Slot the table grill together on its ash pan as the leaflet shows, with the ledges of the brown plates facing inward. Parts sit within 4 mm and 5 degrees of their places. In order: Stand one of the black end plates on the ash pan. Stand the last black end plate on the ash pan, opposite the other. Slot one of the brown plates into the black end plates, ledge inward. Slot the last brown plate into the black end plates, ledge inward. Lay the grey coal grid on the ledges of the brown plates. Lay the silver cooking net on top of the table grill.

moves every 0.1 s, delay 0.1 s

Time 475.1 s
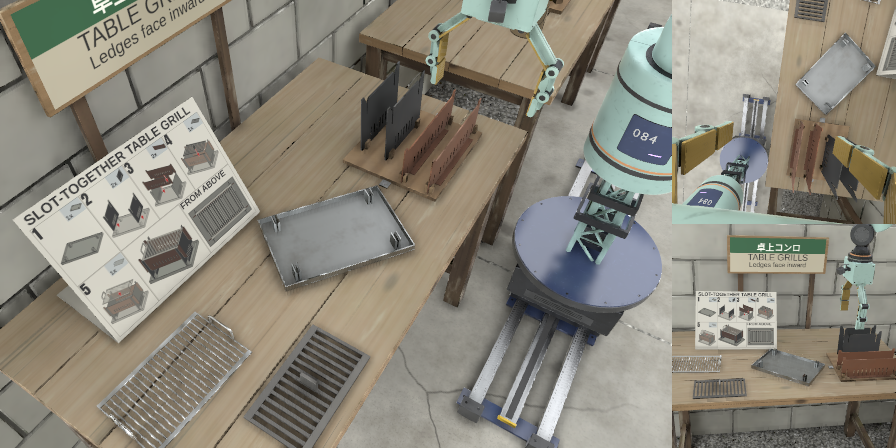C548 R572653468500600500416500554176e655496511

hold
B503500500
B511500500
B522500500
B534500500
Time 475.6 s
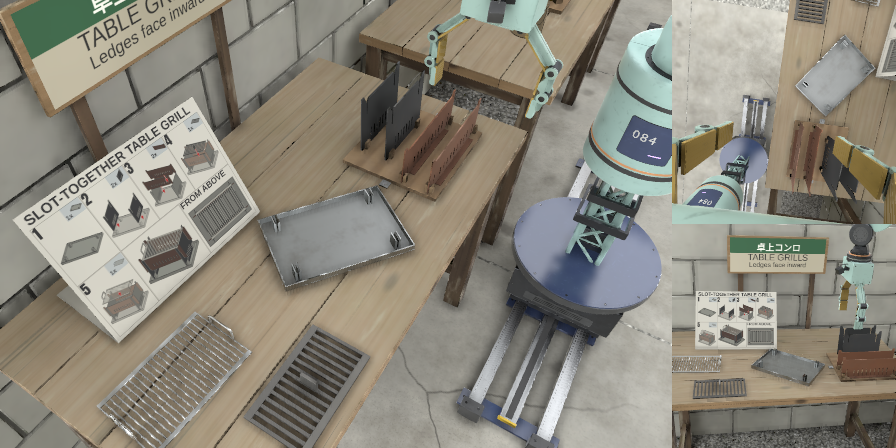C548 R570653464500600500416500554176e653496508

B543500500
B551500501
B557500501
B562499500
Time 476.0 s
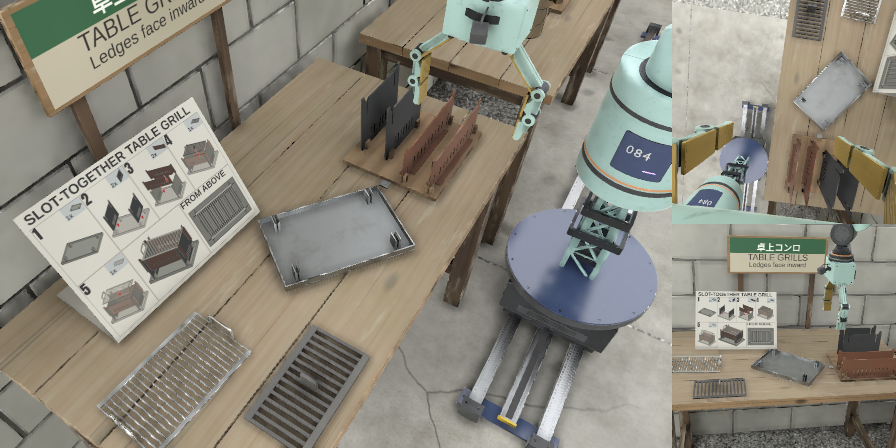C548 R561653449500600500416500554176e645496496

B563499500
B563500500
B561500501
B557500501
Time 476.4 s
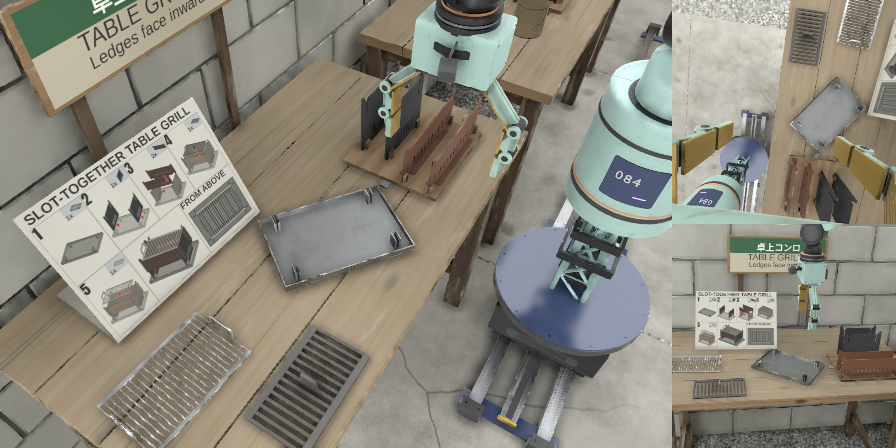C548 R544653423500600500416500554176e627496467

B550500500
B542500500
B533500500
B523499500
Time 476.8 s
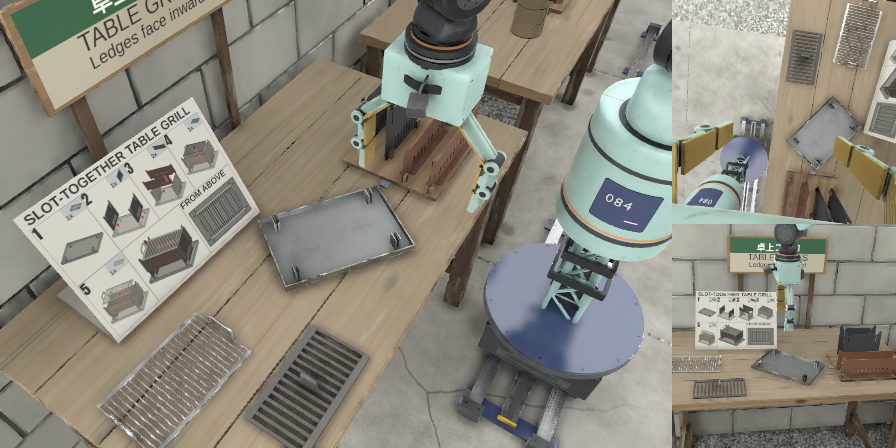C548 R534653407500600500416500554176e616496451

B512499500
hold
hold
hold
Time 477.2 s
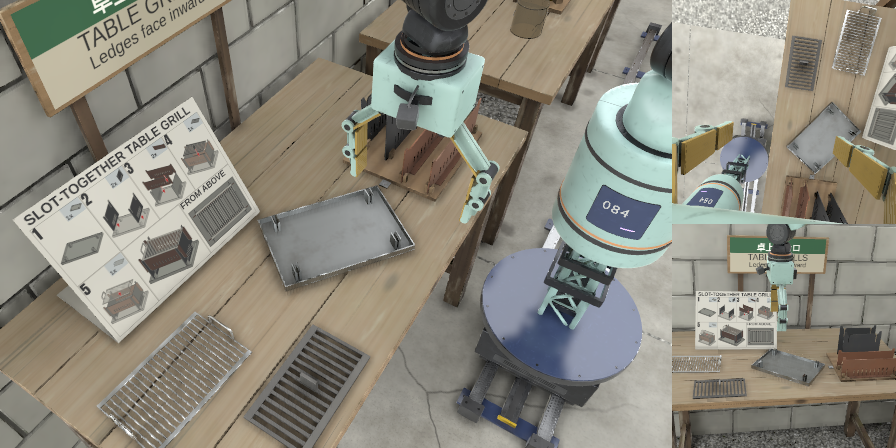C548 R532653405500600500416500554176e615496449

hold
hold
hold
R500500507500500500460
R500501516500500500460
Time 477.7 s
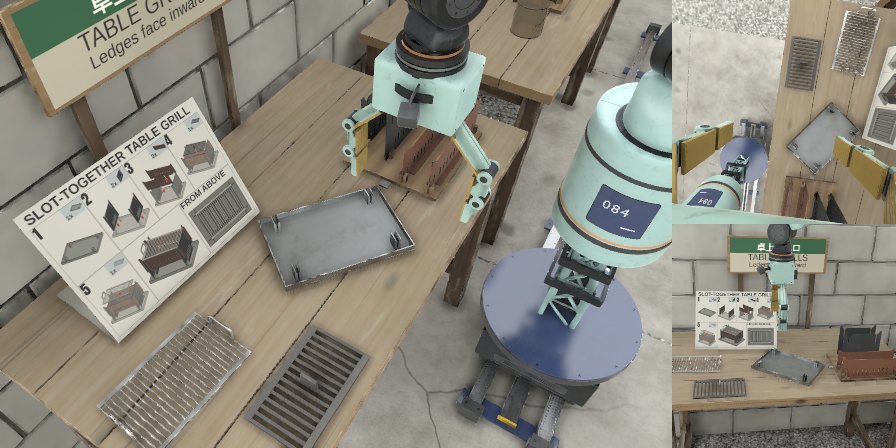C548 R532653406500600500416500554175e615496450

R500502525500500500460
R500502530500500500460
R500502532500500500460
R499501533500500500460
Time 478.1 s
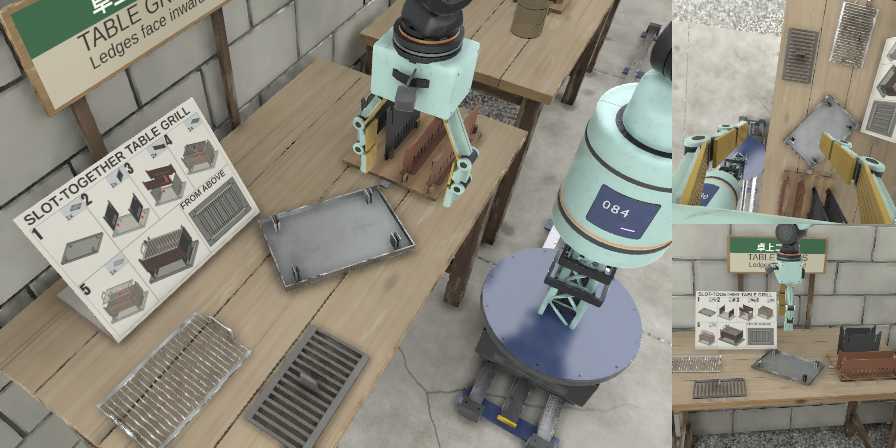C548 R532654416500600499416500554129e615495454

R500503536501500500460
R500503541501500500460
R500504550501500500460
R499505559502500500462
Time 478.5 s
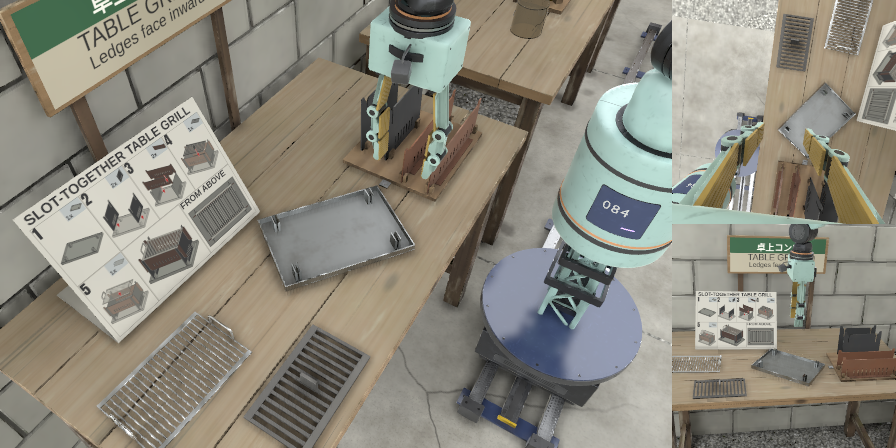C548 R532656436500600498415501553064e617493464

R500506563
R500506564
R500506565
R499507564
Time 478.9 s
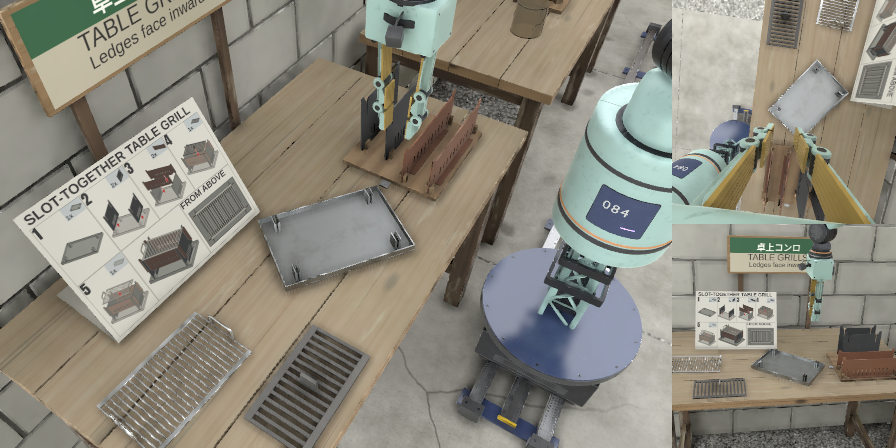C548 R533658459500600498415501553040e617492472

R500508564
R500509564
R500509564
R499510564
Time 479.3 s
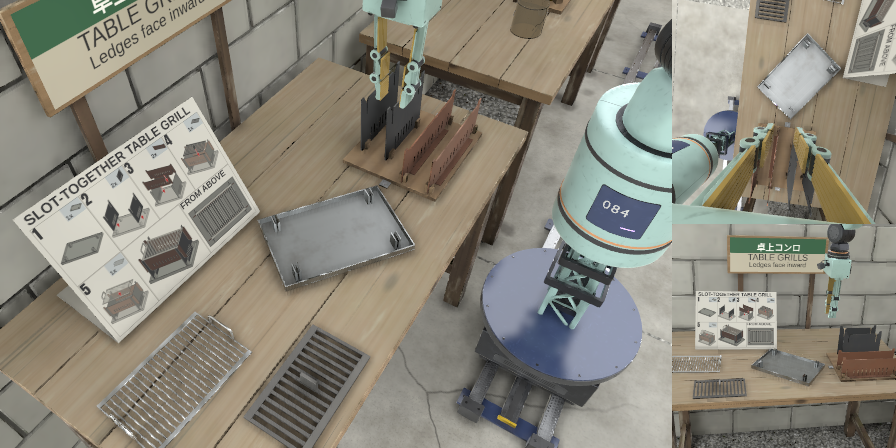C548 R533662490500600498415501553040e615492487

R499511564503501500500
R499512564
R500514563
R500517562
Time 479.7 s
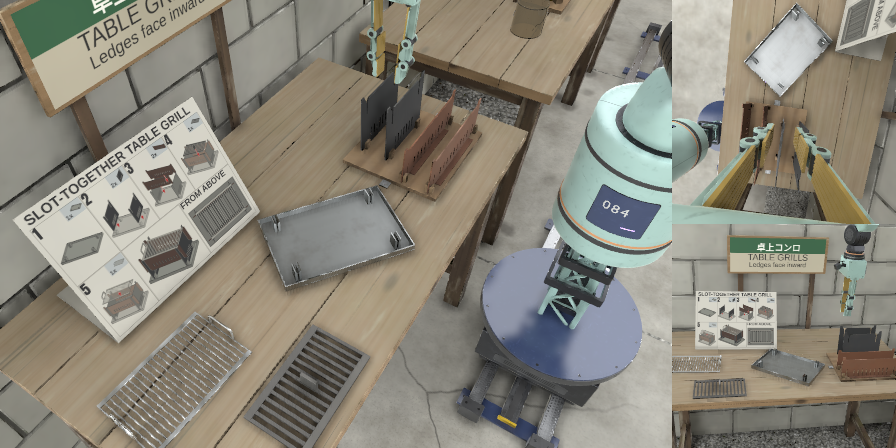C548 R533667517500600498416501554040e610495500

R499521559
R499525553
R499529537
R500529520
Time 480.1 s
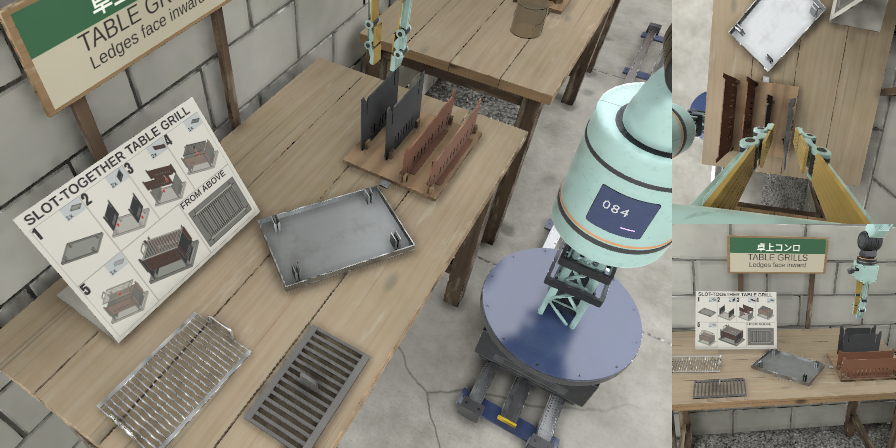C548 R533677539500600497416502554040e603501513

R499524508
R499517502
R500510499
R500505499
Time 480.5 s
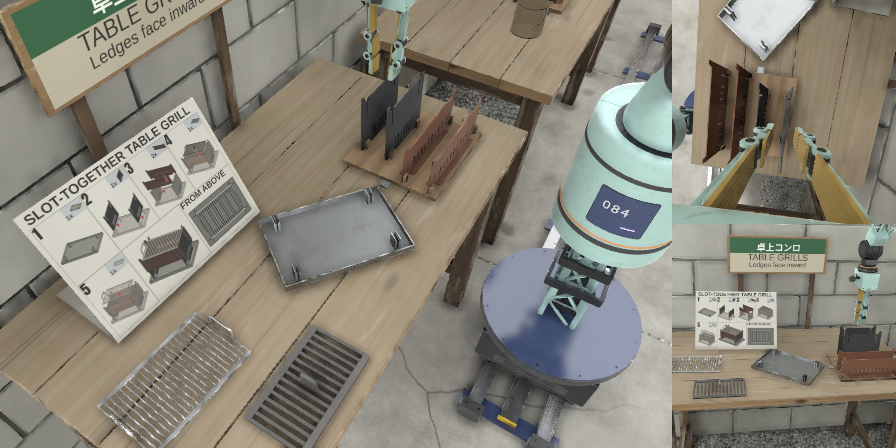C548 R533685541500600500416501554040e597505515

hold
hold
R500500500
hold
R500502500
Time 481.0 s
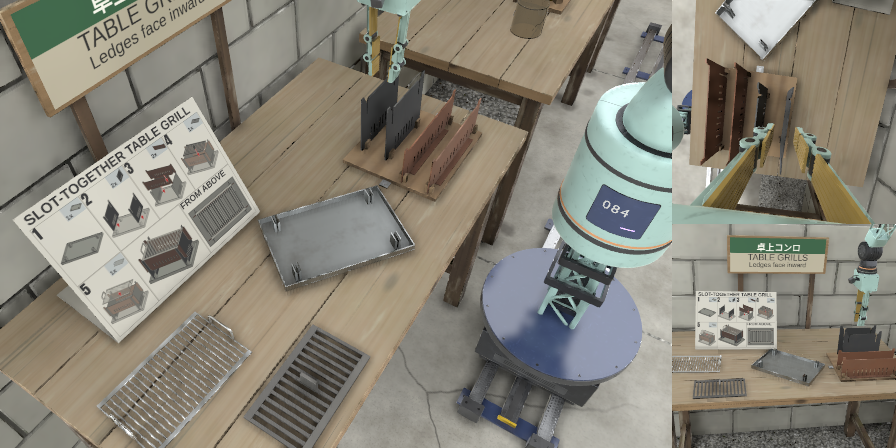C548 R533685540500600500416500554040e597505515

R499508502
R499516503
R499528503
R500535501
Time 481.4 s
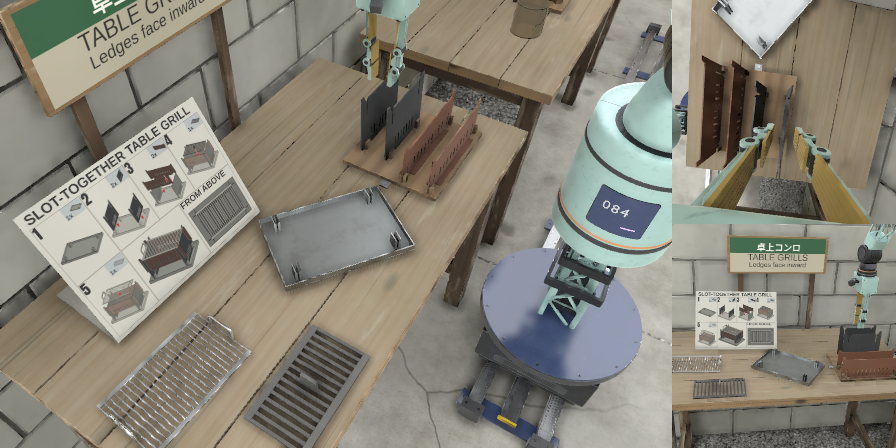C548 R533690541500600500416500554040e595506516

R499531500
R500520499
R501509500
hold
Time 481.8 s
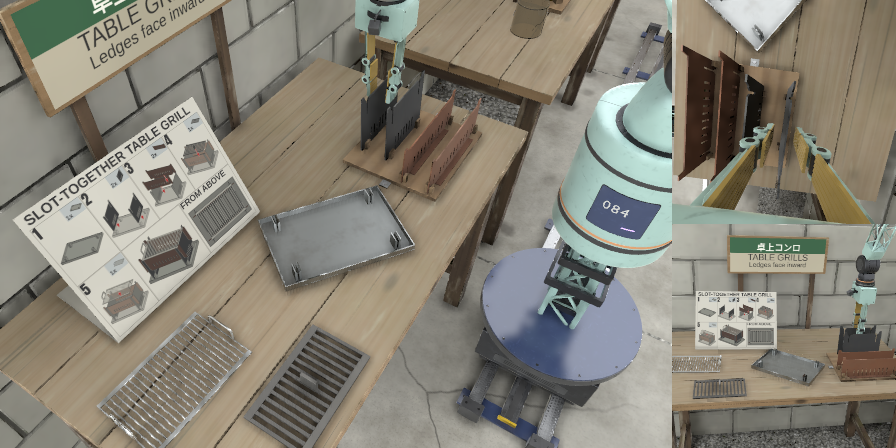C548 R533701541501600500416500554040e586513520

hold
hold
R500500499500500500460
hold
hold
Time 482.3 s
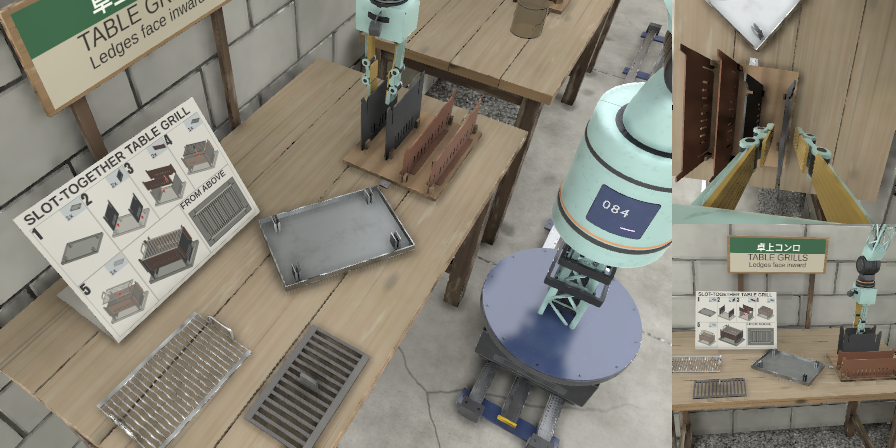C548 R533702541500600500416500554040e586514520

hold
hold
hold
hold
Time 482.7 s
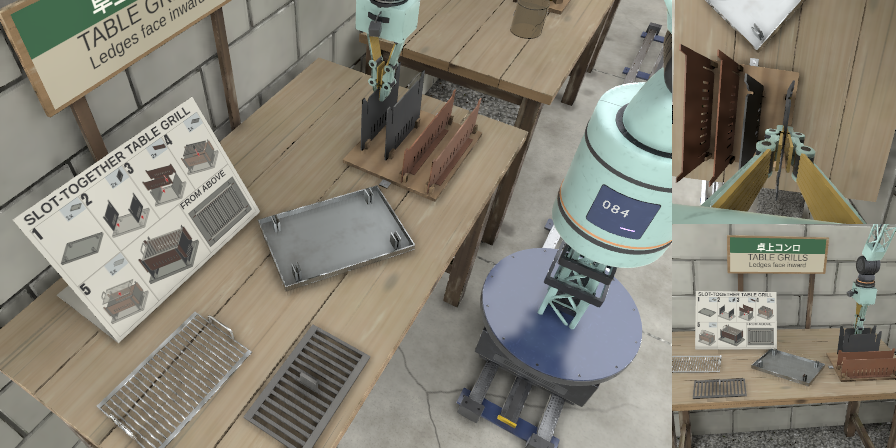C548 R533702541500600500416500554002e586514520

hold
R500499500
R500493500
R500485500
R498474497500499500500
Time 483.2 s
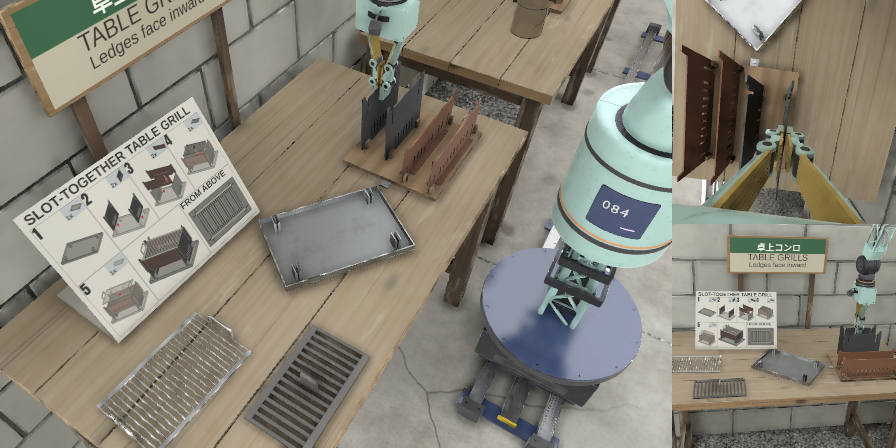C548 R533699541500600500416500554002e587512519

R495467492500497500500
R488465478500494500500
R480468464500490500500
R473473453500488500500
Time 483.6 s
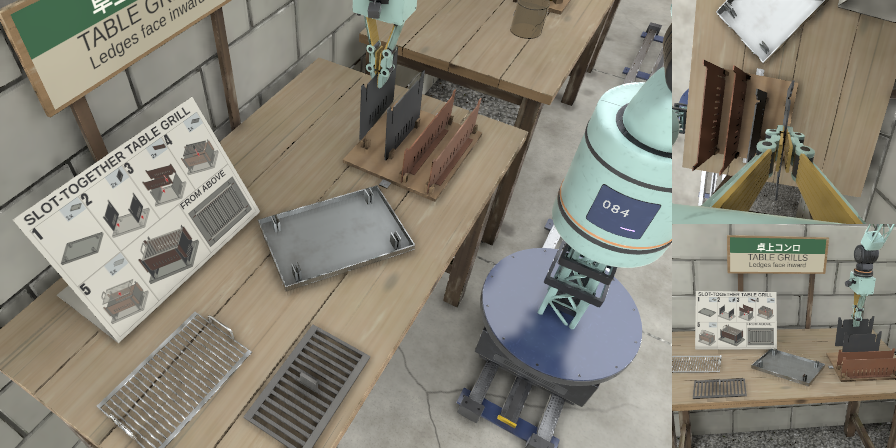C548 R528686533500600501411500547002e594506511

R471478448499486500500
R470482447498485501500
R469485446498485501500
R469487445498486501500
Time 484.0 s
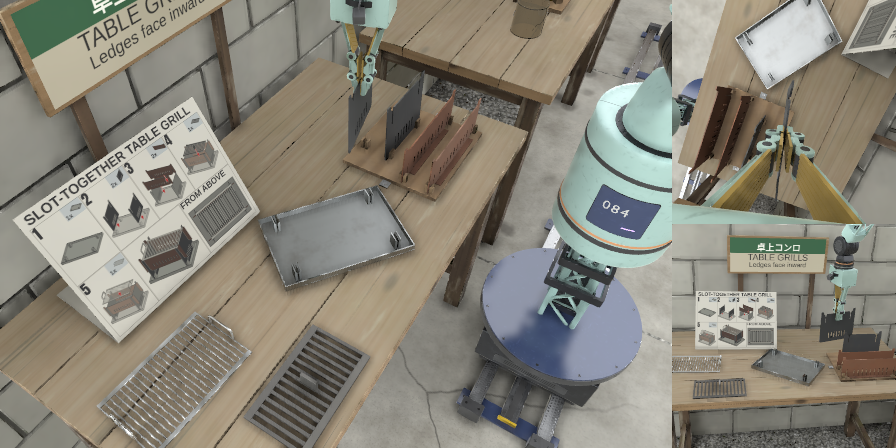C548 R517679513501600501404500529002e593505500

R469489445498486501500
R469491445498485501500
R469493445498485501500
R469495445498485501500
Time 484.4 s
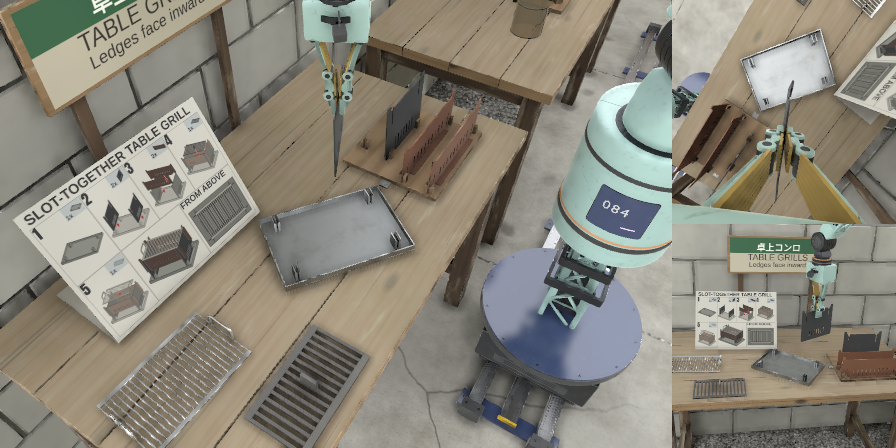C548 R502674487501600501400501505002e586508485

R469496445498485502500
R468498445498485502500
R468500445499485501500
R469504445499485501500
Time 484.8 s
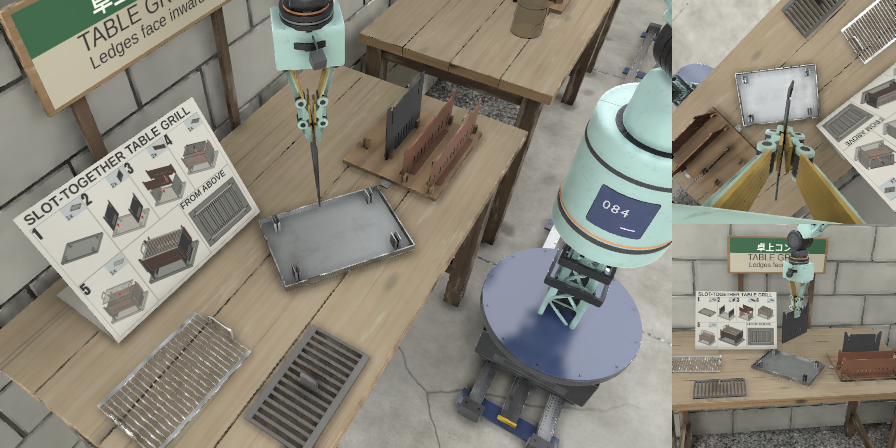C548 R489674464502600501401502483002e578514472

R470509446498486502500
R474516454498488502500
R479521465498490502500
R488528481498494502500
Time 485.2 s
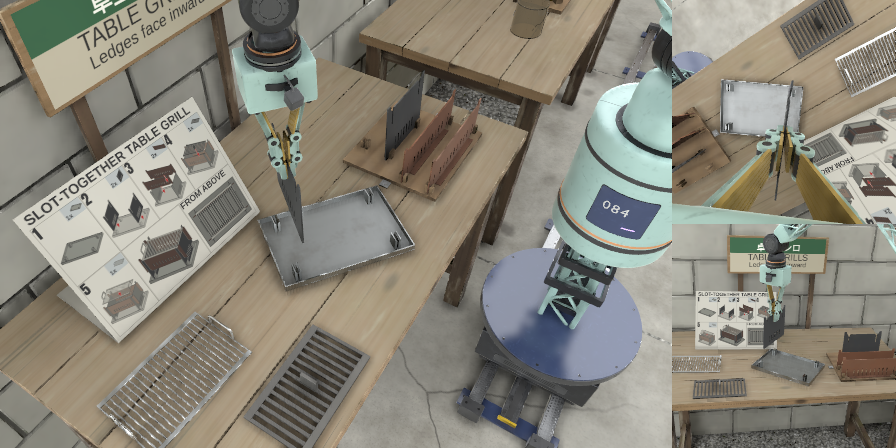C548 R479679446501600502406502467002e571522463

R496529494
R499524500
R500516501
R500508501
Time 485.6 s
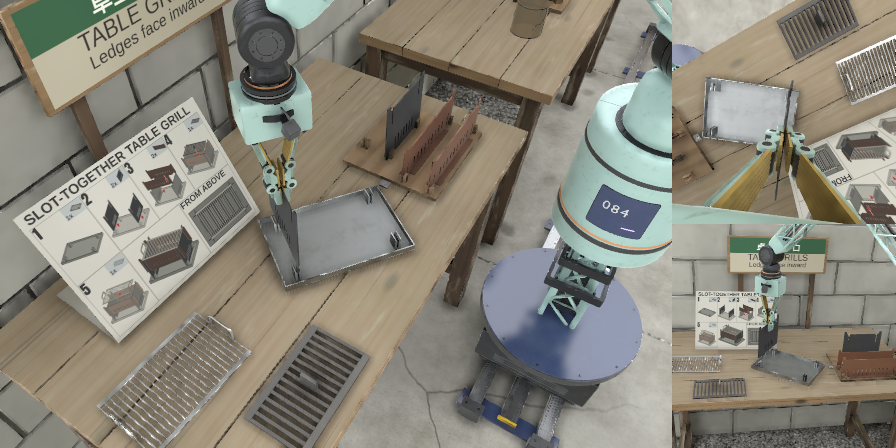C548 R477691442500600500407500463002e564529460

R500503501
hold
hold
hold
hold
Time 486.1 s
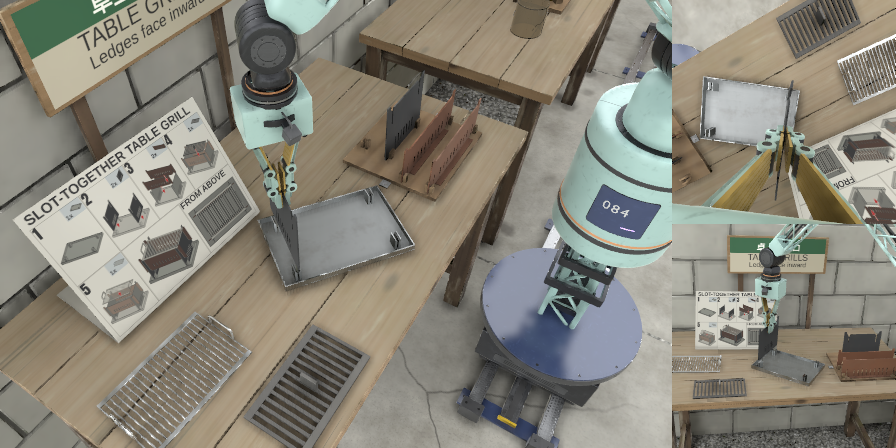C548 R477692442500600500407500464002e564529460

R500504500
R500509499
R500513499
R500513500501500500500
R500513500
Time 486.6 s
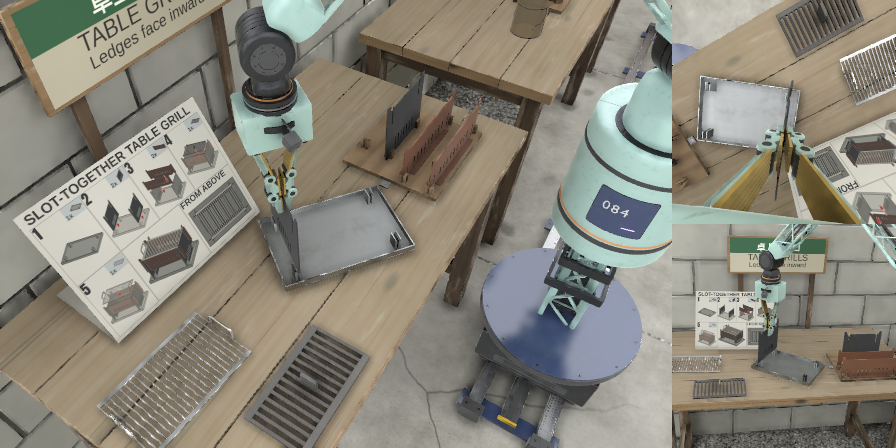C548 R477696442500600500407500464002e562531459

R500514500
R500512500
R500509500
R500503500
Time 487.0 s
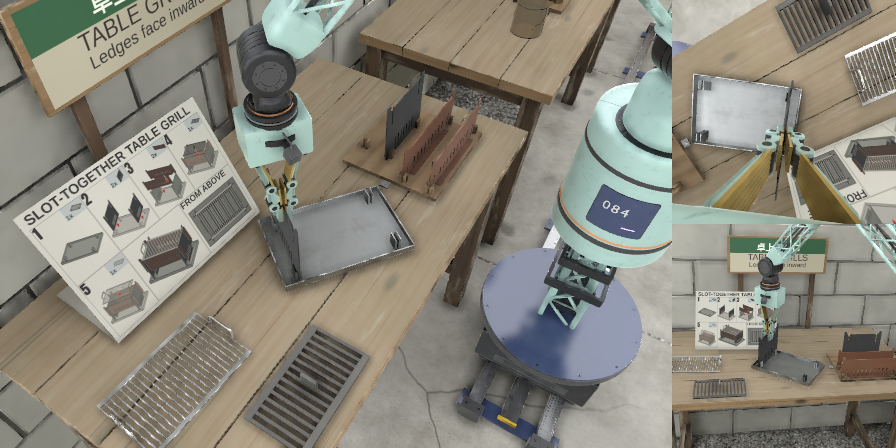C548 R476703442500600501407500464002e558536458

hold
hold
R501501500500500500534
hold
hold
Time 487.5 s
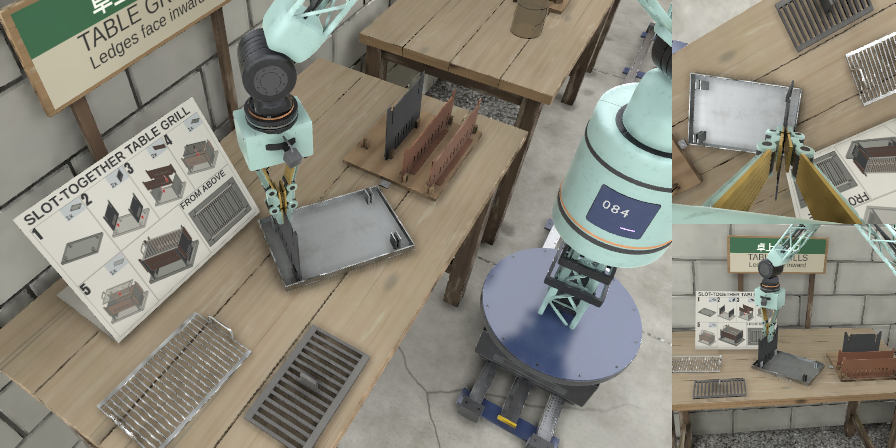C548 R476704442500600501407500464002e558536458

hold
R500500500
hold
R500499500
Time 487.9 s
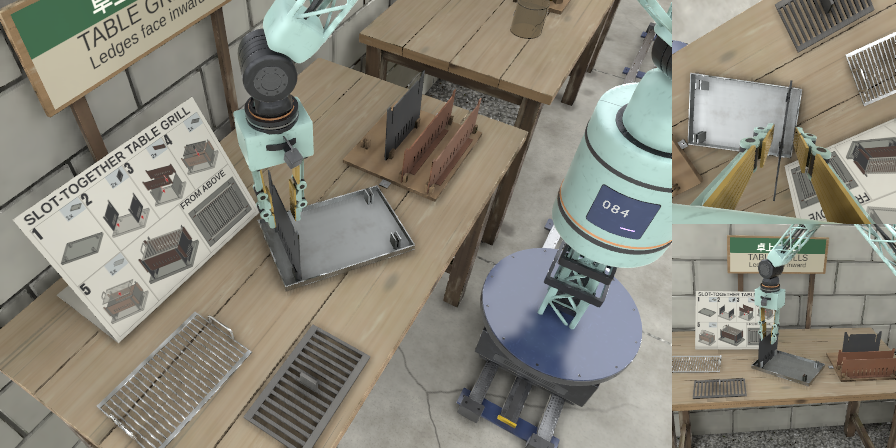C548 R476704442500600501407500464040e558536458

R500493500
R501485501
R503472504500501500500
R506464509500503500500
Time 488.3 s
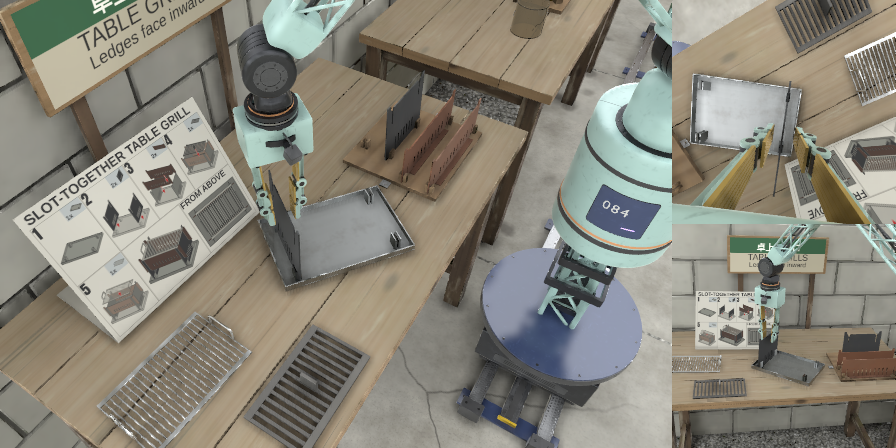C548 R477701442500600501407500464040e560534459

R516463521499506500500
R526469533499510499500
R533475543500513499500
R536481546500514499500
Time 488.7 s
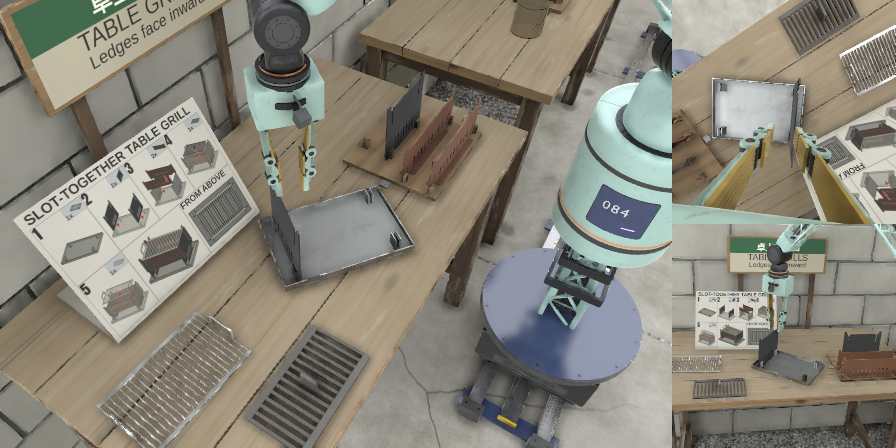C548 R485685453499600500403499474040e573519468

R538485548500514499500
R538487549501515498500
R538488549501515498500
R538490550501514498500
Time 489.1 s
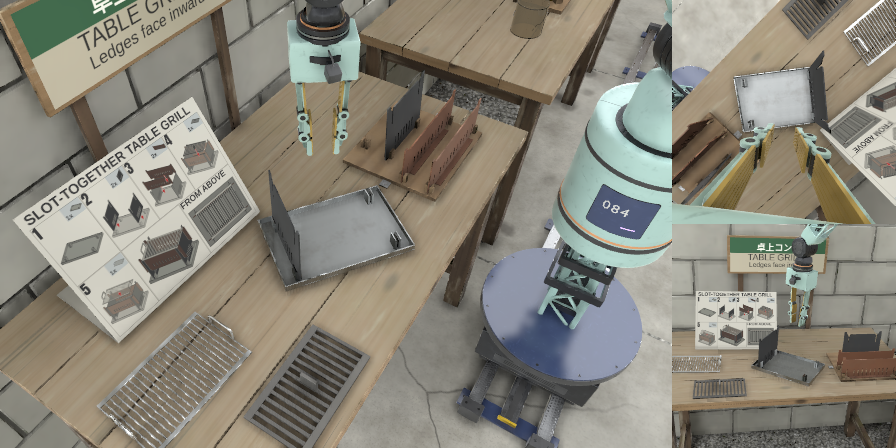C548 R501679473498600499400498496040e586508480

R539490550501514498500
R539491550502515497500
R539492550502515497500
R538493550502515498500
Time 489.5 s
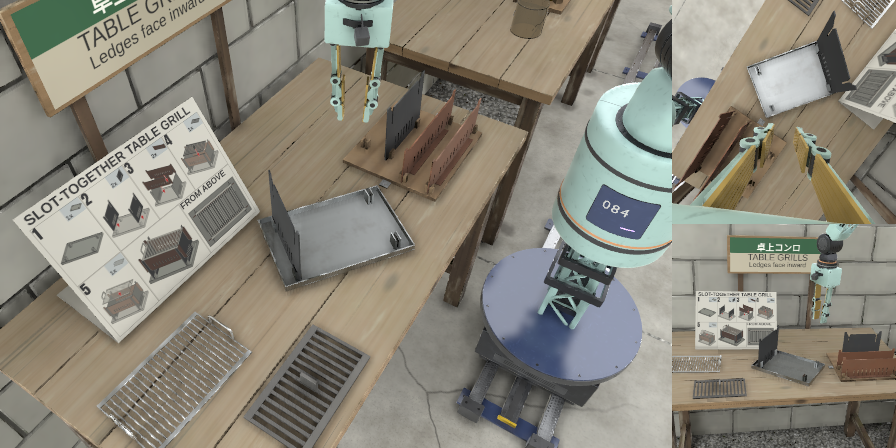C548 R518674494498600499401499517040e598500491

R538494550501515498500
R539494550501515498500
R539497550502515498500
R538500548502514498500
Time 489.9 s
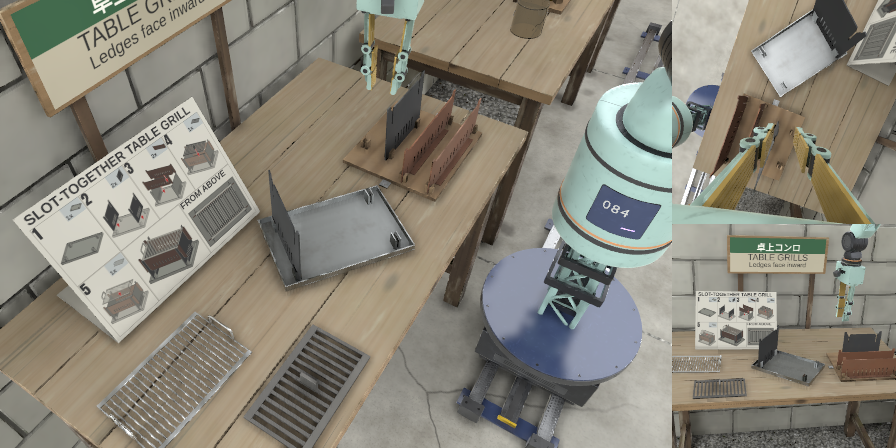C548 R532672512498600498407499536040e607496498

R532506541502512498500
R524513533502510498500
R515523519502506498500
R506530509
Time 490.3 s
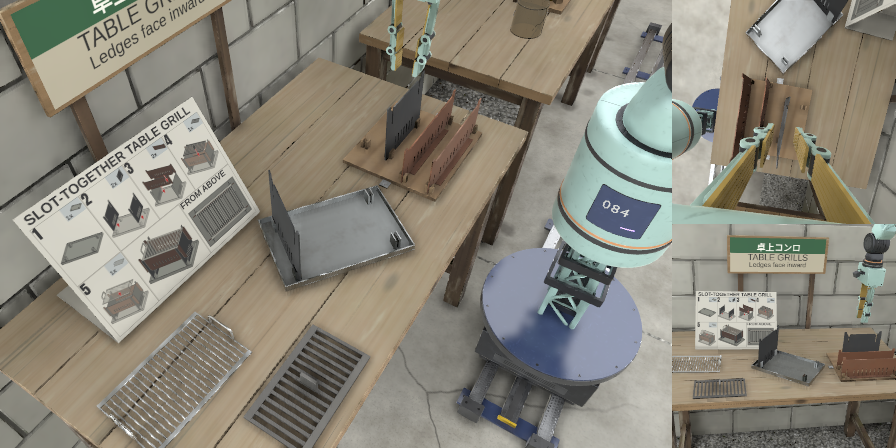C548 R547675531498600498415499553040e612496509

R501526502
R500517501502500499500
R501509500
R500505500
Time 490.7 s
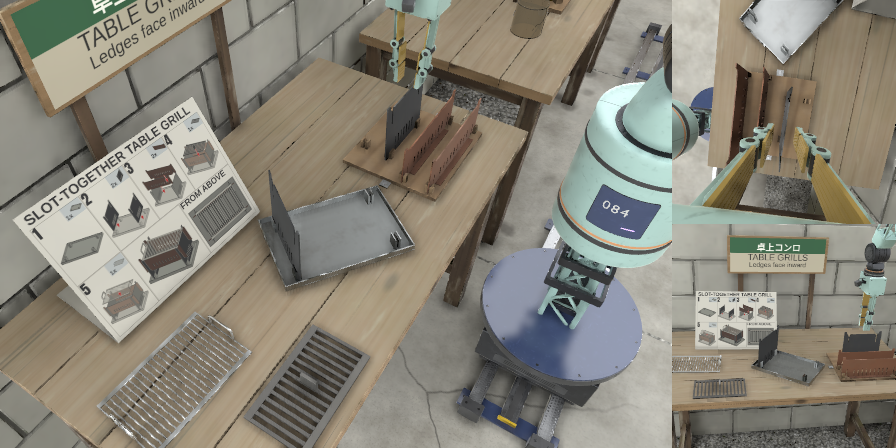C548 R548685532500600499416500554040e605499511

hold
hold
hold
hold
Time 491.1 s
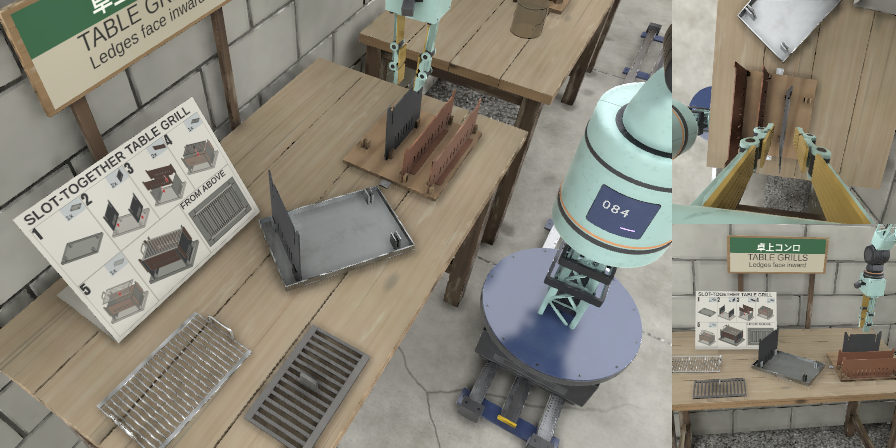C548 R548685532500600500416500554040e605499511

R500508500
R500517500
R500528500
R501534500
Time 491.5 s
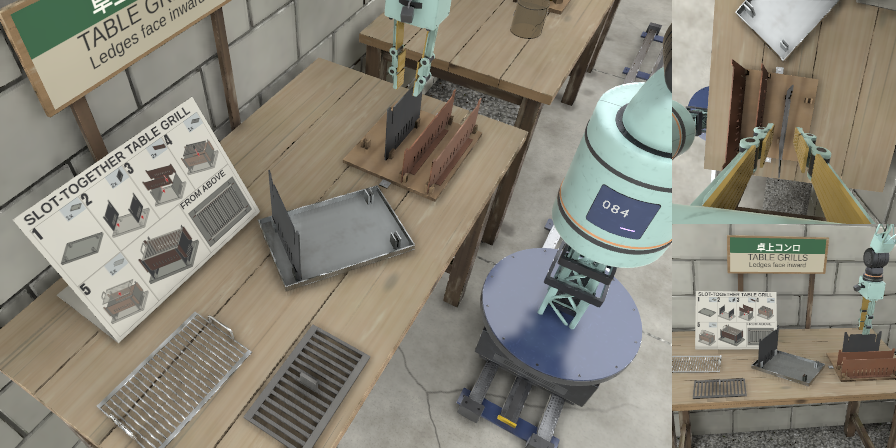C548 R548692532500600500416500554040e599503513

R500530501
R500520501
R500508500
hold
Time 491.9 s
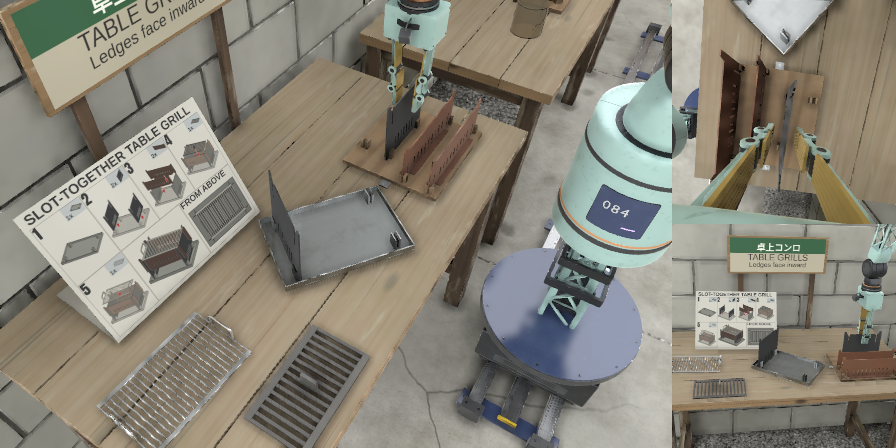C548 R548701532500600500416500554040e592508516

hold
R501500500
R500501500500500500460
hold
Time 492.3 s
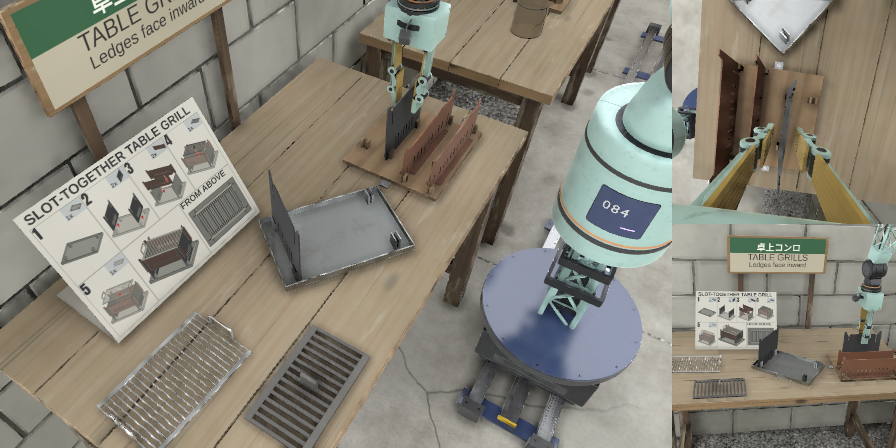C548 R548702532500600500416500554040e592508516

hold
hold
hold
hold
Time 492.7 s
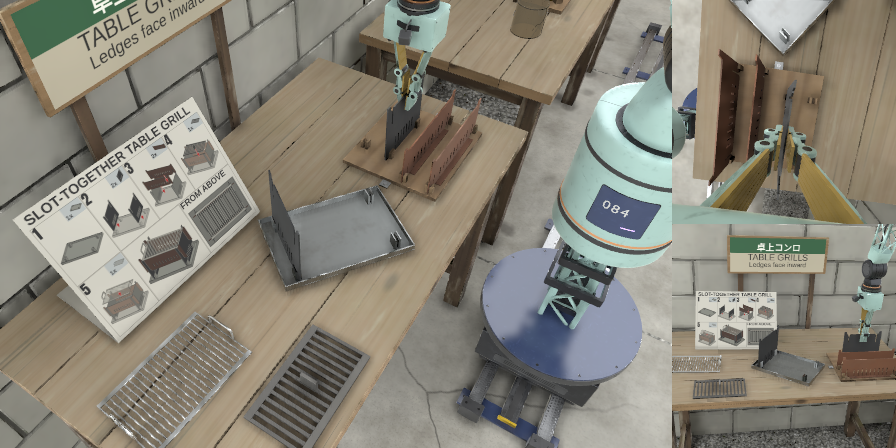C548 R548702532500600500416500554002e591508516

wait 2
R500498500
R500492500
R500483499
R500471498500502500500
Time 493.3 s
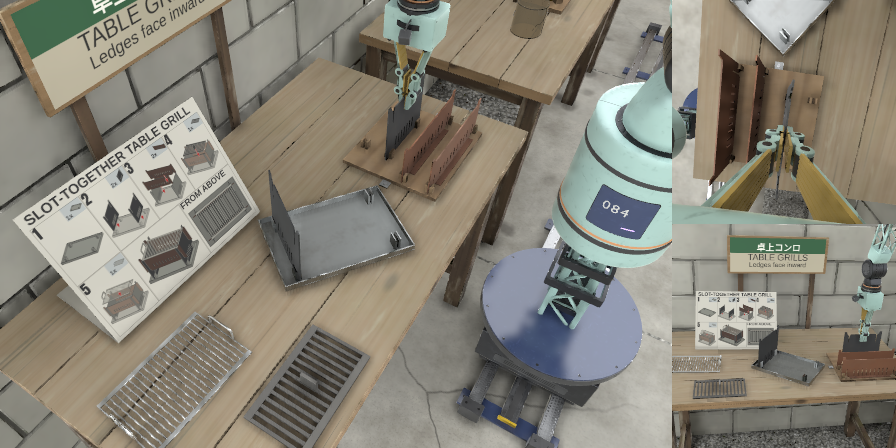C548 R548700532500600500416500554002e594507515

R499460495500505500500
R496452484500515500500
R493451472500525500500
R491463465500531500500
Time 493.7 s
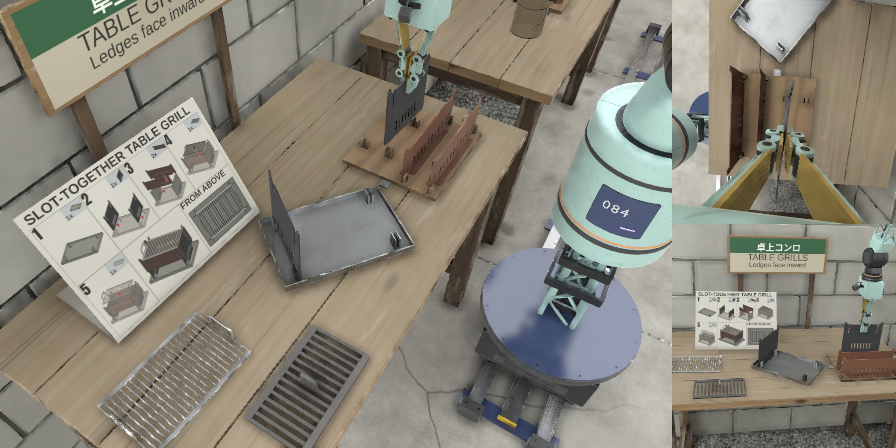C548 R547683527500600500426500567002e608497506

R490475464499532500500
R490484464498532500500
R491488464498533500500
R491492463498533501500
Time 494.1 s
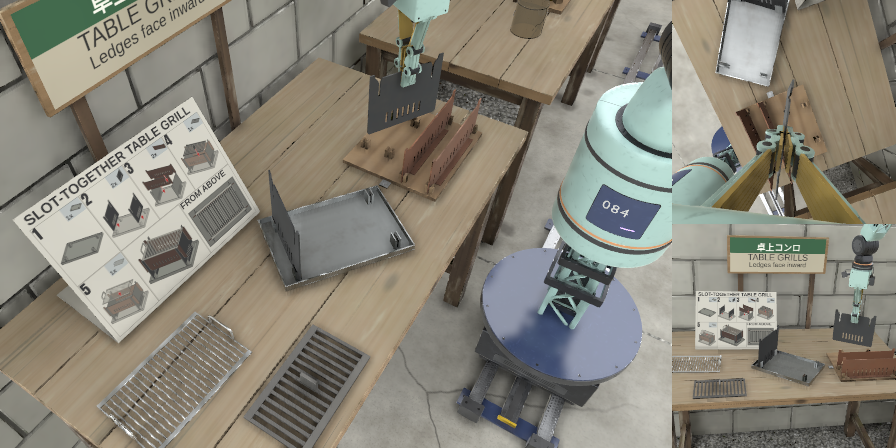C548 R543673512501600502465499594002e612494496

R491494463498533501500
R491496463498533501500
R490499463498532500500
R490501464498532500500
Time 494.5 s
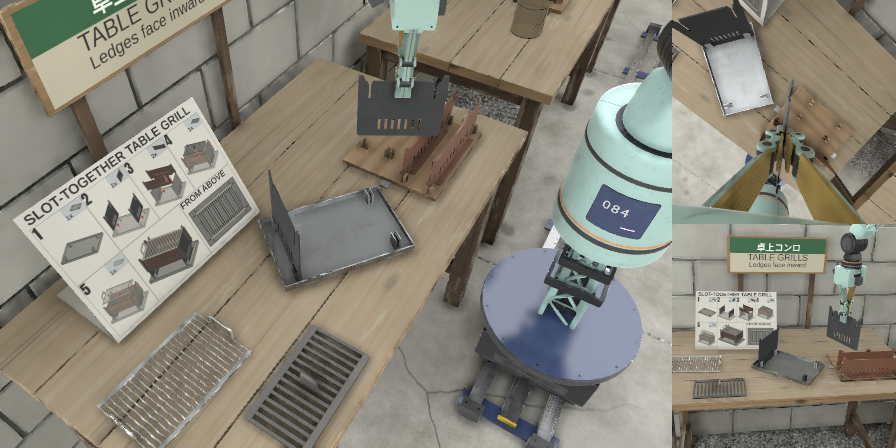C548 R539671497500600501514499599002e611494488

R490503464499533500500
R491504463499533501500
R490506462499533501500
R491508463498534501500
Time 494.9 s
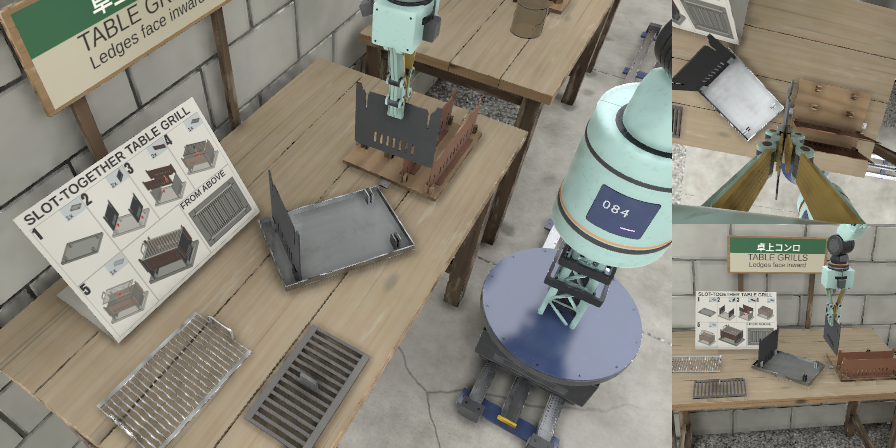C548 R535673481500600502559498581002e607496480

R490514462498534501500
R491520462498534501500
R493526471498526501500
R496531486498513500500
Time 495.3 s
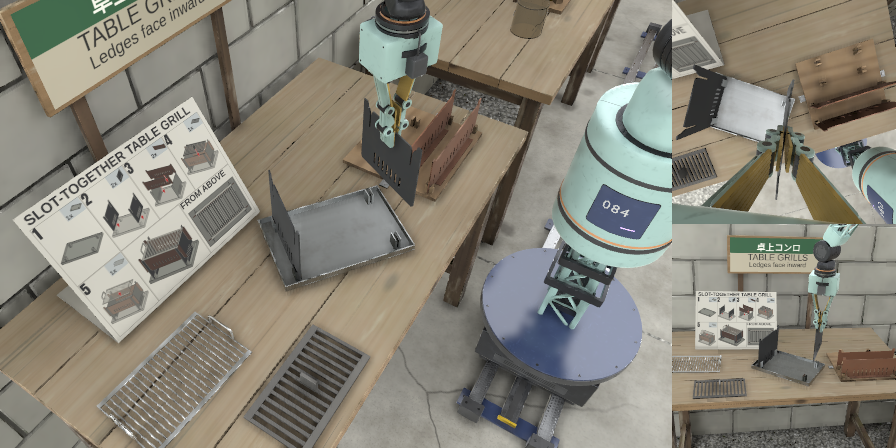C548 R531680466500600502591499542002e598501472

R499528496498504500500
R500520500
R501511501
R500505500
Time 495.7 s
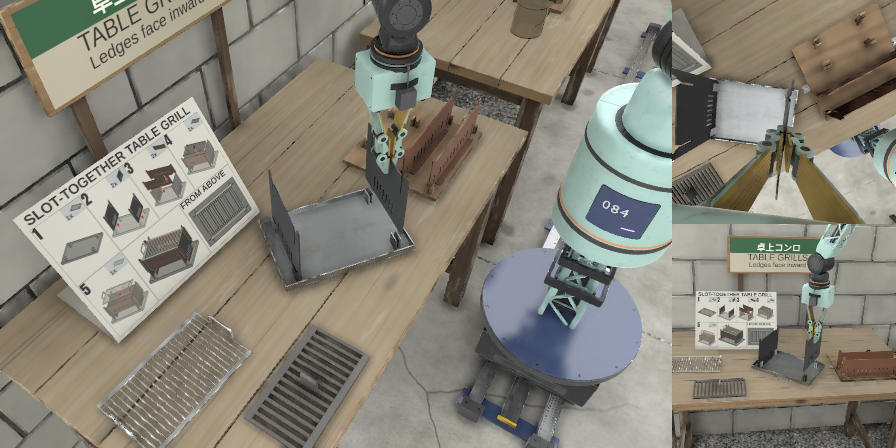C548 R530690463501600500593499536002e591505472

hold
R500499500
hold
hold
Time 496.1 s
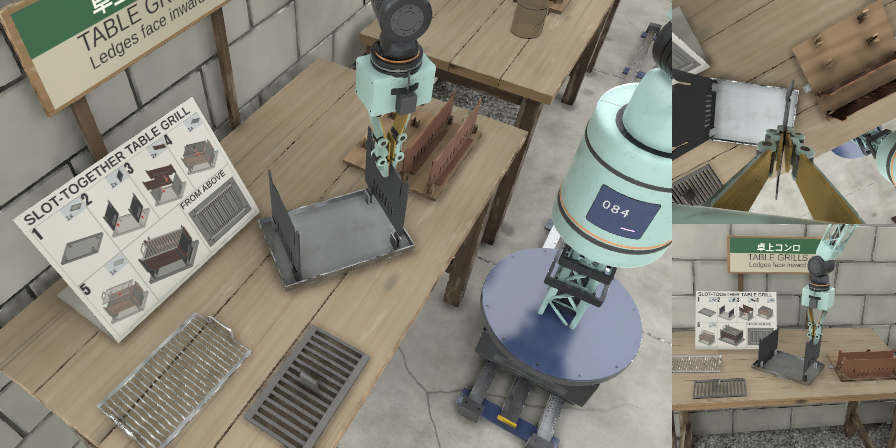C548 R530692463500600500593500536002e590506471

R500499500
R500503500
R501508499
R501512499
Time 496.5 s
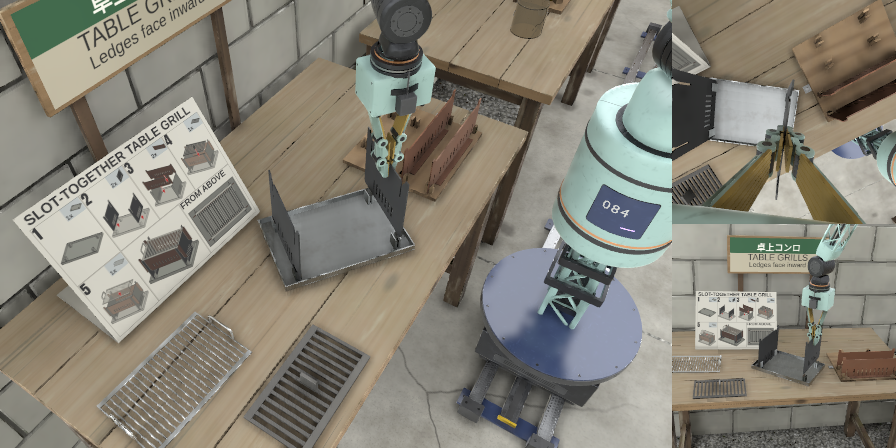C548 R530693463500600500593500536002e588507471

R500514500
R499514500
R500514500
R501511500
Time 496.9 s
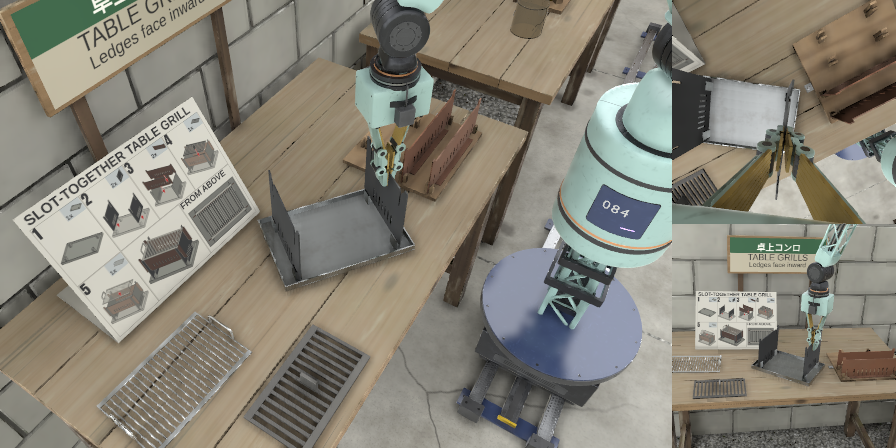C548 R530699463501600500593499536002e584510470

R501508500
R501504500
hold
hold
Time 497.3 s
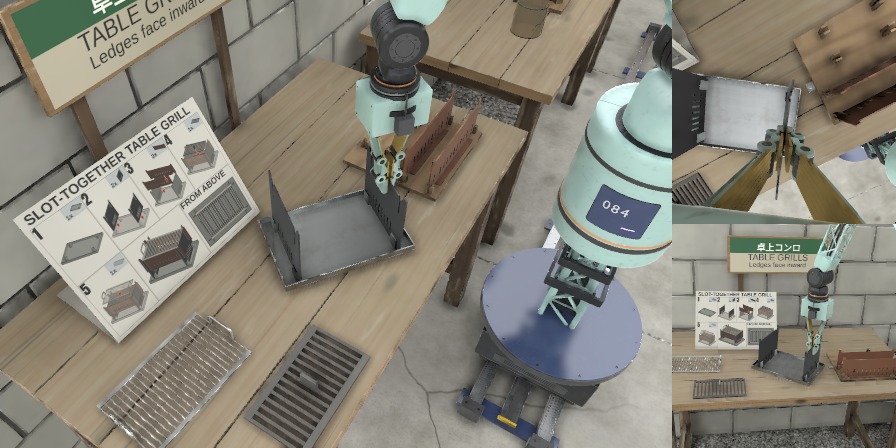C548 R530704463500600500593500536002e581513470

hold
R500501500500500500534
hold
hold
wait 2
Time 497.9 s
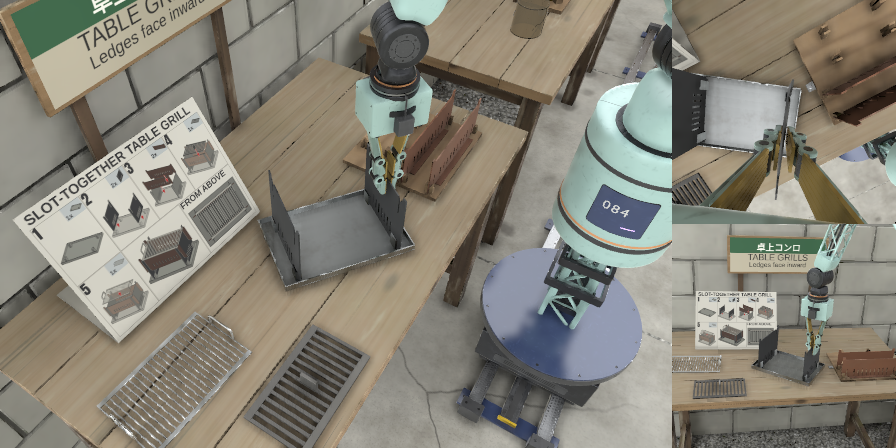C548 R530704463500600500593500536023e580513470

hold
hold
hold
R500496500
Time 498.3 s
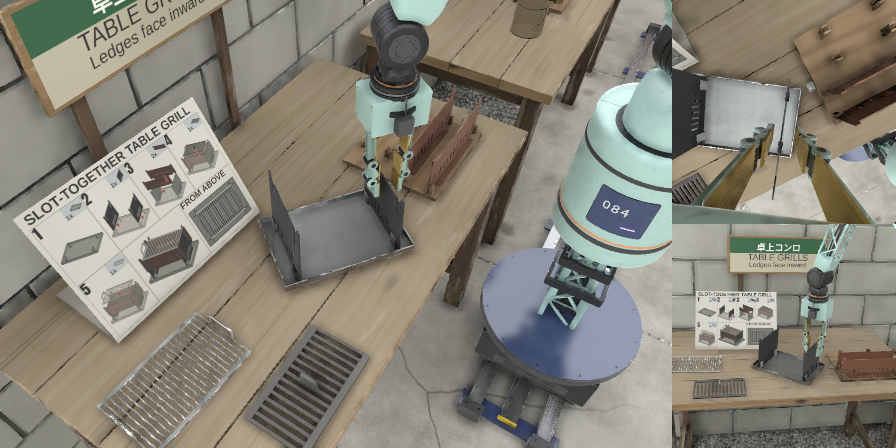C548 R530704463500600500593500536040e580513470

R500489500
R502477503500501500500
R505464508500504500500
R510457519500509500500
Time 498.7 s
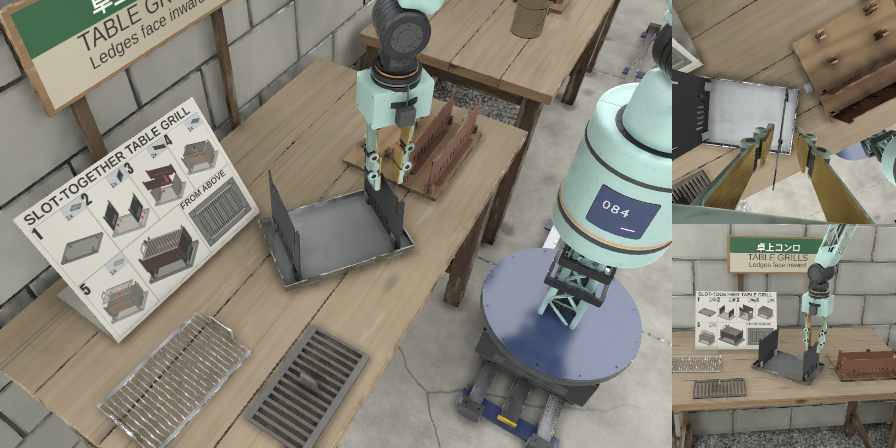C548 R531695465500600500594500534040e588507472

R518458532500514500500
R524468544500519499500
R528479552500523499500
R529491555501525499500
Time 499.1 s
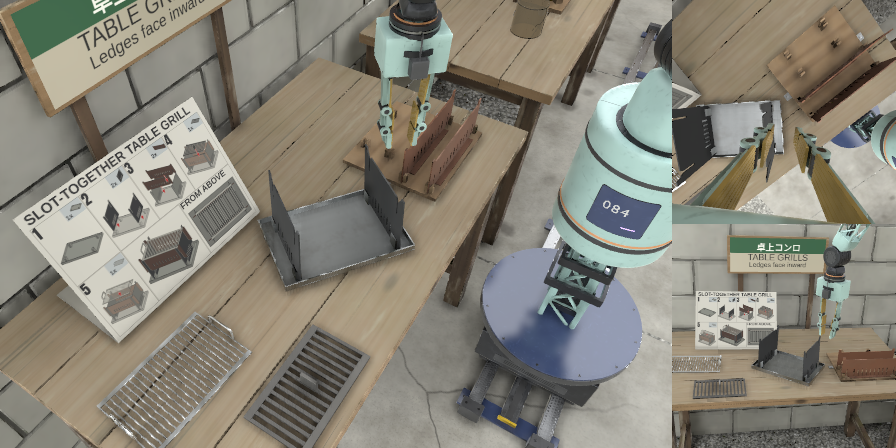C548 R540681482499600499600501508040e605497483

R530498556501526499500
R531505556502526498500
R530511556502525498500
R529518553502524498500
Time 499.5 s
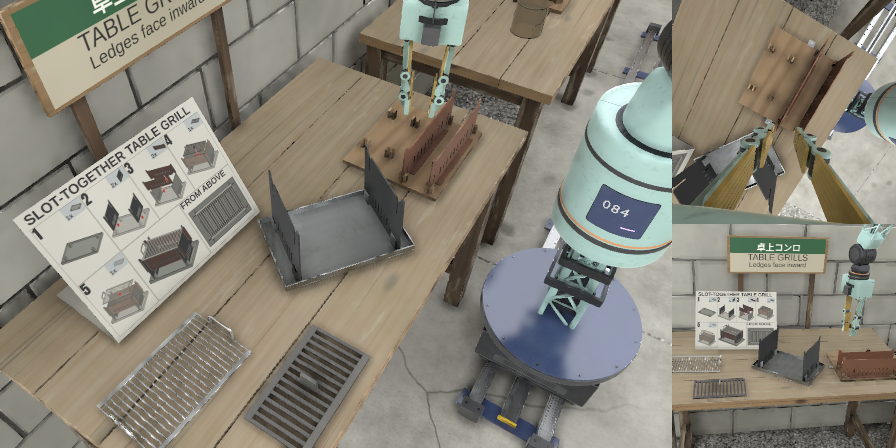C548 R552681502499600498597501475040e611494493

R528524550502523498500
R522528540503518498500
R514530525503511499500
R506528511503505499500
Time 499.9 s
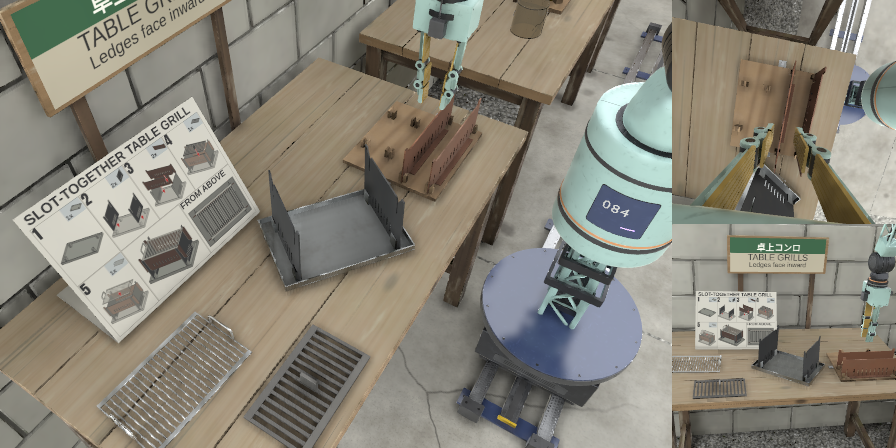C548 R562693521499600498585500447040e605499509

R503522503
R501513500
R501507500
hold
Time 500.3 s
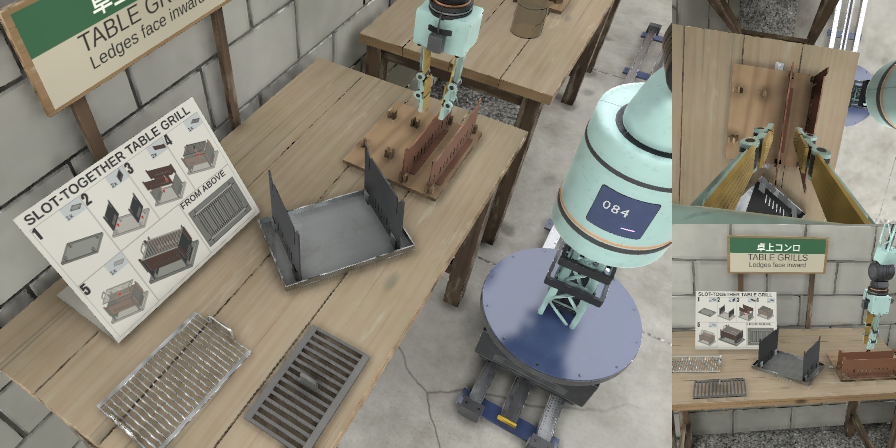C548 R563699522500600500584500446040e599503510

hold
hold
R499508500
R499517500
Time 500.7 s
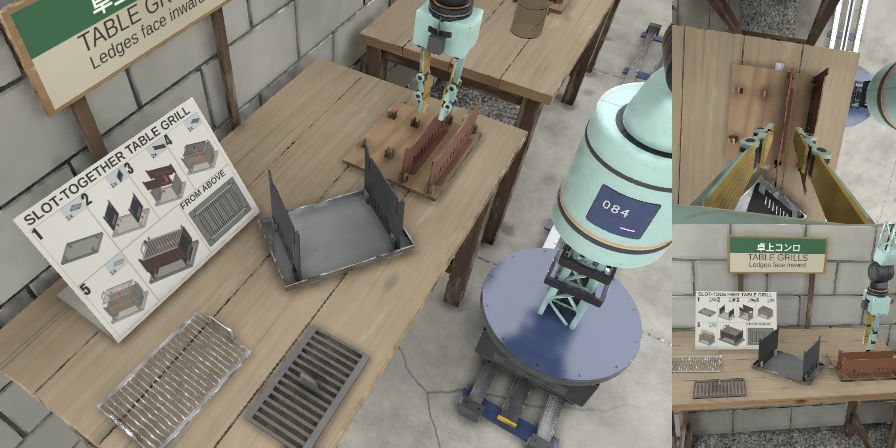C548 R563700522500600500584500446040e597504511

R499528500
R500533500
R500529500
R500520500
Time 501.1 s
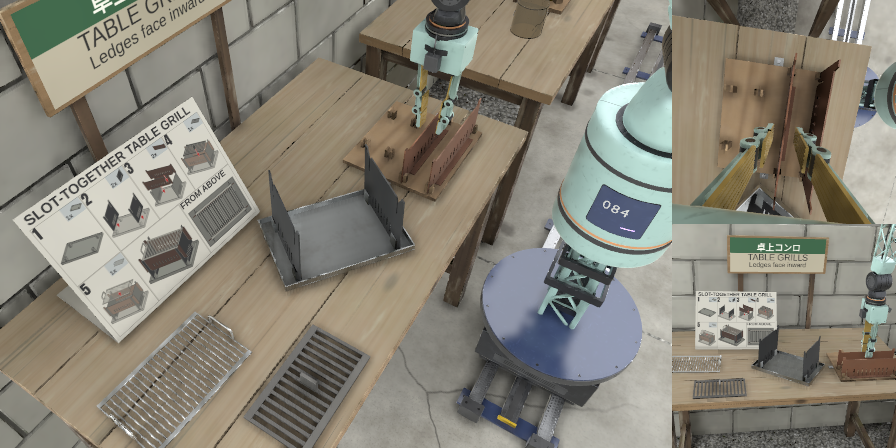C548 R562713522501600500584500446040e585513515

R501508500
hold
hold
R500500500
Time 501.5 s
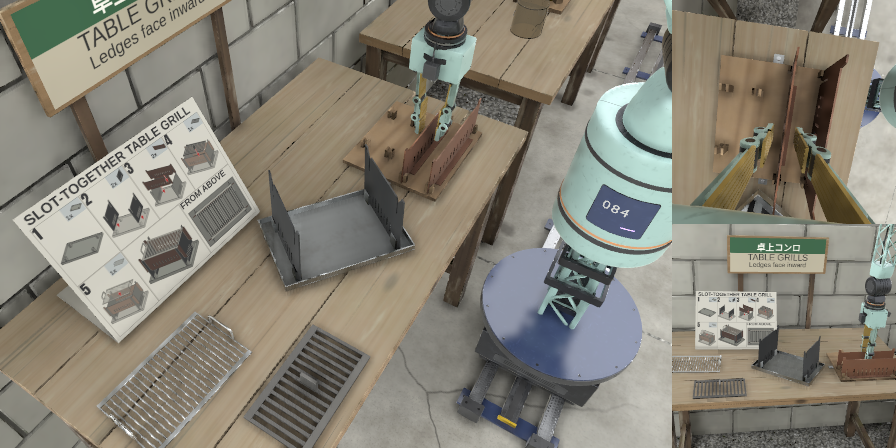C548 R563715522500600500584500446040e583515515

hold
hold
R500500500500500500460
hold
hold
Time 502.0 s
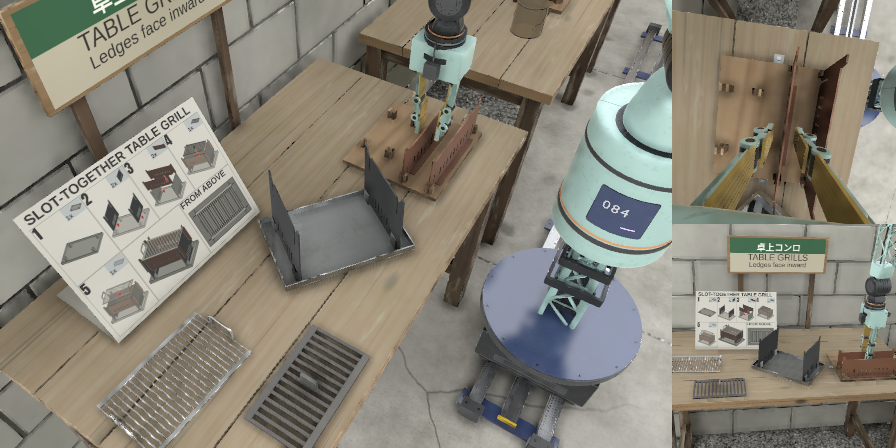C548 R563715522500600500584500446040e583515516

hold
hold
hold
hold
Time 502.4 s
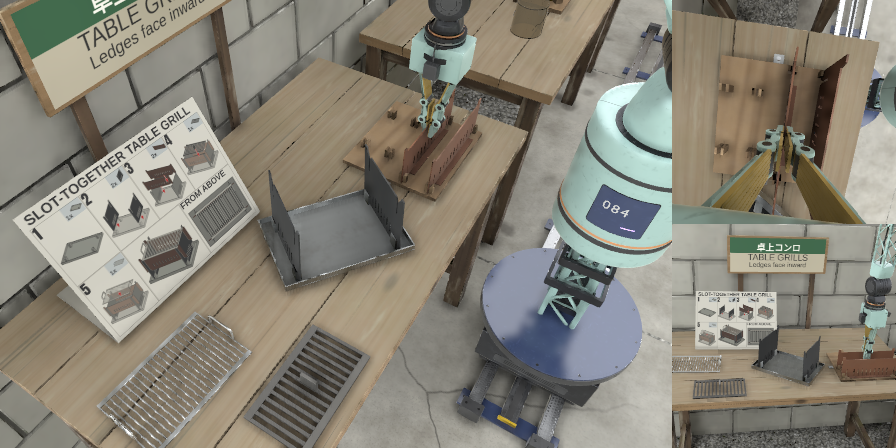C548 R563715522500600500584500446002e583515515

hold
R500496500
R500490500
R500480499
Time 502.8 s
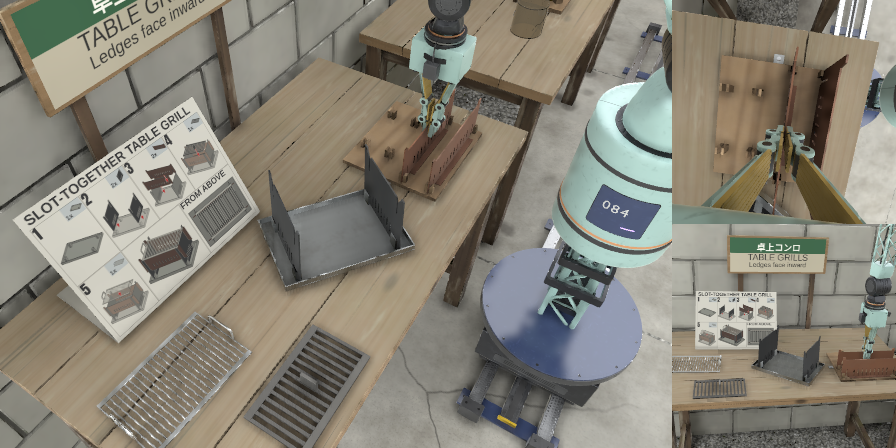C548 R563715522500600500584500446002e583514515

R499470498500499500500
R496460493500494500500
R490451484500486500500
R484450473500478500500
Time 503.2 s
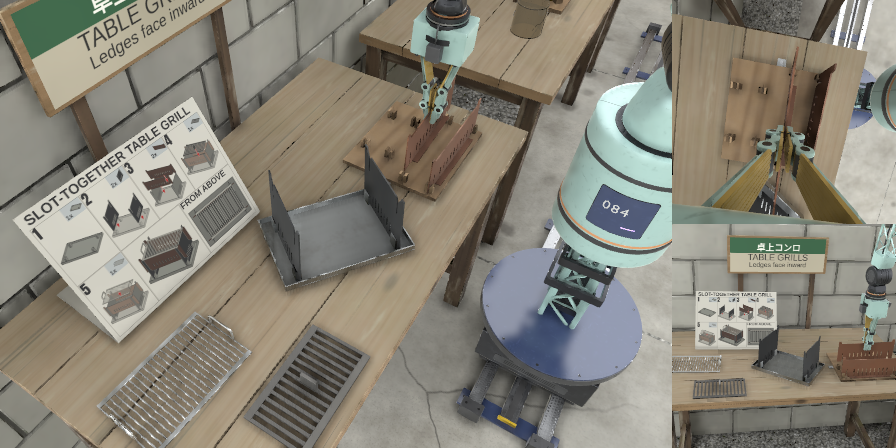C548 R561698519500600500589500455002e598502507

R479454465500472500500
R474461460499468501500
R473465456498464501500
R472470454498462501500
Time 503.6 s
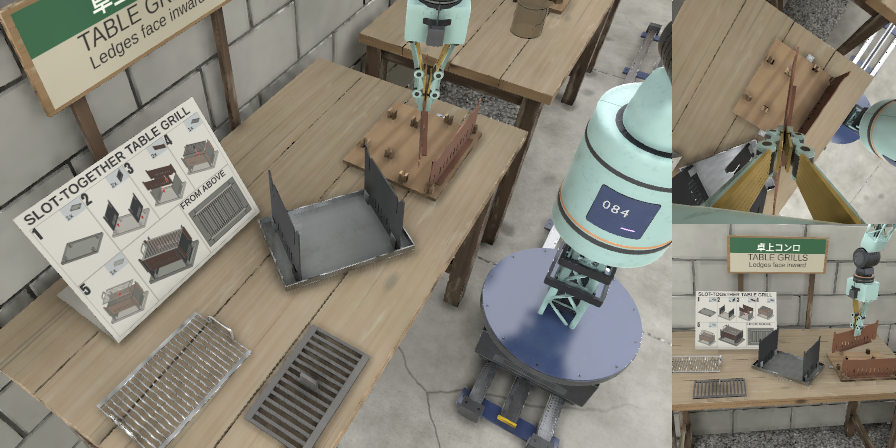C548 R551681503501600502600499500002e610495493

R471473452498461500500
R469476451498460500500
R468479450498459501500
R469481449497459501500
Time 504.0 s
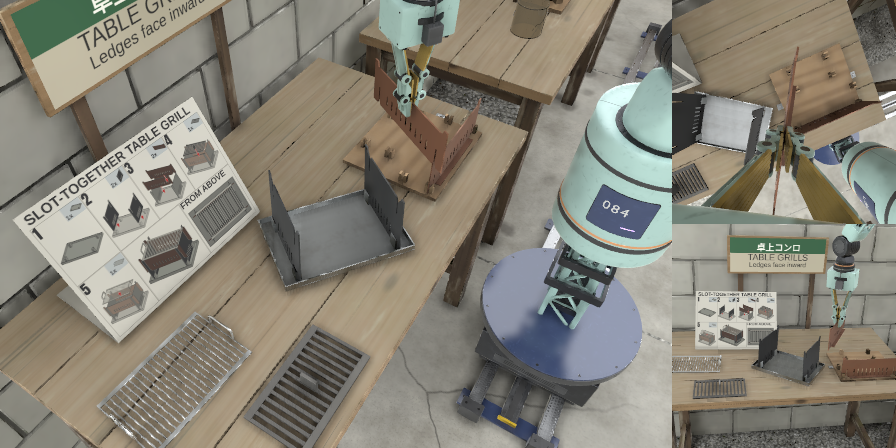C548 R538670483501600502582498557002e611494482

R469484449497459501500
R468486449498458501500
R468489448498458501500
R468492448498458501500
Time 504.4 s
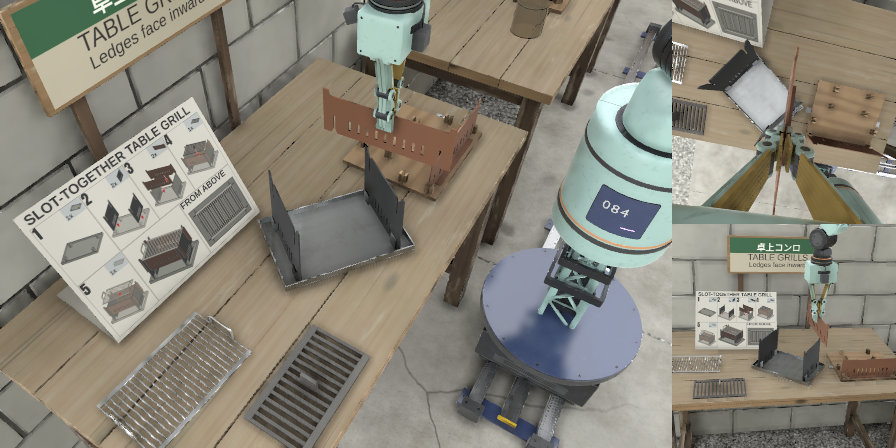C548 R525664461501600502534498594002e607496472

R467497448498458501500
R470503451498461501500
R474510457498465501500
R480518469497474502500
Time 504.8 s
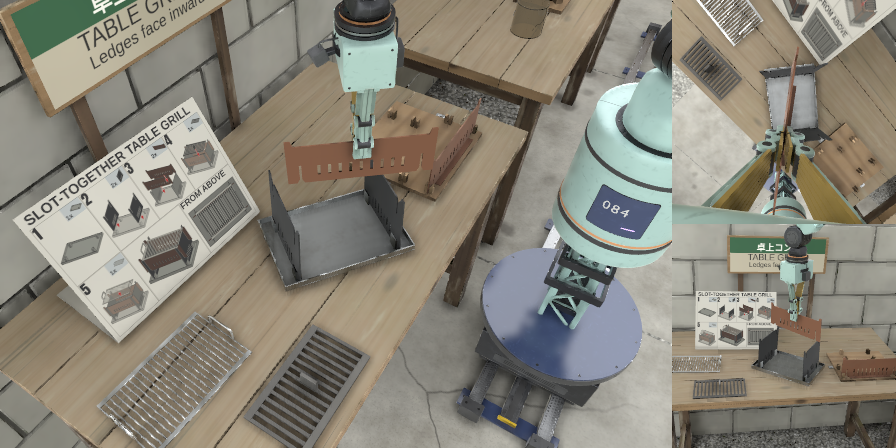C548 R512665441502600502476498597002e597503462

R489525483497486502500
R496525494498495502500
R499518499
R500510500
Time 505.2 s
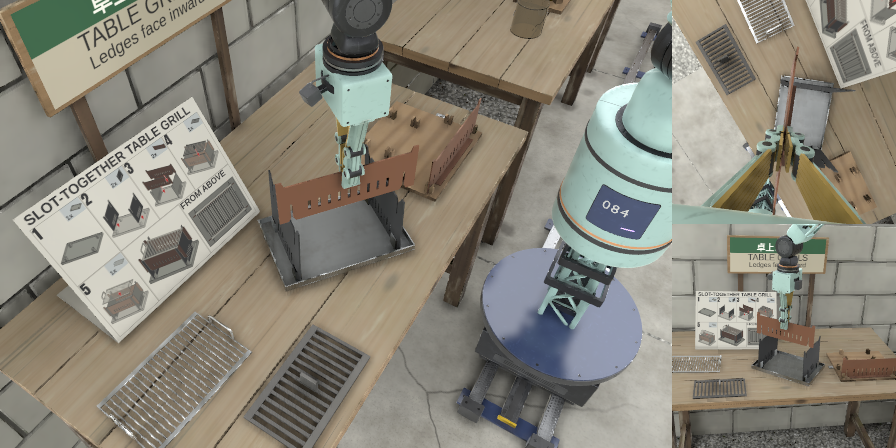C548 R509675436499600500464500593002e591507459

R500505500
R500502500
hold
hold
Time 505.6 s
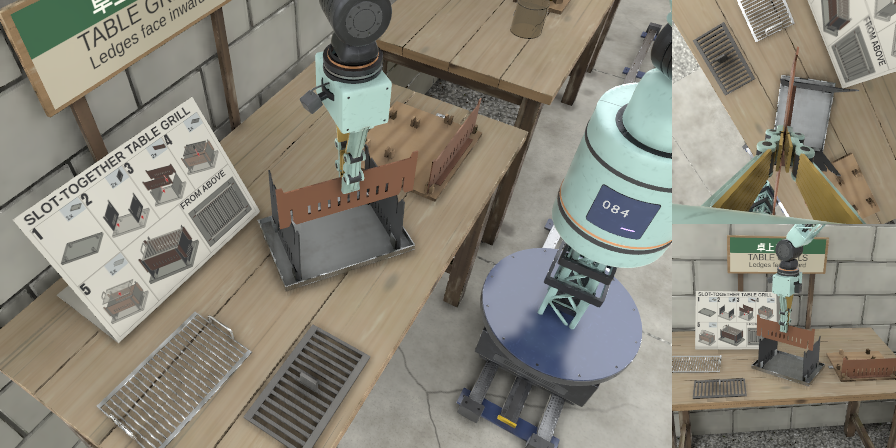C548 R509677436500600500464500593002e590508458

hold
R500505500
R500512501
R499518500
R500520500
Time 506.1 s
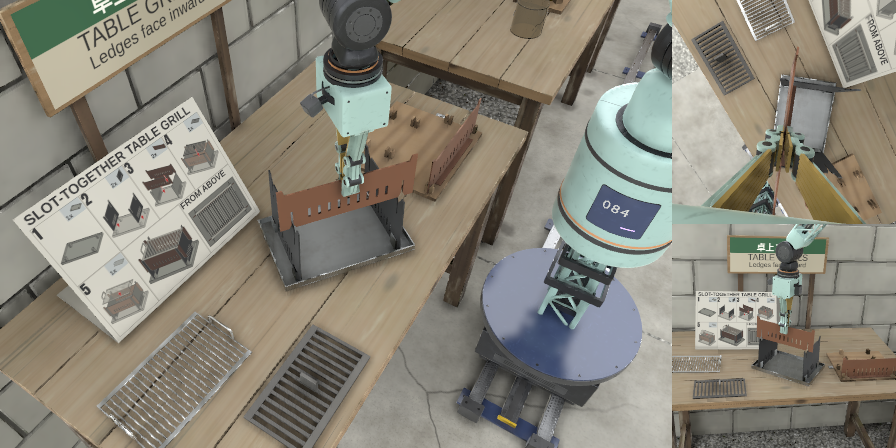C548 R509680437499600500464500593002e588509458

R500522500
R500522500501500500500
R500521500
R500521500
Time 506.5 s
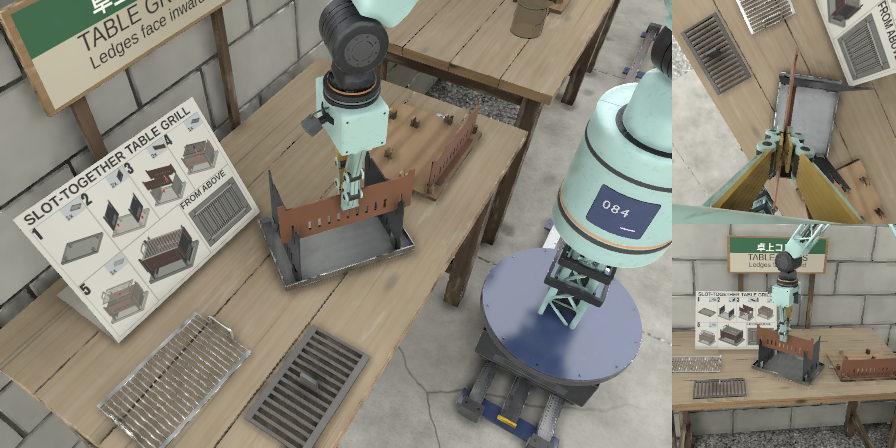C548 R509691436500600501464499593002e580515456

R501521501
R501522500
R500518500
R500513500
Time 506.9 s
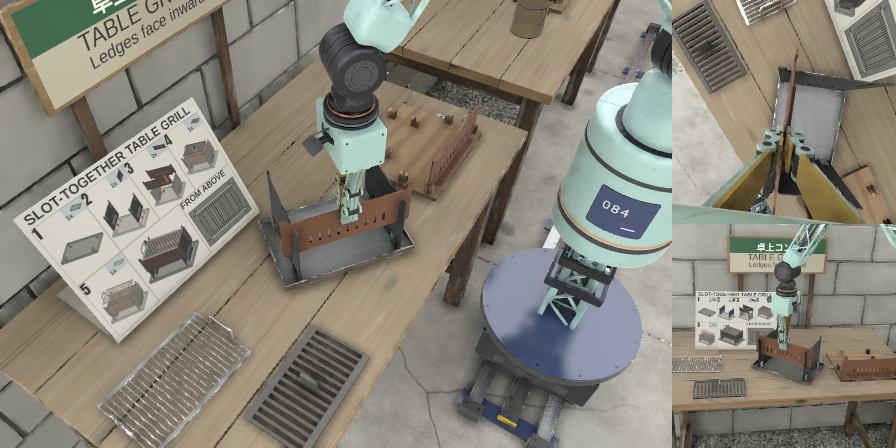C548 R509700437500600501464499593002e576519454

R500505500
R500500500
hold
hold
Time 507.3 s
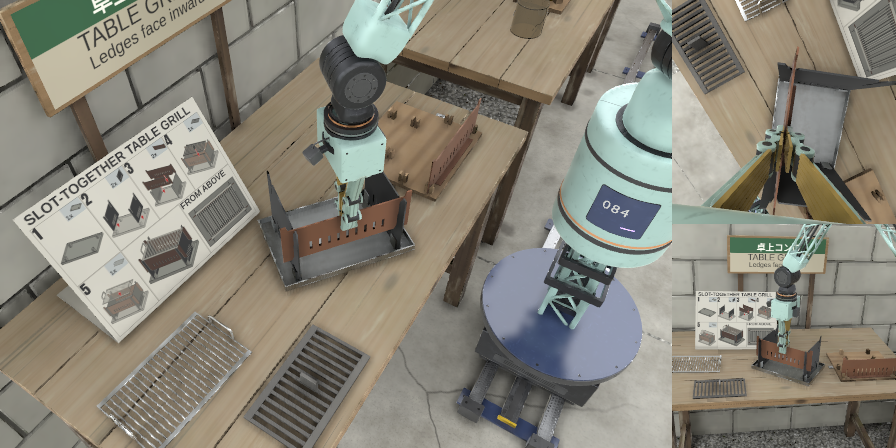C548 R509703437500600501464499593002e574521454

R500501500500500500534
hold
hold
hold
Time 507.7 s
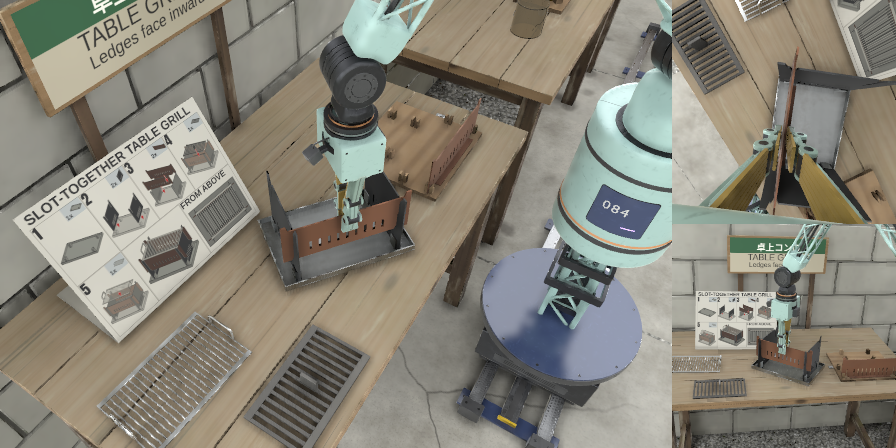C548 R509704437500600501464499593024e573521454

hold
hold
R500496500
R500489500
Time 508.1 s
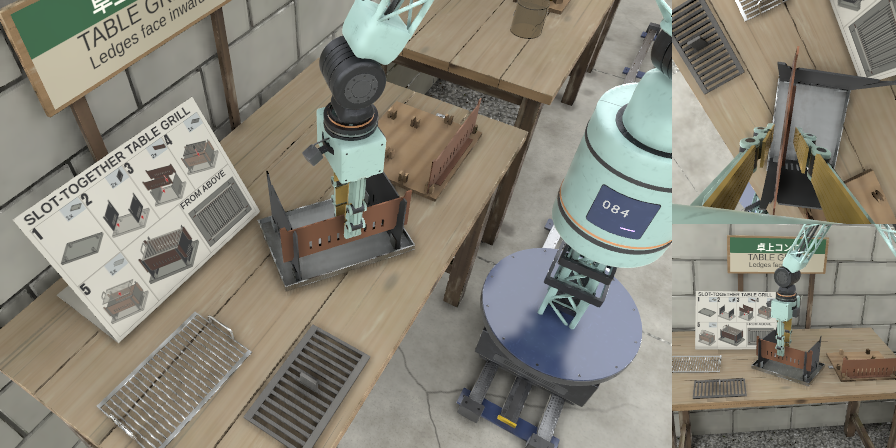C548 R509704437500600501464499593040e573521454

R501475501
R501460501
R506452506499498499500
R512453514499496499500
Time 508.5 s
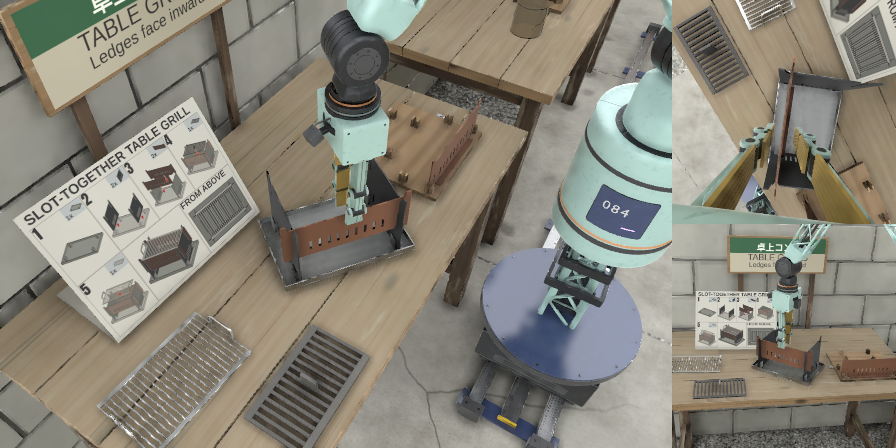C548 R510691437499600501464499593040e580516456

R522462526500494499500
R532473537500492499500
R539484545500490499500
R542491549501489499500
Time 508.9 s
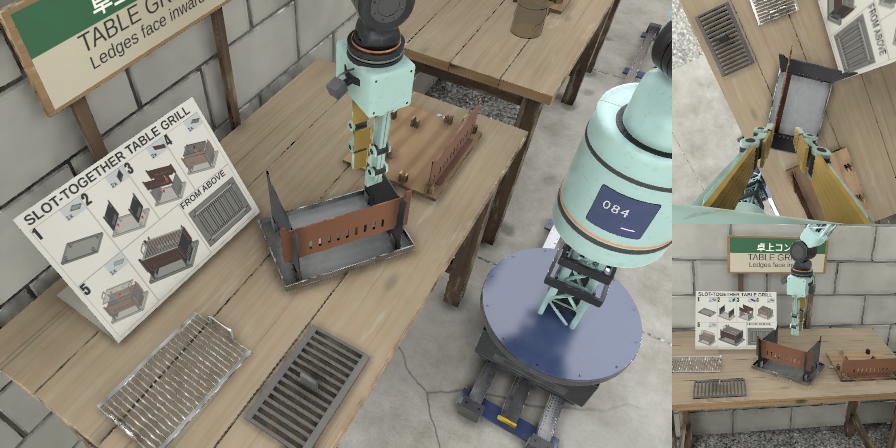C548 R522676452499600499452500588040e599501467

R544495550501489499500
R544498550501489498500
R544499550502489498500
R544501549502489498500
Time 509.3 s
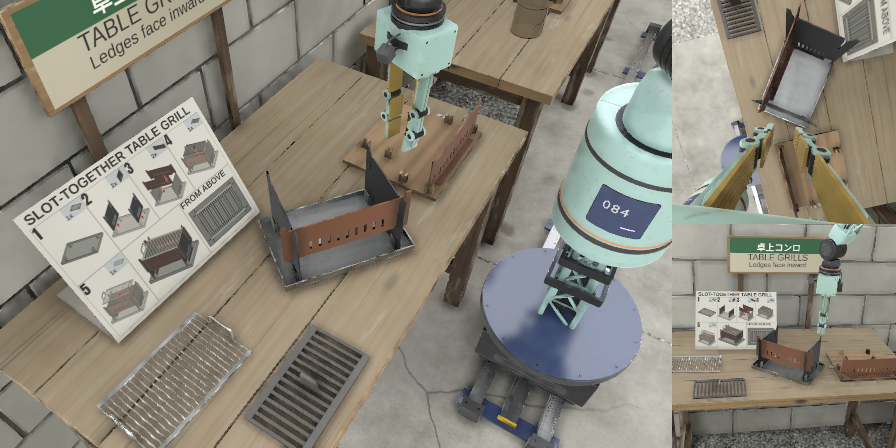C548 R539674470498600498440500580040e608495476

R544501550502489498500
R543501550502488498500
R544501549503488498500
R544501550503489498500
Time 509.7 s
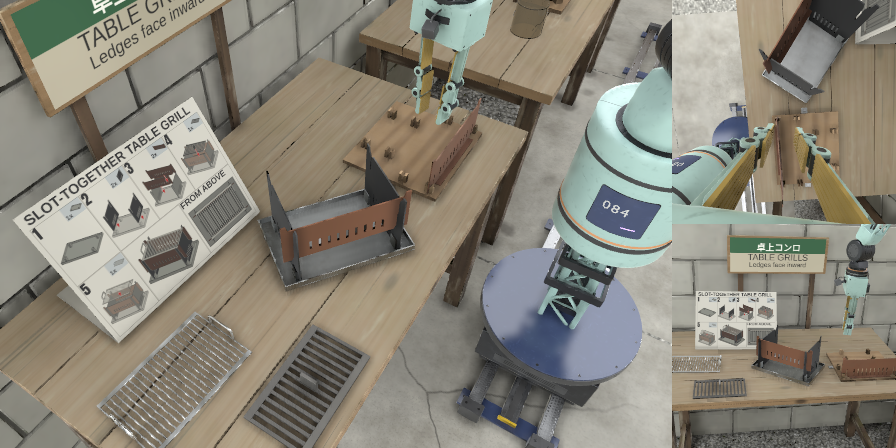C548 R559674493498600498426500567040e623489489

R542501547503490498500
R537501541502491498500
R528502531503493498500
R518502521503495498500
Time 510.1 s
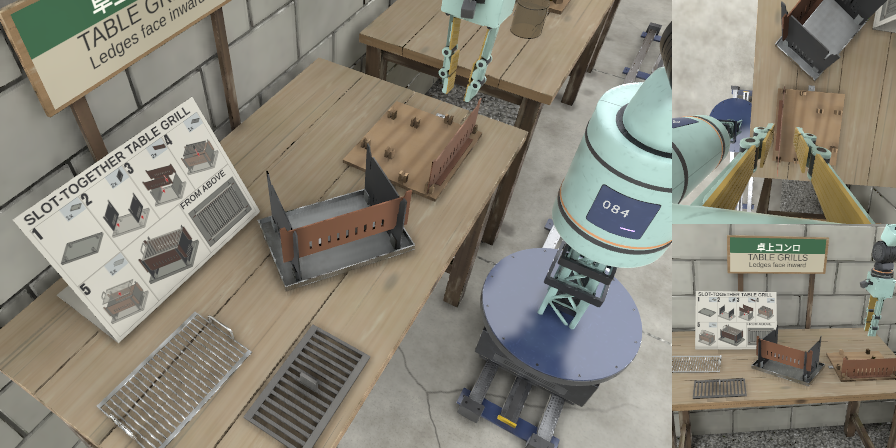C548 R573674509498600498418500558040e630487495

R511501511
R506501506502499498500
hold
hold
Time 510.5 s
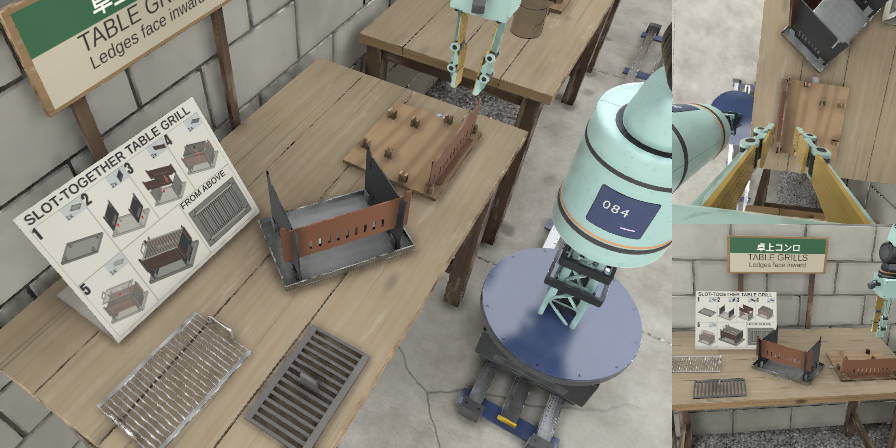C548 R577675513499600499416500555040e632486497

R500500500
hold
hold
R500502500
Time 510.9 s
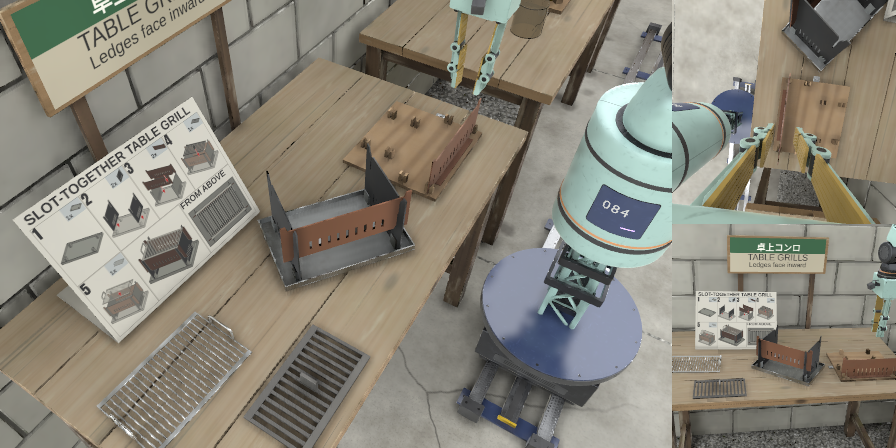C548 R577675513500600500416500555040e632487497

R500508500e500508500
R500516500e501516499
R500522500e499522500
R500526500e494523501
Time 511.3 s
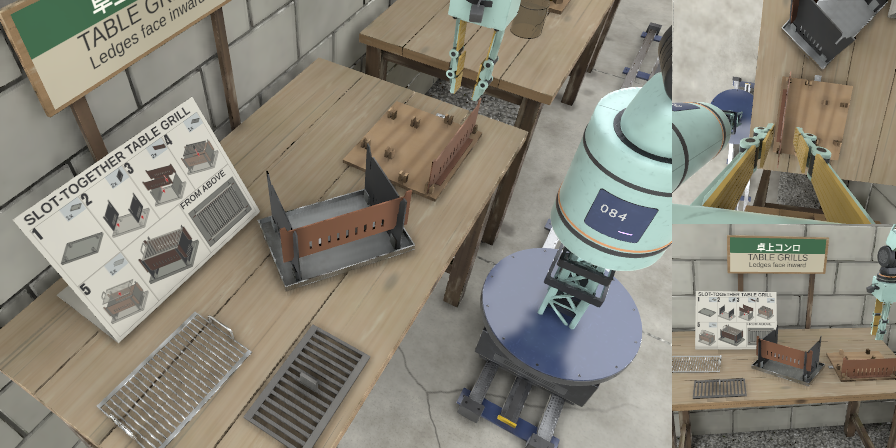C548 R577681513500600500416500555040e631492497

R500525500e496522501
R500522500e499521500
R500519500e502520499
R500520500e501521499
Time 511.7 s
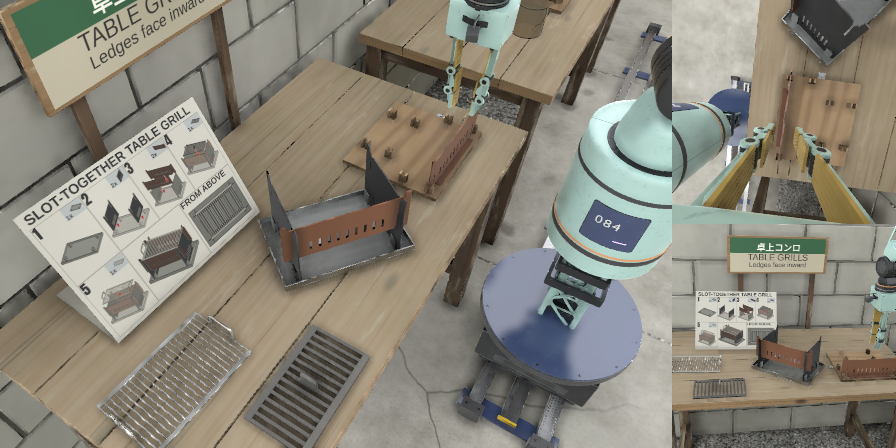C548 R577691513500600500416500555040e630502498

R500520500e501521500
R500520500e501520499
R500516500e505519498
R500508500e508513497
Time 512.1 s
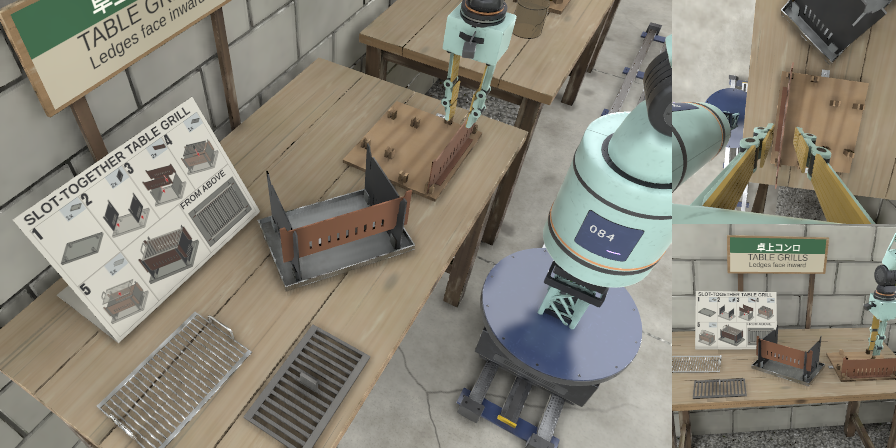C548 R577699513500600500416500555040e631510498

hold
hold
hold
hold
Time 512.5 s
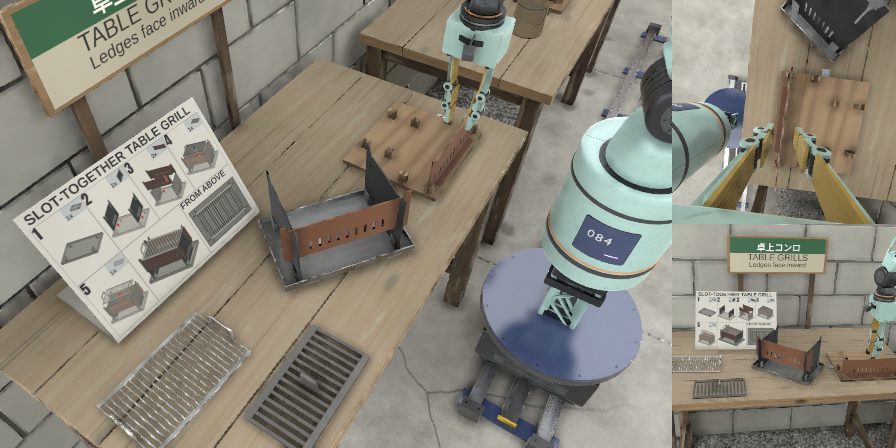C548 R577699513500600500416500555040e632511497

R500508500
R500517500
R500529501
R501534500
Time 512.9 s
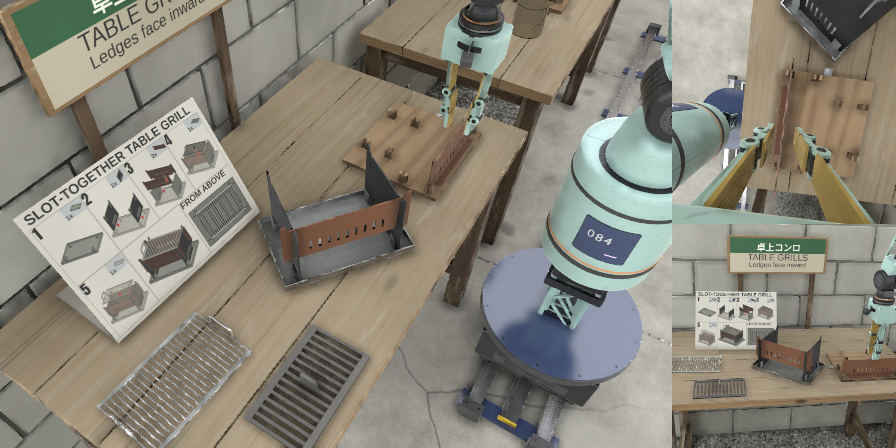C548 R577706513500600500416500555040e624514500

R500530500
R500519500
R500508500
hold
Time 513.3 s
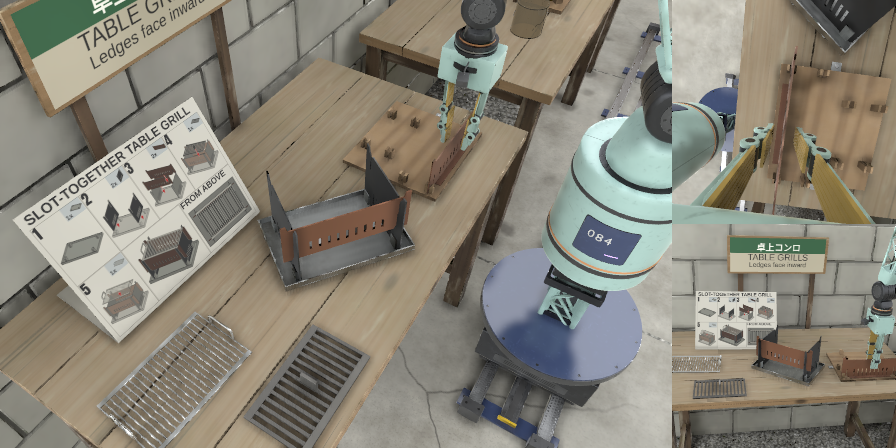C548 R577716513500600500416500555040e613519503

hold
hold
R500500500500500500460
hold
hold
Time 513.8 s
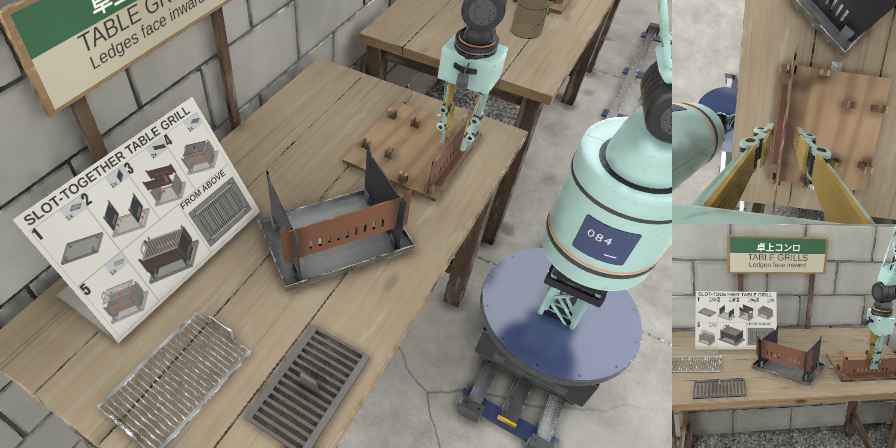C548 R577715513500600500416500555040e614519503

hold
hold
hold
hold
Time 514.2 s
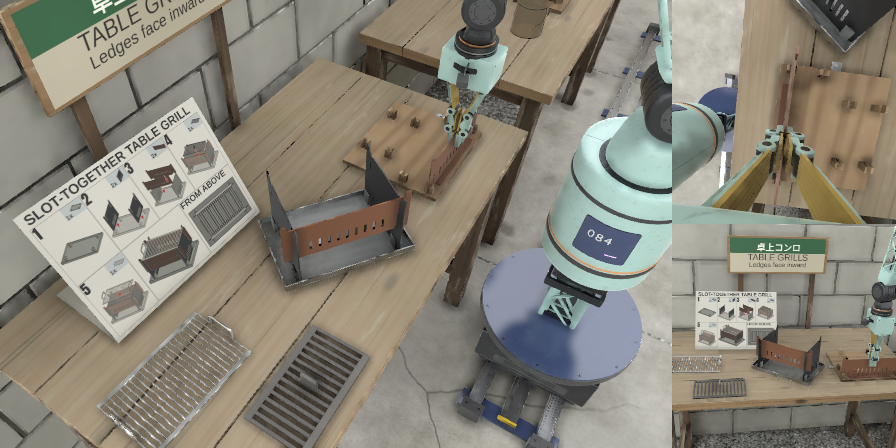C548 R577715513500600500416500554002e614519503

hold
R500499500
R500494500
R500485500
R499473499
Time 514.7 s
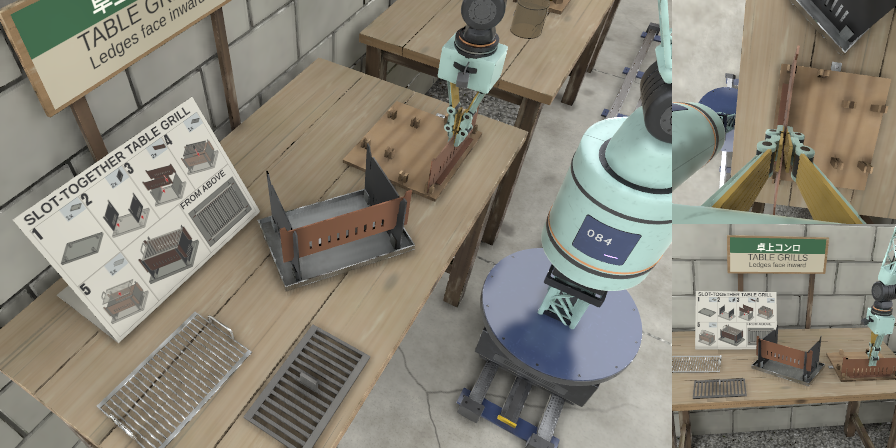C548 R577713513500600500416500555002e616518502

R496462498
R487453493500502500500
R478449488500505500500
R467451482500507500500
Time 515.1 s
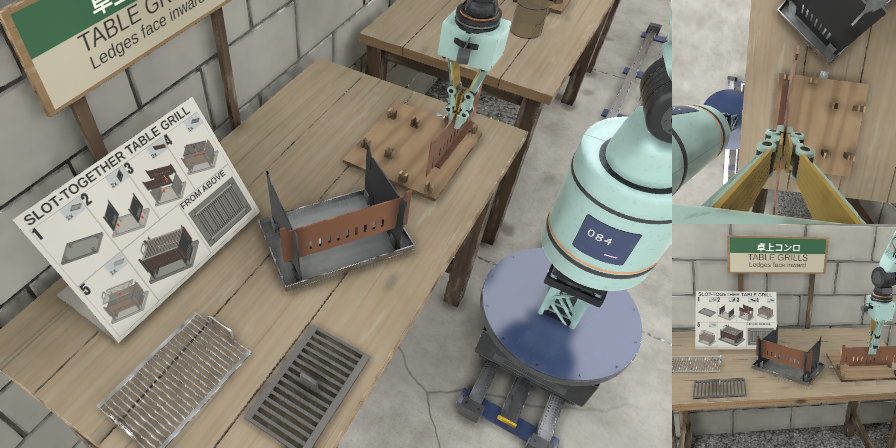C548 R572695511501600501418500558002e634511495

R461456478500508501500
R455462475499510501500
R453467474498510502500
R450471473498510502500
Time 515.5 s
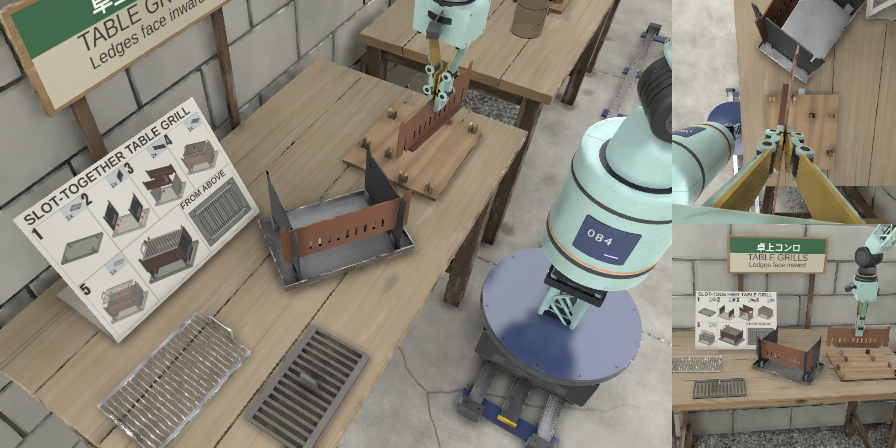C548 R555678501502600502427500568002e636510489

R449474472498511502500
R447478471498511502500
R447481471498511502500
R446484470499512502500
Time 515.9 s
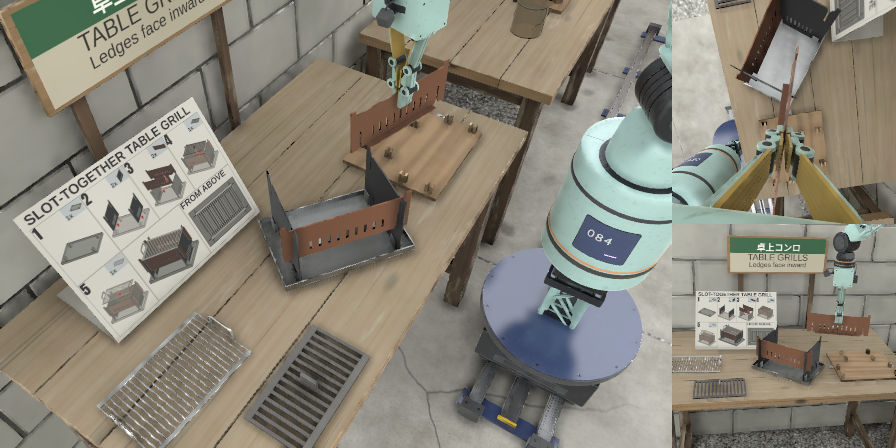C548 R533668489502600501439500580002e626513485

R445486470499512502500
R444491469499512502500
R445496470499511503500
R450505472499510503500
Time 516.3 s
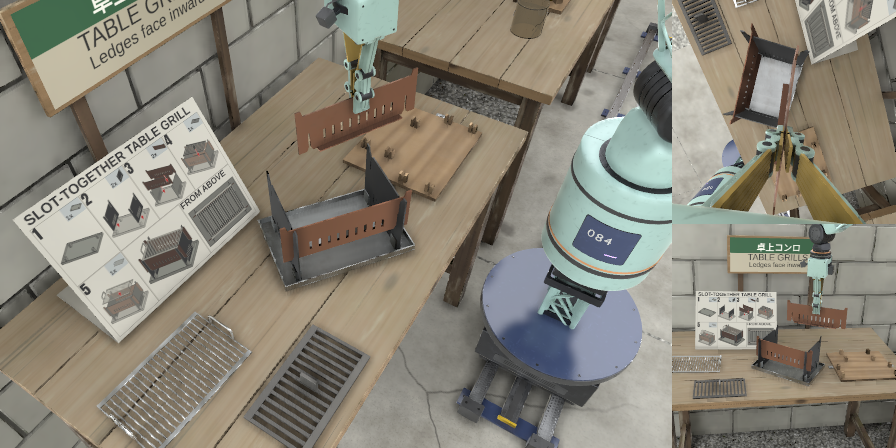C548 R509664476502600502455500589002e610520480

R458512477498509503500
R472522485498506503500
R486526494499503502500
R496523499
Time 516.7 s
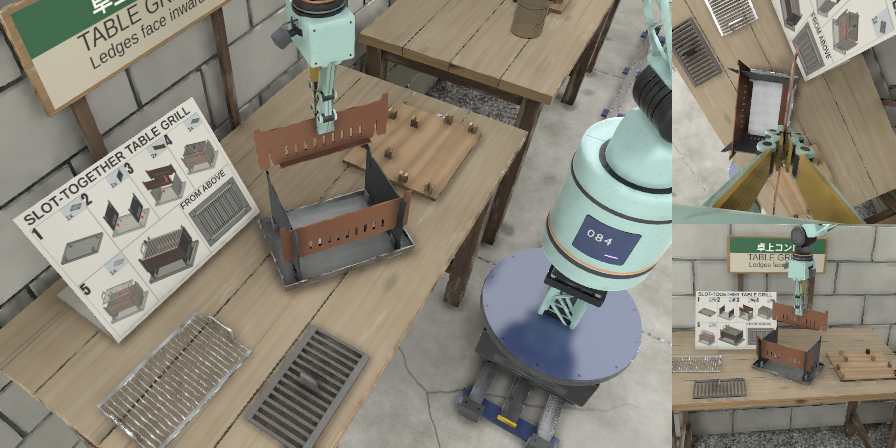C548 R497671469501600501463500593002e599525477

R499516500
R501508500
R501503500
hold
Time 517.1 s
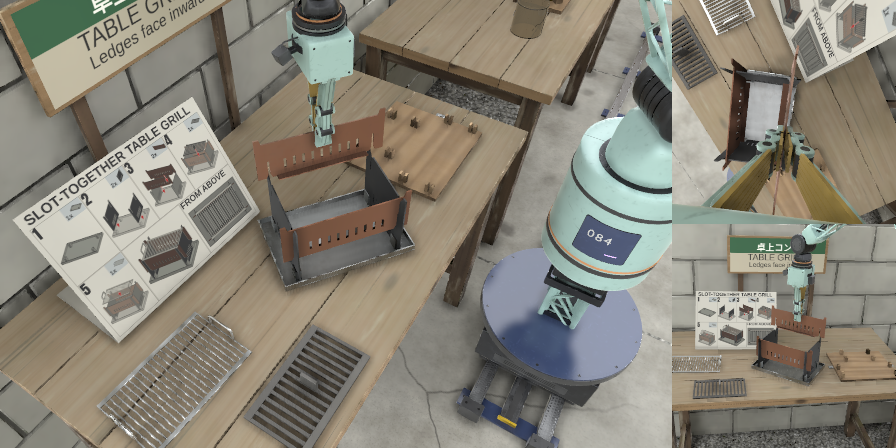C548 R497677469500600500464500593002e595527477

hold
R500505500
R500512500
R500518500
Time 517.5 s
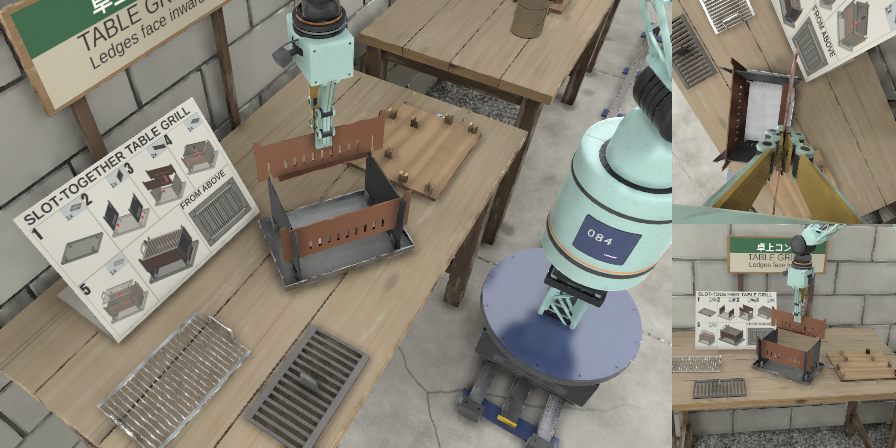C548 R497679469500600500463500593002e595528477

R501520500
R500522500
R501522500
R500521500
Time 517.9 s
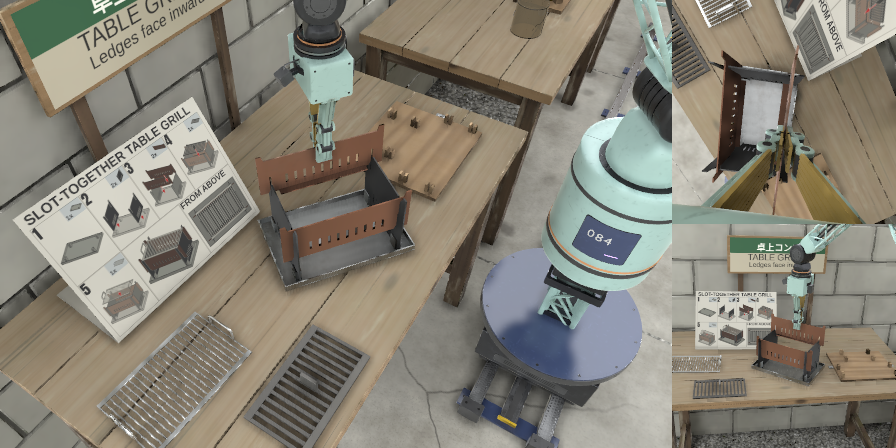C548 R497690469500600500463500593002e589531476

R500522500
R500522500
R500520500
R501517500
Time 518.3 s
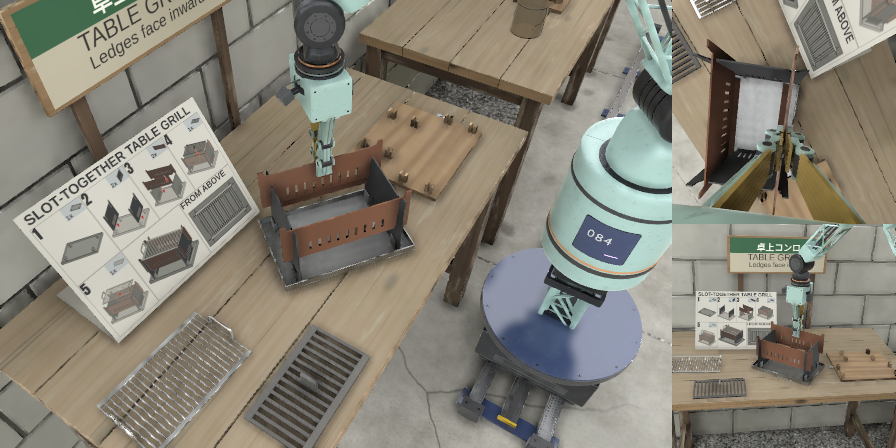C548 R497700469500600500463500593002e583535476

R501512500
R501506500
hold
hold
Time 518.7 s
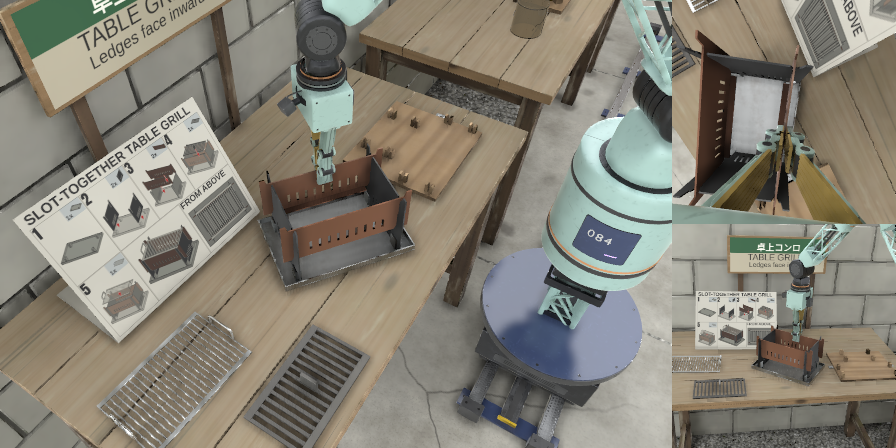C548 R497703469500600500464500593002e581537476

R500501500500501500534
hold
hold
hold
hold
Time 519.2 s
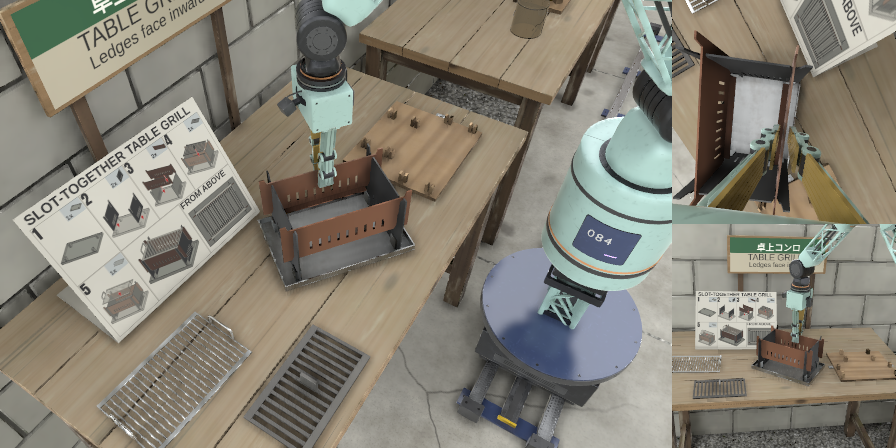C548 R497704469500600500464500593032e581537476

hold
R500499500
R500493500
R500484499
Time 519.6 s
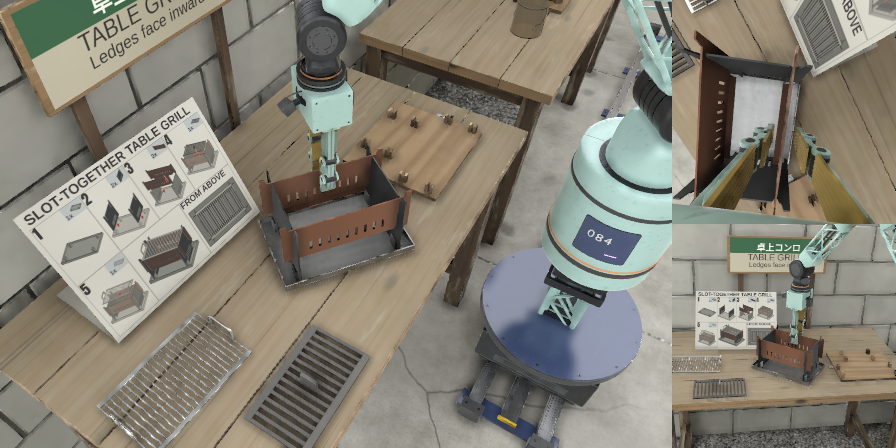C548 R497703469500600500464500593040e582536476

R500473495500501500500
R499466488500503500500
R498470472500507500500
R497478455500511499500
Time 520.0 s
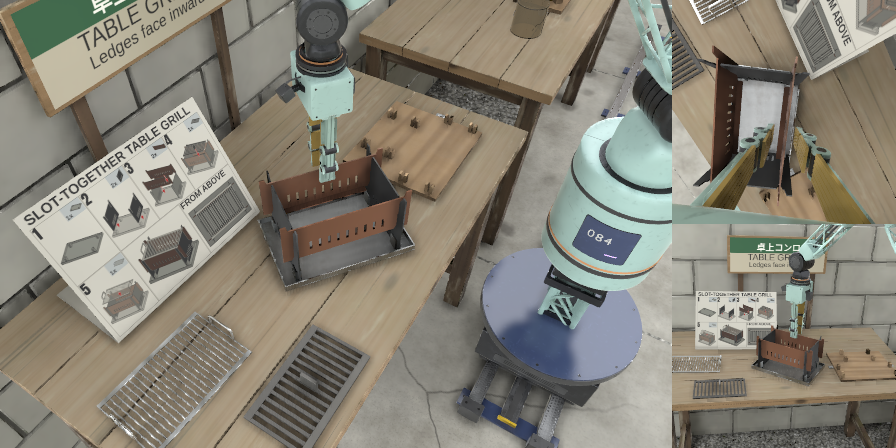C548 R497691466499600500467500595040e589532473

R497489443500514499500
R497496437500516499500
R497501434499517500500
R496503434499517500500
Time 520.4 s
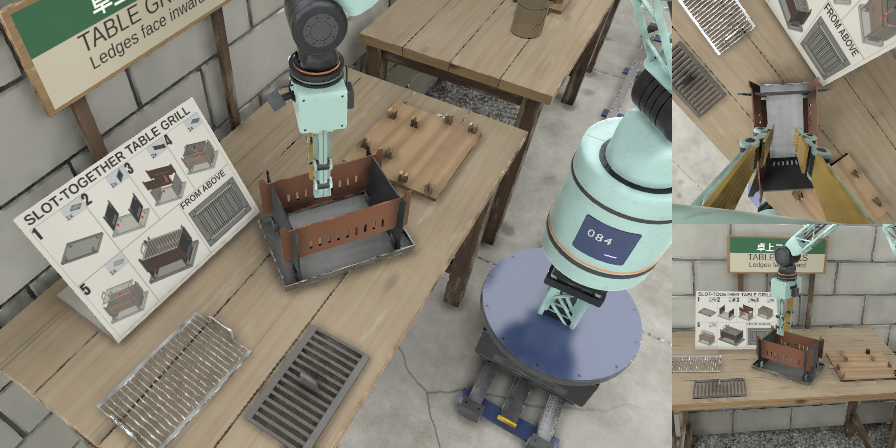C548 R495687441500600501488499599040e588534460

R496504435498516500500
R497507434498516500500
R497507434498516501500
R497508434498516501500
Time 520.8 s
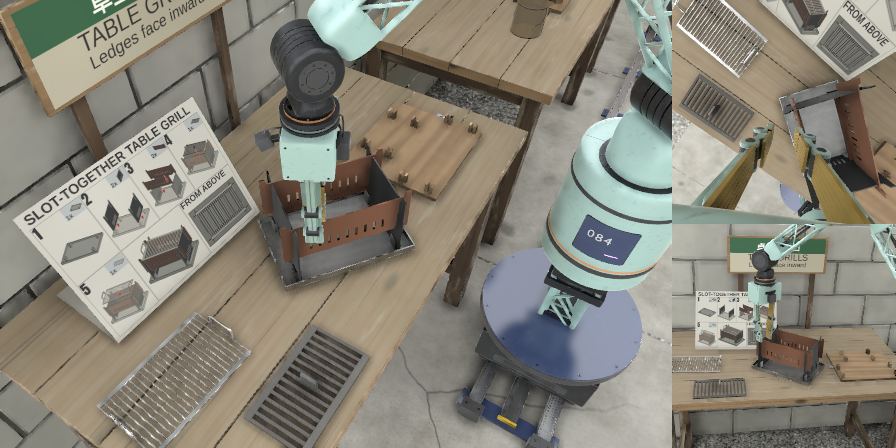C548 R494689414500600502513498599040e585540445

R496510435498517500500
R496512435498517500500
R496515435498516501500
R497518438498515501500
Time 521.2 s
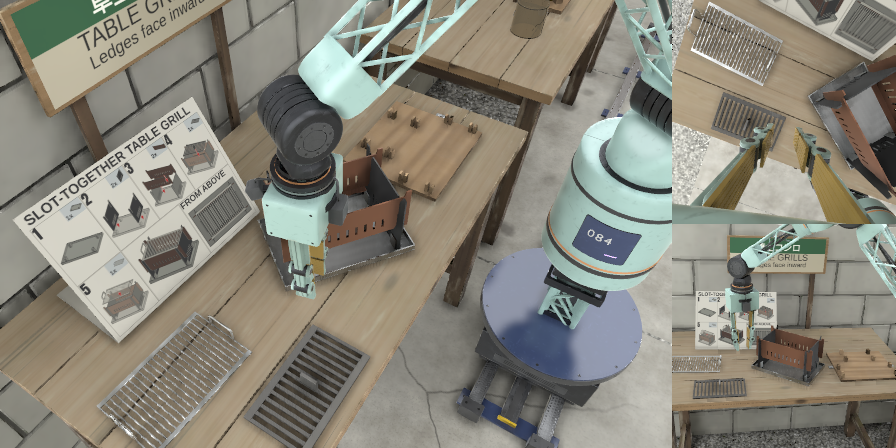C548 R492693386501600502537498593040e580549430

R497526447498513501500
R498533459498510501500
R499540476498506501500
R499541490
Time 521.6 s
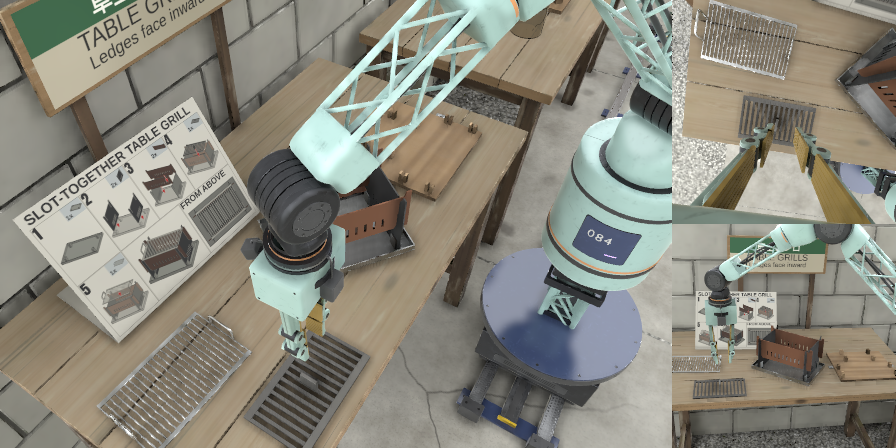C548 R491704365501600502553498585040e575560417

R499533498497501501500
R500521500
R500510501
R500505500
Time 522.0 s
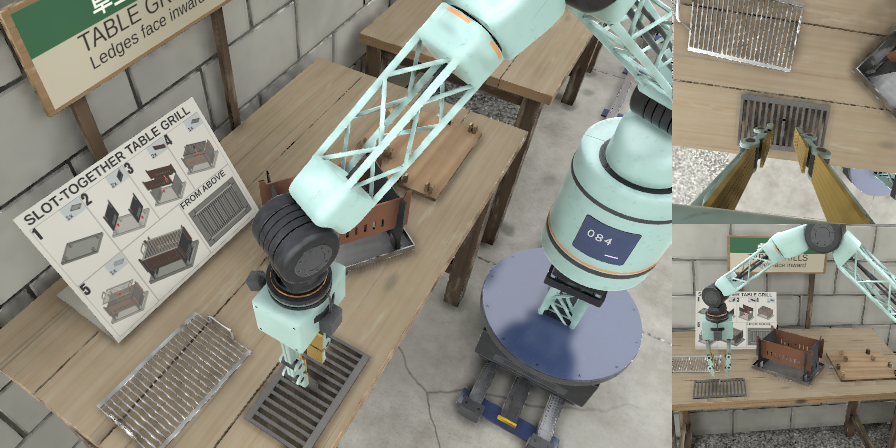C548 R490715364500600501554499584040e572564416

R500502500
hold
hold
hold
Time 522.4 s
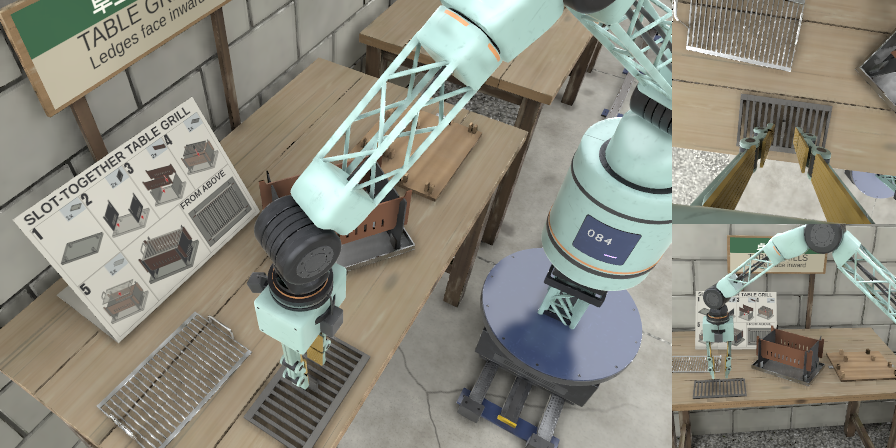C548 R490717364500600500554500584040e572564416

R500506500
R500513499
R500523499
R501528500
R500525500
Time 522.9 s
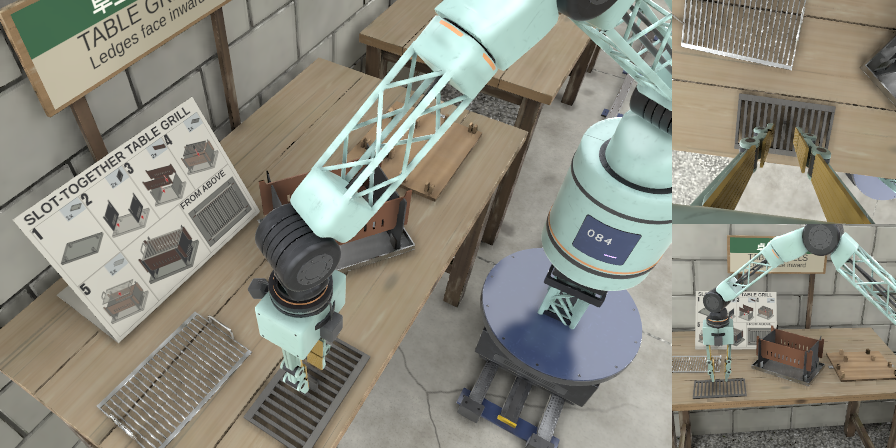C548 R491724364500600500554500584040e569568414

R500516500
hold
hold
R500500500
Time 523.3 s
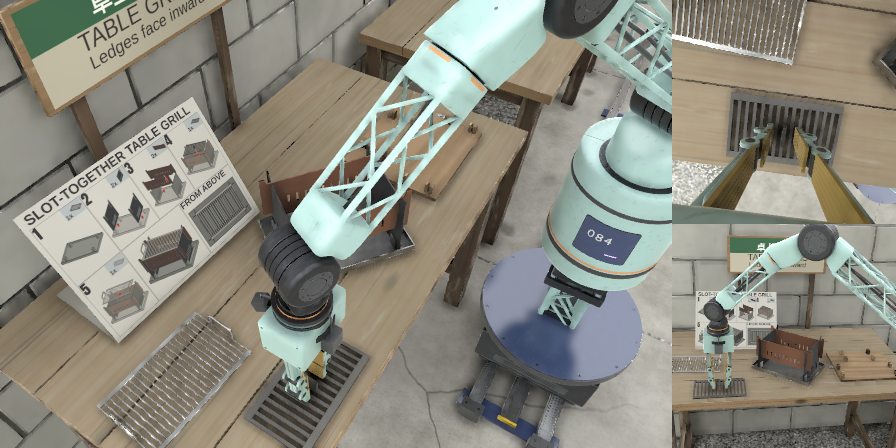C548 R490730364500600500554500584040e568570413

hold
hold
hold
R500499500500500500460
hold
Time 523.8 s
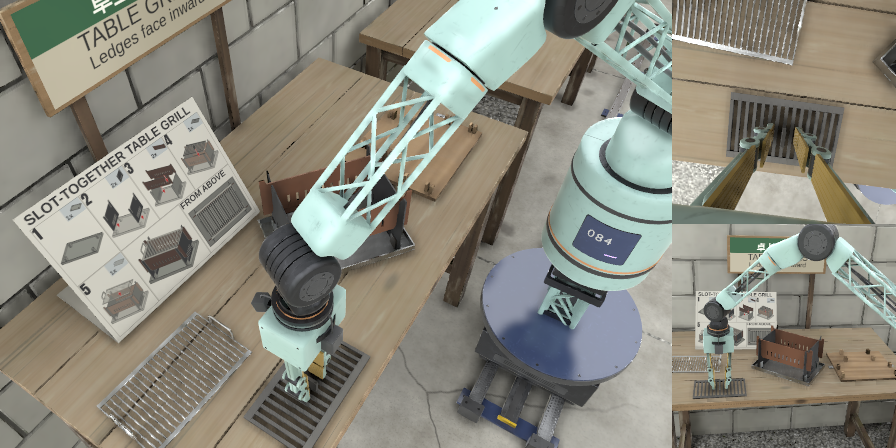C548 R490730364500600500554500584040e568570413

hold
hold
hold
hold
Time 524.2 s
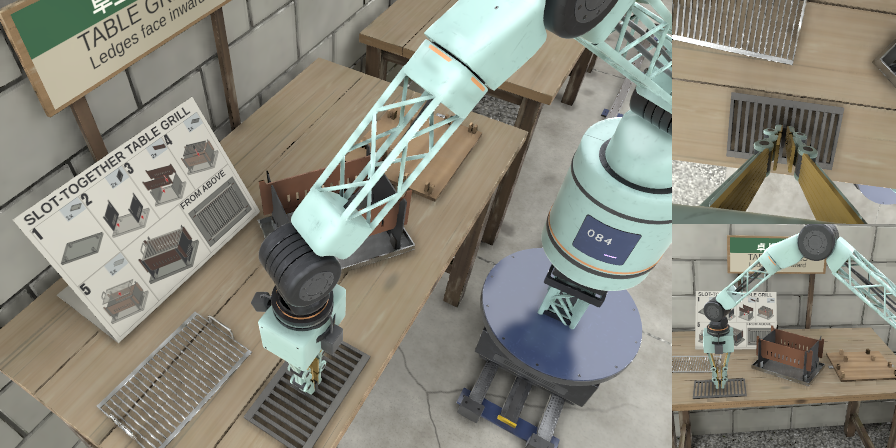C548 R490729364500600500554500584006e568570413

hold
hold
R500497500
R500490500
R501477503
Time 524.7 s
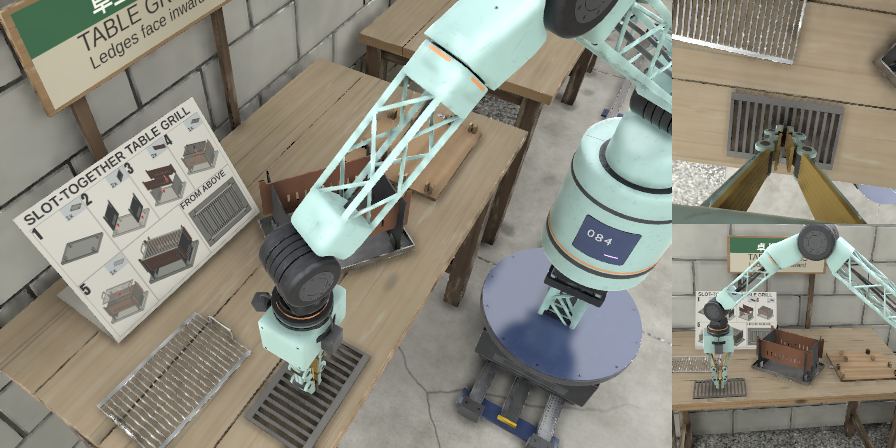C548 R491729364500600500554500584006e568570413

R501461508500501500500
R502450517500503500500
R503446526500506500500
R505448535500507499500
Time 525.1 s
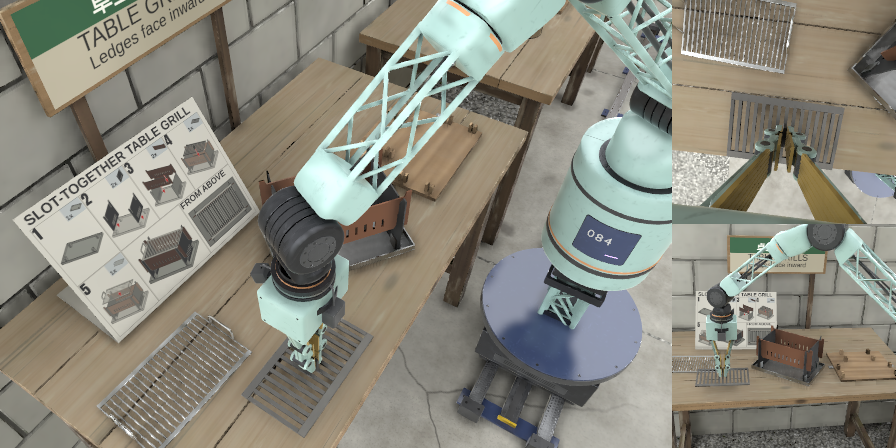C548 R492710371499600500558501581006e575558421

R505452542500508499500
R505456546501509499500
R506460549501510499500
R507463551501511499500
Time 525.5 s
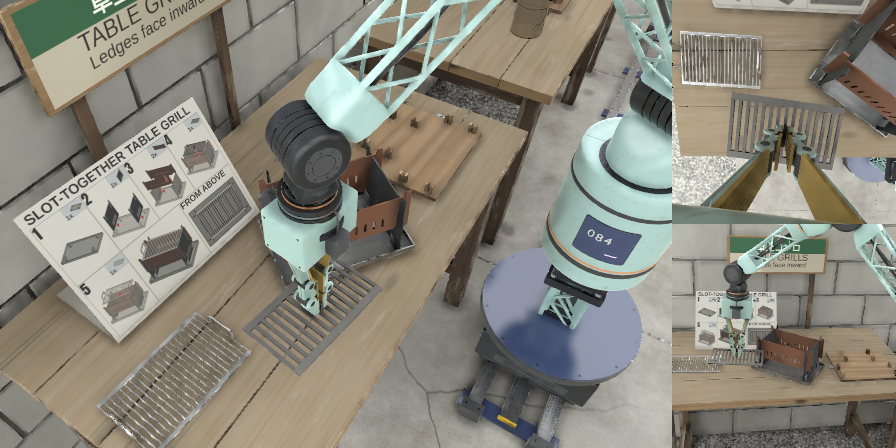C548 R494692389499600499568501573006e584544435

R507466554501511499500
R507469555502511499500
R507472556502511499500
R507475558502511499500
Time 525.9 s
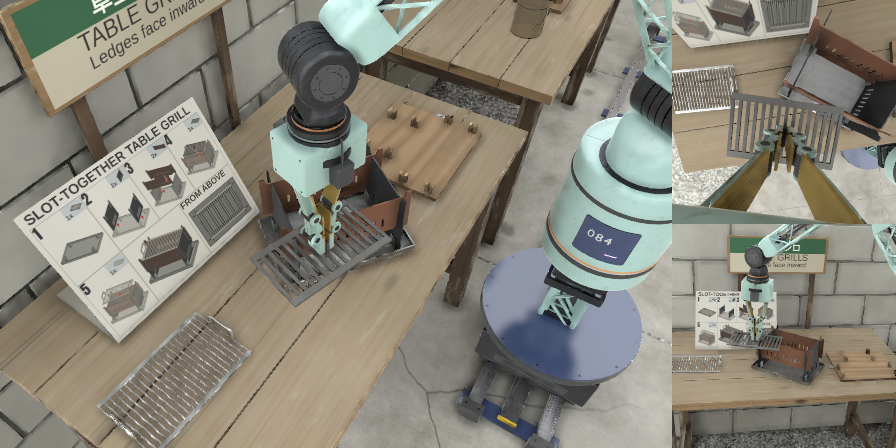C548 R497680412499600499579501561006e592533450

R508478560502512499500
R507483560501512499500
R507489561501512500500
R507499557502511500500
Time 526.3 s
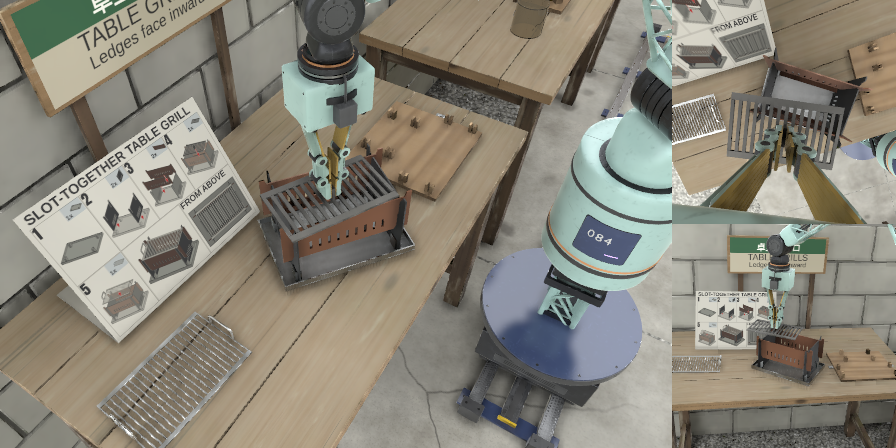C548 R501673434500600498588501548006e598528460

R507509548502510499500
R504521533502507499500
R502529519502504499500
R500528507
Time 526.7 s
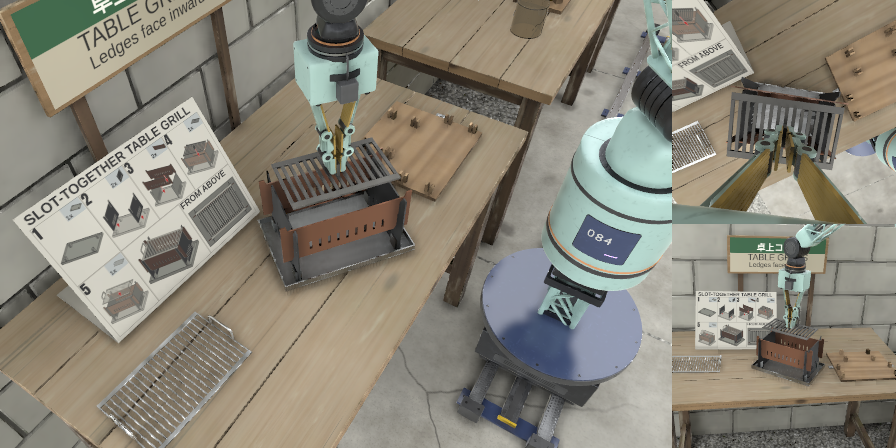C548 R503681453500600498593501536006e597527470

R500520502
R500510500
R501504499
R500501500
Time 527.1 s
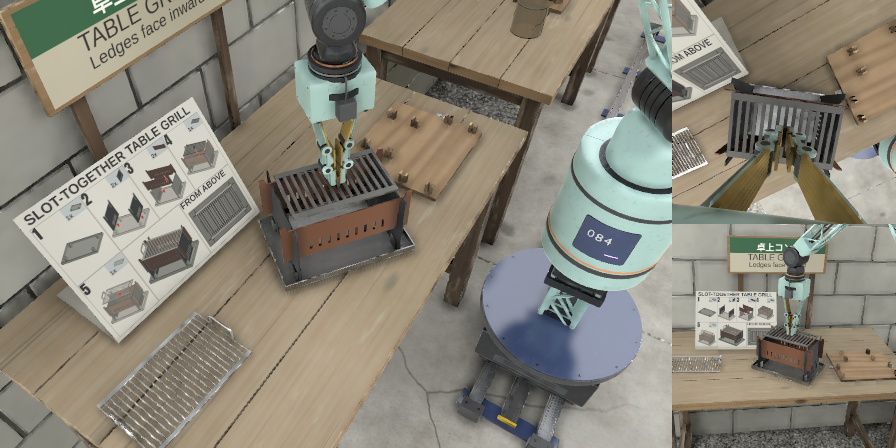C548 R503688453500600500593500536006e594529469

hold
hold
hold
R500504499
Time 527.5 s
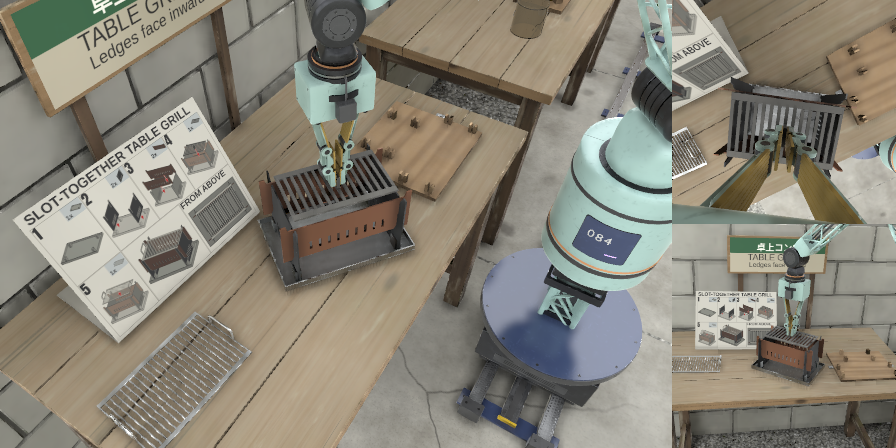C548 R503688453500600500593500536006e594529469

R500511499
R500518500
R500519500
R500520500
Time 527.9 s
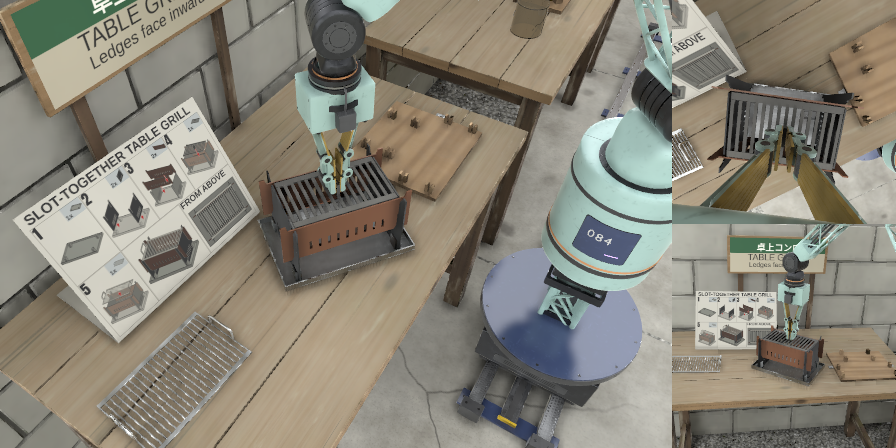C548 R503695453500600500593500536006e590532468

R501521500
R500521500
R500521500
R500521500
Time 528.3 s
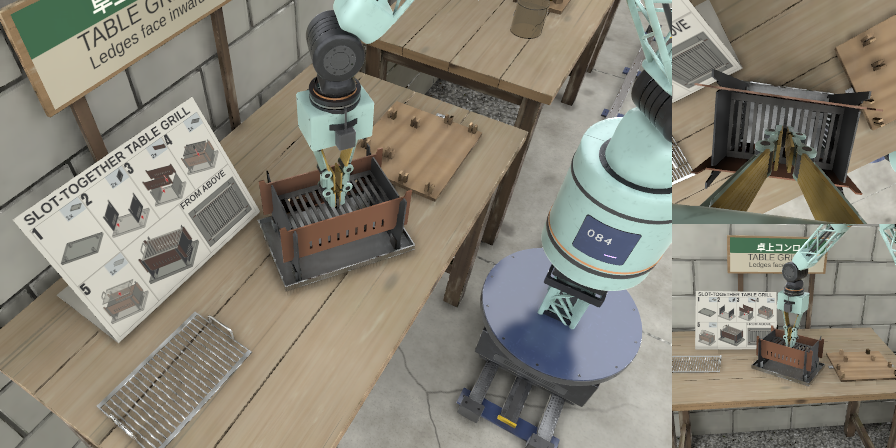C548 R503705453500600500593500536006e584536467

R500520500
R501516500
R501512500
R501505500
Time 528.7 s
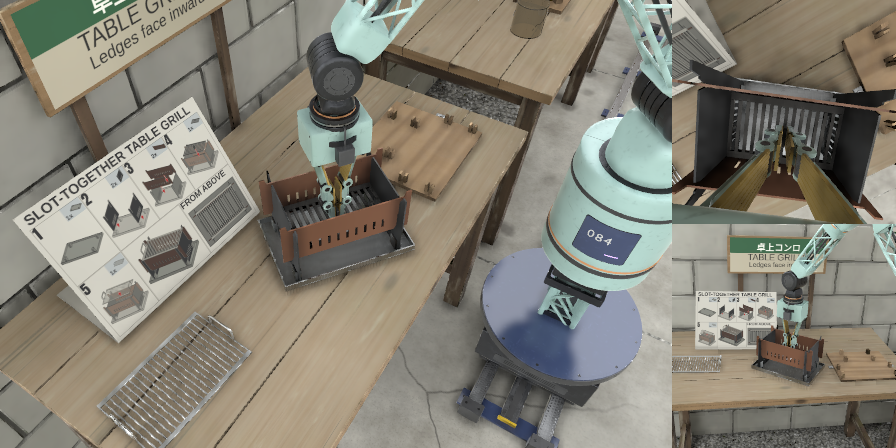C548 R503713453500600500593500536006e580539466

hold
hold
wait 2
R500501500500500500523
hold
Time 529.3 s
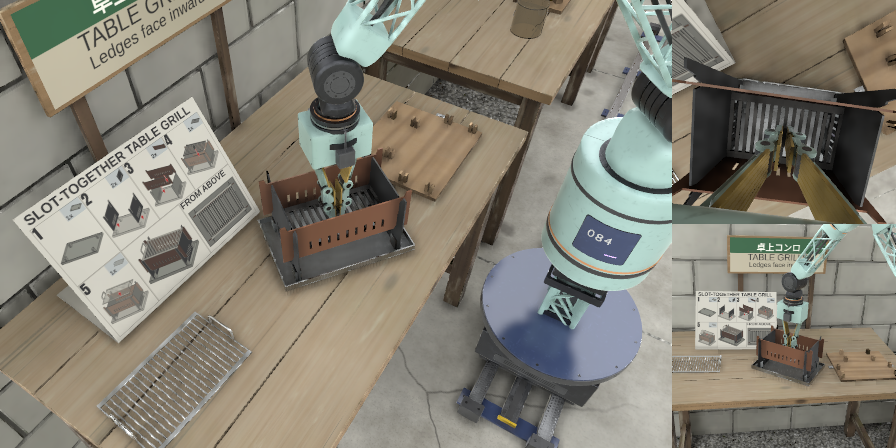C548 R503714453500600500593500536006e579540466

hold
hold
hold
hold
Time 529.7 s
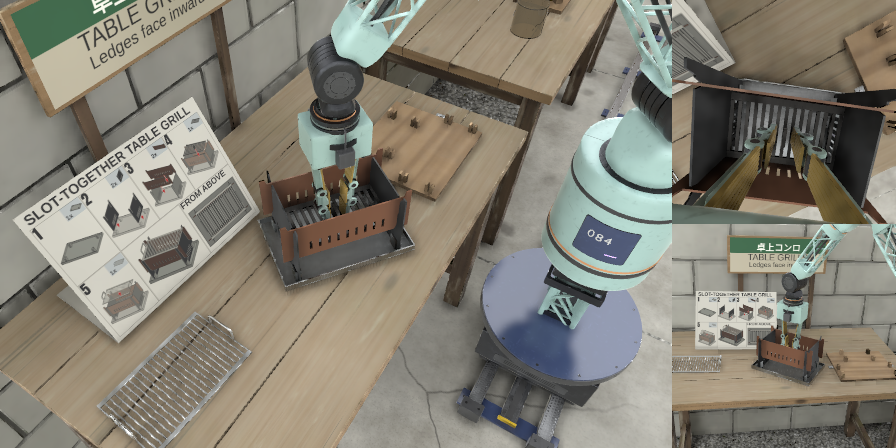C548 R503714453500600500593500536029e579540466

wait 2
R500493500500500500540
R500484500500500500540
R499468500500499500540
R498457498500498500540
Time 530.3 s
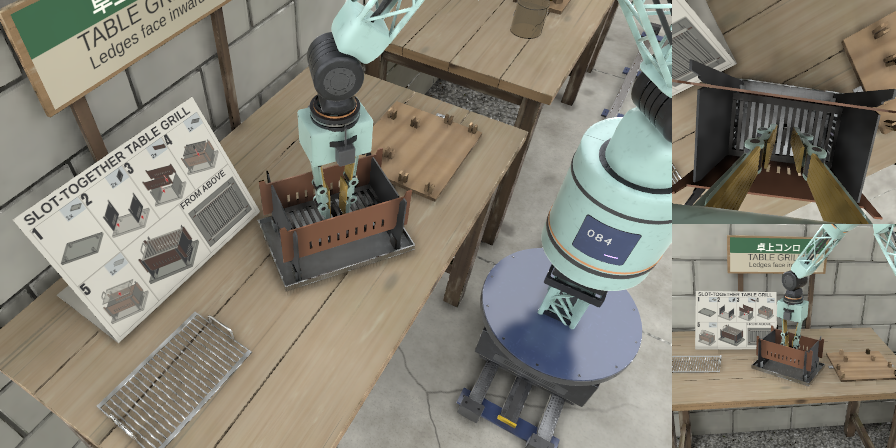C548 R503711453500600500593500536030e581538466

R493452492500494500540
R486454483500489500540
R476465472501481499540
R468476462501473499540
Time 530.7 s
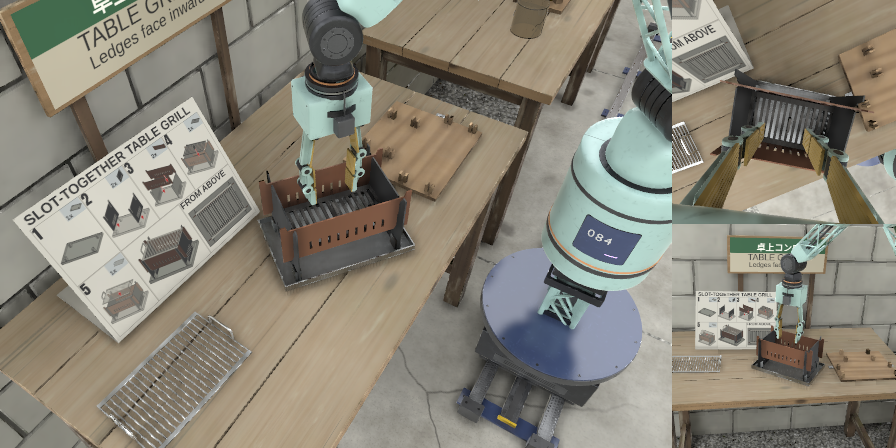C548 R499690448499600500588501547091e590532465

R461489455500468499540
R460494452500466500540
R458500451499466501540
R458504451499466501533
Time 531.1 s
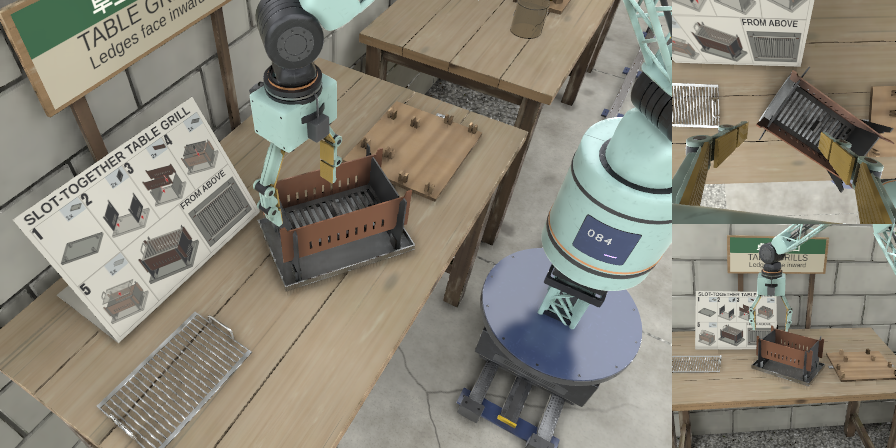C548 R485684432501600501562499578141e582538457

R458507452499466501500
R459509451499466501500
R459511451498466501500
R458512452498466502500
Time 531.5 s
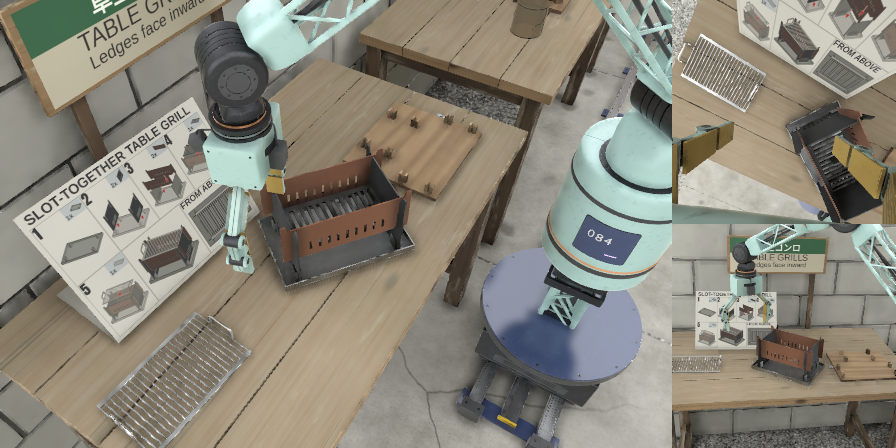C548 R465686410502600502510498599174e565558443

R458513452498466502500
R459515452498467502500
R462518455498469502500
R465518459498472502500
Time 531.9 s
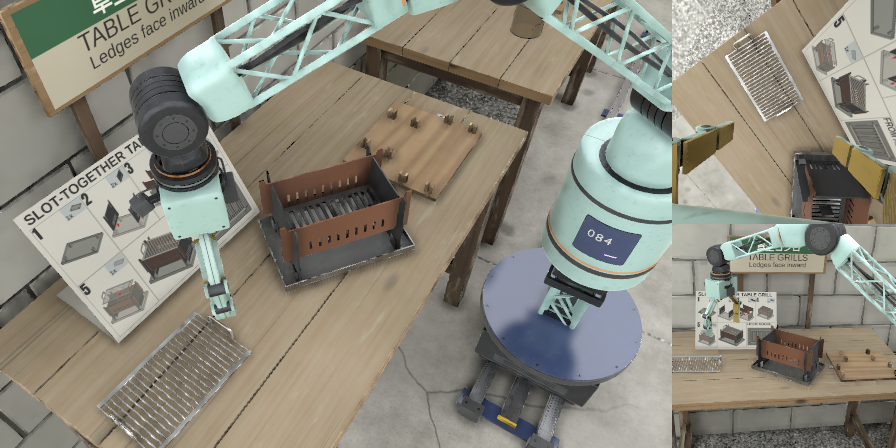C548 R450690392502600501467499595174e554575434

R469518464498476502500
R474521469498479502500
R477521473499481502500
R479526476499483502500
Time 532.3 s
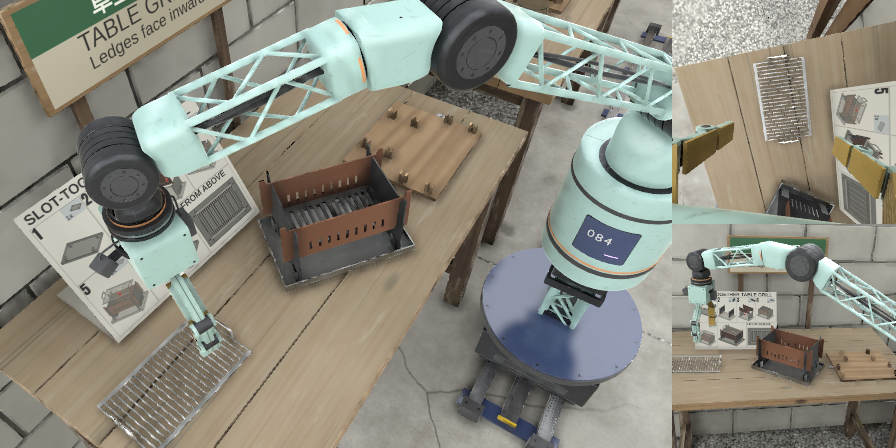C548 R436698376502600501433500574174e541605422

R482539479499486502500
R486548484499490501500
R492549491499495501500
R496541497
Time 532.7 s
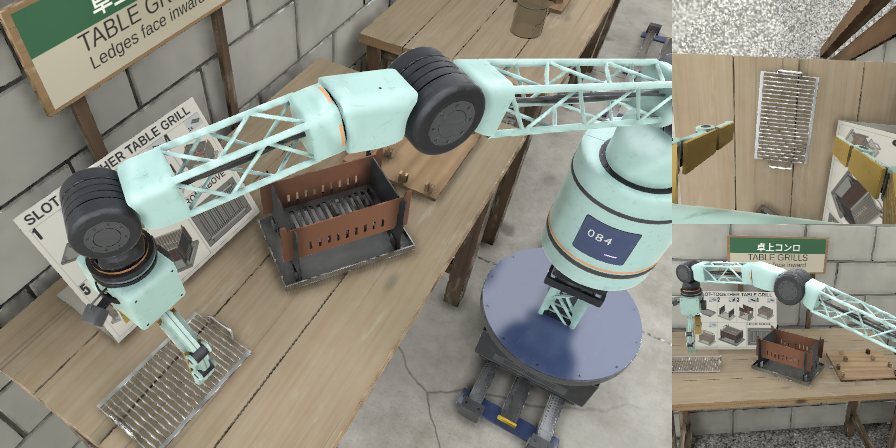C548 R430714369501600501420500560174e536626417

R499525499
R499516499
R500508499
hold
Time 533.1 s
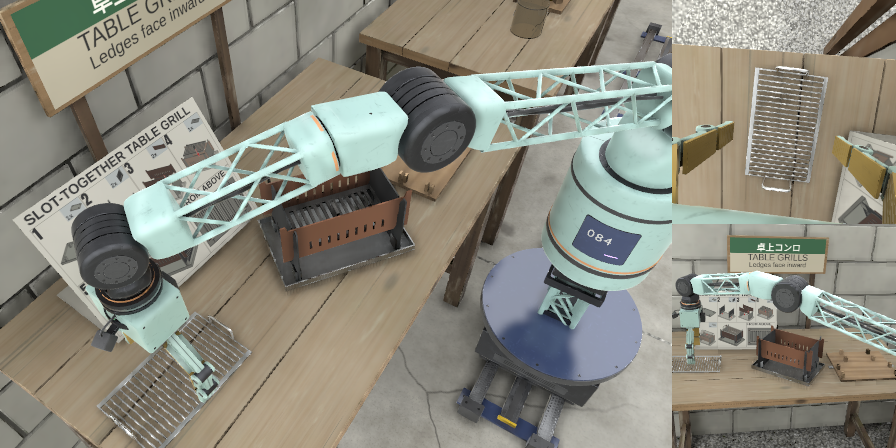C548 R429724368501600501420500560174e536627417

hold
R500500500
hold
hold
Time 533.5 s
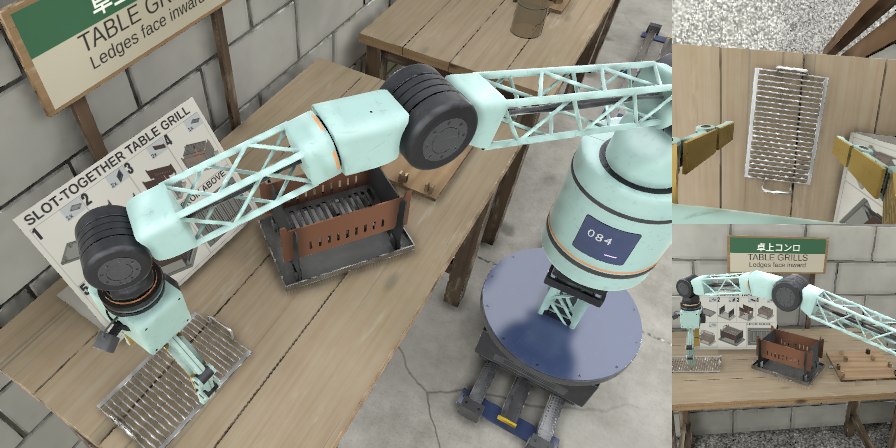C548 R429725368500600500420500560174e536626417

R499505501
R499511501500499500500
R499521501
R500524500
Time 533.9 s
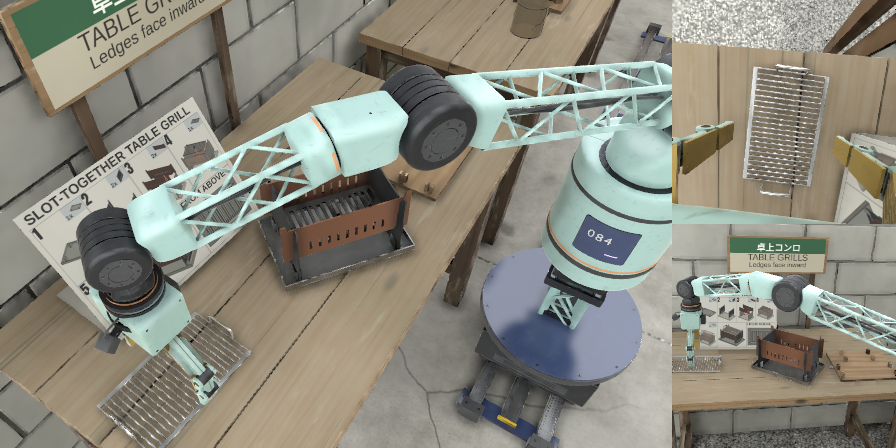C548 R429728369500600500420500559174e535628417

R499521500
R500513499
R500506500
hold
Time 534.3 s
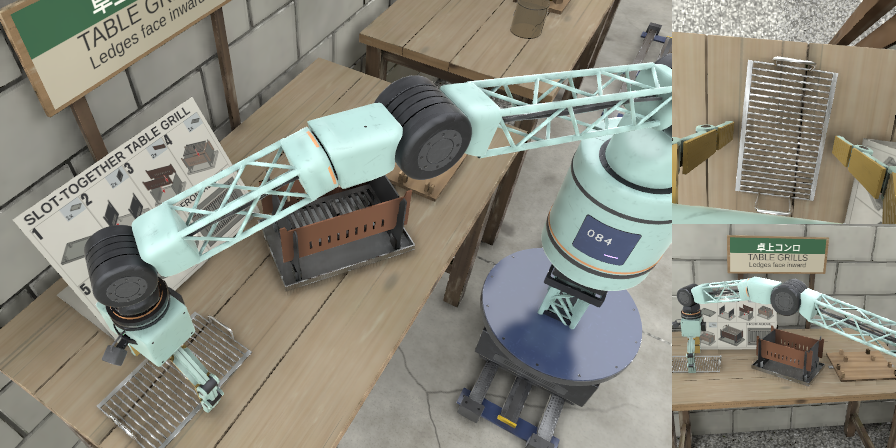C548 R429736369500600500420500559174e535631417

hold
hold
R500500500500500500466
hold
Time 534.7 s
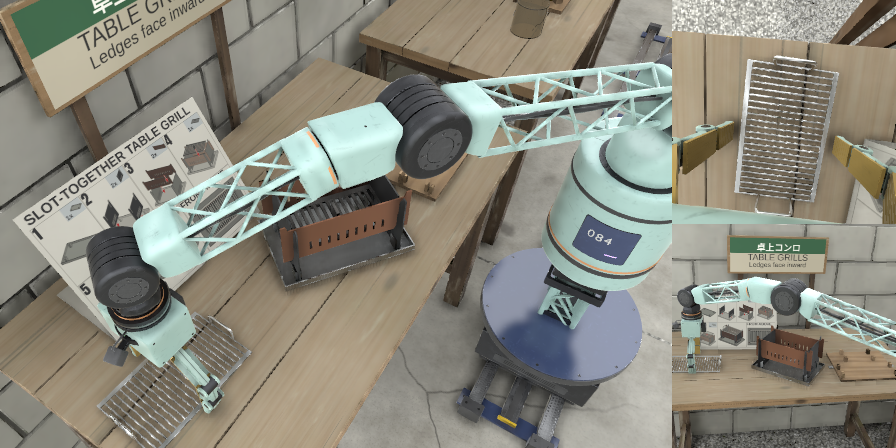C548 R429736369500600500420500559174e535631417

hold
hold
hold
hold
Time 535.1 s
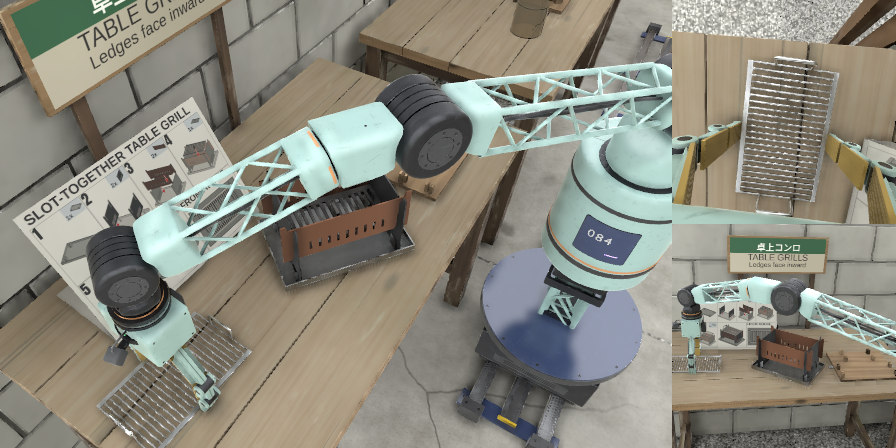C548 R429736369500600500420500559153e535630417

R500500500
R500494500
R500484500
R503466503500501500500
R508453508500502500500
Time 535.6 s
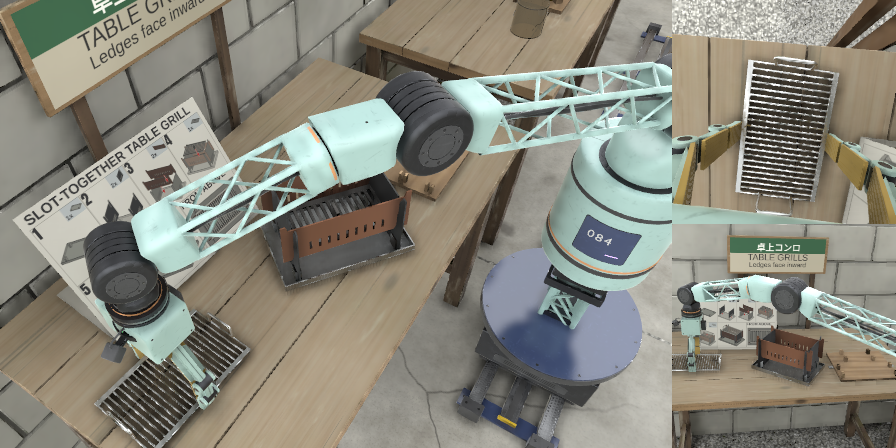C548 R429730369500600500420500560153e536626418

R514448515500503500500
R517452520500504500500
R520457525500504499500
R524459528501505498500
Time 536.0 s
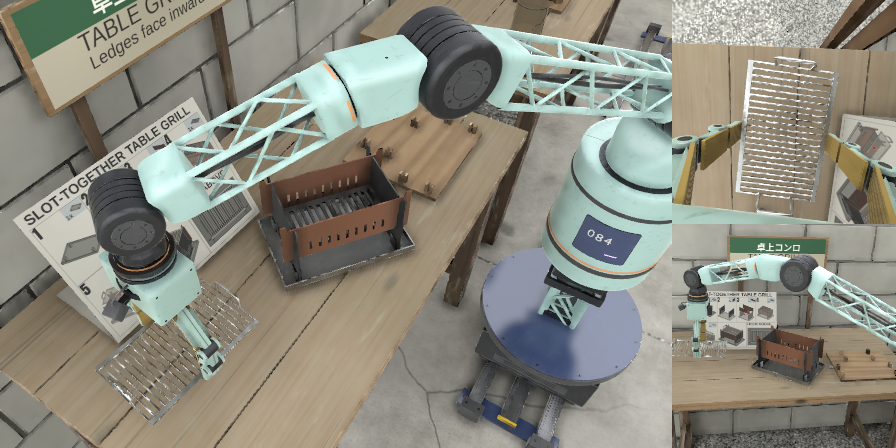C548 R436710377498600499423499564153e543599424

R527461531501506498500
R530463535501507498500
R533464539501507498500
R536467542501507498500
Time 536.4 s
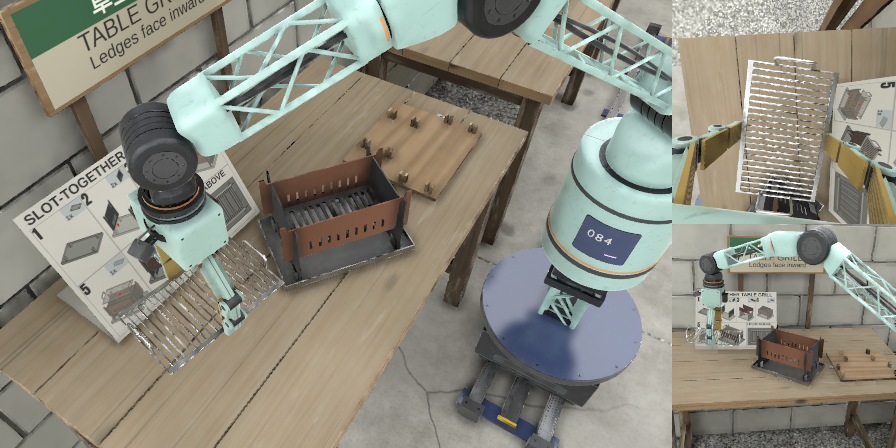C548 R447696389498600499429499570153e551580431

R537469544501508498500
R539472545501509498500
R539475546501509498500
R540478548501508497500
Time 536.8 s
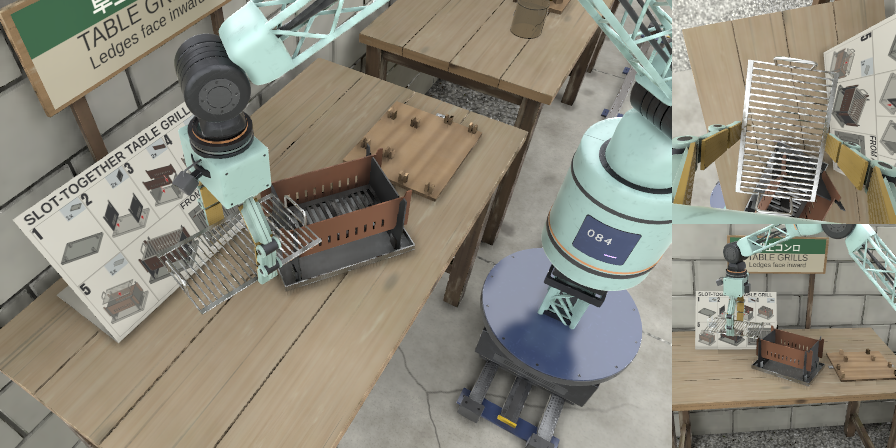C548 R466683410497600499439499580153e570551446

R541481548501508497500
R541484549502509497500
R541487549502509498500
R541493550502509498500
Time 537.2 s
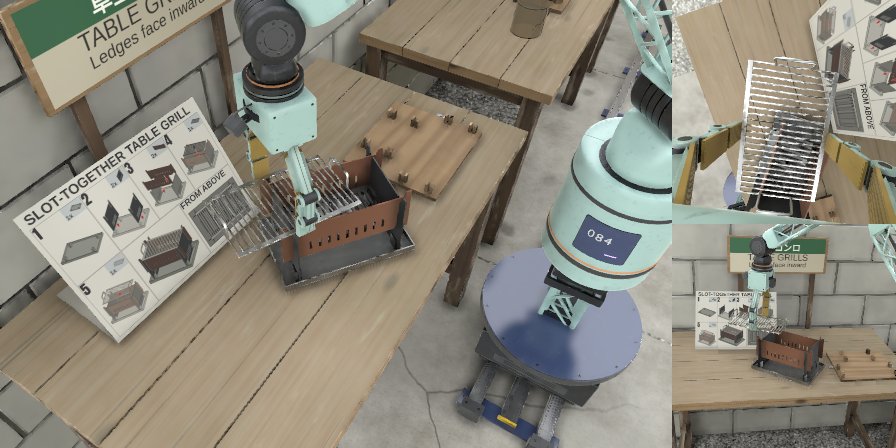C548 R483677430498600499450500587153e586536458

R542499549501509497500
R539508546501509497500
R533517540502508497500
R521527527502505498500
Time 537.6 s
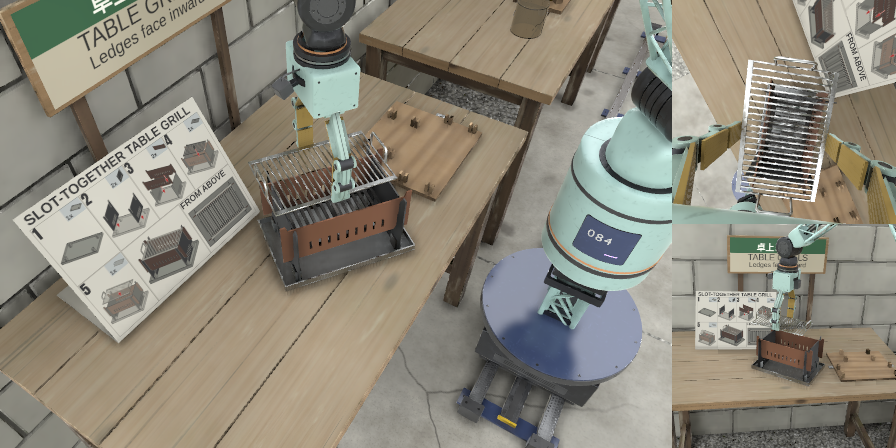C548 R500680449498600499462501592153e596527468

R511532514
R503527505
R500518501
R500509500
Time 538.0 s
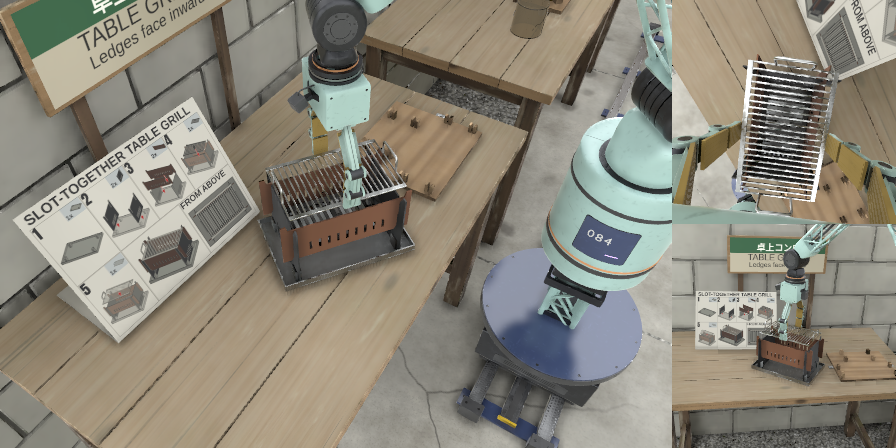C548 R503691453500600500463500593153e592530468

R500504500
R500501500
hold
hold
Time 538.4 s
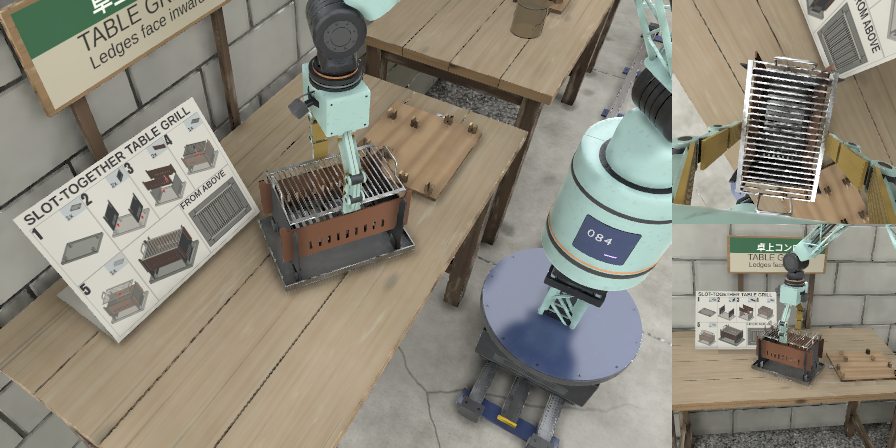C548 R503693453500600500463500593153e591530468

hold
R499505500500501500500
R499511499
R500514499
R501512500
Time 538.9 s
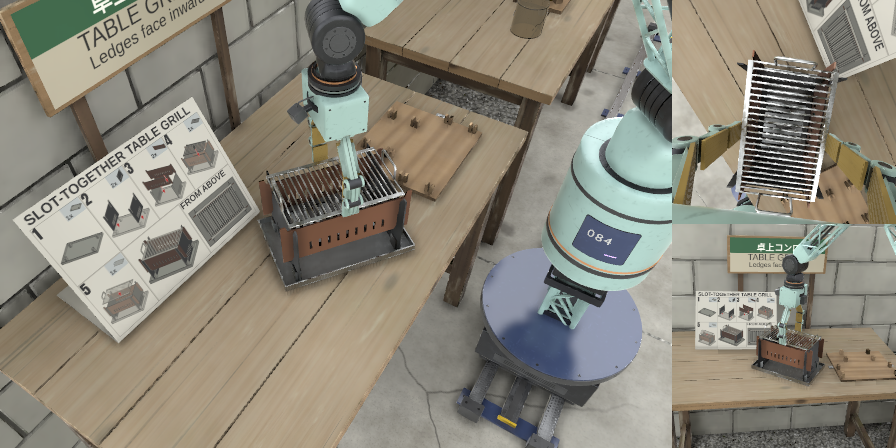C548 R503697453500600500464500593153e589532468

R500507500
hold
hold
hold
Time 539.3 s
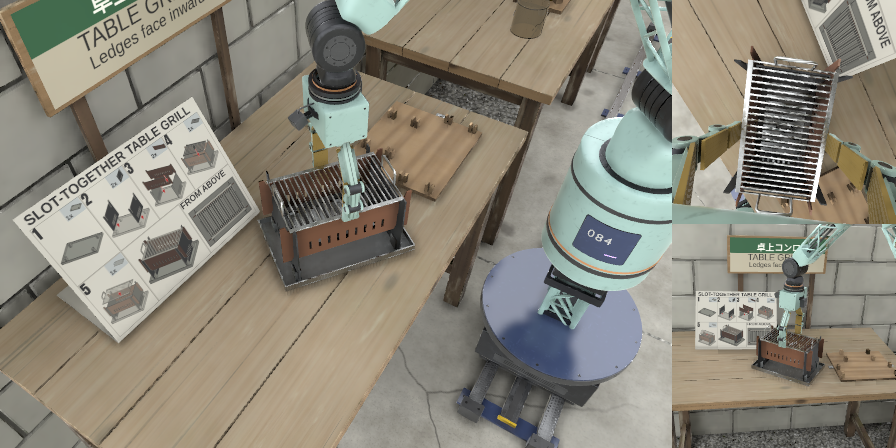C548 R503698453500600500464500593153e588533467

hold
R500500501
hold
hold
hold
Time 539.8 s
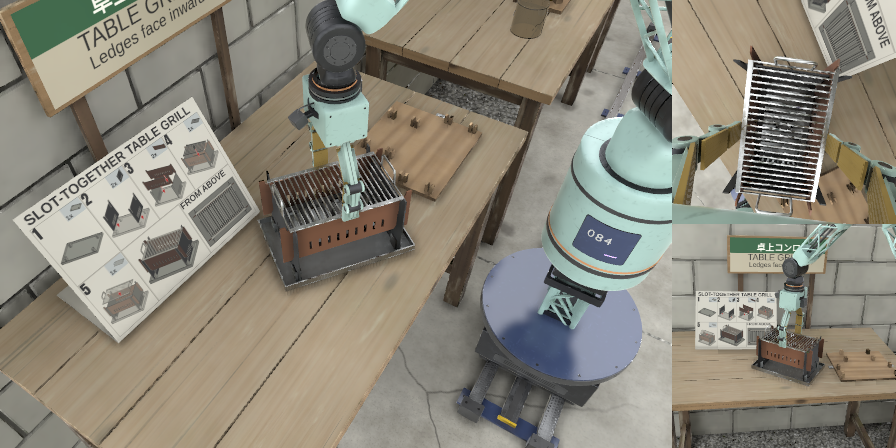C548 R503698453500600500464500593153e588533468

R501501500500500500523
hold
hold
hold
hold
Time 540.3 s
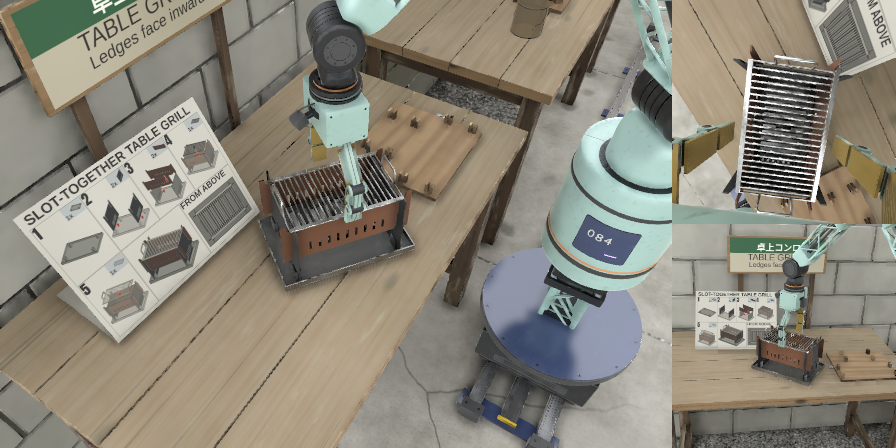C548 R503699453500600500464500593176e588533468

hold
R500499500
R500492500
R500483500
R500466500
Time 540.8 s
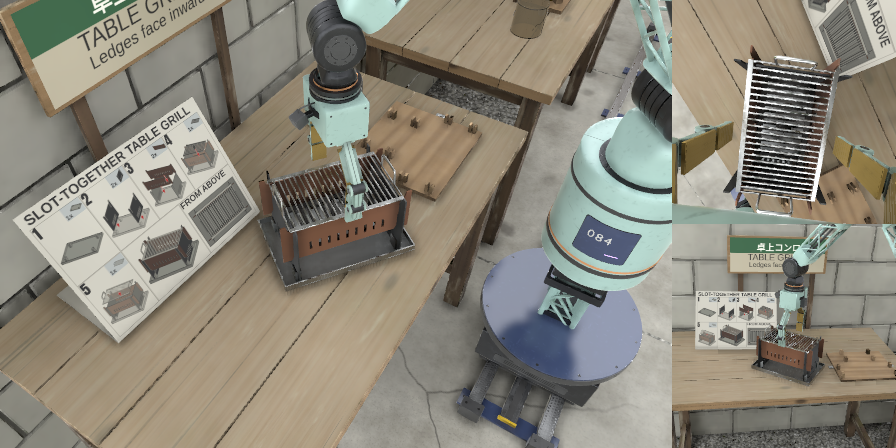C548 R503698453500600500464500593176e589532468

R499453500
R500445500
R500449500
R499461500
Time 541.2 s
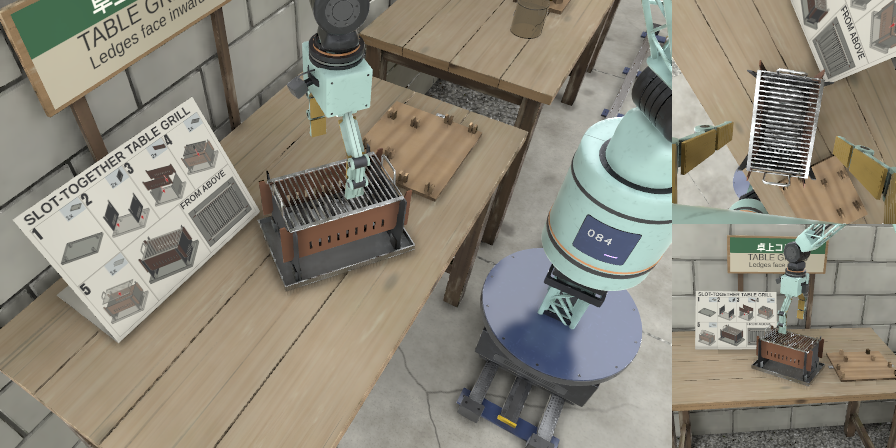C548 R503679453499600500464500593176e599526469

R500476500
R500490500
hold
hold
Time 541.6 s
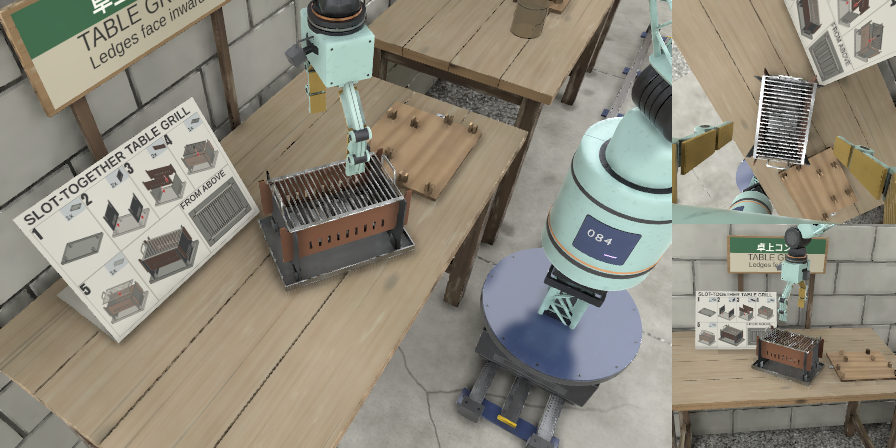C548 R503667453499600500464500593176e604523470

hold
hold
hold
hold
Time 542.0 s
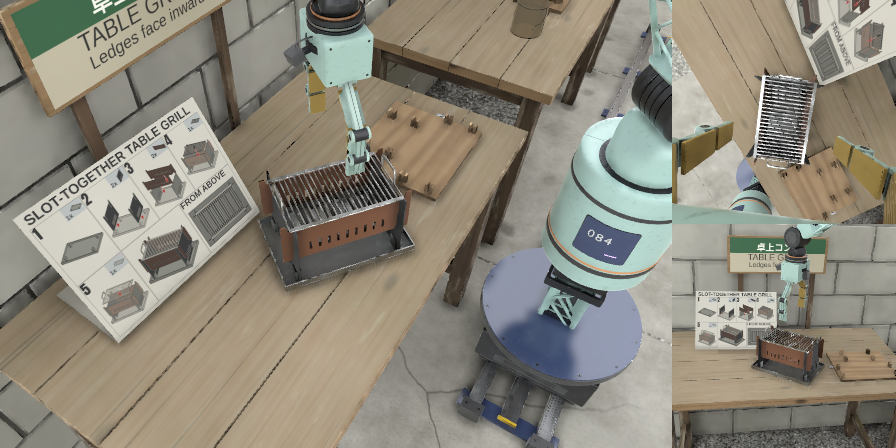C548 R503667453500600500464500593176e604523470

hold
hold
hold
hold
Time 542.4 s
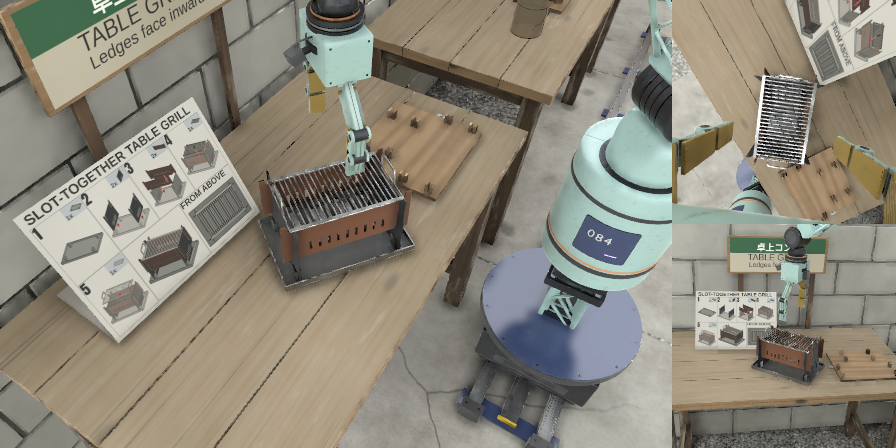C548 R503667453500600500464500593176e604523470

done
